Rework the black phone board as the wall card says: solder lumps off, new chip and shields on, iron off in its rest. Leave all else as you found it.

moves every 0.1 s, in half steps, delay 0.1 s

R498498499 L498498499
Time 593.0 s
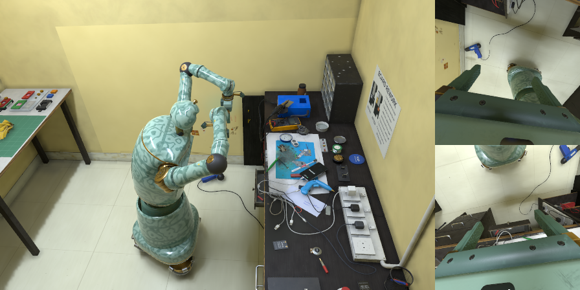C540 R484788590500600500507500600110e482747519 L496798675500600501492501400110e436735716

R498496499 L498496499
R498490499e494490500 L498490499e496486494
R497482501e489478501 L497482501e491472490
R496474501501500498500e485470499 L496474501501500498500e491462489
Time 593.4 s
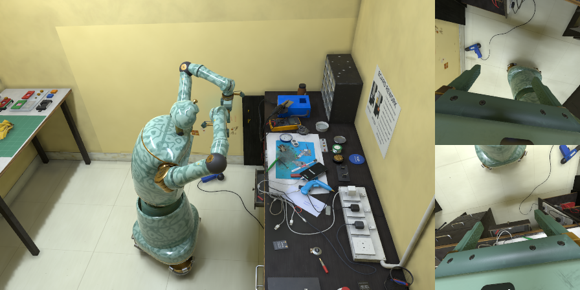C540 R484787590500600500507500600110e481746519 L496796675500600501492501400110e436734715

R496468501e481464500 L496468499e491456489
R496462499e479456499 L498460499e491450489
R498454499e477450501 L498454499e491446489
R498446499e474446502 L497446501e491446489
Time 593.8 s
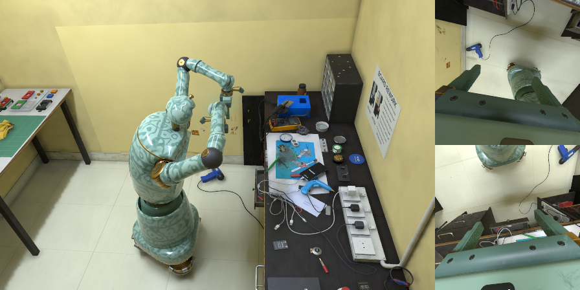C540 R483779591500600500507500600110e477738519 L495789675501600501492501400110e434724712

R498444499e473446504 L498444499e494456498
R498452499e478450503 L498452499e495454496
R498456499e478452503 L498456499e494454494
R498456499e480454504 L500456500e494452494
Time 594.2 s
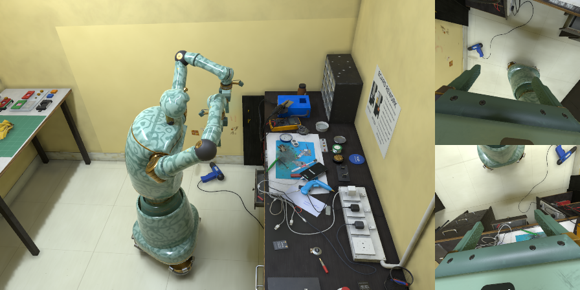C540 R483768591500600500507500600110e472727519 L495778675500600501492501400110e432714711

R498456499e480454504 L498456499e494452494
R498456499e480454504 L498456499499500497500e494454494
R498458499e482456504 L500458500e494456494
R500460500e484458505 L500460500e497458495
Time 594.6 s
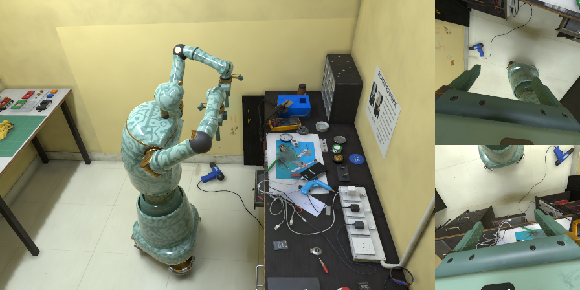C540 R483759590500600500507500600110e467717520 L495769675501600500492501400110e431703709

R500460500e484458503 L500460500e498456493
R498456499e484456505 L498456499e499458497
R498458499e484456505 L498456499500500500500e499456496
R498456499e484454505 L498454499e499458497
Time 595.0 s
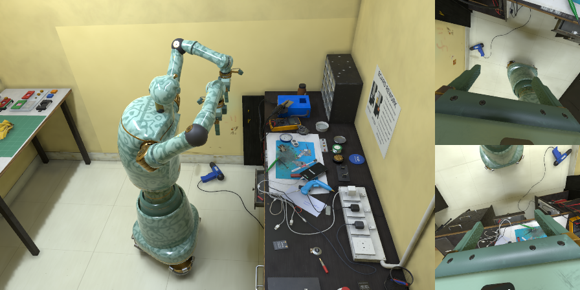C540 R483750590500600500507500600110e464708521 L495760675501600500492501400110e431694708

R500456500e484454505 L500458500e499458496
R500458500e485456506 L500458500e497458495
R500460500e486458504 L498460499e497458495
R500460500e486458504 L498460499e497458495
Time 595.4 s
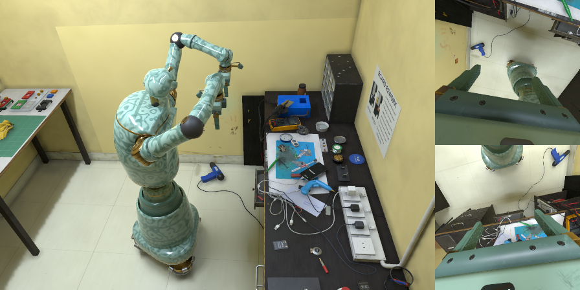C540 R483741591500600500507500600110e460699522 L495751675501600501492501400110e430685707

R498458499e485456506 L500458500e501460498
R498458499e486456504 L500458500e499458496
R500456500e488456504 L500456500e501460498
R500456500e487456506 L500456500e501460498
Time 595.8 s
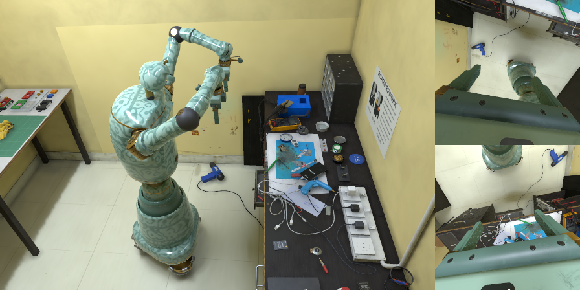C540 R483733591500600500507500600110e457689523 L495742675501600501492501400110e430676706

R500456500e488456504 L500456500500500500500e501460498
R500458500e488456504 L500458500e499458496
R501460498e488456504 L498458499e499458496
R498458499e488458504 L498458499e499460497
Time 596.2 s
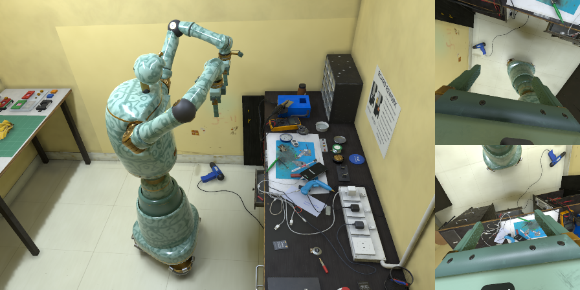C540 R483724591500600500507500600110e455680524 L495733675501600501492501400110e430667706

R500456500e490458505 L500458500e500462500
R500458500e490458505 L500458500500500500500e501460498
R500460500e490458505 L500460500e501460498
R500460500e490458505 L500458500e501462498
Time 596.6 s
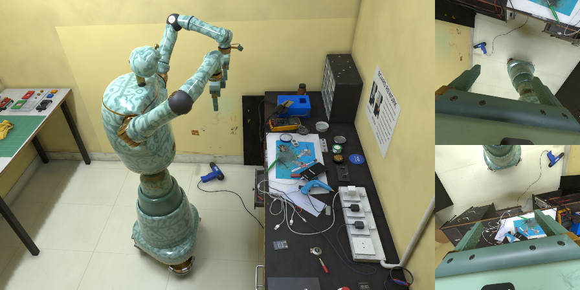C540 R484715591500600500507500600110e452671525 L495724675501600501492501400110e430659705

R501458498500500500500e492458506 L500458500e501462498
R501462498e492460504 L500462500e499460496
R500470500e495464503 L500470500e502460494
R500478500e497472501 L500478500e503468497
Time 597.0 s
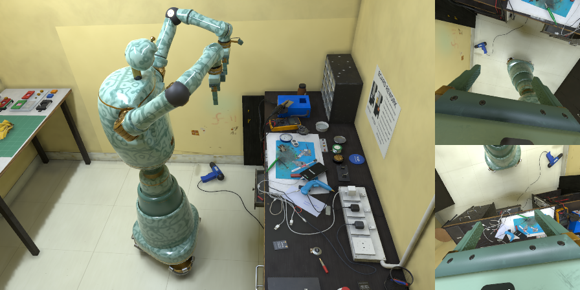C540 R484707590500600500507500600110e451662526 L495716675501600501492501400110e430650705

R500484500e498482499 L500486500e503482499
Re498492499 L500494500499500502500e502494501
hold
hold
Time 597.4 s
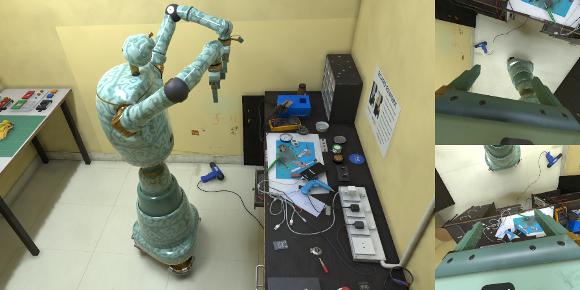C540 R484704591500600500507500600110e450658526 L496714675500600501492501400110e431646704

hold
hold
R498500499502500501500
R499504502505500504500
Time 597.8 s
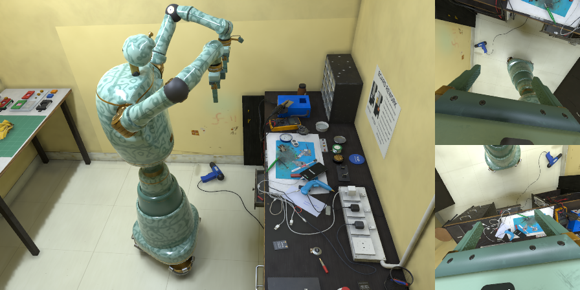C540 R484704591500600500507500600110e450658526 L496714675500600500492500400110e431646704

R502508507510500508500
R502514511518502510500
R502520513525504515500e515534475
R503524516532506519500e517542470
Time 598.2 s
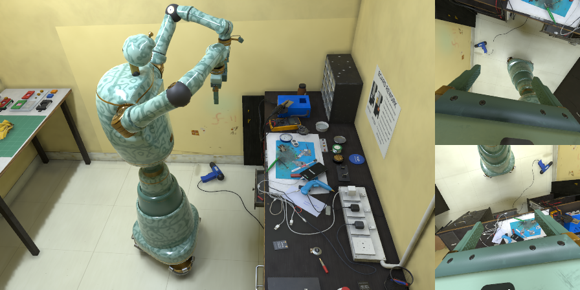C540 R485707592494599510508491599110e452661524 L496714676500600500492500400110e431646704

R508526520539508522500e517554461
R512526521546512526500e517566455
R516526520552518528500e518578453
R522522516555524531500e512590447
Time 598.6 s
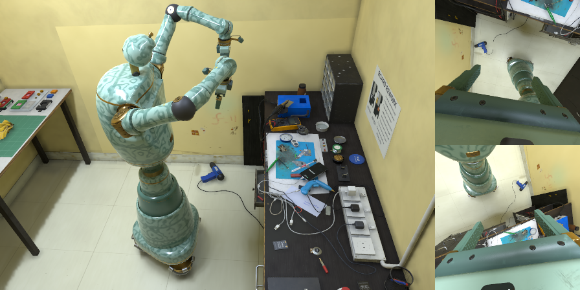C540 R487712597479589540519464591110e456672517 L496714675500600500492500400110e431646704

R533520509558532534500e504594444
R546518496561540538500e495600441
R561520483562550540500e483608437
R575528460561558544500e472610438
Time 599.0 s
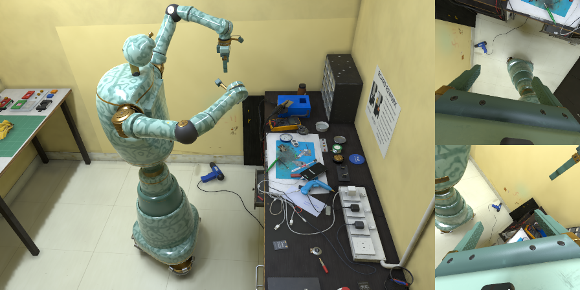C540 R495717597476557578552440560110e457692505 L496714675500600500492500400110e431646704

R587540436558566547500e458608437 L498498499
R598556409555574550500e443604438
R600578378549580555500e431598441
R596602347542584556500e418588443
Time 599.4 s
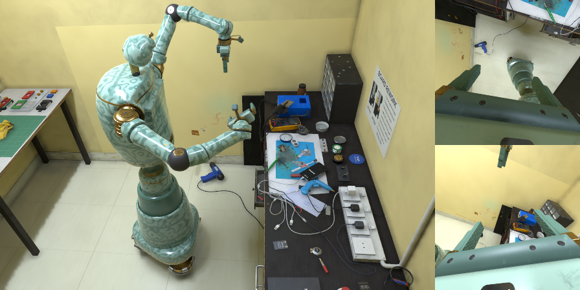C540 R515726582509516598588452500110e448714492 L496714675500600500492500400110e431646704

R585628318536590556500e409578444
R571648290528596554500e405562449
R555652276519600549500e412546460
R539640277509598543500e427532471
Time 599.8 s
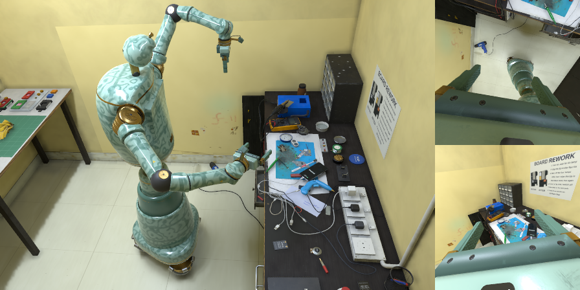C540 R532755541565508575576496435110e430731481 L496714675500600500492500400110e431646704

R520628285502592543500e441524480
R496616292502588543500e453516484
R470610296504584546500
R442608309505578548500
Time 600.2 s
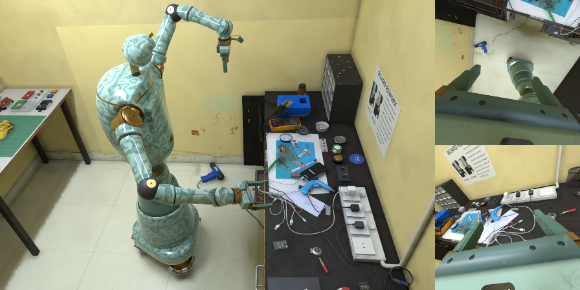C540 R534782496592533522518515403110e417736476 L496714675500600500492500400110e431646704

R419600327507572549500e463506490
R403592351507566547500e465506490
R391584379507558547500e469504492
R387572398508552545500e473500493
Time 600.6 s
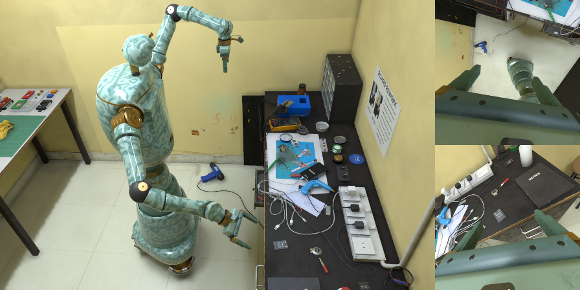C540 R516803462575563482463518409110e409736474 L496714675500600500492500400110e431646704

R390560421509544541500e477498492
R398550440509536537500e483498494
R407540456507530534500e485498495
R422528469507524528500e489498496
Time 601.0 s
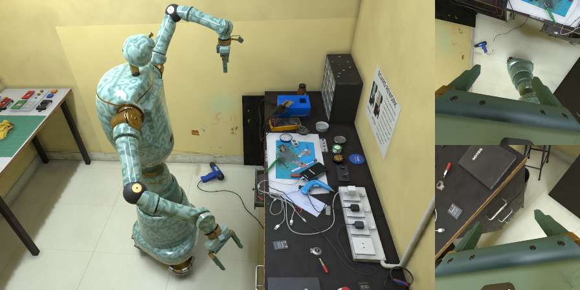C540 R493816446546583468434508425110e404736472 L496714675500600500492500400110e431646704

R437520479508518522500e491498497
R455512485505512516500e494498498
R471508492502508511500e498500499
R486502497
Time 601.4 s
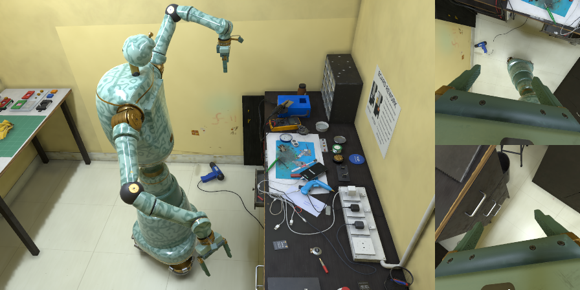C540 R480820441529590468425501434110e401735471 L496714675500600501492501400110e431646704

R496500499501502503500
hold
R501498503500500500500
hold
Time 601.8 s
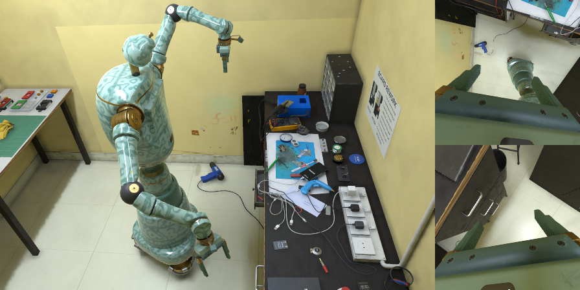C540 R479821441527591468424500435110e401736471 L496714675500600501492501400110e431646704

B501499501
B503496505
B506492510
R501502498 B510488516
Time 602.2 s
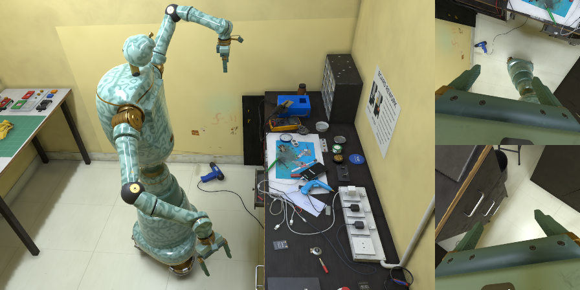C540 R481820441528591468425500434110e402735471 L495714676500600500493500400110e431646704

B513484521
B516480526
B519476531
B523473536
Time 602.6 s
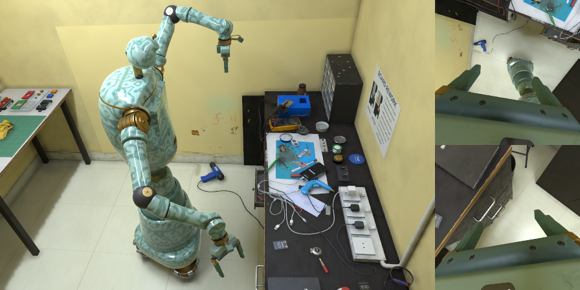C540 R500820440530591470430500429110e420735463 L496714675500600500501500400110e429646698

B525470540
B527467543
B529465546
B531463548
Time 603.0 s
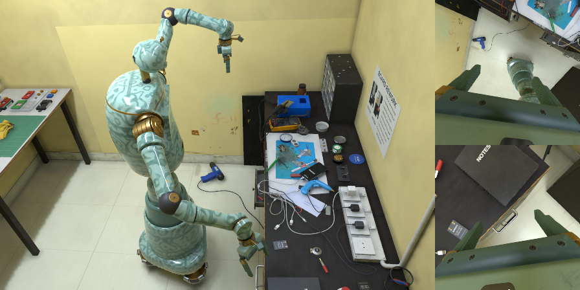C540 R526820442533591474438500421110e440735457 L496714674500600500512500401110e427646691

B533462550
B534461552
B534460553
B534460553
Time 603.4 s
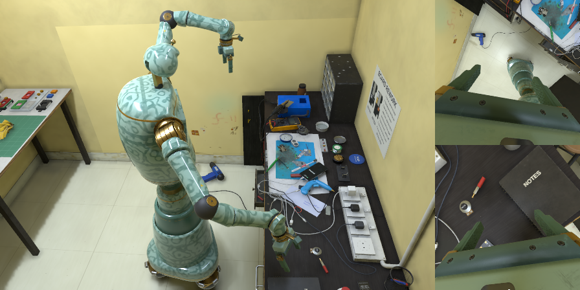C540 R562821448537591479451500413110e474735450 L498714674500600500527501404110e427646680

B534460553
B533461552
B532462551
B531463548
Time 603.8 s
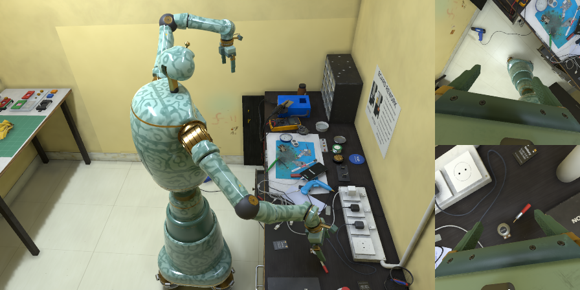C540 R597821460539591485465500406110e510735449 L499714673500600500541501409110e427646669

B529465546
B527468543
B525470539
B523473535
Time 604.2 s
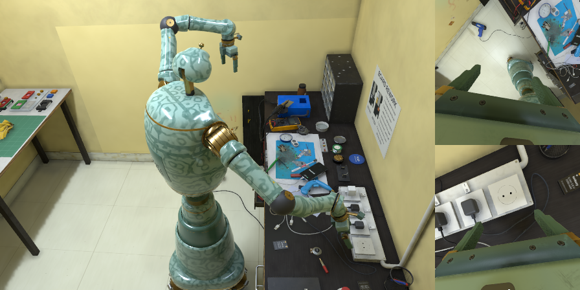C540 R626821475541591490478500403110e542736452 L500714673499600500553501415110e430646659

B519477531
B516480526
B513483521
B510488516
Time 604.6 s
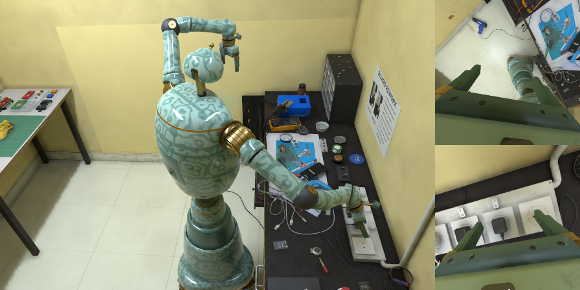C540 R643821487542591494486500401110e563736457 L500714673499600500560501420110e432646652

B506492510
B503496505
hold
hold
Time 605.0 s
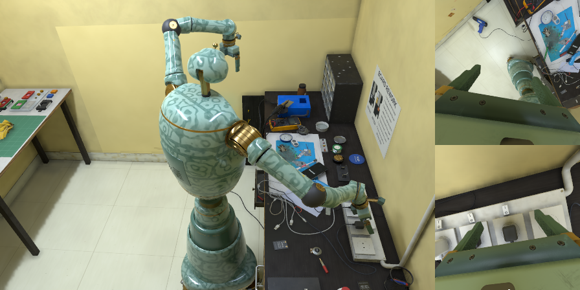C540 R648821490542591495489500401110e571736459 L501714673499600500562501422110e433646649

hold
hold
hold
hold
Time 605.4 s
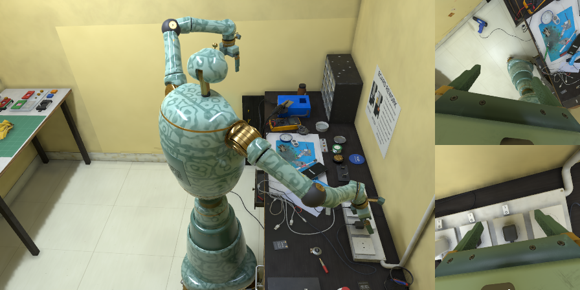C540 R648821490542591495489500401110e571735459 L500714673499600500562501422110e433646650

hold
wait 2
R513502500500500500465
R525506500500500500460
R532508500500500500460
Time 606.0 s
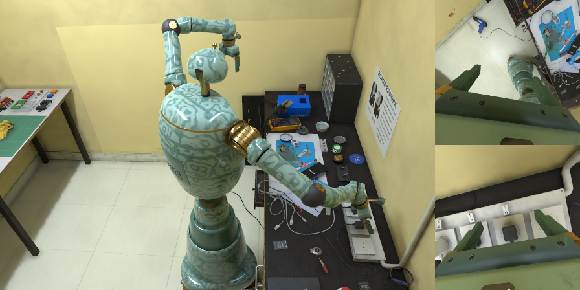C540 R649821490542591495489500401101e571736460 L500714673499600500562501422110e433646650

R532508500500500500460
R530508499501498498460
R528510499501498498468
R522518499
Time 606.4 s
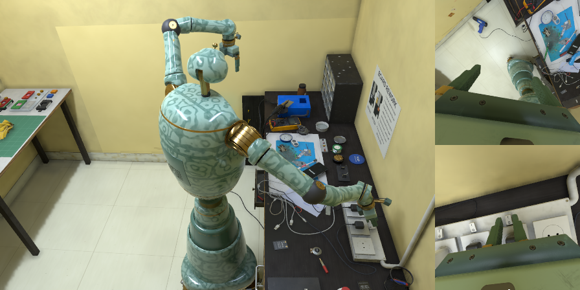C540 R656823490542591496489500401021e573740467 L500714673499600500562501422110e433646650

R513526500
R506522500
R503516499
R503508499
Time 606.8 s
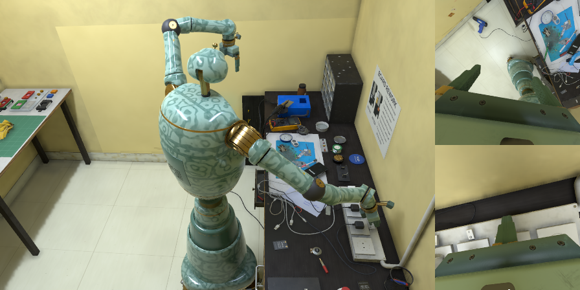C540 R659828490542591496490500401000e575744474 L500714673499600500562501422110e433646650

R500504500
R500502500
hold
R500502500
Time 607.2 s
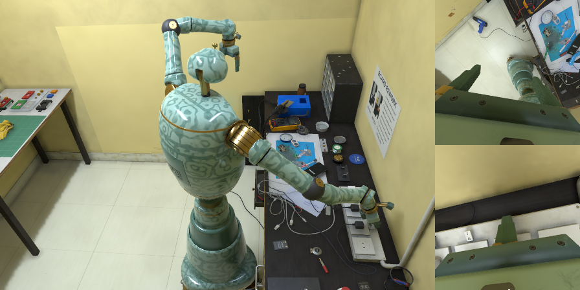C540 R659829490542591496490500401000e575744475 L500714673499600500562501422110e433646650

R501504498
hold
R498504499
hold
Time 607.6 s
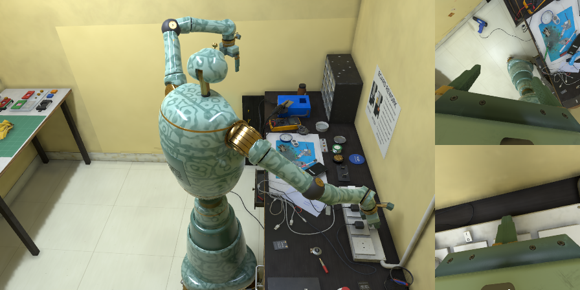C540 R659830490542591496490500401000e575745476 L500714673500600500562500422110e433646650

R498506499
hold
hold
hold
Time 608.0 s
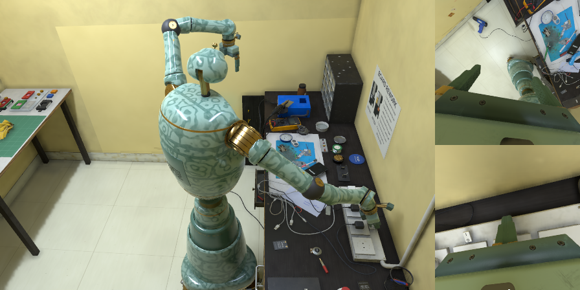C540 R659830490542590496490500401000e575745476 L500714673499600500562501422110e433646650

R500500500
hold
hold
R496474501
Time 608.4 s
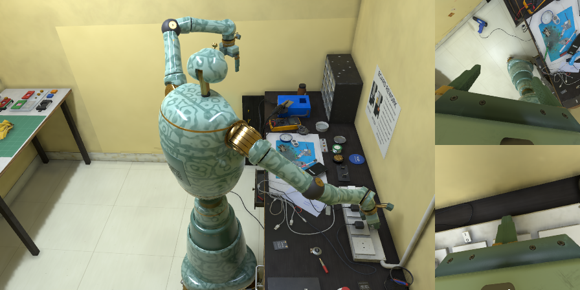C540 R659830490542591496490500401000e575745476 L500714673500600500562500422110e433646650

R489446502500500500510
R475424511501498498509
R456422525501496496516
R434444545501490492500
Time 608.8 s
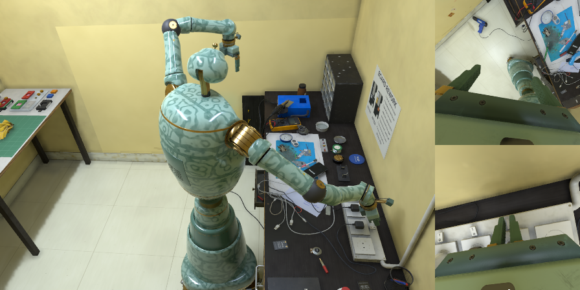C540 R657821491543590496490500400008e574739467 L501714673499600500562501422110e433646650

R416474560499486489532
R409490569500486487500
R409490569500486487508
R409492569500484487500
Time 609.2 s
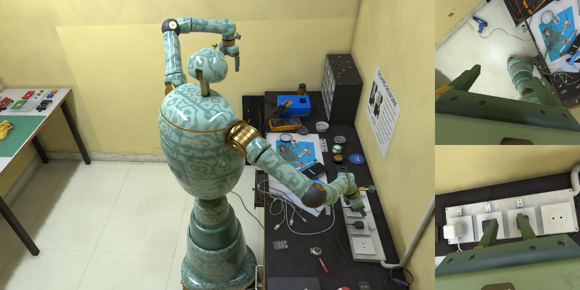C540 R639813504551586500500500400050e569732454 L500714673499600500562501422110e433646650

R409494571502484488500
R409496571502484488500
R409498569503484486500
R409502569503486486500
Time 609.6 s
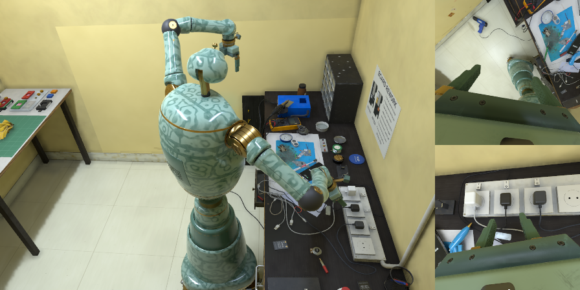C540 R623811517558581505509500400050e567734453 L500714673499600500562501422110e433646650

R409504569503486486500
R411508569502484488500
R411514569504484489500
R412520567504486487500
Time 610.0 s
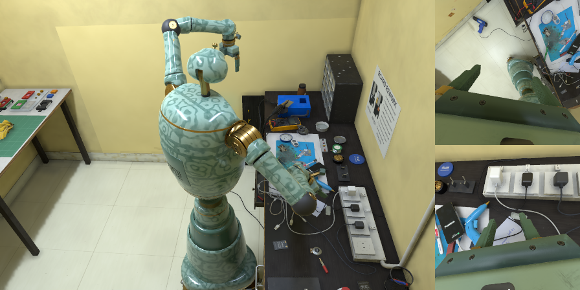C540 R603812532565575513520500402050e562745456 L500714673499600500562501422110e433646650

R412526565504486487500
R415528564504486489500
R418528561504486489500
R435522548503490491500
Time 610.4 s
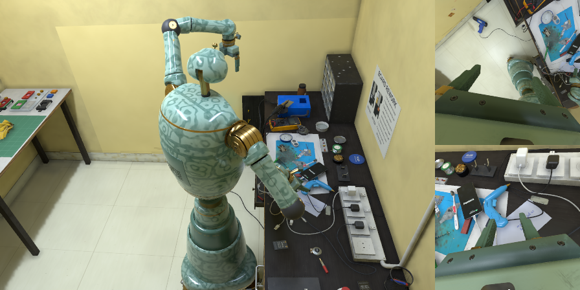C540 R585817546570568522530500405050e554759464 L500714673499600500562501422110e433646650

R456516531502492494500
R478508516
hold
hold
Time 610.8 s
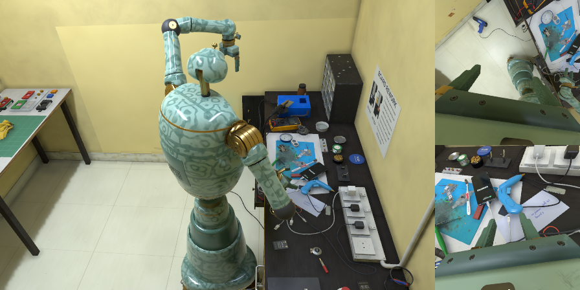C540 R575820554572564527535500406050e548766469 L500714673499600500562501422110e433646650

hold
B500500503
B500500513
B500500527
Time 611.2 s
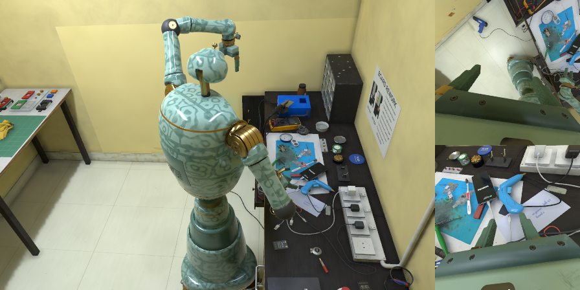C540 R575821555571565528537500407050e549766470 L499714673499600500564501423110e432646649

B501500541
B501500553
B501500563
B500500570
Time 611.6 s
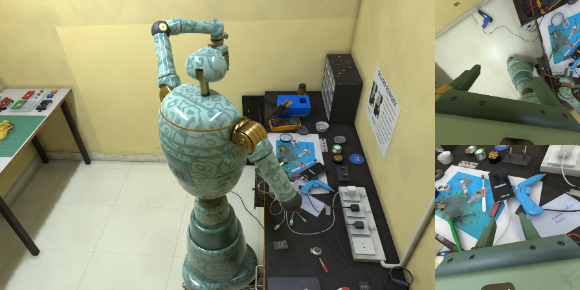C540 R573820569567565537548500412050e556766479 L482714676499600500573501431110e421646645

B500500574
B501500576
B501500573
B501500568
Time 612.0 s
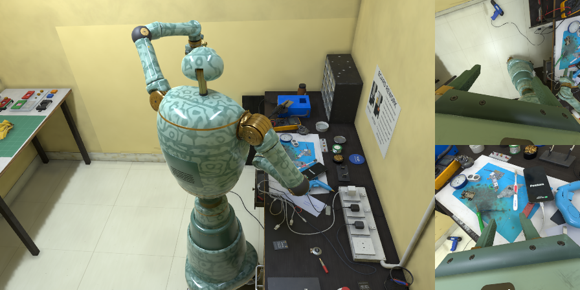C540 R565820591557565550566500425050e568766500 L453714676500600500586500449110e401646633

B501500559
B500500550
B500500537
B500500523
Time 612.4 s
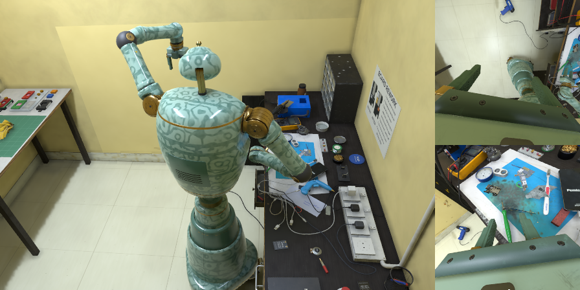C540 R555820607548565559578500437050e574766518 L431714672500600500593500464110e386646620

hold
hold
hold
hold
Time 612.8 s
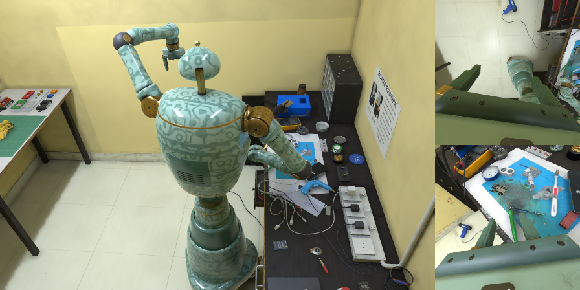C540 R554820609547565560579500439050e575766523 L428714671500600500594500466110e383646616

hold
hold
hold
hold
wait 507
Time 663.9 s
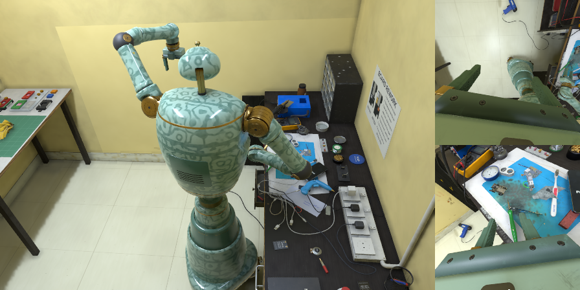C540 R554820609547565560579500439050e575766523 L428714671499600500594501466110e383646616

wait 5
R510516508500500500489
R520532517500500500475
R524542523
R525544525500498500500
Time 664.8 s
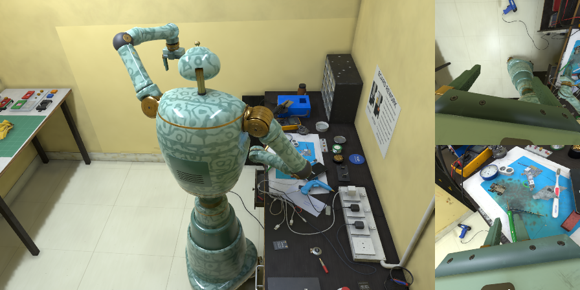C540 R556824611547565560579500439025e575766524 L428714671499600500594501466110e383646616

R521542520
R514536513
R506528506
R504518506
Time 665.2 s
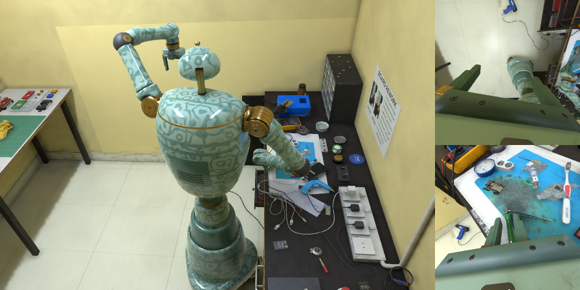C540 R560833615546565561580500440025e574767528 L428714671499600500594501466110e383646616

R501508503
R500502500
hold
R501500498500500500475
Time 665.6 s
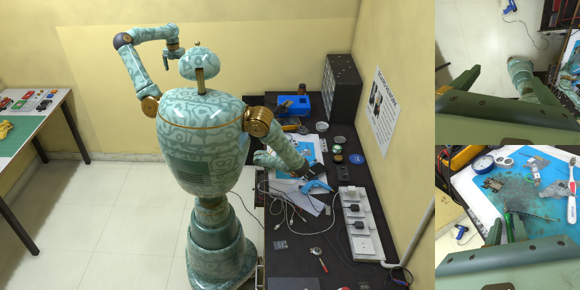C540 R561836616546565561580500440025e574767529 L428714671499600500594501466110e383646616

hold
hold
hold
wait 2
R501476503492500506500
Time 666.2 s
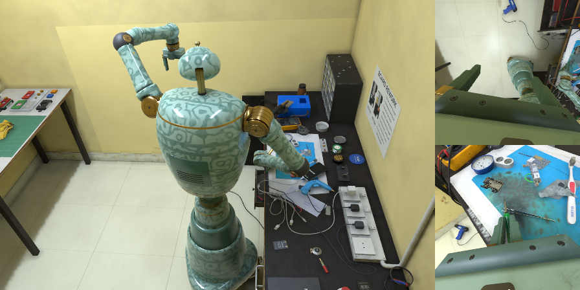C540 R561836616546565561580500440010e574767529 L428714671499600500594500466110e383646616

R505456510483500513500
R518448535472498520500
R530454561463492523500
R535456577457490528500
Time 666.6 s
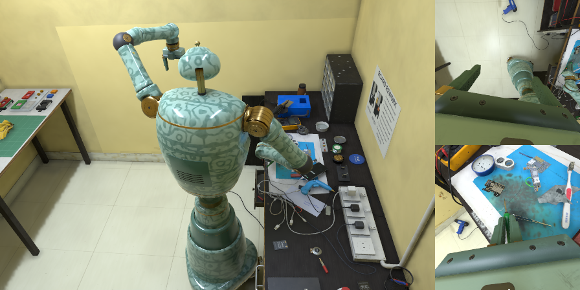C540 R562829619540575553580500440010e578764532 L428714671499600500594501466110e383646616

R536460582459490528500
R536468586462490525500
R538480589467488523500
R538490589473488518500
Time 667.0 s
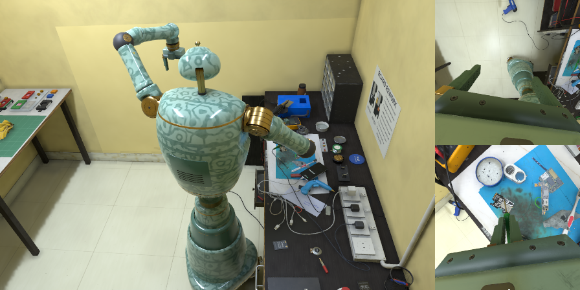C540 R571821638518594528586499448010e582755557 L428714671499600500594501466110e383646616

R534498586477490513500
R528502567482492509500
R519502544489494507500
R511502518
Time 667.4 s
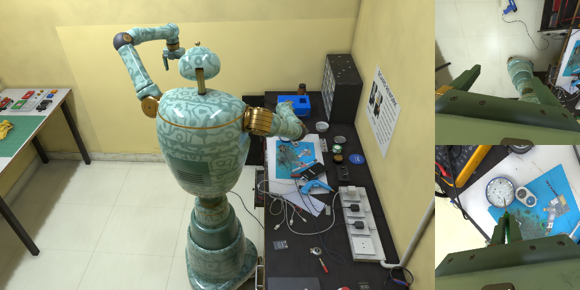C540 R577820654507599515589500454010e575750574 L428714671499600500594501466110e383646616

R503500503
hold
R501500498498500499500
hold
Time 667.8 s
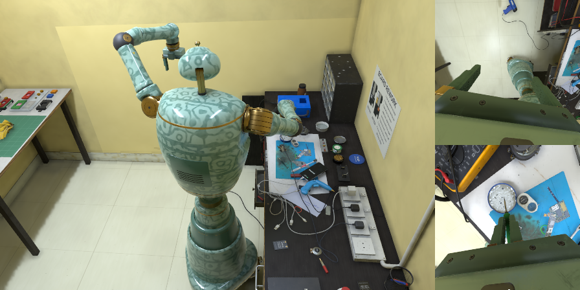C540 R578820656506599513590501456010e573749578 L428714671499600500594501466110e383646616

hold
hold
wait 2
R492508497503500499500
R489516494
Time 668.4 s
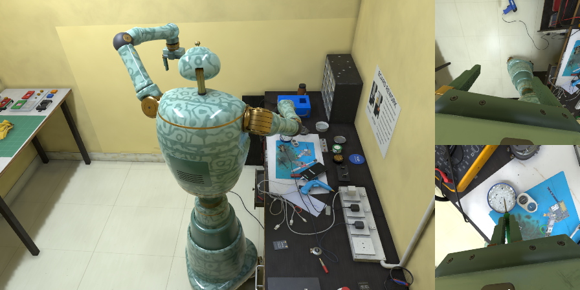C540 R578821656506599512590500456010e573748579 L428714671499600500594501466110e383646616

R488520492503500499500
R489518494503500499500
R493514496503500499500
R497508497
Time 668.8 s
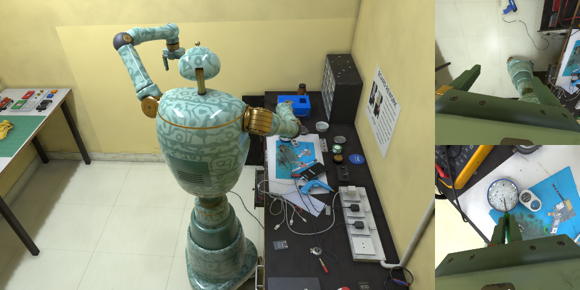C540 R576824655507599514590500456010e572751577 L428714671499600500594500466110e383646616

hold
R500500500
hold
hold
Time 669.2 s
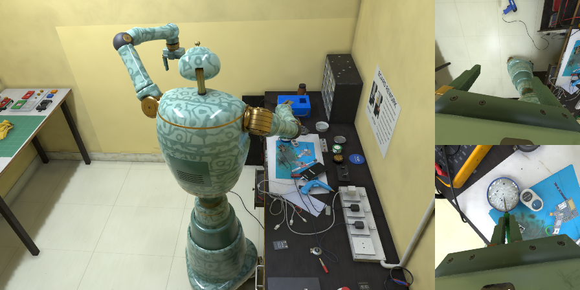C540 R576826655507599515590500456010e572751577 L428714671499600500594500466110e383646616

hold
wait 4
R499482497
R496466492
R486460474500508500500
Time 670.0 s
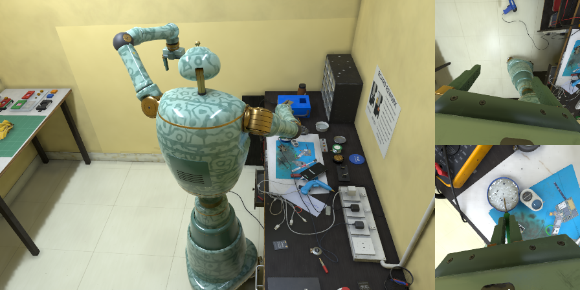C540 R576825655507599515590500456010e573751576 L428714671499600500594500466110e383646616

R471472454499518502500
R467498449497520501500
R470524452497518501500
R477530463497514501500
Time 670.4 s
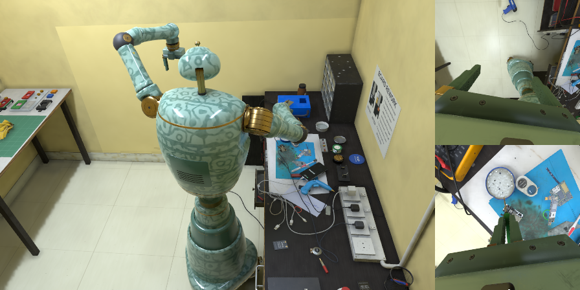C540 R571819647509599514585500447010e578752568 L428714671499600500594500466110e383646616

R484522473500510500500
R492510487
R497504495
hold
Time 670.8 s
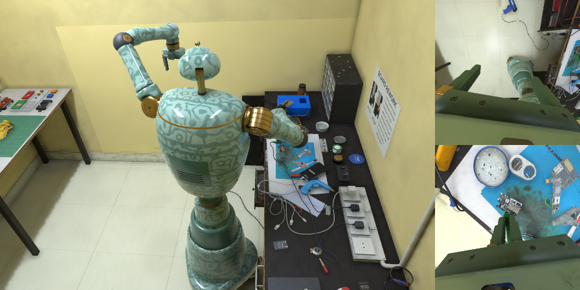C540 R568824641510599513581500441010e578755564 L428714671499600500594500466110e383646616

hold
hold
hold
hold
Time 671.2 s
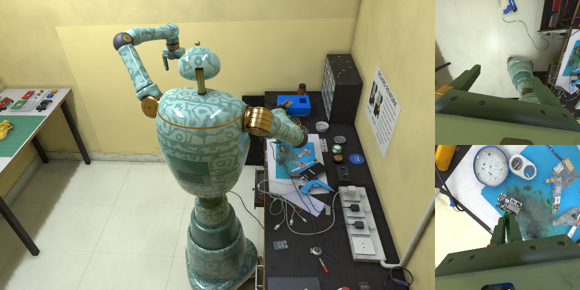C540 R568824641510599513581500441010e578755564 L428714671499600500594500466110e383646616

hold
hold
R497504491
R493510483
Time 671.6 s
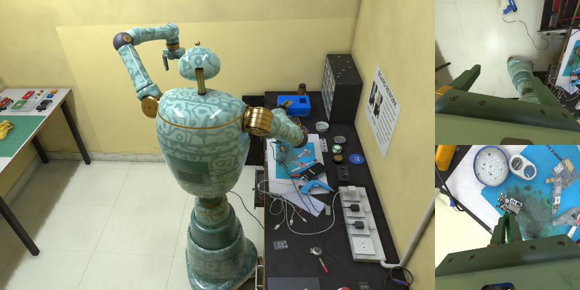C540 R568824641510599513581500441010e578755564 L428714671499600500594501466110e383646616

R492514478
R496512482
R497510491
R499508497
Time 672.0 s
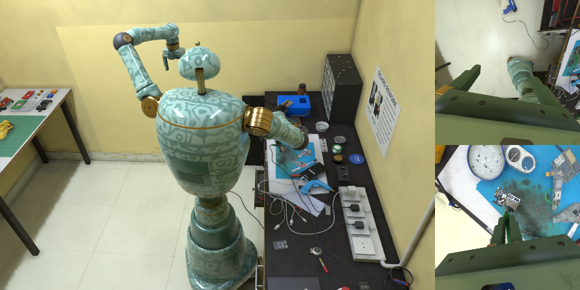C540 R566827638510599513581500441010e578756562 L428714671499600500594500466110e383646616

R499504497
R499502497
hold
hold
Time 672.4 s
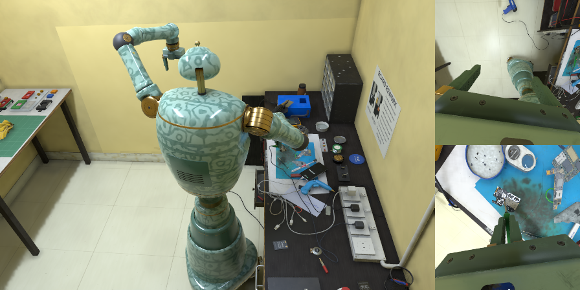C540 R566828638510599513581500441010e578757561 L428714671499600500594500466110e383646616

hold
hold
hold
hold
R499496504
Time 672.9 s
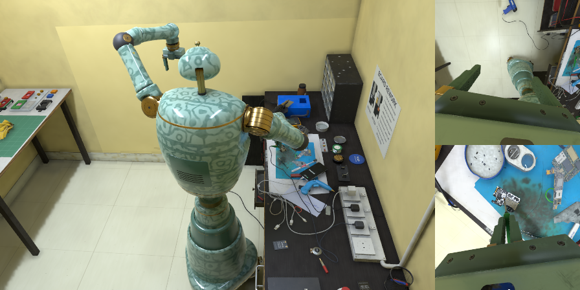C540 R566828637510599513581500441010e578757561 L428714671499600500594500466110e383646616

R497494508
R497496508
R499502504
hold
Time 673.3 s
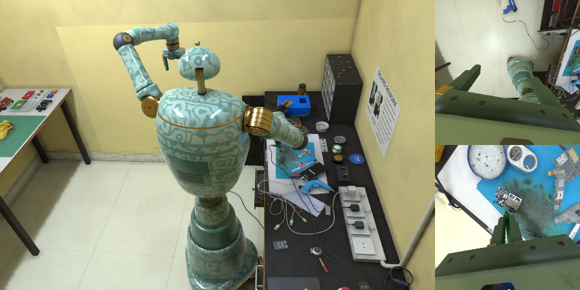C540 R566827639510599513581500441010e578757562 L428714671499600500594500466110e383646616

hold
hold
hold
hold
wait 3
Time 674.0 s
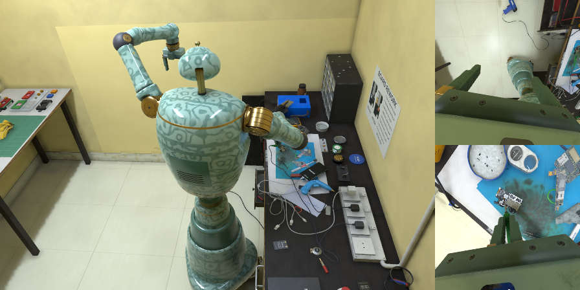C540 R566828639510599513581500441010e577757562 L428714671499600500594500466110e383646616

hold
R508476496
R518452491
R542442481
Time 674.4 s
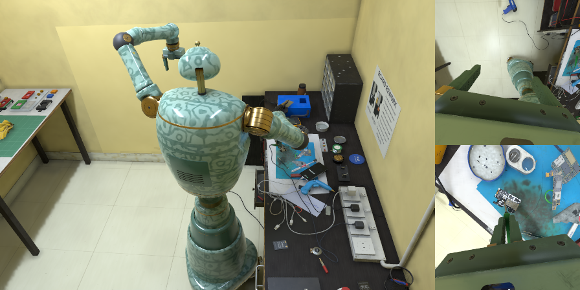C540 R567825638510599513581500441010e578756562 L428714671499600500594500466110e383646616

R566448467499502502500
R586462459499504502500
R593476455
R596484454498504499500
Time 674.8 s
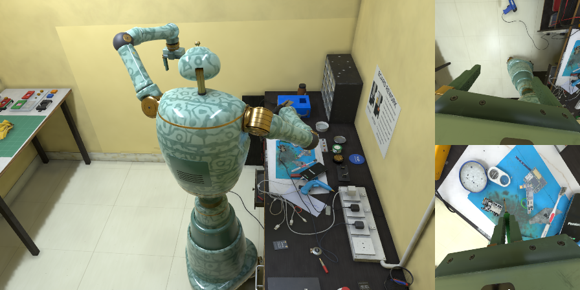C540 R582815631509599513580500440010e587750554 L428714671499600500594500466110e383646616

R596488454
R598492455500504500500
R598496455500504500500
R598500455
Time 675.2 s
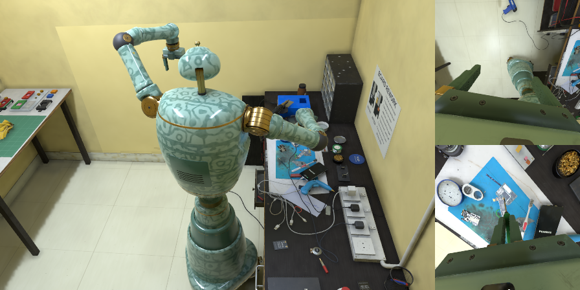C540 R602813622510599512578500437010e594744545 L428714671499600500594500466110e383646616

R598504455501504498500
R596508454
R596510454500504500500
R595512456
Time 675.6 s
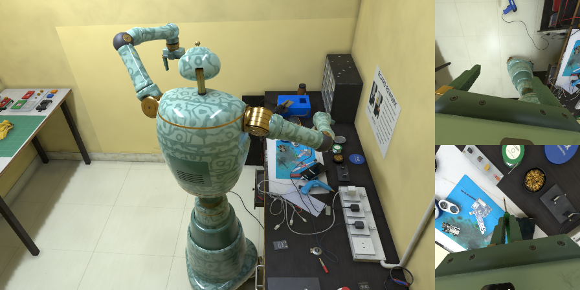C540 R623815612510599512577500436010e598740539 L428714671499600500594500466110e383646616

R587512460501502498500
R568508468499502497500
R548504478
R522502491
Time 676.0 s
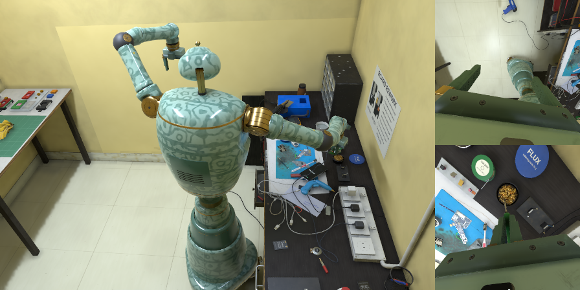C540 R640817604510599512575500434010e598739539 L428714671499600500594501466110e383646616

hold
hold
R501498498
hold
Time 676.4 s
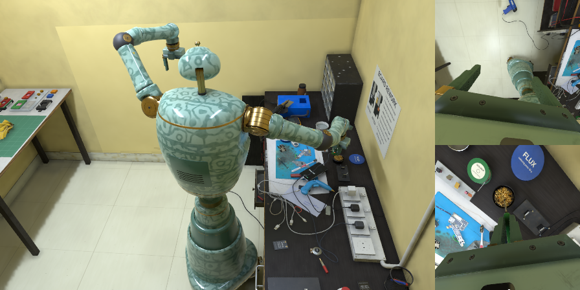C540 R641818604511599511575500434010e598739540 L428714671499600500594501466110e383646616

hold
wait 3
R499510496
R501520492
R503522492
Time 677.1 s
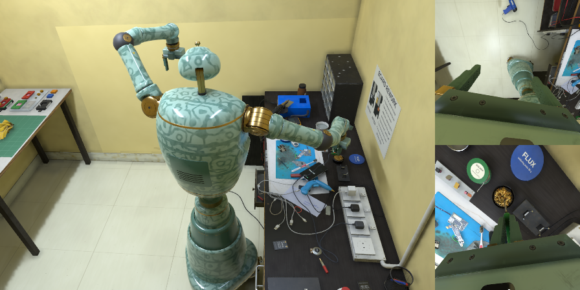C540 R641818603510599511575500434010e598739540 L428714671499600500594501466110e383646616

R501516496
R499512497
R498510499
R494506504
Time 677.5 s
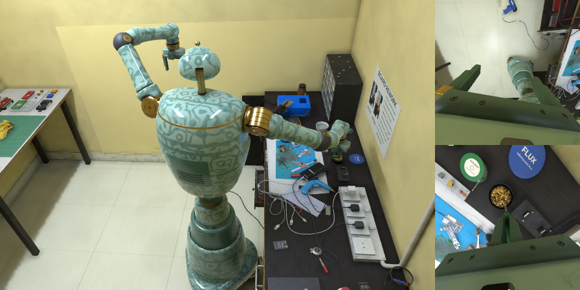C540 R642823602510599511575500434010e596741541 L428714671499600500594501466110e383646616

R488502511
R483500513
R485500512
R495500503
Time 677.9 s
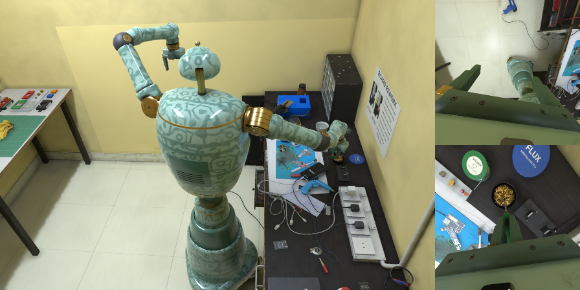C540 R640823604511599511575499434010e596742542 L428714671499600500594501466110e383646616

R509498492
R515498486
R513498486
R504500495
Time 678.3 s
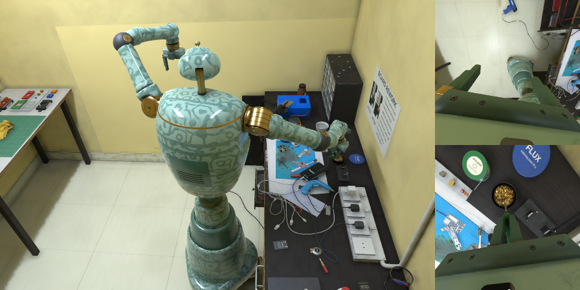C540 R640823603510599512575500434010e596742542 L428714671499600500594501466110e383646616

R491500508
R485500514
R485500514
R489500509502500501500
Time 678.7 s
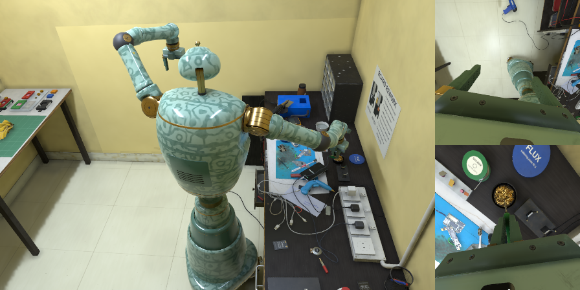C540 R640823604511599511575499434010e596742542 L428714671499600500594501466110e383646616

hold
hold
hold
R495476503
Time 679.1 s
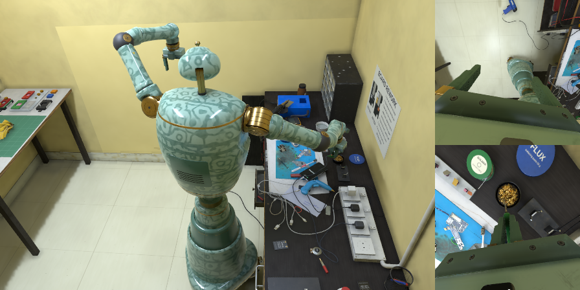C540 R638824605511599512575500434010e596742542 L428714671499600500594501466110e383646616

R484456511
R463450528500498500500
R441460543499494502500
R428476556497492501500
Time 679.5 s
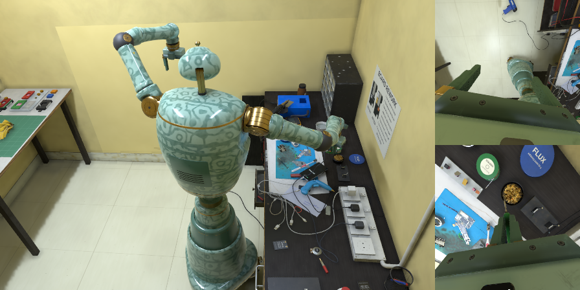C540 R635817608511599513576500435010e598739539 L428714671499600500594501466110e383646616

R420492562499490502500
R419500565500488500500
R419504564500488500500
R419506564500490500500
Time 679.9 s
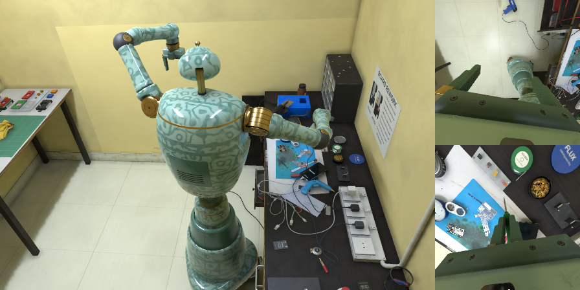C540 R619814621509599512580500440010e595742545 L428714671499600500594501466110e383646616

R418508563500490500500
R419510564502490501500
R420514562502490501500
R422516562500492500500
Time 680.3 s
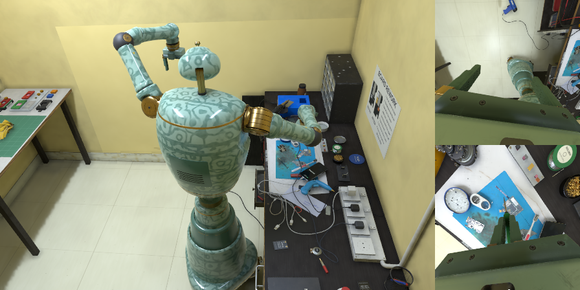C540 R601815635508599513585500447010e590746556 L428714671499600500594501466110e383646616

R420518562500492500500
R423516560500490500500
R428514556500490500500
R445510545502494501500
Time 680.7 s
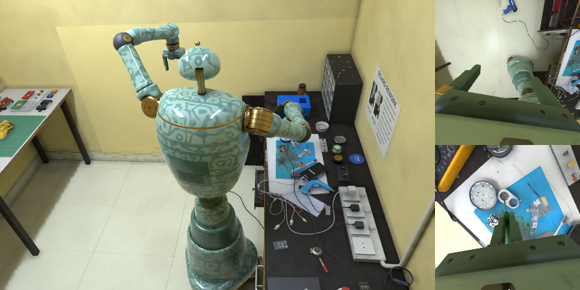C540 R583820649507599513588500453010e577750572 L428714671499600500594501466110e383646616

R463508530503496499500
R481504513
hold
hold
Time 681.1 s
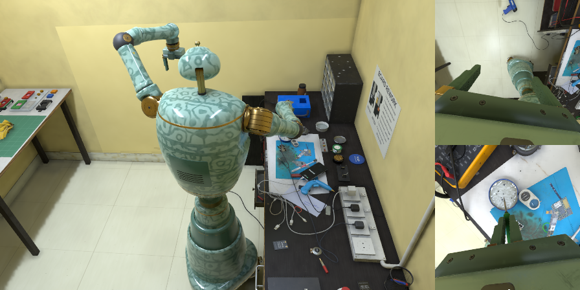C540 R576821655507599514590500456010e574750576 L428714671499600500594501466110e383646616

hold
hold
hold
hold
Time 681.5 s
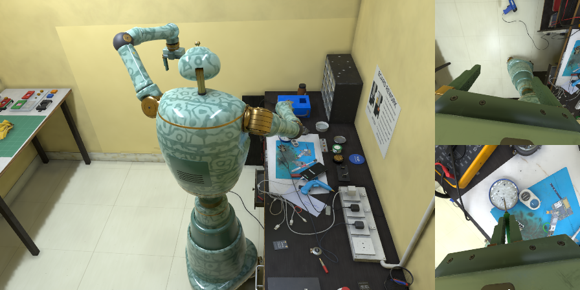C540 R576821655507599515590500456010e574750576 L428714671499600500594501466110e383646616

hold
hold
hold
hold
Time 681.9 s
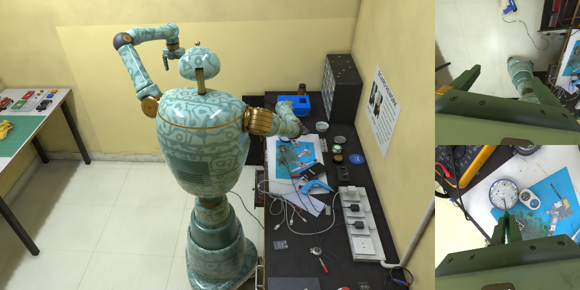C540 R576821655507599515590500456010e574750576 L428714671499600500594500466110e383646616

hold
R500508500
R500516500
R500520500
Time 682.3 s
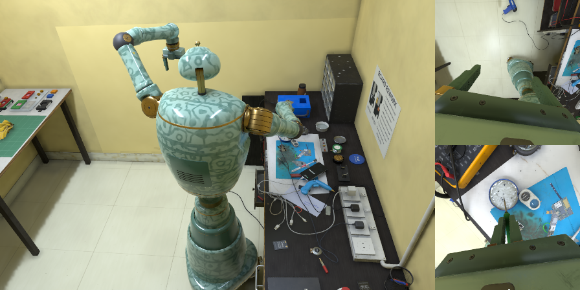C540 R576822655507599515590500456010e573751576 L428714671499600500594501466110e383646616

R501516498
R501510498
R500506500
R500502500
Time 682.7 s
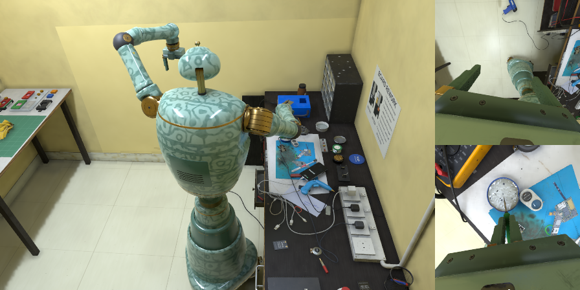C540 R576825655507599514590500456010e572751577 L428714671499600500594501466110e383646616

hold
hold
hold
hold
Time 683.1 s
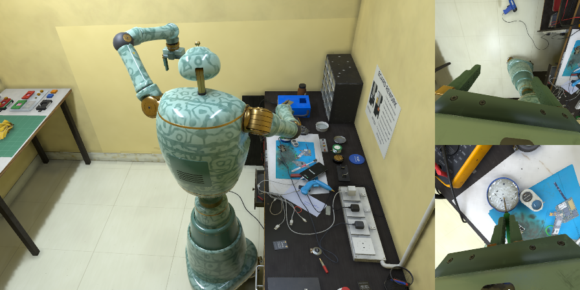C540 R576826655507599515590500456010e572751577 L428714671499600500594501466110e383646616

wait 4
R499480497
R494464492
R483462475503508499500
R470474456503518499500
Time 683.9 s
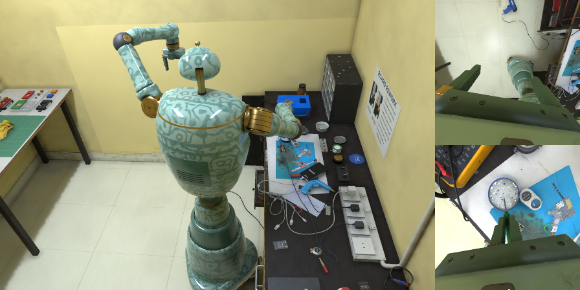C540 R576822654507599515590500455010e574751575 L428714671499600500594500466110e383646616

R465500448500520500500
R466524451500518500500
R475532462500514500500
R483524475500508500500
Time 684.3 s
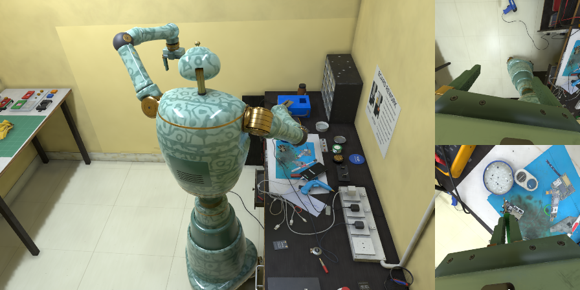C540 R569821645510598515583500444010e578754566 L428714671499600500594500466110e383646616

R492512487500504500500
hold
hold
hold
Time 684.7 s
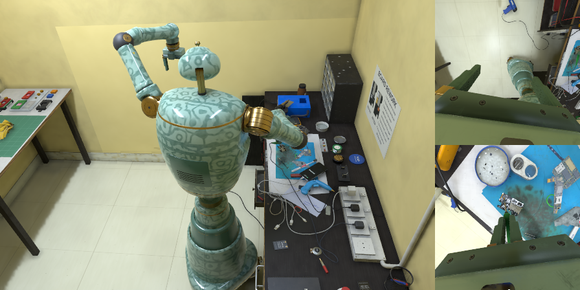C540 R567825642511598515581500441010e577756564 L428714671499600500594500466110e383646616

hold
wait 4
R501504490
R502510482
R503514478
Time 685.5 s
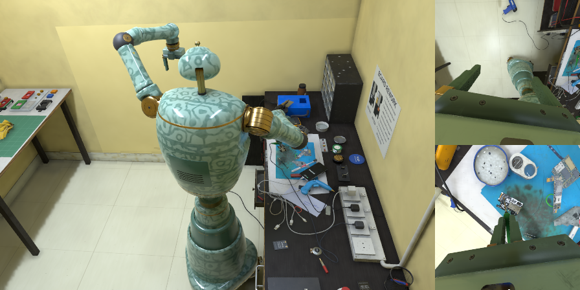C540 R567825640511598515581500441010e577756563 L428714671499600500594500466110e383646616

R502512482
R501510490
R501506496
R500502500
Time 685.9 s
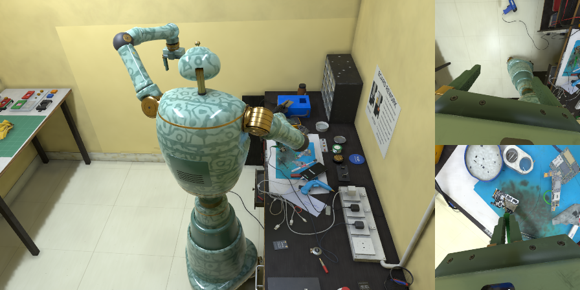C540 R568828637511598515581500441010e578757560 L428714671499600500594500466110e383646616

hold
hold
hold
hold
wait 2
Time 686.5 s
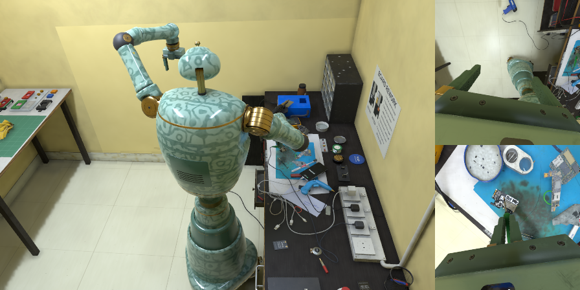C540 R568828637511598515581500441010e578757560 L428714671499600500594501466110e383646616

hold
R499496504
R497494508
R498498506
R499504502
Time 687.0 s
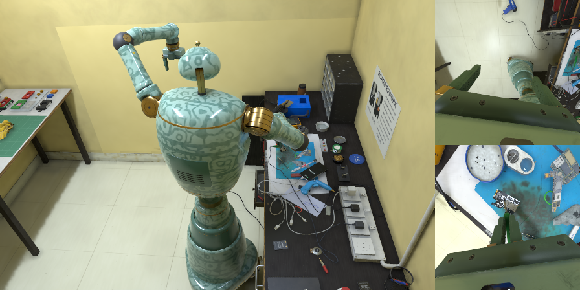C540 R567828638511598515581500441010e578757561 L428714671499600500594501466110e383646616

hold
hold
hold
hold
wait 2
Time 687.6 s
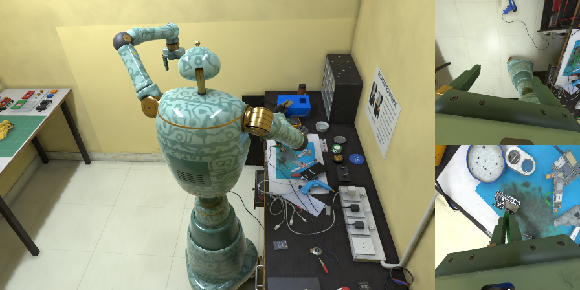C540 R567828639511598515581500441010e578757561 L428714671499600500594501466110e383646616

hold
hold
hold
R503488499
R508478496
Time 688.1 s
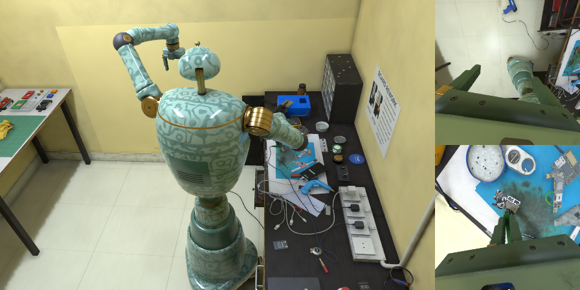C540 R567828639511598515581500441010e578757561 L428714671499600500594500466110e383646616

R514476496
R516482495
R512490496
hold
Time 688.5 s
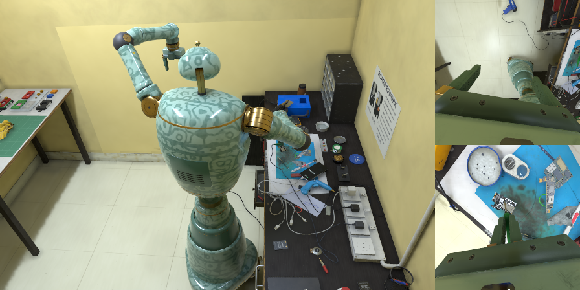C540 R570824638511598515581500441010e580756560 L428714671499600500594501466110e383646616

R500498500
hold
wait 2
R508478490
R516456478501504498500
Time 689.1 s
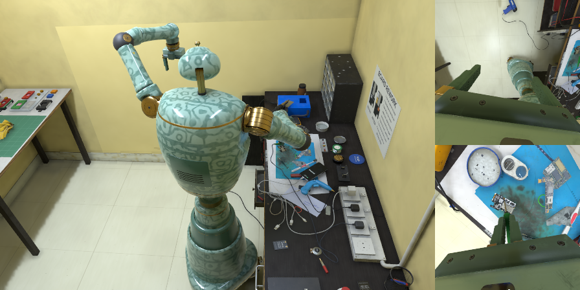C540 R570823638511598515581500441010e581755559 L428714671499600500594501466110e383646616

R527452456504522495500
R536462436506542489500
R543474422506556487500
R545482412507560485500
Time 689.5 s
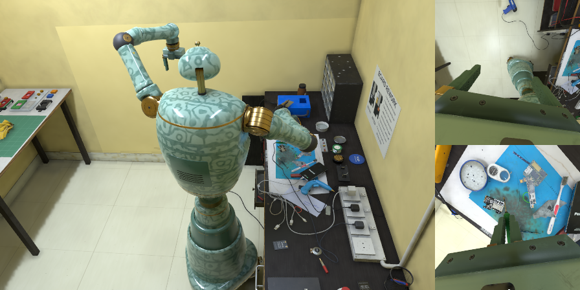C540 R576815629517597515571499429010e587752551 L428714671499600500594500466110e383646616

R546486408508562484500
R546486408508562484500
R547486406507564485500
R547488404505564485500
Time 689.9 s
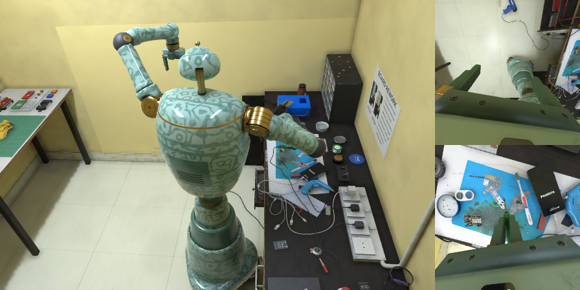C540 R585812611533594510533498406010e592748538 L428714671499600500594500466110e383646616

R545488403501562484500
R544490401498562482500
R544490401493562483500
R542490400491564482500
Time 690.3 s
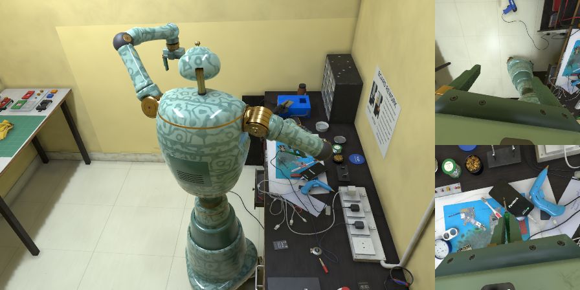C540 R595809591545589494488499401010e596743528 L428714671499600500594500466110e383646616

R542490400491564482500
R540492400492564485500
R540492400492564485500
R538492399491564484500
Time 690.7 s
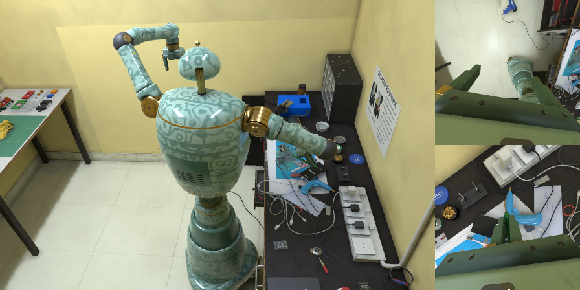C540 R603807570546583468445498416010e599737522 L428714671499600500594500466110e383646616

R536494400487562487500
R534494400486562491500
R531494401483564494500
R531494403482562496500
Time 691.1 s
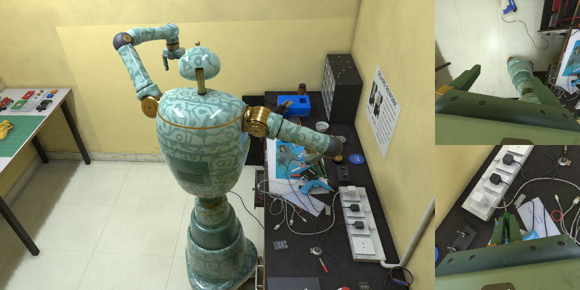C540 R611806549533575443414499449010e601728517 L428714671499600500594500466110e383646616

R530496405482562496500
R529496407485562495500
R527496414485558495500
R526496422486552497500
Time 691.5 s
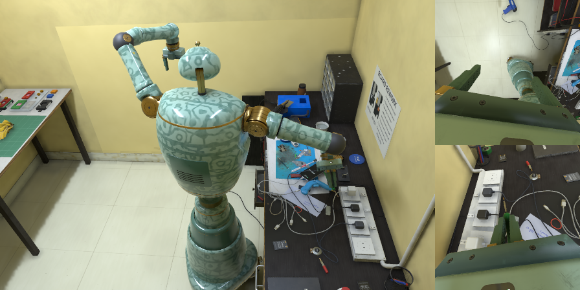C540 R618806526500565424400498499010e602722514 L428714671499600500594500466110e383646616

R517496443490540499500
R513496462492526497500
R506498481
R500500494498504499500
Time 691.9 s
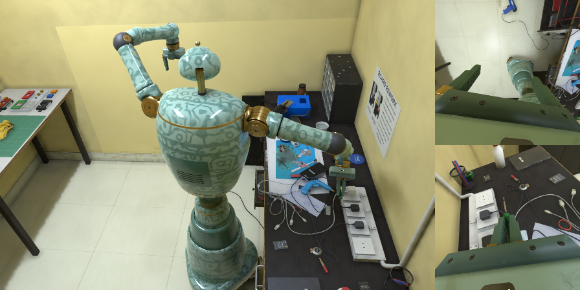C540 R621805515481560422403499524010e602723514 L428714671499600500594500466110e383646616

hold
hold
hold
B501500500
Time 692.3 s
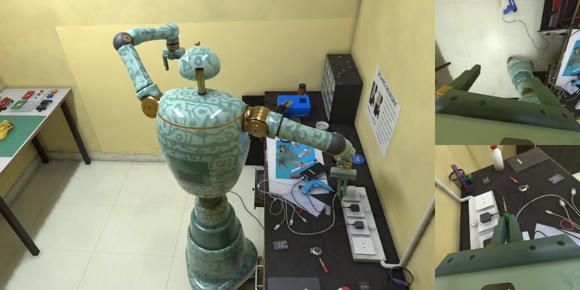C540 R621805515479559422403500525010e602723514 L428714671499600500594501466110e383646616

B504501501
B508502502
B512502503
B515503504
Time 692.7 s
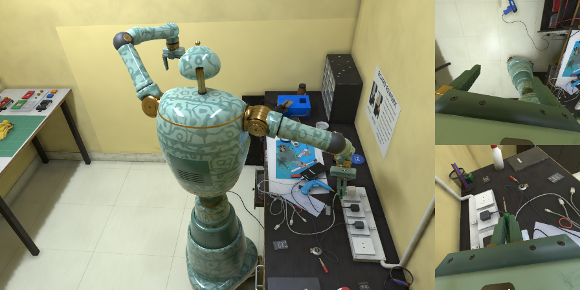C540 R622805517480559422403500525010e602723516 L428714673499600500594501466110e383646618

B518504505
B522504505
B525504506
B527505506
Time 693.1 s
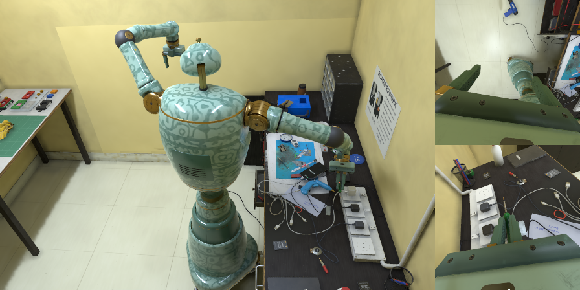C540 R623805528481559422403500524010e604723525 L427714681500600500595500468110e383646624

B529506507
R500498500 B531507507
B533507508
B533506508
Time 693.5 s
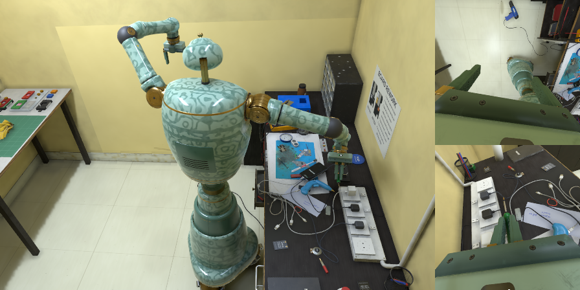C540 R626805544482559421402500522010e606723540 L426714693499600500595501470110e383646635

B533506508
B533507508
B533507508
B532506508
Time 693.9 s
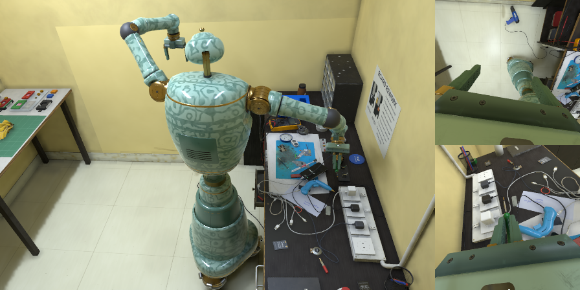C540 R628805562484559421402500519010e608723558 L425714706499600500596501472110e383646647

B530506507
B528506507
B525505506
B522504506
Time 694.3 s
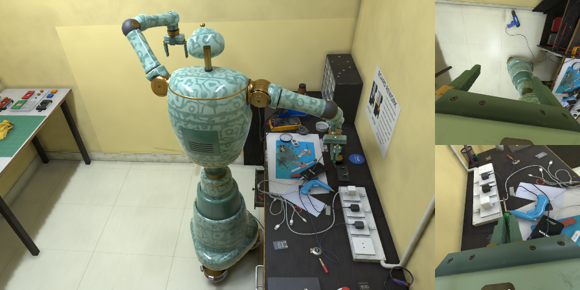C540 R629805578486559420401500517010e610723574 L423714718499600500597501474110e383646658

B519504505
B516503504
B513502503
B509502502
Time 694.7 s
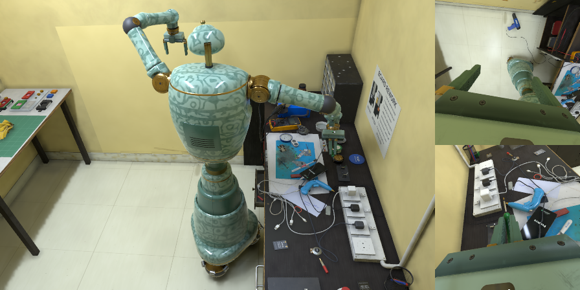C540 R630805588487559420401500516010e611723585 L422714725499600500597500475110e382646666

B505501501
hold
hold
hold
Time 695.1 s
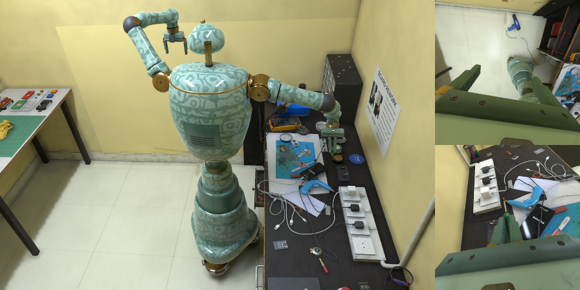C540 R630805591487559420401500515010e611723588 L422714727499600500597500476110e382646668

hold
hold
R500500500
R500510500e501508503 L500510500e497512503
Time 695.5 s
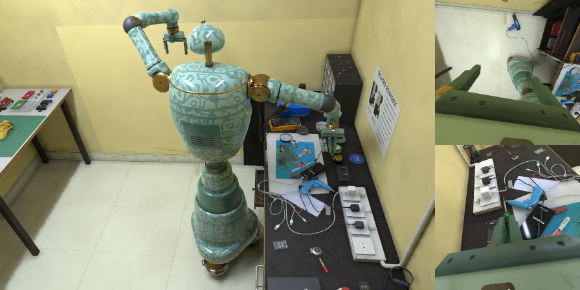C540 R630805591487559420401500515010e611723588 L422714727499600500597501476110e382646668

R500526500e503522505 L500528500e498530506
R498540499e504534508 L499544502e498542506
R498546499e504538508 L499548502e499542504
R500544500e504538508 L500542500e499538502
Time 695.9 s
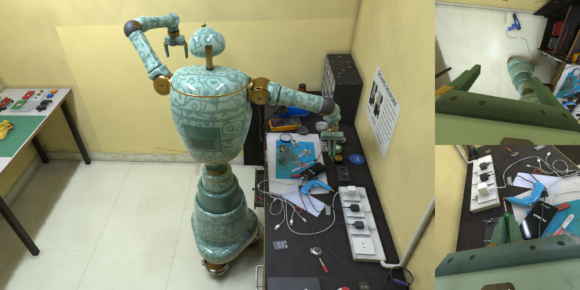C540 R630812590487559420401500515010e611727589 L422721727499600500597501476110e382651669

R500534500e504528506 L499532496e501536498
R500516500 Le499522496
R500502500
hold
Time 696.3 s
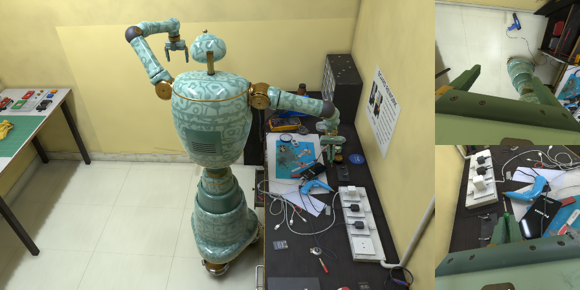C540 R630818591488559420401500515010e612733590 L422726727499600500597500476110e382659668

hold
hold
R516506491
R534510482
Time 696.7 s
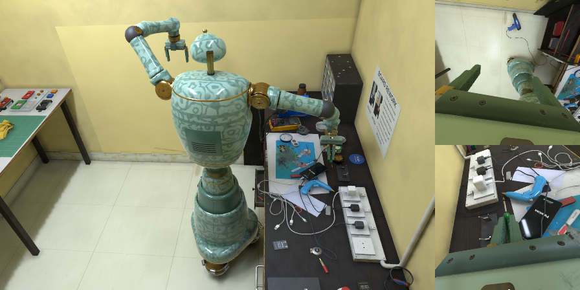C540 R631818590487559420401500515010e612733590 L422726727499600500597501476110e382658668

R546514477
R551514475
R549516472501498498500
R549516474
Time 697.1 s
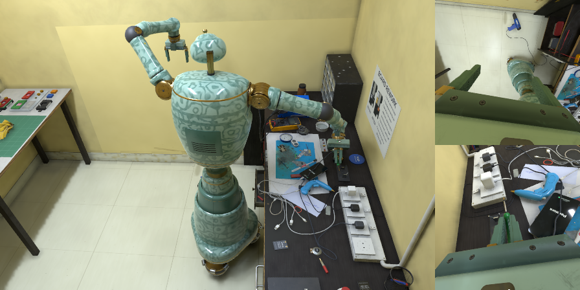C540 R640821585487559420401499516010e611737591 L422726727499600500597500476110e382658668

R538520481
R525524489
R511524493
R503522497
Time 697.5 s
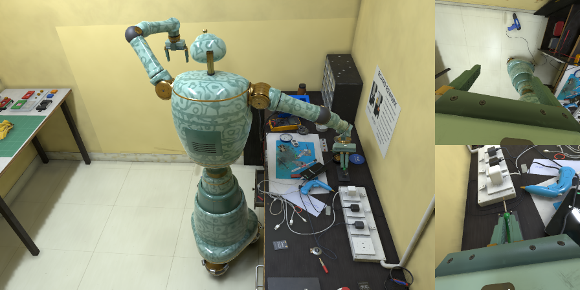C540 R647826582487559420401500515010e609744594 L422726727499600500597500476110e382658668

R502518501500498500500
R500514500
R500506500
hold
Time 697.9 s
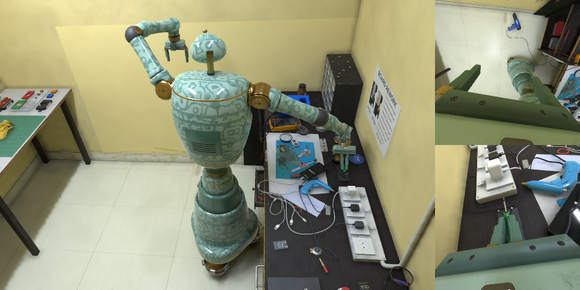C540 R647829581488559420401500515010e608748596 L422726727499600500597500476110e382658668

hold
hold
R500502500
R500504500
R500506500
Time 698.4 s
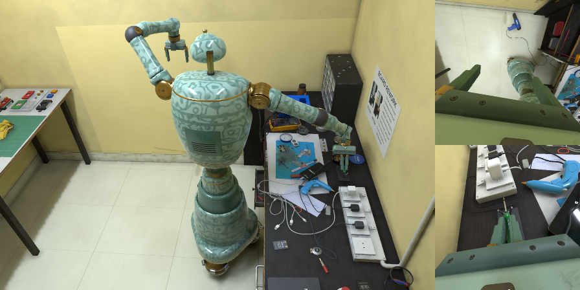C540 R647830581488559420401500515010e608749596 L422726727499600500597501476110e382658668

R500506500
R500500500
hold
hold
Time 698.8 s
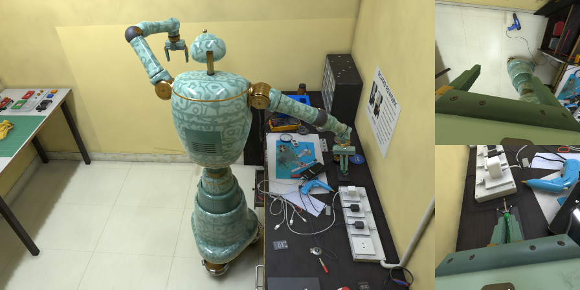C540 R647830582488559420401500514010e607750597 L422726727499600500597500476110e382658668

hold
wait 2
R500498500500500500522
hold
hold
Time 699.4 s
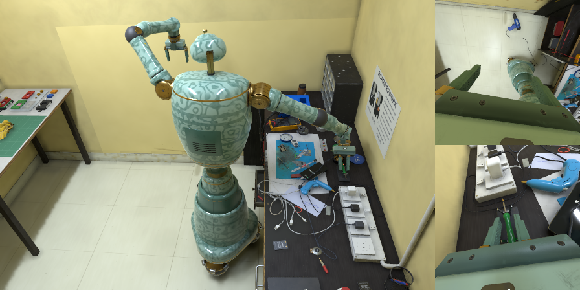C540 R647830582488559420401500514032e607749596 L422726727499600500597501476110e382658668

hold
hold
R499490497
R499474497
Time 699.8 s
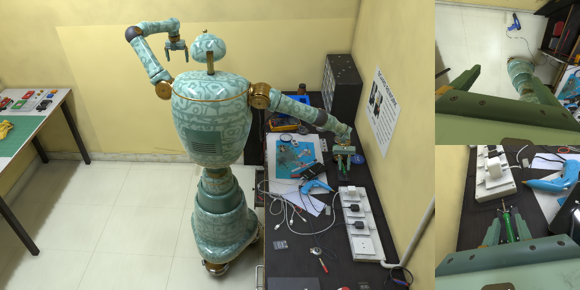C540 R647830582488559420401500514032e607749596 L422726727499600500597501476110e382658668

R499462502
R499456504
R501454515
R503454528
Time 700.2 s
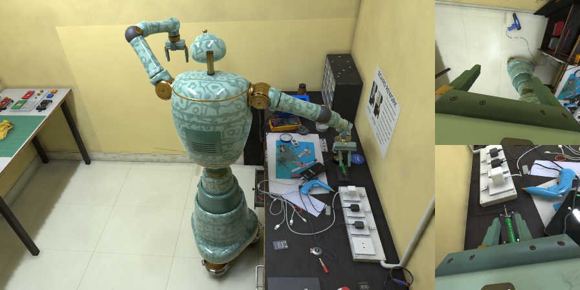C540 R647822582489559420401500514032e610742593 L422726727499600500597501476110e382658668

R504460533
R504470527
R503480516
hold
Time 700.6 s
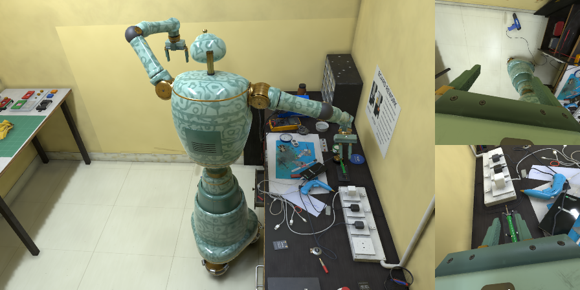C540 R648814588488559420401500514032e611738593 L422726727499600500597501476110e382658668

hold
R498498499500500500479
R496482494
R496464486500500500479
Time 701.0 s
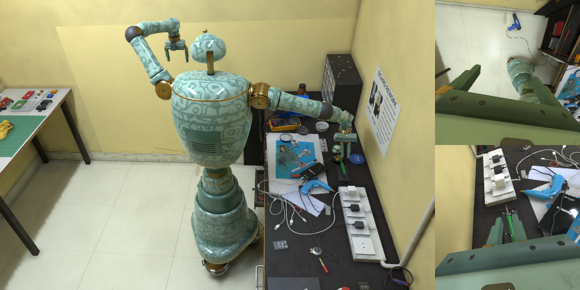C540 R648813589488559420401500514011e611737593 L422726727499600500597501476110e382658668

R495450477
R493448472
R493460472
R493474477
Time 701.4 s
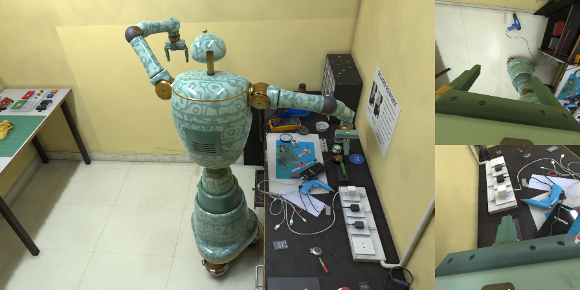C540 R647803584489559420401500514000e613726588 L422726727499600500597501476110e382658668

R494488485
R498496493
hold
hold
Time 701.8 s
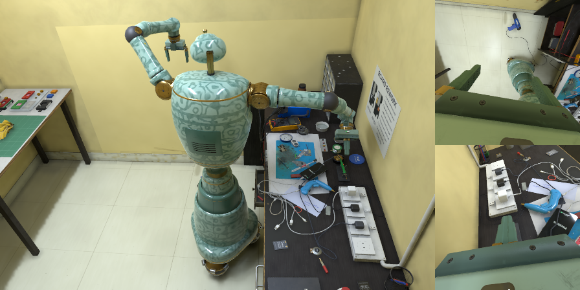C540 R646801582489559420401500514000e613720587 L422726727499600500597501476110e382658668

hold
B499500494
B498499484
B496498471
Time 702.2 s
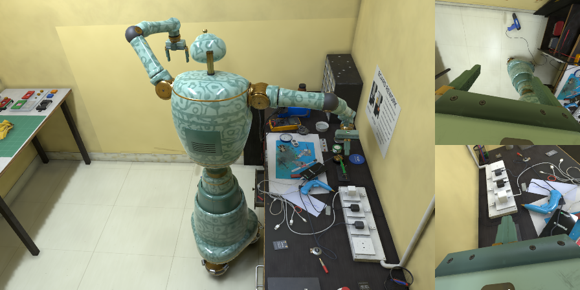C540 R646801579487559420401500515000e613720586 L423726727500600500597500474110e382658669

B494497460
B492496450
B491495442
B490495434
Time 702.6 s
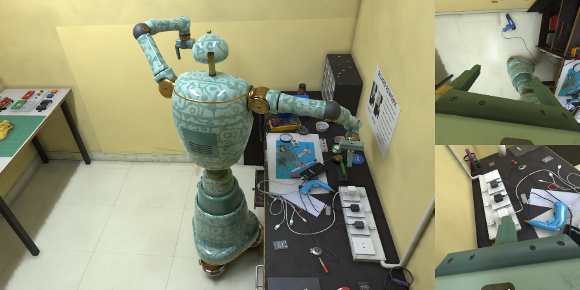C540 R642801555478559423404500528000e611720568 L440726730499600500593500463110e390658676

B489495427
B488495423
B487494421
B487494420
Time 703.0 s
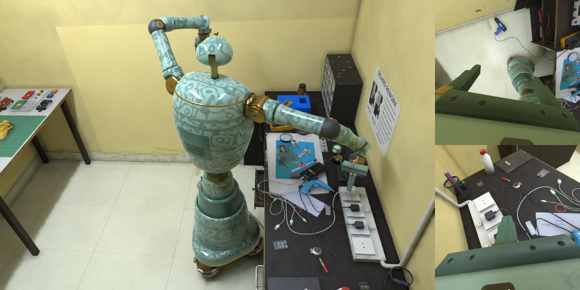C540 R629801515461559429412500548000e602720536 L469726729499600500582501443110e408658687

B488495421
B489495424
B489495429
B490495436
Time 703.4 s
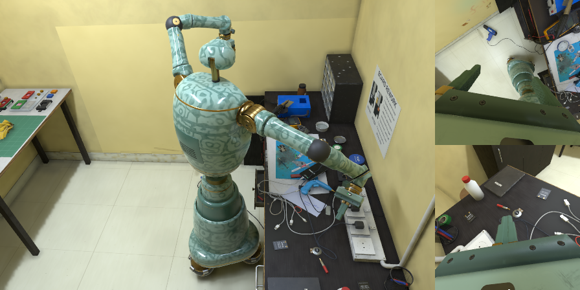C540 R605801476446559440425500567000e583720502 L499726721499600500567501426110e430658694

B491496444
B493497454
B495497464
B496498475
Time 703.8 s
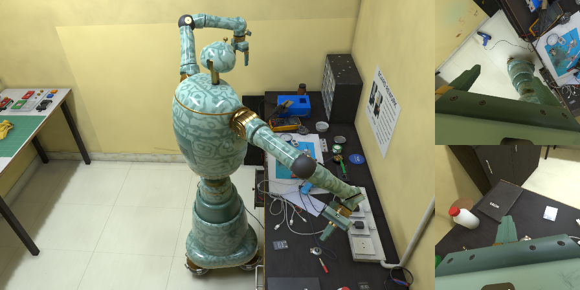C540 R584801453438559449437500577000e565720481 L517726712499600500555501416110e447658696

B498499487
hold
hold
hold
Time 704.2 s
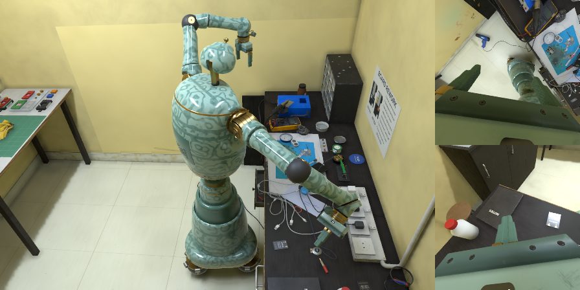C540 R579801449436559451439500580000e560720476 L521726710499600500552501415110e452658696

hold
hold
hold
hold
R513500506503488499500
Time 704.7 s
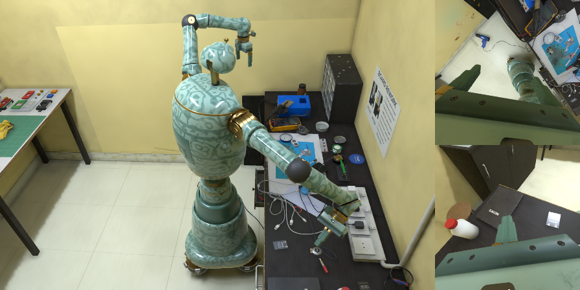C540 R579801449436559451439500580000e560720476 L521726710500600500552501415110e451658696

R526502511505474497500
R542504518508460496500
R553506524510448495500
R563508527511442493500
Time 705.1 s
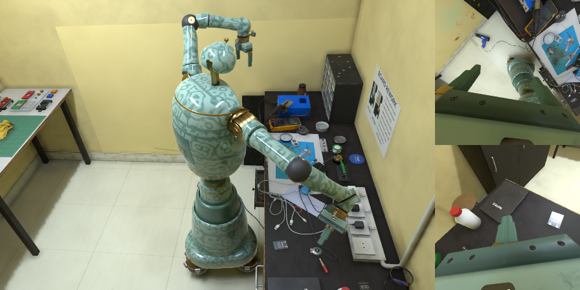C540 R585802451446562443427498568000e560720476 L521726710500600500552501415110e451658696

R566508531511440493500
R565510532511440493500
R565510532513440494500
R564510534513438498500
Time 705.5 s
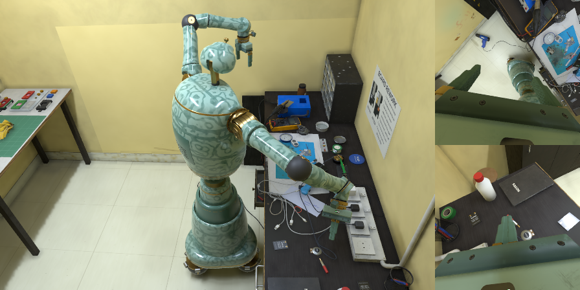C540 R598804458477569431405499531000e560717476 L521726710499600500552501415110e451658696

R564512534513438500500
R564514536512440502500
R563514538513440504500
R561516539513438504500
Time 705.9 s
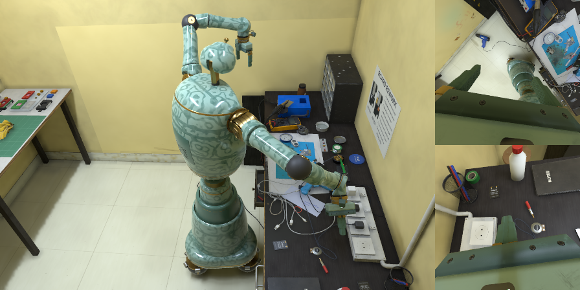C540 R612806465508575435401498486000e559716476 L521726710499600500552501415110e451658696

R561516539514438503500
R561518539513440504500
R560518541511440506500
R558520541509438510500
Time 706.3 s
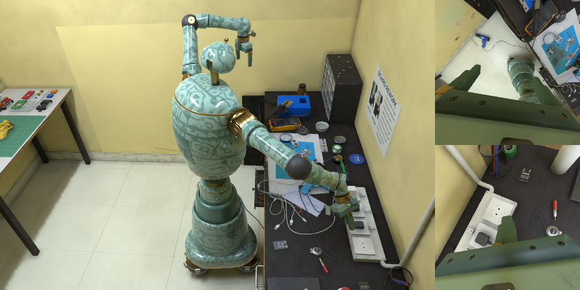C540 R626809474531581451417499445000e559716476 L521726710500600500552500415110e451658696

R558520541509438511500
R558522541507440511500
R556522542507440511500
R552520541507444511500
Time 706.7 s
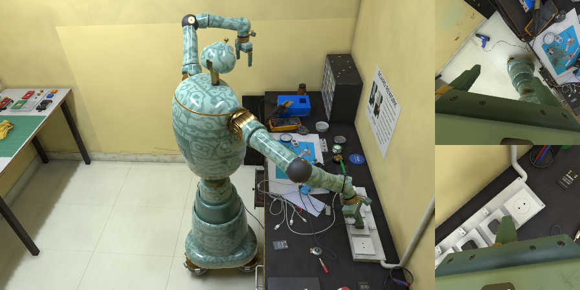C540 R638814483542587473449498414000e561722477 L521726710500600500552500415110e451658696

R545518534508448509500
R533514526506460506500
R522510516503474503500
R510504508501488503500
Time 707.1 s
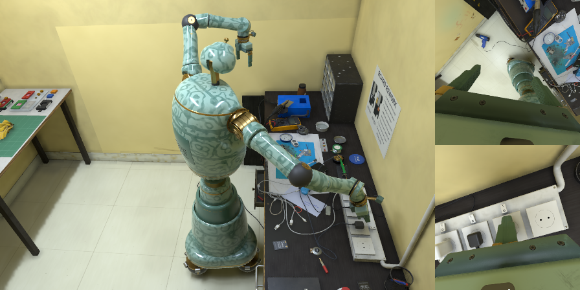C540 R648818490542590493484500401000e563731480 L521726710500600500552500415110e451658696

R503500503500496500500
hold
hold
hold
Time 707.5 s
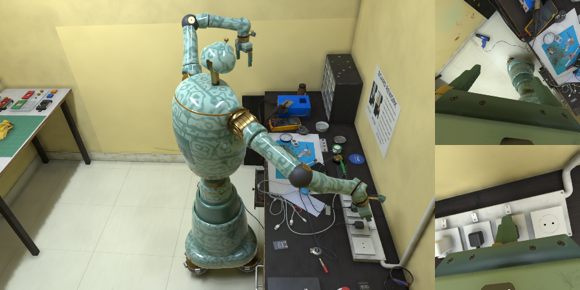C540 R649818491542591496490500401000e564733481 L521726710500600500552500415110e451658696

hold
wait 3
R514514496
R525530494499500502500
R524536498
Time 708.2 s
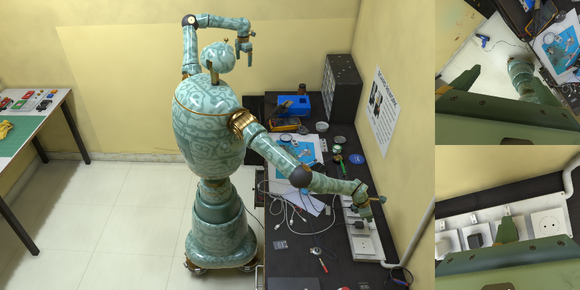C540 R651821491542591496490500401000e564734482 L521726710500600500552500415110e451658696

R515534499
R509528499
R504522499
R500512500
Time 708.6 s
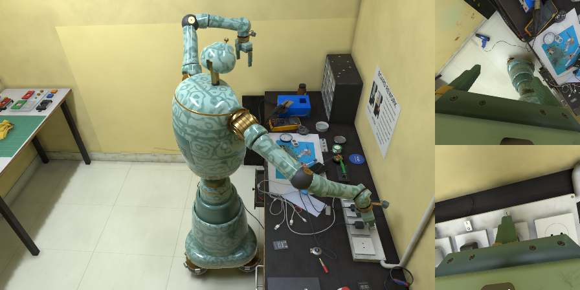C540 R654827491541591496490500401000e567743488 L521726710500600500552500415110e451658696

R498506499
R498502499
R500502500
R500502500
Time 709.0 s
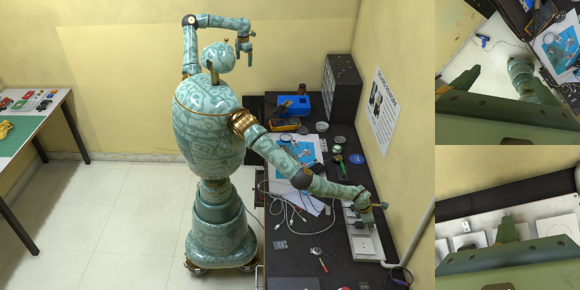C540 R654829491541591495490500401000e567745489 L521726710500600500552500415110e451658696

R500502500
R498504499
hold
R498502499
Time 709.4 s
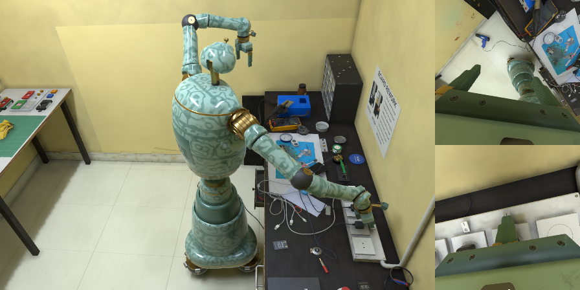C540 R654830491542591495490500401000e567745490 L521726710500600500552500415110e451658696

R500504500
R500504500
R500506500
hold
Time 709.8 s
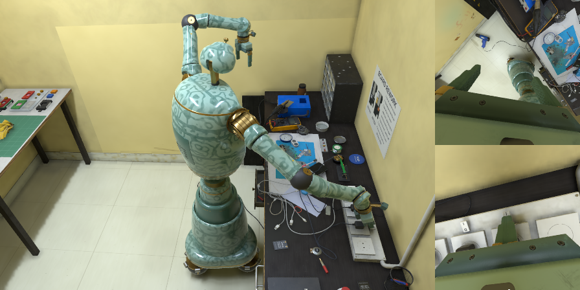C540 R654830491542591495490500401000e567745490 L521726710500600500552500415110e451658696

hold
hold
hold
R496474499
R493446502500500500510
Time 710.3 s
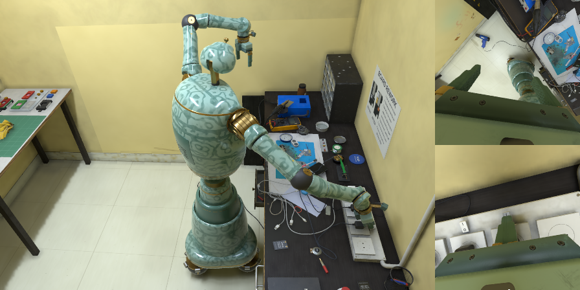C540 R654831491541591495490500401000e567746490 L521726710500600500552500415110e451658696

R487422513499502502507
R482414528501504504514
R476422553503508509500
R474440576504514514512
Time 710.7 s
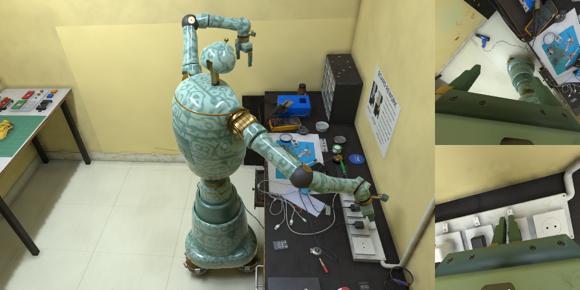C540 R652816493540591495488499401017e565735483 L521726710500600500552501415110e451658696

R474452590502516518500
R472460596504516518500
R470472602504516518500
R469484604506518519500e531526540
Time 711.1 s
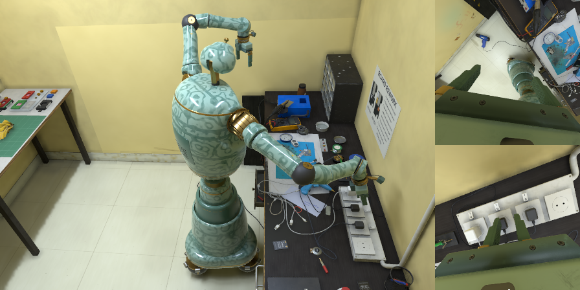C540 R646804513528596493476500403029e568734486 L521726710499600500552501415110e451658696

R471498606506518519500e536532550
R471510604506518519500e534536556
R472524602506516519500e532540561
R473534599507516517500
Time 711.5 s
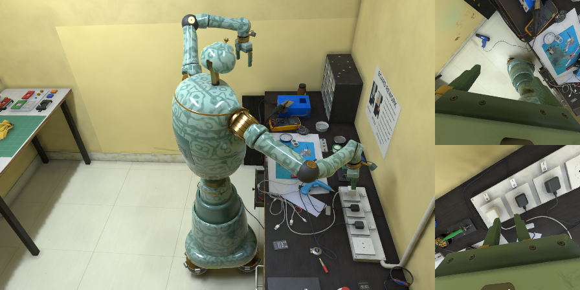C540 R640804533516599494465500406029e573739493 L521726710499600500552501415110e451658696

R474542595508516515500
R475542587508514513500
R480534567505510510500
R487524544504508508500
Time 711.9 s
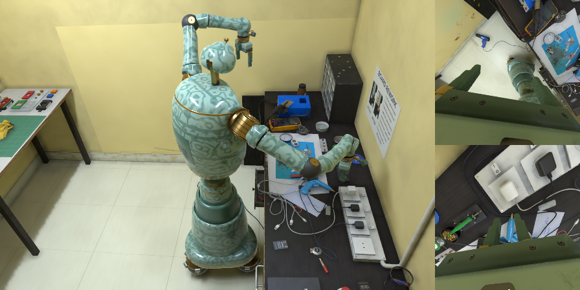C540 R634813555502600499454500411029e579748509 L521726710499600500552501415110e451658696

R493512521
hold
hold
R500498500
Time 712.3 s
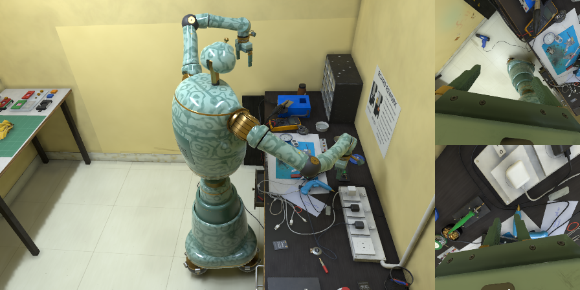C540 R633816559500600500452500412029e579750511 L521726710500600500552501415110e451658696

B500500501
B503502507
B508507520
B513512534
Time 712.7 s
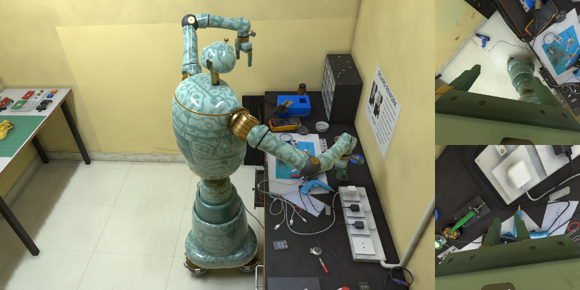C540 R633815561500600500453500412029e580750512 L520726710500600500553501415110e451658697

B518516546
B521520555
B523522561
B524523564
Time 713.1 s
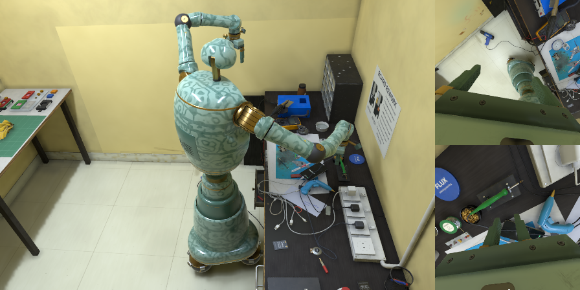C540 R638816591500600500464500407029e591750536 L507726725499600500563501422110e439658702

B524522563
B522520558
B519517549
B514513538
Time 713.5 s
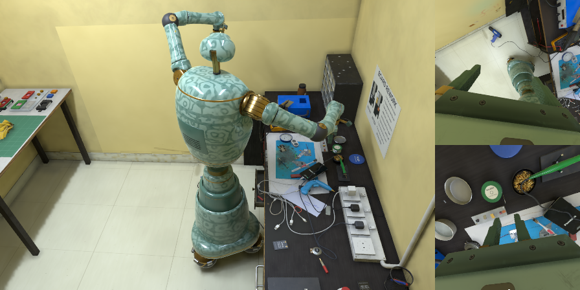C540 R637815634500600500482500402029e601750572 L484727743500600500576500435110e422658708

B509509524
B504504511
R501500496
hold
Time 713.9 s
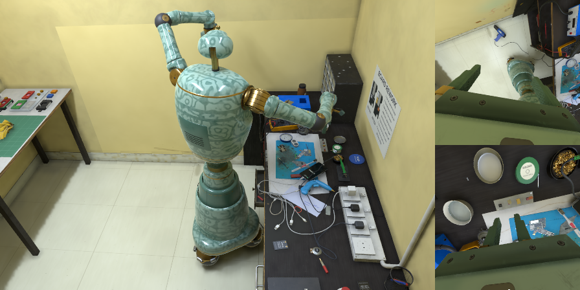C540 R634815653500600500490500401029e603750588 L472727749500600500581500441110e413658709

hold
hold
hold
hold
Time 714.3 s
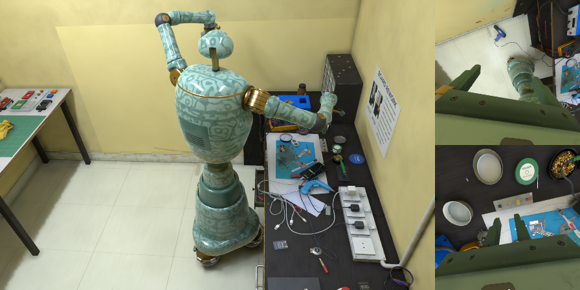C540 R634816652500600500490500401029e603750587 L473726748499600500581500441110e414658709

hold
R511510510
R521520520
R524524523
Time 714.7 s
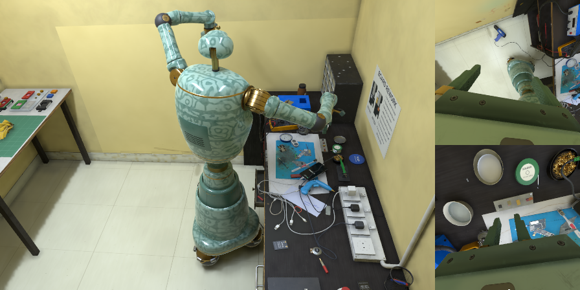C540 R635816653500600500490500401029e603750589 L473726748499600500581501441110e414658709

R519518519
R511510510
hold
hold
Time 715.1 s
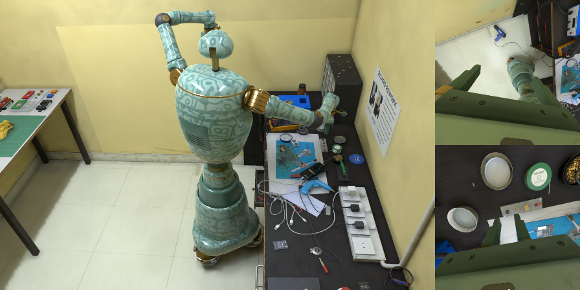C540 R639821657499600500490500401029e602752596 L473726748499600500581501441110e414658709

hold
hold
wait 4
R496518501500498500493
R491538501500496500487
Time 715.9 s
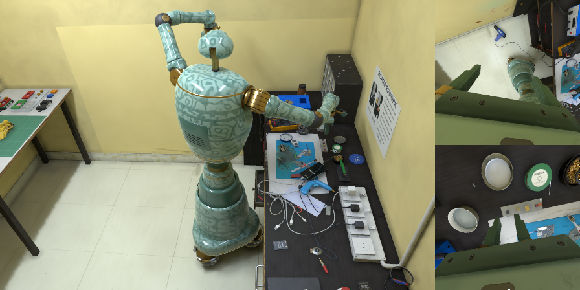C540 R639821657500600500490500401029e602752596 L473726748499600500581500441110e414658709

R489552502500494500500
R491552503
R496542501501498498500
R498532499
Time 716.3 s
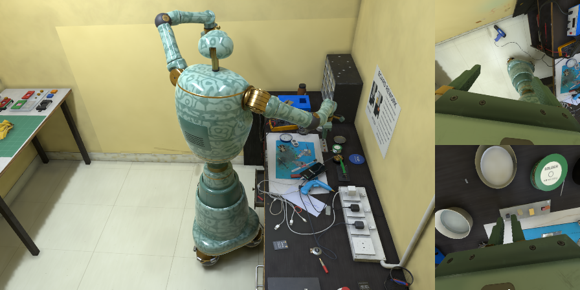C540 R637831658500600500493500400016e599756599 L473726748499600500581500441110e414658709

R501522498
R500516500
R500508500
hold
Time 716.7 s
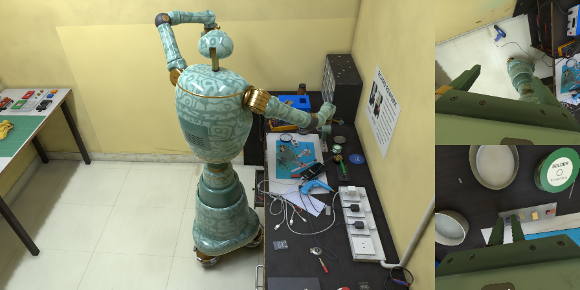C540 R637836658500600500493500400016e598758601 L473726748499600500581500441110e414658709

hold
R500498500500500500492
hold
hold
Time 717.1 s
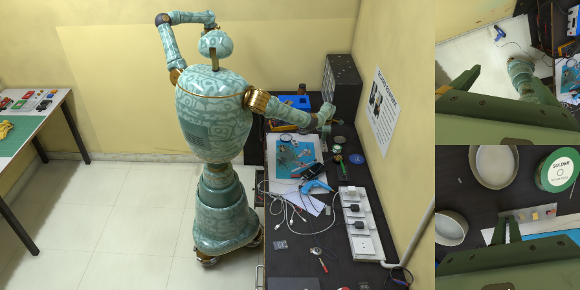C540 R637836658500600500493500400009e598758601 L473726748499600500581500441110e414658709

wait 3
R492482497500498500500
R480466497500496500500
R450460492500492500500
R420464486500488500500
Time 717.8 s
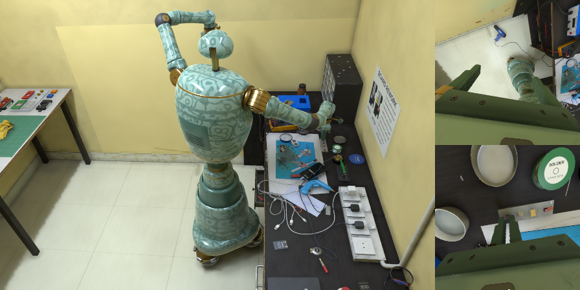C540 R634832657501600500495500400009e599757594 L473726748499600500581500441110e414658709

R396474482499486502500
R384484480499484502500
R378494480499484502500
R378500480499484502500
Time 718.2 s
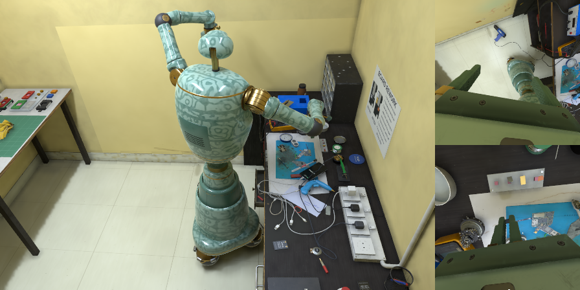C540 R616827654501600500504500400009e600756585 L473726748499600500581500441110e414658709

R378504480499484504500
R380506481499484504500
R384514482499486502500
R392522483499488502500
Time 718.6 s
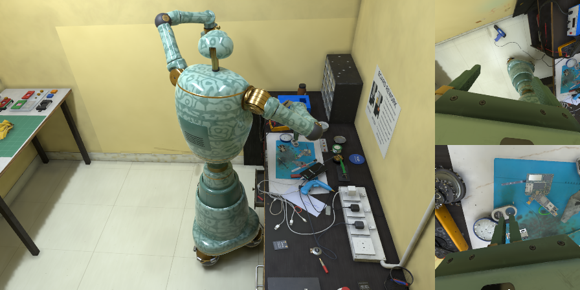C540 R591827651501600500516500401009e598757579 L473726748499600500581500441110e414658709

R418522485499492502500
R446516490499494502500
R474508495
R492502499
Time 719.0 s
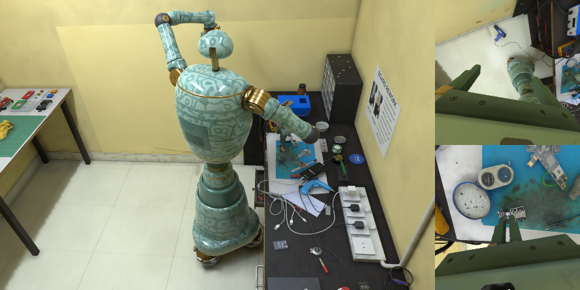C540 R573831648500600500522500402009e595762579 L473726748499600500581500441110e414658709

R498500499500500500500
hold
hold
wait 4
R508512501
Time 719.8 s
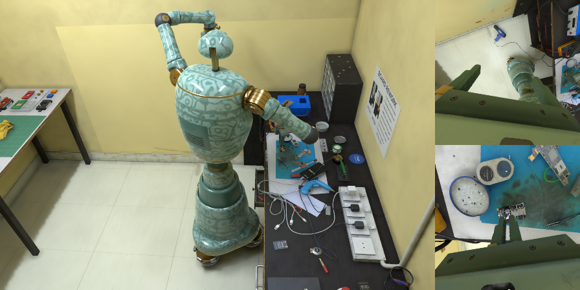C540 R572831648500600500523500403009e595763579 L473726748499600500581500441110e414658709

R515524501
R513526500500502500500
R508518501
R504512499
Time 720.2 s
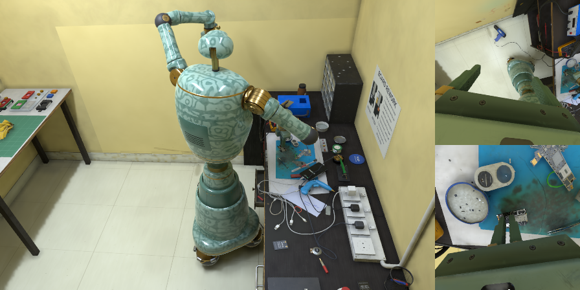C540 R575836648500600500522500402009e594764579 L473726748499600500581500441110e414658709

R501510498
hold
R500500500500500500506
hold
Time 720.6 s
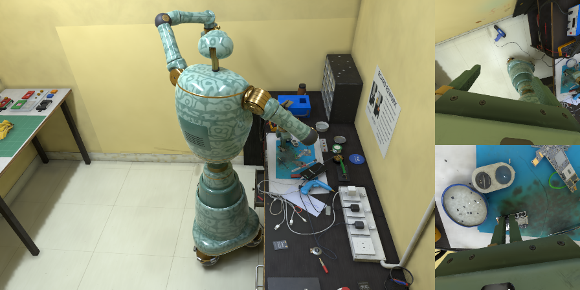C540 R575837648500600500522500402009e593764579 L473726748499600500581500441110e414658709

R500500500
hold
hold
hold
R500492500
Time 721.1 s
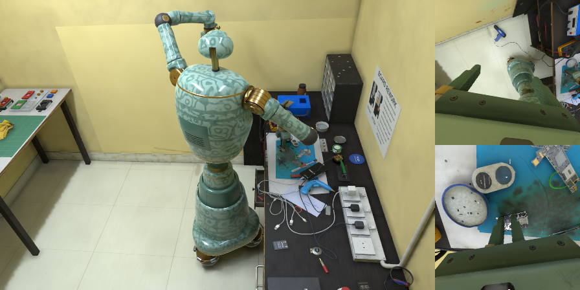C540 R575837648500600500522500402015e593764579 L473726748499600500581500441110e414658709

R500486500
hold
hold
hold
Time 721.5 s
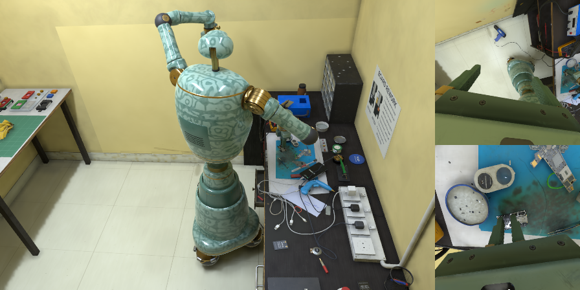C540 R575836648500600500522500402015e594764579 L473726748499600500581500441110e414658709

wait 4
R506482500
R519466500501502503500
R551460500504506508500
R580466500506508513500
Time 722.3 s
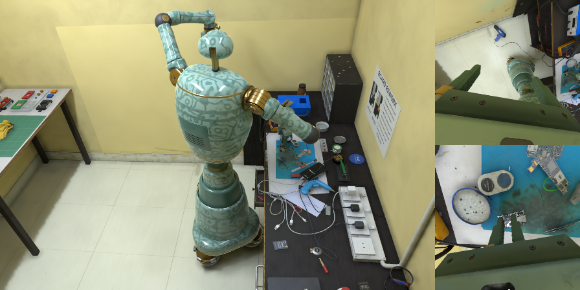C540 R578831648498600501521501402015e595762579 L473726748499600500581500441110e414658709

R601474500508510515500
R613482502508512515500
R617490504508512513500
R617496504508510513500
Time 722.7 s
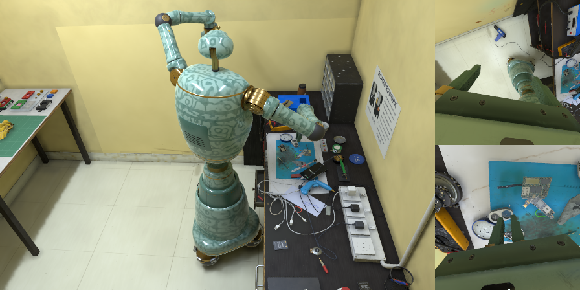C540 R600827648488599506513508401015e600754574 L473726748499600500581500441110e414658709

R620498502506510513500
R620500502506510513500
R615504503506510513500
R607508502505508510500
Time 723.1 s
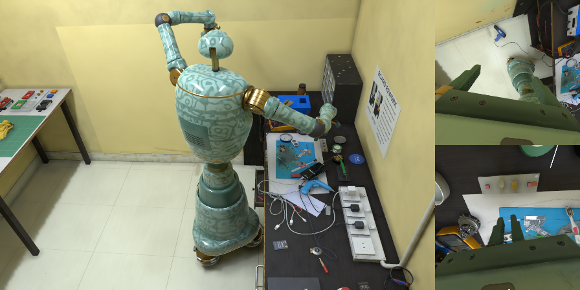C540 R625827649478597513504514401015e601753580 L473726748499600500581500441110e414658709

R582510500504506506500
R553510499503504503500
R526506498
R508502501
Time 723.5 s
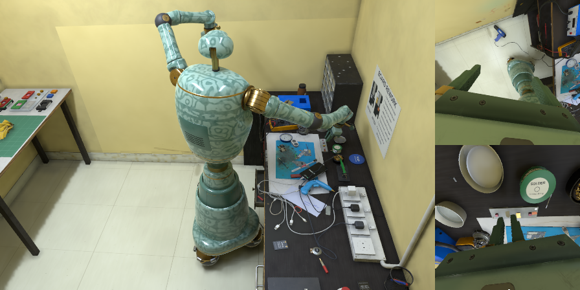C540 R640829649473595517499517402015e601754595 L473726748499600500581501441110e414658709

hold
hold
hold
hold
hold
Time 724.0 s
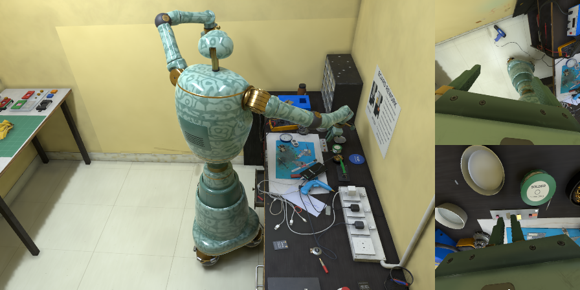C540 R641829649474595516499517401015e601753597 L473726748499600500581500441110e414658709

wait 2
R496512501
R492524504501498498500
R492524504
R495516503
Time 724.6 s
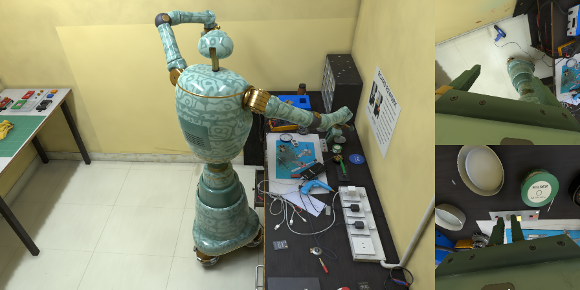C540 R640832649474595516500517401015e600754598 L473726748499600500581501441110e414658709

R496512501
R496510501
R497510501
R497510501
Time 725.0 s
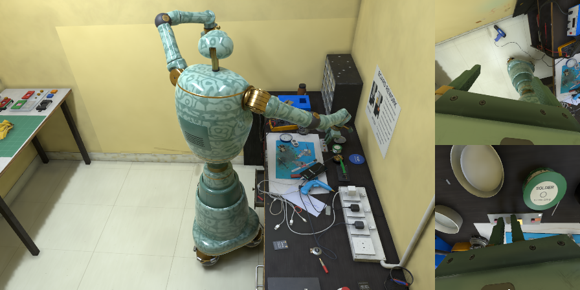C540 R639835650474595516500517401015e599756599 L473726748499600500581500441110e414658709

hold
hold
R500498500500500500494
hold
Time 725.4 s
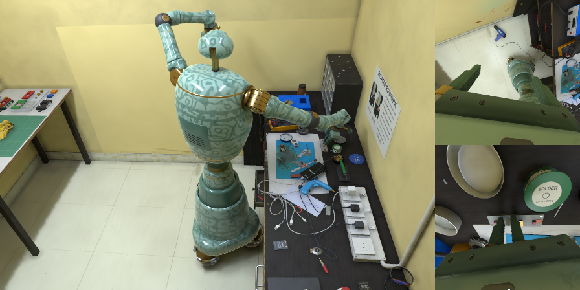C540 R639836650474595516500517401015e599756600 L473726748499600500581500441110e414658709

hold
hold
hold
hold
R496486499
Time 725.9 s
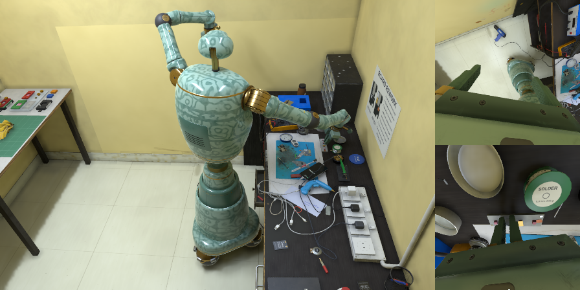C540 R639836650474595516500517401009e599756601 L473726748499600500581500441110e414658709

R492474497501498498500
R484472497504488495500
R472476495510474491500
R454478493513460486500
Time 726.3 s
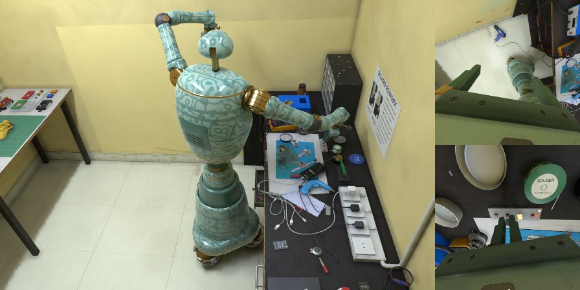C540 R636831650476596517507519402009e600756594 L473726748499600500581500441110e414658709

R440476490517450480500
R430480489520444479500
R426484488520440477500
R425492490520440477500
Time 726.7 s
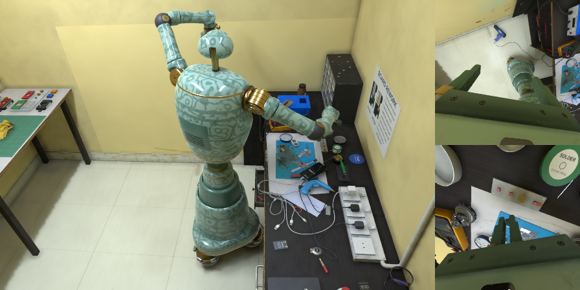C540 R624827648484596522544527414009e600754576 L473726748499600500581500441110e414658709

R427496490520440477500
R425500490520440477500
R425500490520440477500
R424500489520440477500
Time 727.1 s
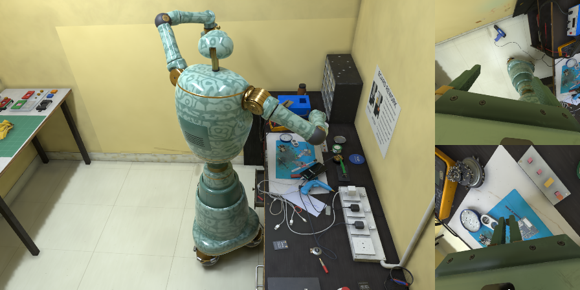C540 R608826646490595530581525446009e598751563 L473726748499600500581500441110e414658709

R423500491520442477500
R425502492520442479500
R425506490520444479500
R424514489517448480500
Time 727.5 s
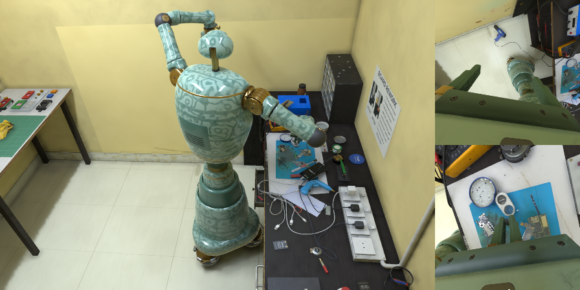C540 R593826644492591540598514489009e596747555 L473726748499600500581500441110e414658709

R425518490517454482500
R441516493513466487500
R460512493507478492500
R480506496504488495500
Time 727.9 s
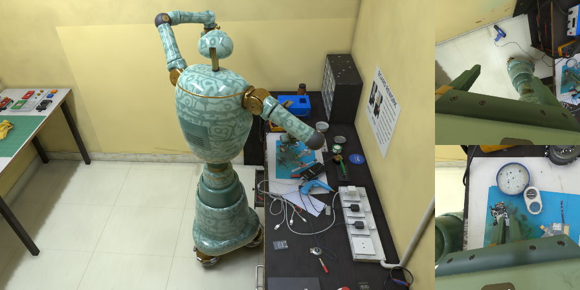C540 R579830642490588547598501519009e593748552 L473726748499600500581500441110e414658709

hold
hold
hold
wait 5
R500514500500502500500
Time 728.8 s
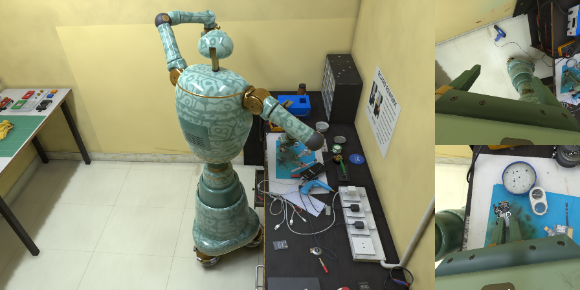C540 R577830642489587547597500522009e593749551 L473726748499600500581500441110e414658709

R503526499
R503524499
R500516500
R500512500500502500500
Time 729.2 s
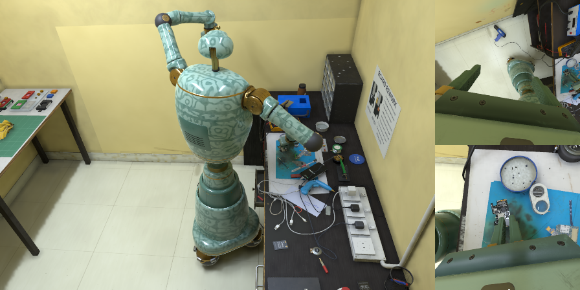C540 R578834642490587548598500522009e592751552 L473726748499600500581500441110e414658709

R500508500
R500504500
R501502498500500500505
hold
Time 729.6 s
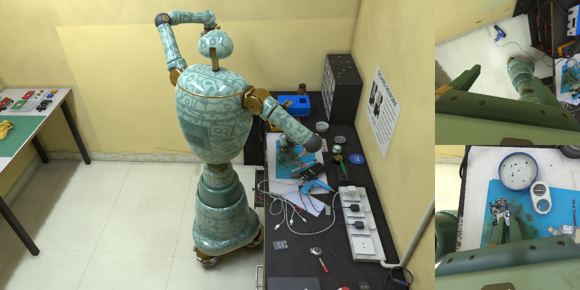C540 R578836642490587548598500521009e591753552 L473726748499600500581500441110e414658709

hold
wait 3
R500494500498500499500
R500490500494500498500
R500494500484500497500
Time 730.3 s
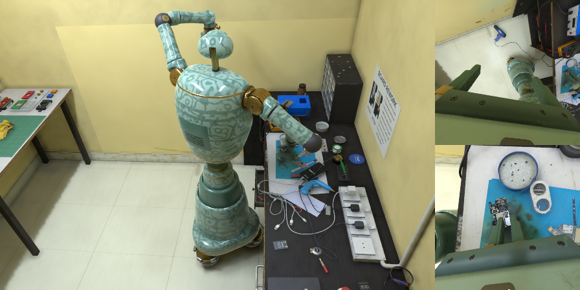C540 R578836641490588547598500521014e591752552 L473726748499600500581500441110e414658709

R499498497474500495500
R500502494467500493500
R502502494461500491500
R502502494459500490500
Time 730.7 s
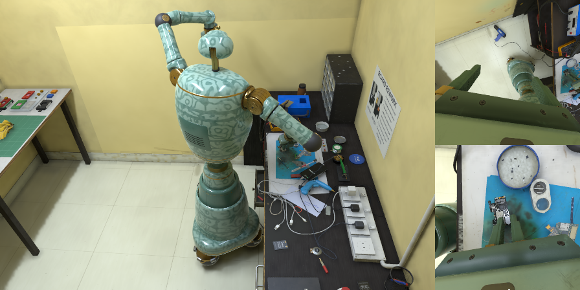C540 R578835641493595532598500521014e592755557 L473726748499600500581501441110e414658709

R502500494461500491500
R502498494469500492500
R501498496477500494500
hold
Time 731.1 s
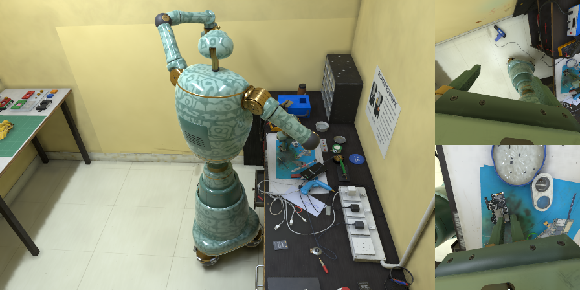C540 R578836640499600506598500521014e592762568 L473726748499600500581501441110e414658709

R501500498496500499500
hold
hold
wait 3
R500498500500500500485
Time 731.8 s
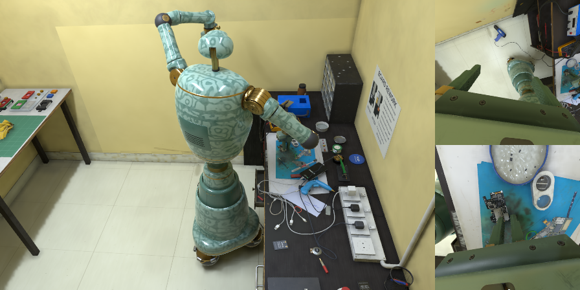C540 R578836640500600500598500521014e592763570 L473726748499600500581500441110e414658709

hold
hold
R498500499
R498502499
R496506501
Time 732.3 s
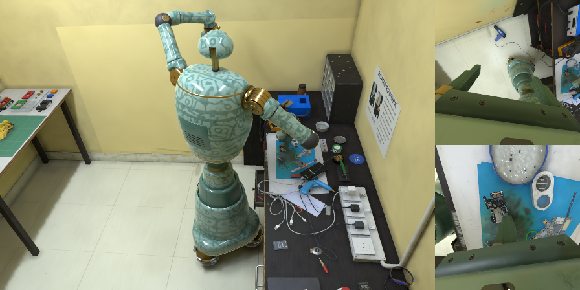C540 R578835640500600500598500521000e592763570 L473726748499600500581500441110e414658709

R497508503
R497508501
R500506500
R500506500
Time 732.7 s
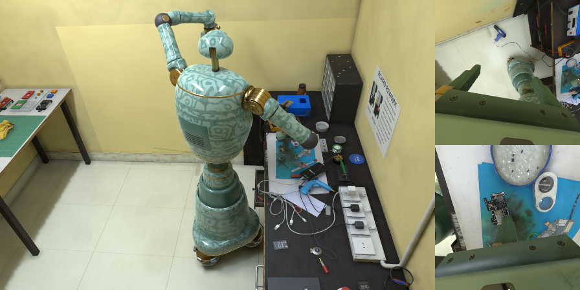C540 R577837640500600500598500521000e592764571 L473726748499600500581500441110e414658709

R500506500
R500508500
R501510498
hold
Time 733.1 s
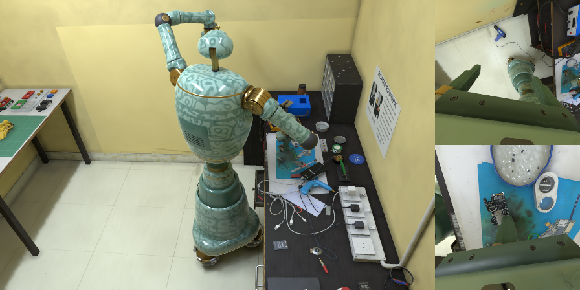C540 R577837640500600500598500521000e592764571 L473726748500600500581500441110e414658709

hold
hold
R501492498
R504478499500502500510
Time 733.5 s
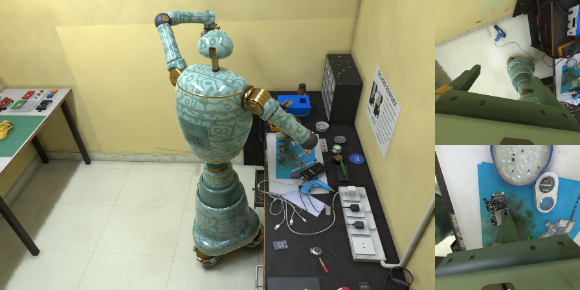C540 R577837640500600500598500521000e592764571 L473726748499600500581500441110e414658709

R515470501500514500507
R525470502500530500508
R543470504500546500500
R558468505500558500504
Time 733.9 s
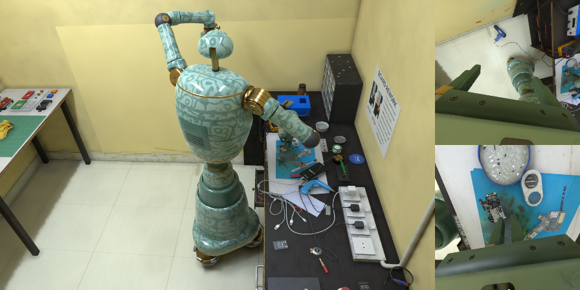C540 R581832640500600500600500506014e594761570 L473726748499600500581500441110e414658709

R570472505500570500500
R581478504501578498500
R585490505501580498500
R587496506501578498500
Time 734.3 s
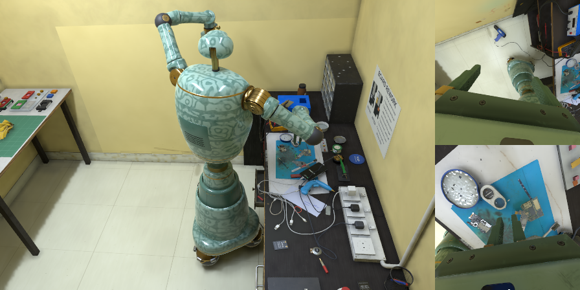C540 R597827641500600500589500455018e597756570 L473726748499600500581500441110e414658709

R589498505500578500500
R589498505501580498500
R589500505501578498500
R587500506501574498500
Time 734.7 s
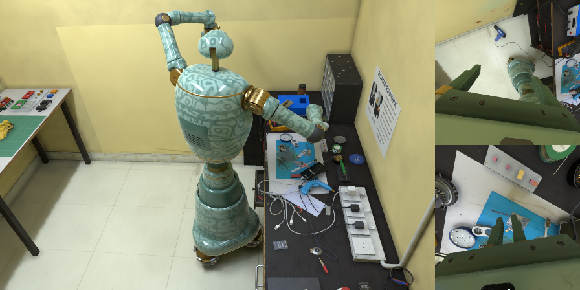C540 R616827642500600500549500413018e598755573 L473726748499600500581500441110e414658709

R583504505501564498500
R575506504501552498500
R556506504501536498500
R535504503501522498500
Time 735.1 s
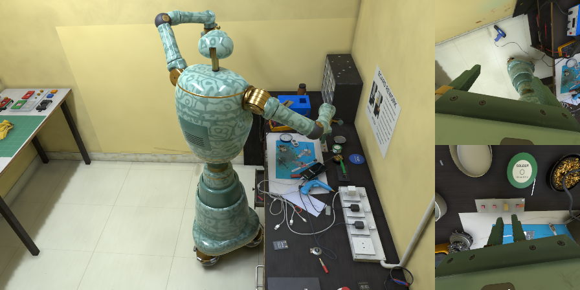C540 R633828643499600500507500400018e599756580 L473726748499600500581501441110e414658709

R516500501501512498500
hold
hold
hold
hold
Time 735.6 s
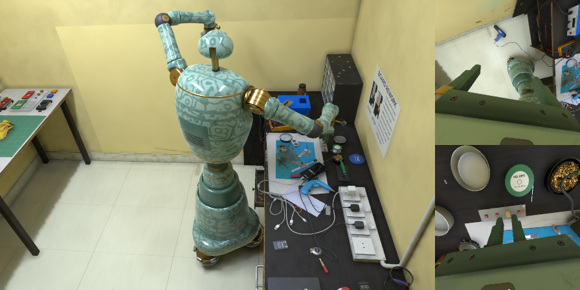C540 R636828644500600500499500400018e600756582 L473726748499600500581500441110e414658709

hold
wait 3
R503516499500498500500
R503530499
R501532498500498500500
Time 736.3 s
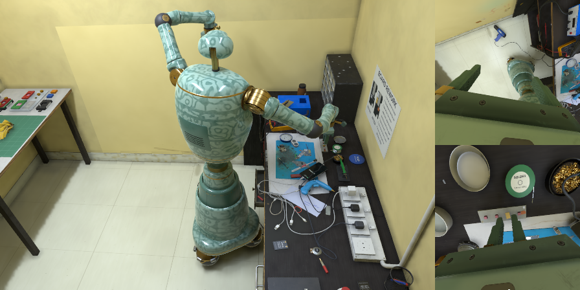C540 R636830643500600500500500400018e599757583 L473726748499600500581500441110e414658709

R500524500
R500518500
R500514500
R500508500
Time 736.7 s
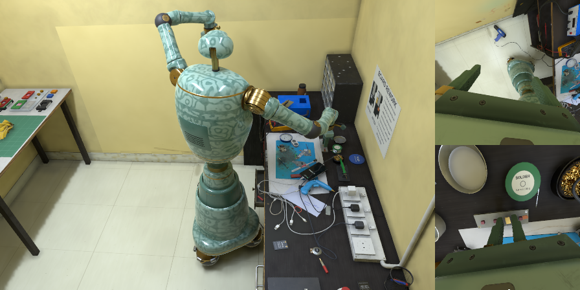C540 R636836643500600500501500400018e598759585 L473726748499600500581500441110e414658709

hold
hold
R500498500500498500490
hold
hold
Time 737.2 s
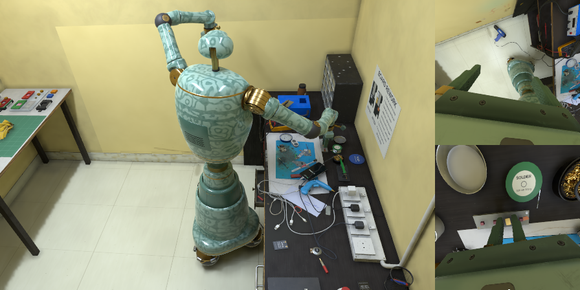C540 R636836643500600500501500400018e598759586 L473726748499600500581500441110e414658709

hold
hold
hold
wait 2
R494484498500504500500
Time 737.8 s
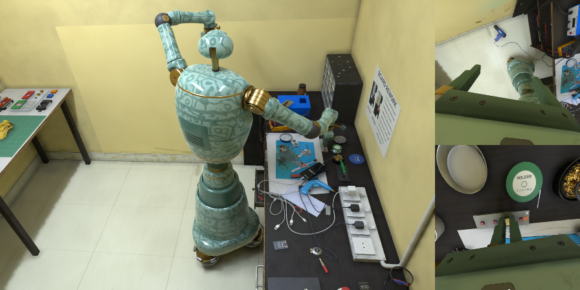C540 R636836643500600500502500400009e598759586 L473726748499600500581500441110e414658709

R485470499500510500500
R466464499500526500500
R443468500500544500500
R418474500500562500500
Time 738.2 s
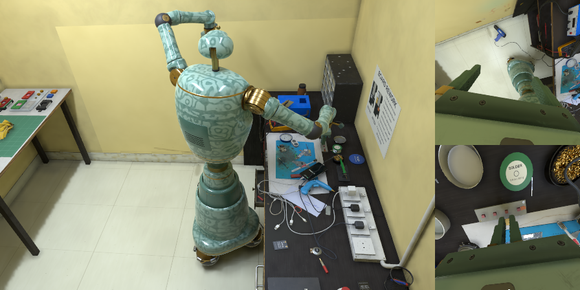C540 R632830643500600500488500401009e599758582 L473726748499600500581500441110e414658709

R397478499500574500500
R384488499500580500500
R380496500499582502500
R380502500499580502500
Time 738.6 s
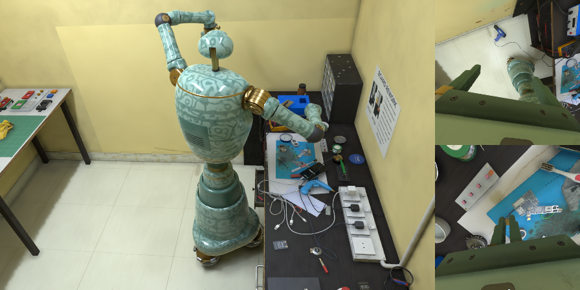C540 R610826644501600500439501421009e598756574 L473726748499600500581500441110e414658709

R382504500502578501500
R388512500502568501500
R399518500499556502500
R422518501499542502500e476536509
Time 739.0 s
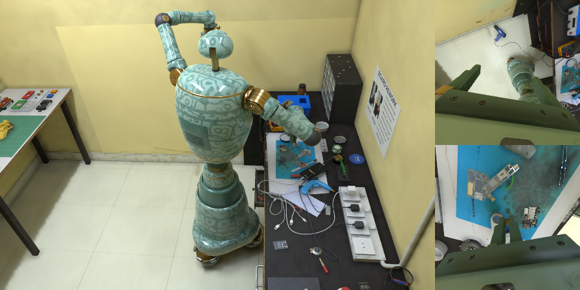C540 R586828644501600500407501462009e595759572 L473726748499600500581501441110e414658709

R447516501500528500500
R475508500500514500500
R492502499
hold
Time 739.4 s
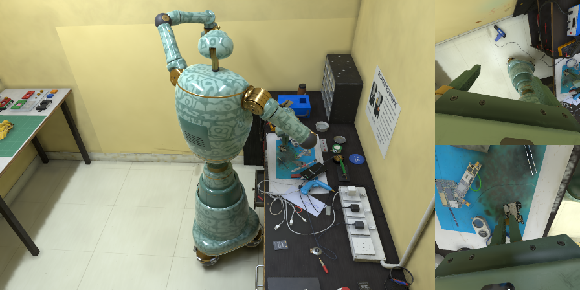C540 R577831644501600500402501480009e592765573 L473726748499600500581500441110e414658709

R500500500
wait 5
R501514496
R500528494
R499528496
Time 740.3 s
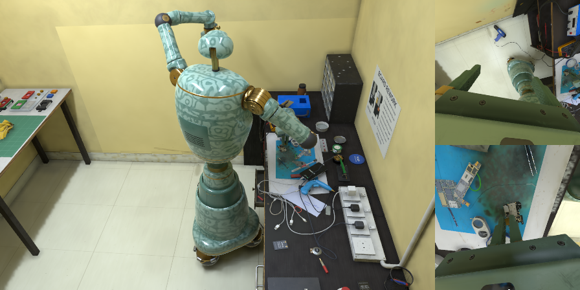C540 R577832644500600500402500479009e591765573 L473726748499600500581500441110e414658709

R499520497
R499512497
R501508498
R500504500
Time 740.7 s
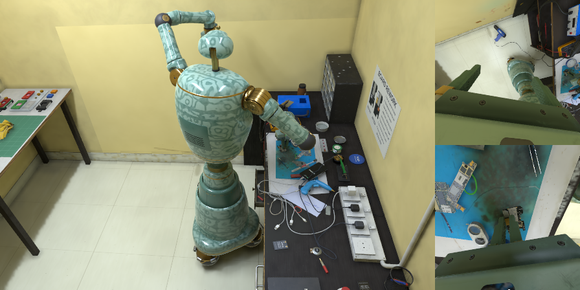C540 R577837643500600500402500479009e590767573 L473726748499600500581500441110e414658709

R500502500500500500505
hold
hold
hold
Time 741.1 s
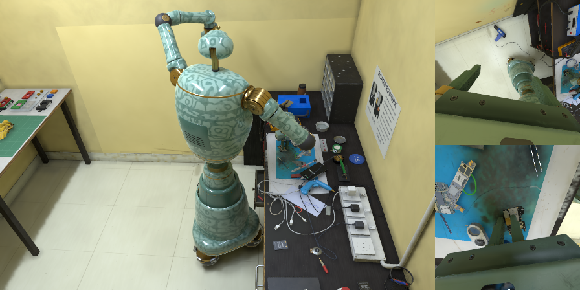C540 R577837643500600500402500479014e590767573 L473726748499600500581500441110e414658709

R500498500500500500496
hold
hold
hold
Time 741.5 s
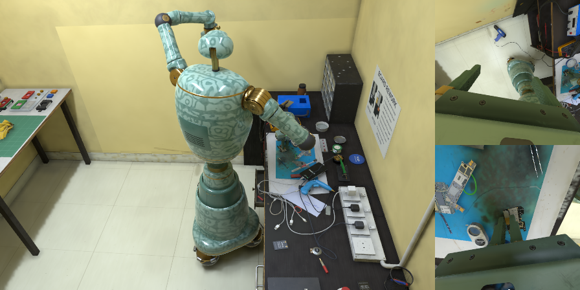C540 R577837643500600500402500479010e590767573 L473726748499600500581500441110e414658709

R498494499500500500505
R498488499
R500490500
hold
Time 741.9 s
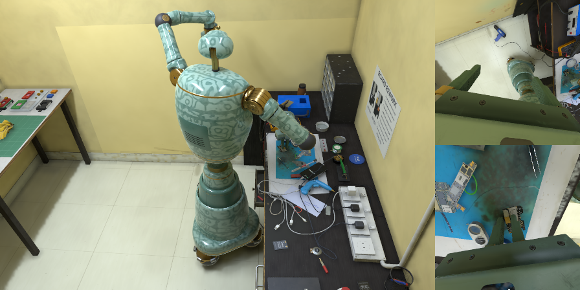C540 R577836643500600500402500479015e590767573 L473726748499600500581500441110e414658709

R500498500
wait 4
R500500500500500500485
hold
hold
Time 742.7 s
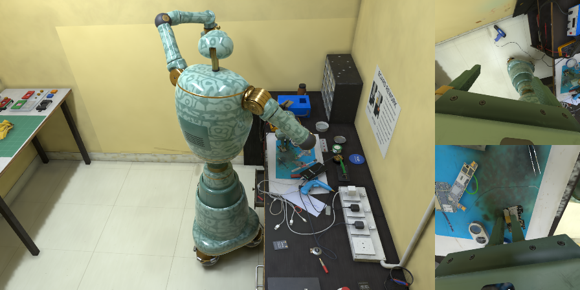C540 R577836643500600500402500479013e590767573 L473726748499600500581500441110e414658709

hold
R499502497
R499506497
R499508497
R498508499
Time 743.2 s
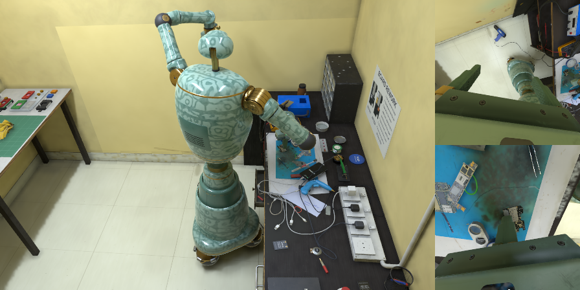C540 R577836643500600500402500479000e590767573 L473726748499600500581500441110e414658709

R499506502
R499504502
R499508502
R499510502
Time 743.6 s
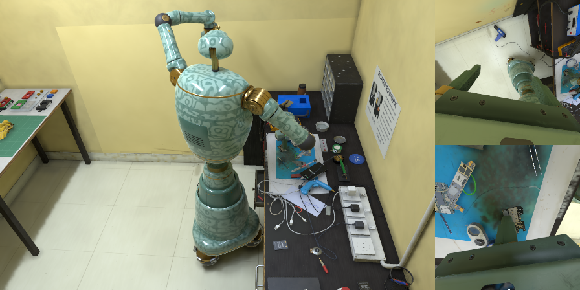C540 R577837643500600500402500479000e590767573 L473726748500600500581500441110e414658709

hold
hold
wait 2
R502492501
R508474501502496501500
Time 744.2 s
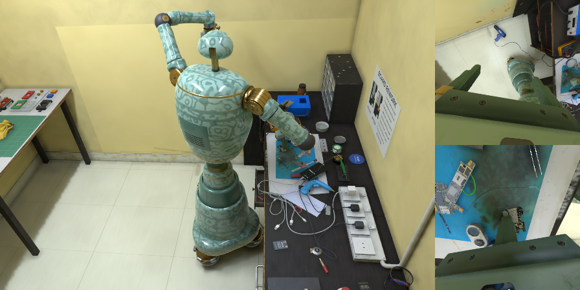C540 R576837643500600499402500479000e590767573 L473726748500600500581500441110e414658709

R524462498502482501500
R541462493500464500500
R566464486500442500500
R590468484499428502500
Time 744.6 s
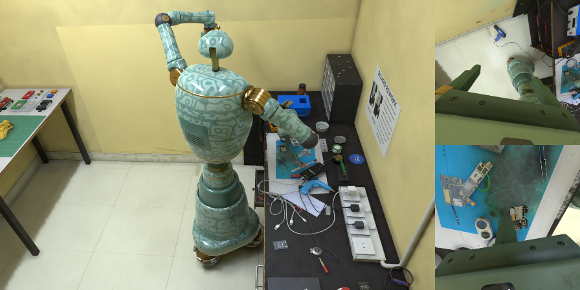C540 R581831643500600500406500466000e593763572 L473726748499600500581500441110e414658709

R606478479497418501500
R615490478500414500500
R615496478500414500500
R615500478500416500500
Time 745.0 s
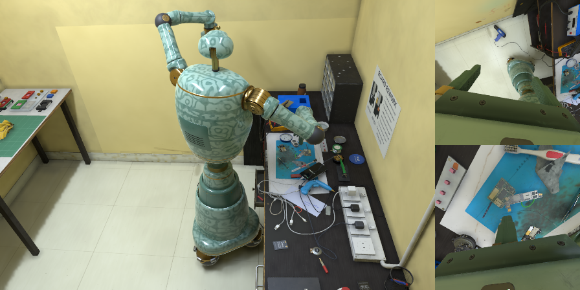C540 R606827638500600500446500416000e599752568 L473726748499600500581500441110e414658709

R608510480500426500500
R597520480501438498500
R573524484501454498500
R547520491501470498500
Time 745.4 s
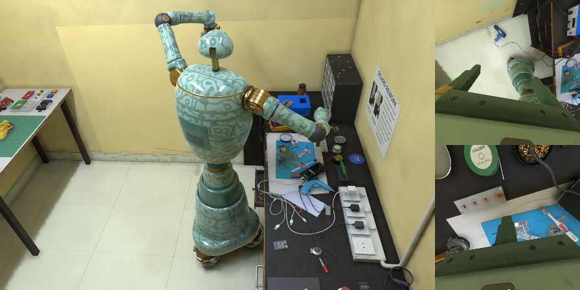C540 R626829634499600500488500401000e599752569 L473726748499600500581500441110e414658709

R525510496499484497500
hold
hold
hold
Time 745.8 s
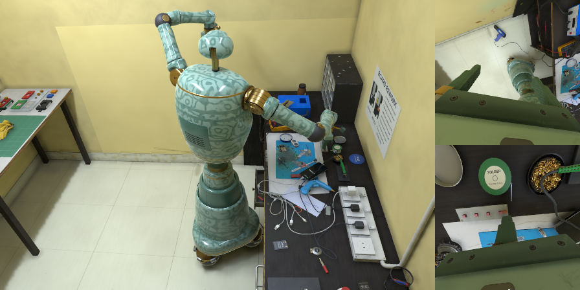C540 R632832633500600500503500400000e599753572 L473726748499600500581500441110e414658709

hold
hold
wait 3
R503512499
R505522497500502500500
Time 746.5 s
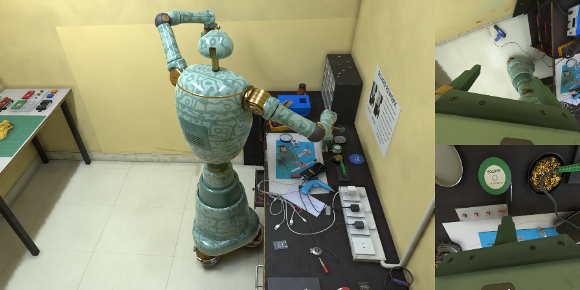C540 R632832633500600500503500400000e599753572 L473726748499600500581500441110e414658709

R505522497
R503516499
R500512500
R498508499
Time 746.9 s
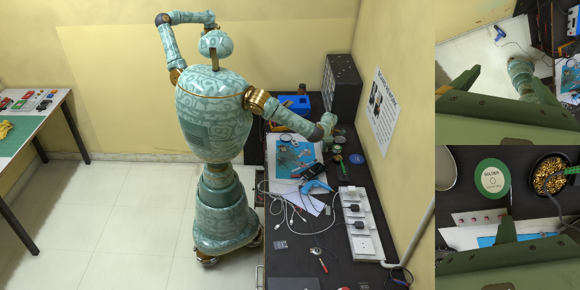C540 R633836632500600500502500400000e598756574 L473726748499600500581501441110e414658709

hold
R500500500
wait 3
R500502500
hold
hold
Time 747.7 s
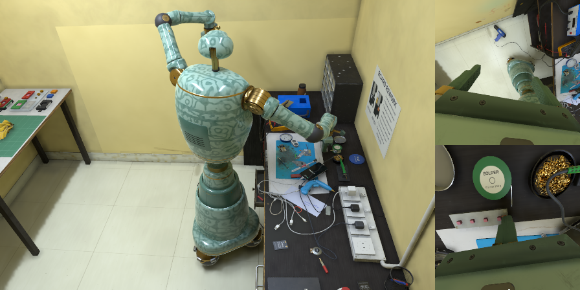C540 R633837632500600500502500400000e598756574 L473726748499600500581500441110e414658709

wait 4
R496502499502502501500
R494502498502504501500
R492502499500510500500
R492502499500516500500
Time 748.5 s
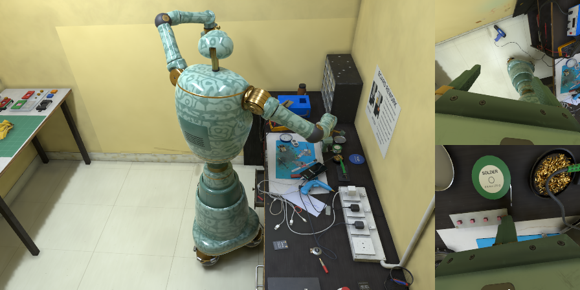C540 R633837632500600501500501400000e598756573 L473726748499600500581500441110e414658709

R494502500499524502500
R494502500499530502500
R495502503500534500500
R495502503500536500500
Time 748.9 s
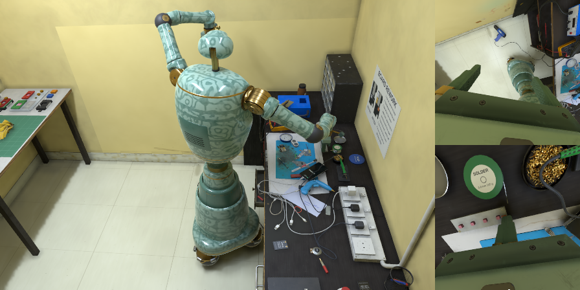C540 R631837633500600500484500401000e598756573 L473726748499600500581500441110e414658709

R495502503500536500500
R495502503500536500500
R495502503500534500500
R495502503502534501500
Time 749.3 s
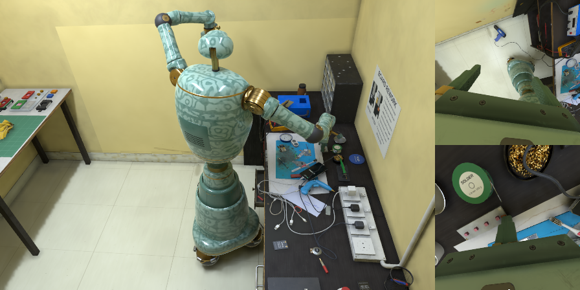C540 R631837633501600500459500409000e598756573 L473726748499600500581500441110e414658709

R494502504502536501500
R494502504500536500500
R495502503499536502500
R497502503499536502500
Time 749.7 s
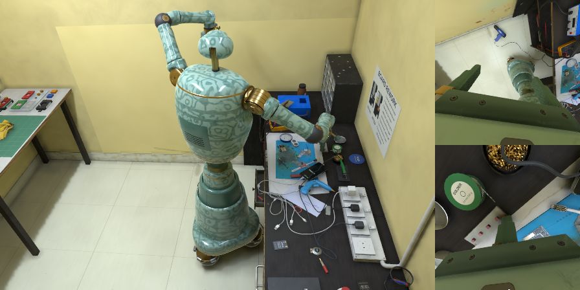C540 R630837634501600500438501422000e598757573 L473726748499600500581500441110e414658709

R497502503502532501500
R497502503502526501500
R497502501500518500500
R497500501
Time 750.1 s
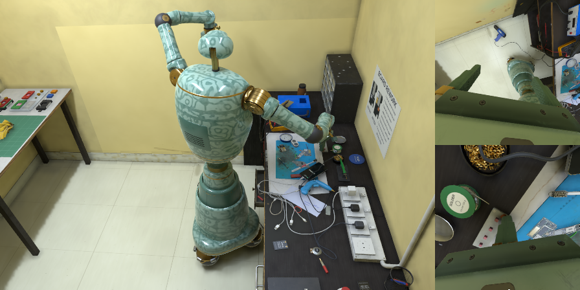C540 R630837634500600500422500438000e598757574 L473726748499600500581500441110e414658709

hold
R498502499
R500502500
hold
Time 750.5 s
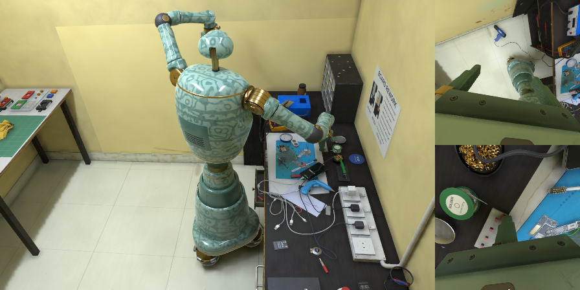C540 R630837634500600500419500441000e598757574 L473726748499600500581500441110e414658709

hold
R500498500
R500496500
R502496501
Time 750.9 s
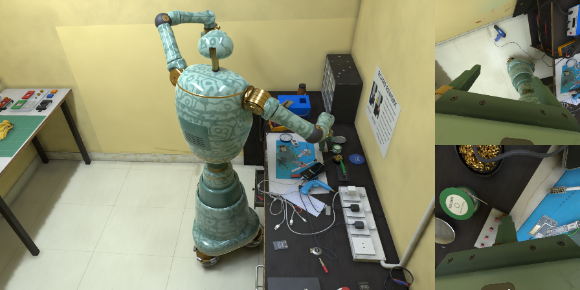C540 R630837634500600500419500441000e598757574 L473726748499600500581501441110e414658709

R506496502502500501500
R506498502
R504502501
R502504501
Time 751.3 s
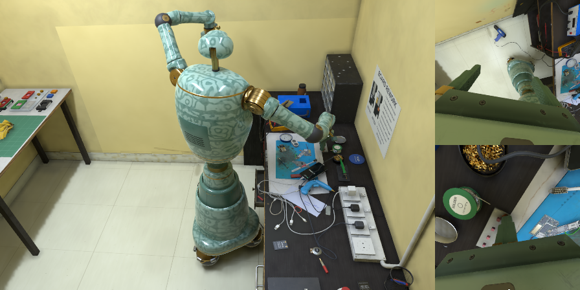C540 R631837635500600500419500441000e598757574 L473726748499600500581500441110e414658709

R500504500
hold
R500502500500502500500
R498502499499512502500
R498502499500522500500
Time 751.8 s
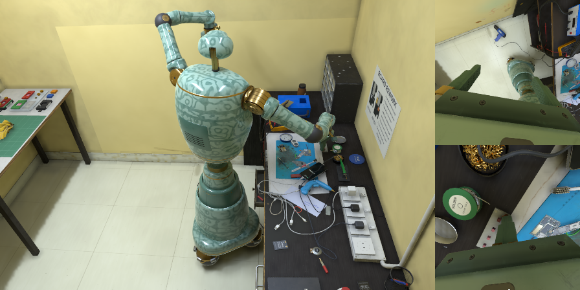C540 R631837635500600500419500441000e598757575 L473726748499600500581500441110e414658709

R498502499500528500500
R498502499500532500500
R496502499500534500500
R496502499500532500500
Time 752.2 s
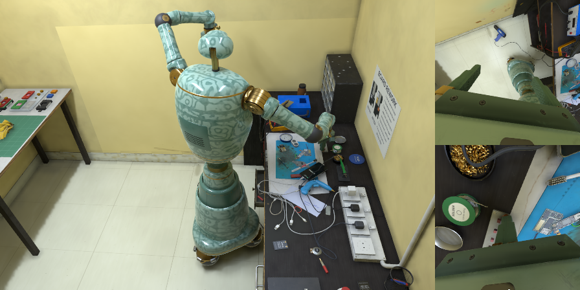C540 R631837635500600500409500458000e598757575 L473726748499600500581500441110e414658709

R495502496500528500500
R495502496500522500500
R496502499499514502500
hold
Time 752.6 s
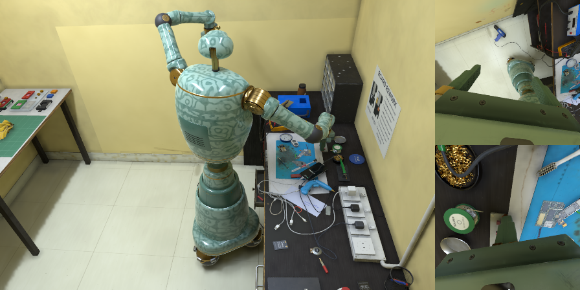C540 R630837635500600500403500477000e597757574 L473726748499600500581500441110e414658709

R498502499
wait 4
R496502499
hold
R496502501
R494502500
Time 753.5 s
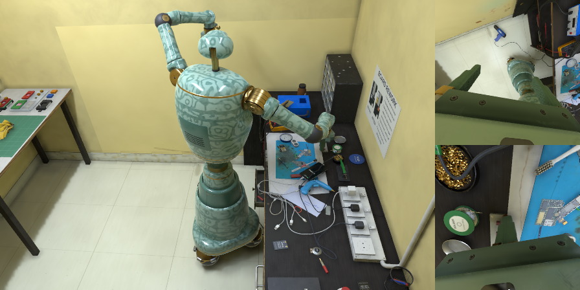C540 R630837635500600500402500480000e597757575 L473726748499600500581500441110e414658709

hold
hold
hold
hold
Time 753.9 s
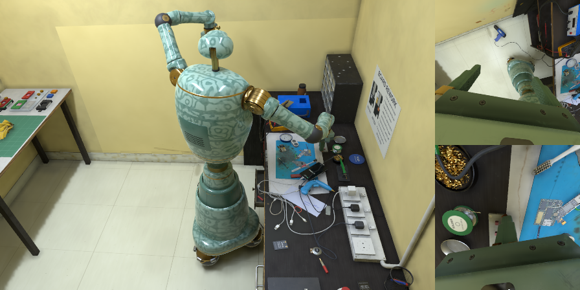C540 R629837635499600500402499479000e597757574 L473726748499600500581500441110e414658709

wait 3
R500498500
R500494500
R501488498
R501484498
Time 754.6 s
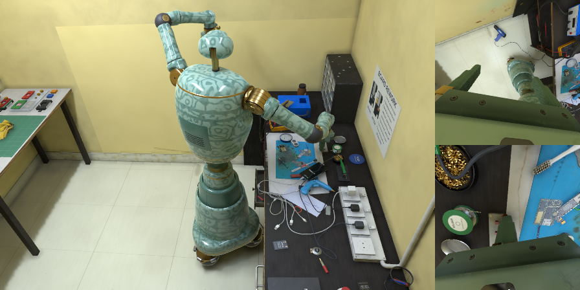C540 R629837635499600500402499479000e598757574 L473726748499600500581500441110e414658709

R501486498501510498500
R501490498501522498510
R501494496500538500508
R503496497500550500500
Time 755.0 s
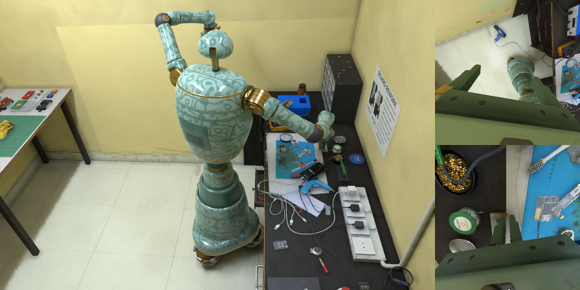C540 R629834635500600500400500490010e598756573 L473726748499600500581500441110e414658709

R503496497500558500503
R503496497502560501508
R503494497502562501500
R503496497500562500503
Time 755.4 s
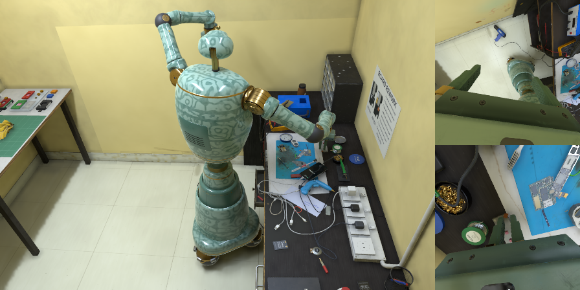C540 R630833634499600501407499538014e598755572 L473726748499600500581500441110e414658709

R503496497500556500500
R503496497500548500500
R501496496500536500500
R501498498500524500500
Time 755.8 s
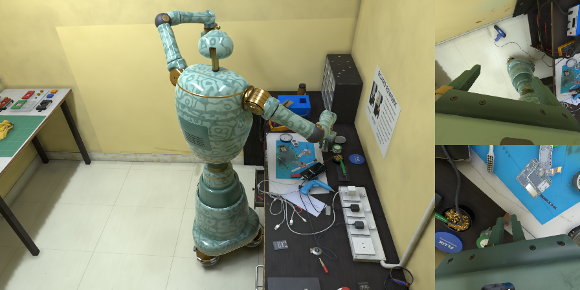C540 R631833633499600500426499568017e598755572 L473726748499600500581500441110e414658709

R500498500500512500500
hold
hold
hold
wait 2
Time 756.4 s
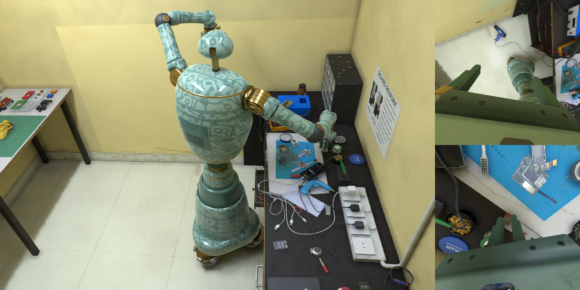C540 R631833633499600500430499571017e599755572 L473726748499600500581500441110e414658709

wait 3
R492512491501504498497
R486522485499506497500
R486522487498506499500
R493514496
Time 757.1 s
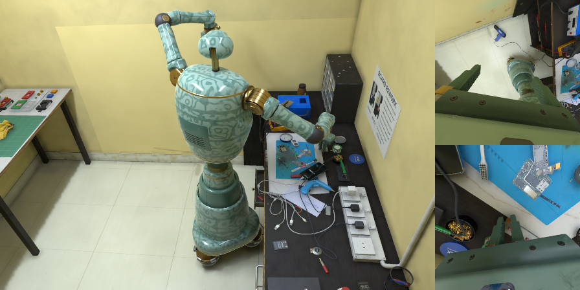C540 R629836631500600500432500573014e598755571 L473726748499600500581500441110e414658709

R496512499
R498510499
R501506498
R501502498
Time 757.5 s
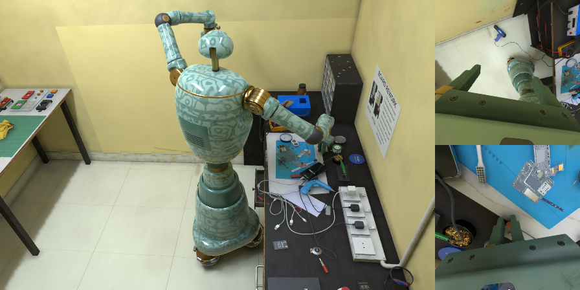C540 R629838631500600500433500574014e597756571 L473726748499600500581500441110e414658709

hold
R500500500500500500494
hold
hold
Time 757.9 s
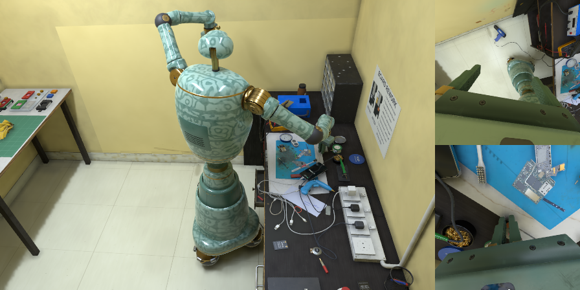C540 R629838631500600500433500574008e597757571 L473726748499600500581500441110e414658709

hold
R493482502501502498500
R484466503501504498500
R459456509500510500500
R434456516499518502500
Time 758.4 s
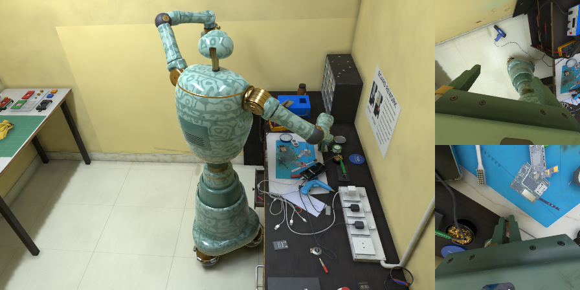C540 R627835631501600500434501575008e598755569 L473726748499600500581501441110e414658709

R411464521500524500500
R397476524500526500500
R390488524500528500500
R388498526499528502500
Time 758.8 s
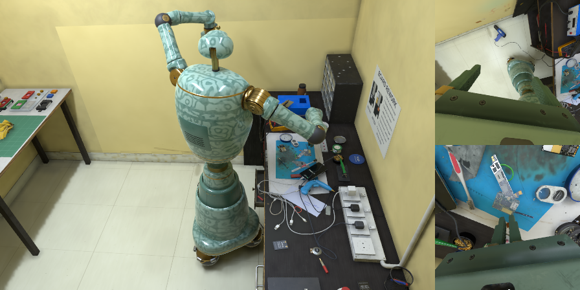C540 R607827636501600500449501586008e598753567 L473726748499600500581501441110e414658709

R389502528501526503500
R389506528502526501500
R394512526500524500500
R404518522500520500500
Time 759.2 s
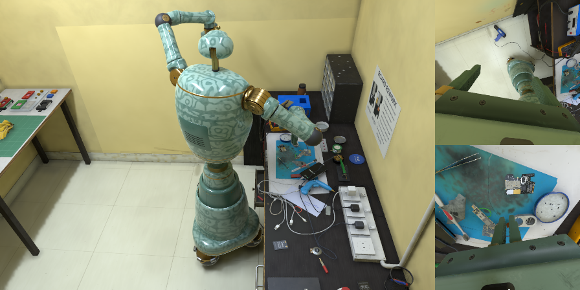C540 R584828642501600500466500594008e594761572 L473726748499600500581501441110e414658709

R427518517499514502500
R452516511499508502500
R477508505
R491502501
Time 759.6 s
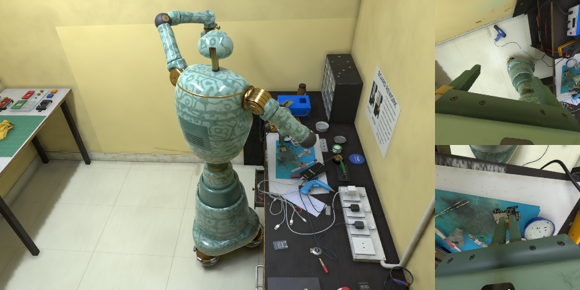C540 R571831646500600499474501597008e591767576 L473726748499600500581501441110e414658709

R498500499502500501500
R500500500
hold
hold
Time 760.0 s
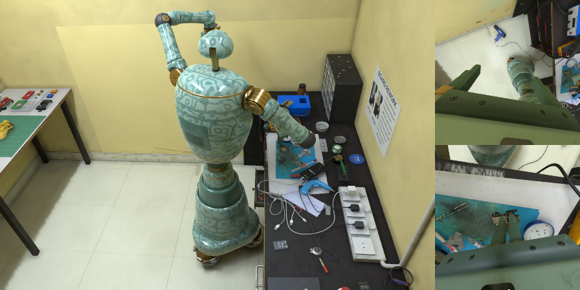C540 R570831646500600500475500597008e591767576 L473726748499600500581500441110e414658709

hold
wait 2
R492512497
R486524497
R484524497
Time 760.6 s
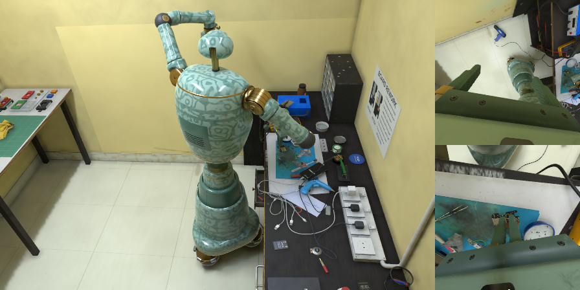C540 R569833646500600500475500597008e590768576 L473726748499600500581500441110e414658709

R491518497
R494514498
R498510499
hold
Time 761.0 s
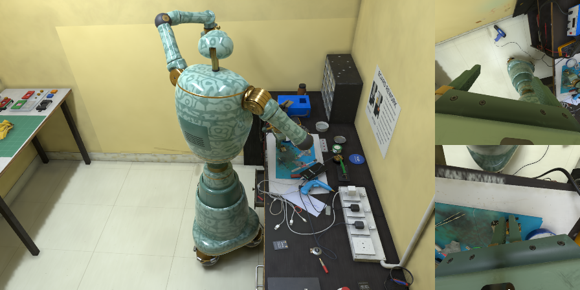C540 R567837645500600500475500597008e588770576 L473726748499600500581500441110e414658709

R500500500500500500506
hold
hold
hold
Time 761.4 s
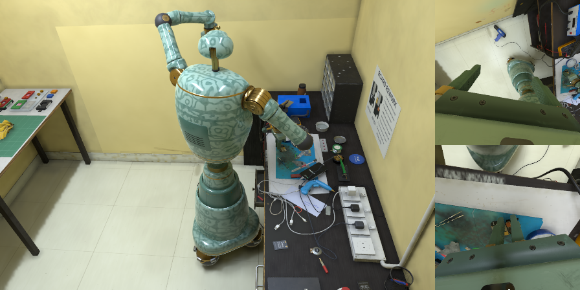C540 R567837645500600500475500597014e588770576 L473726748499600500581500441110e414658709

hold
R506498502
R512496502
R514498503
R510502501
R506502502
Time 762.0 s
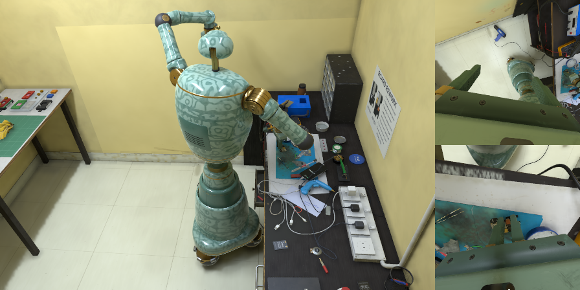C540 R569837646500600500475500597014e589769577 L473726748499600500581500441110e414658709

hold
hold
R500500500500500500496
hold
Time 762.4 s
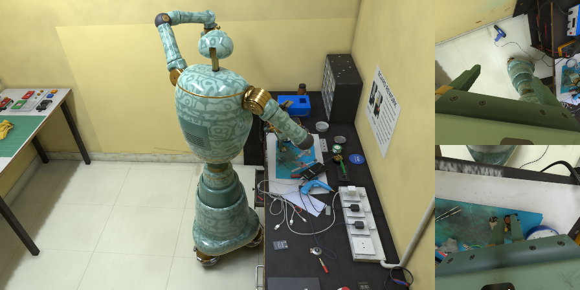C540 R570837646500600500475500597014e589769577 L473726748499600500581500441110e414658709

hold
hold
R499492497500500500506
R499486497
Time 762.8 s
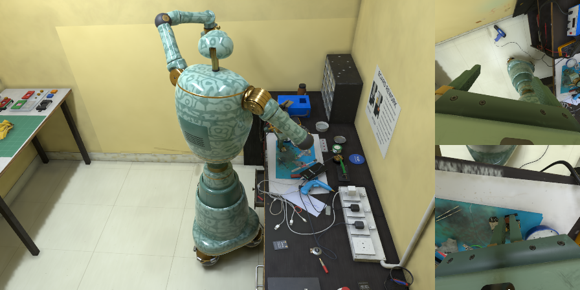C540 R570837646500600500475500597010e589769577 L473726748499600500581500441110e414658709

R500490500
R500496500
hold
hold
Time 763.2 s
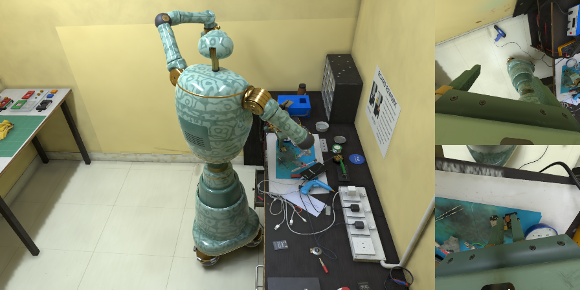C540 R570835646500600500475500597016e589769577 L473726748499600500581500441110e414658709

hold
hold
hold
R500500500500500500484
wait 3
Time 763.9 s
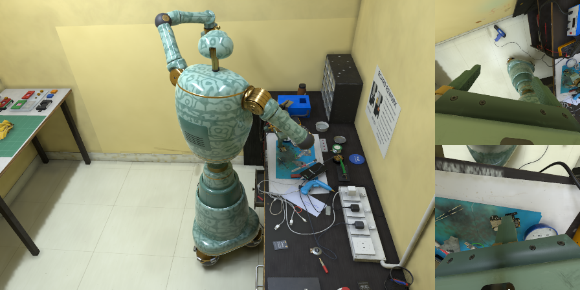C540 R570836646500600500475500597000e589769577 L473726748499600500581500441110e414658709

R500502500
R498506499
R498508499
R498508499
R500506500
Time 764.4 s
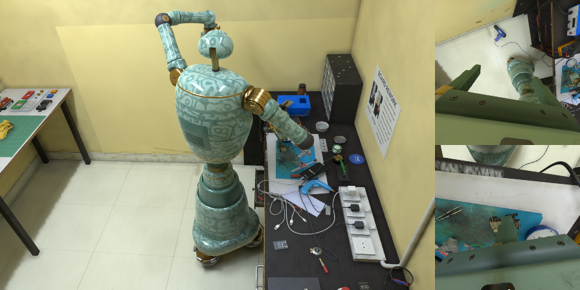C540 R570837646500600500475500597000e589769577 L473726748499600500581500441110e414658709

R500506500
R500508500
R500508500
R500508500
hold
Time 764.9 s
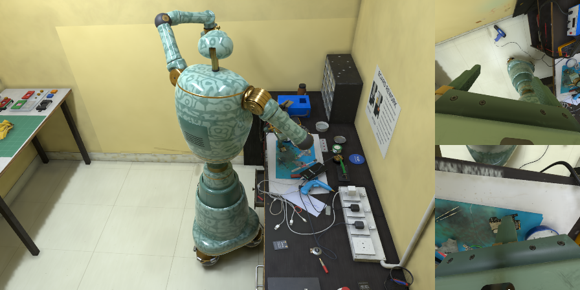C540 R570837646500600500475500597000e589769577 L473726748500600500581500441110e414658709

hold
hold
R501492498
R499472497500500500519
R498452499
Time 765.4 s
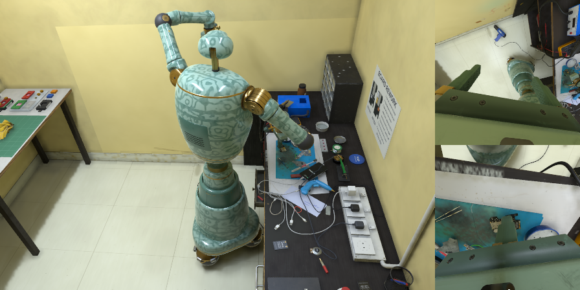C540 R570836646500600500475500597000e589769577 L473727748499600500581500441110e414658709

R497440495500500500540
R496428492
R494422492500500500521
R494434492
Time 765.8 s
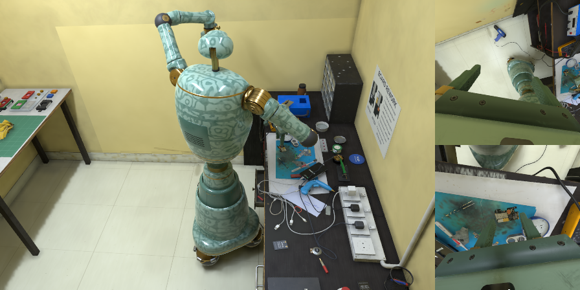C540 R569822645500600500475500597067e593765576 L473726748499600500581500441110e414658709

R496452492
R497474495
R500490500
R500498500
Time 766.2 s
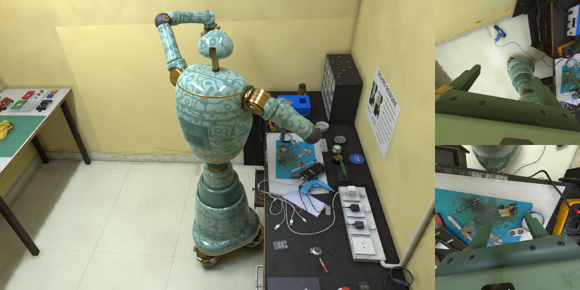C540 R568814644500600500475500597070e596760576 L473726748499600500581500441110e414658709

hold
hold
hold
hold
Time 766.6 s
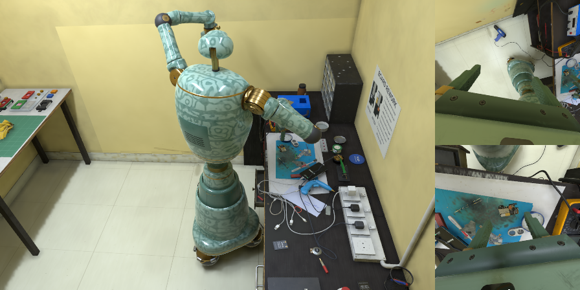C540 R569814644500600500475500597070e596760576 L473726748499600500581500441110e414658709

hold
hold
hold
hold
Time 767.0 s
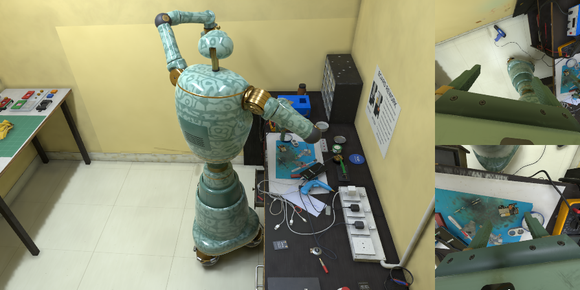C540 R569814644500600500475500597070e596760576 L473726748499600500581500441110e414658709

done
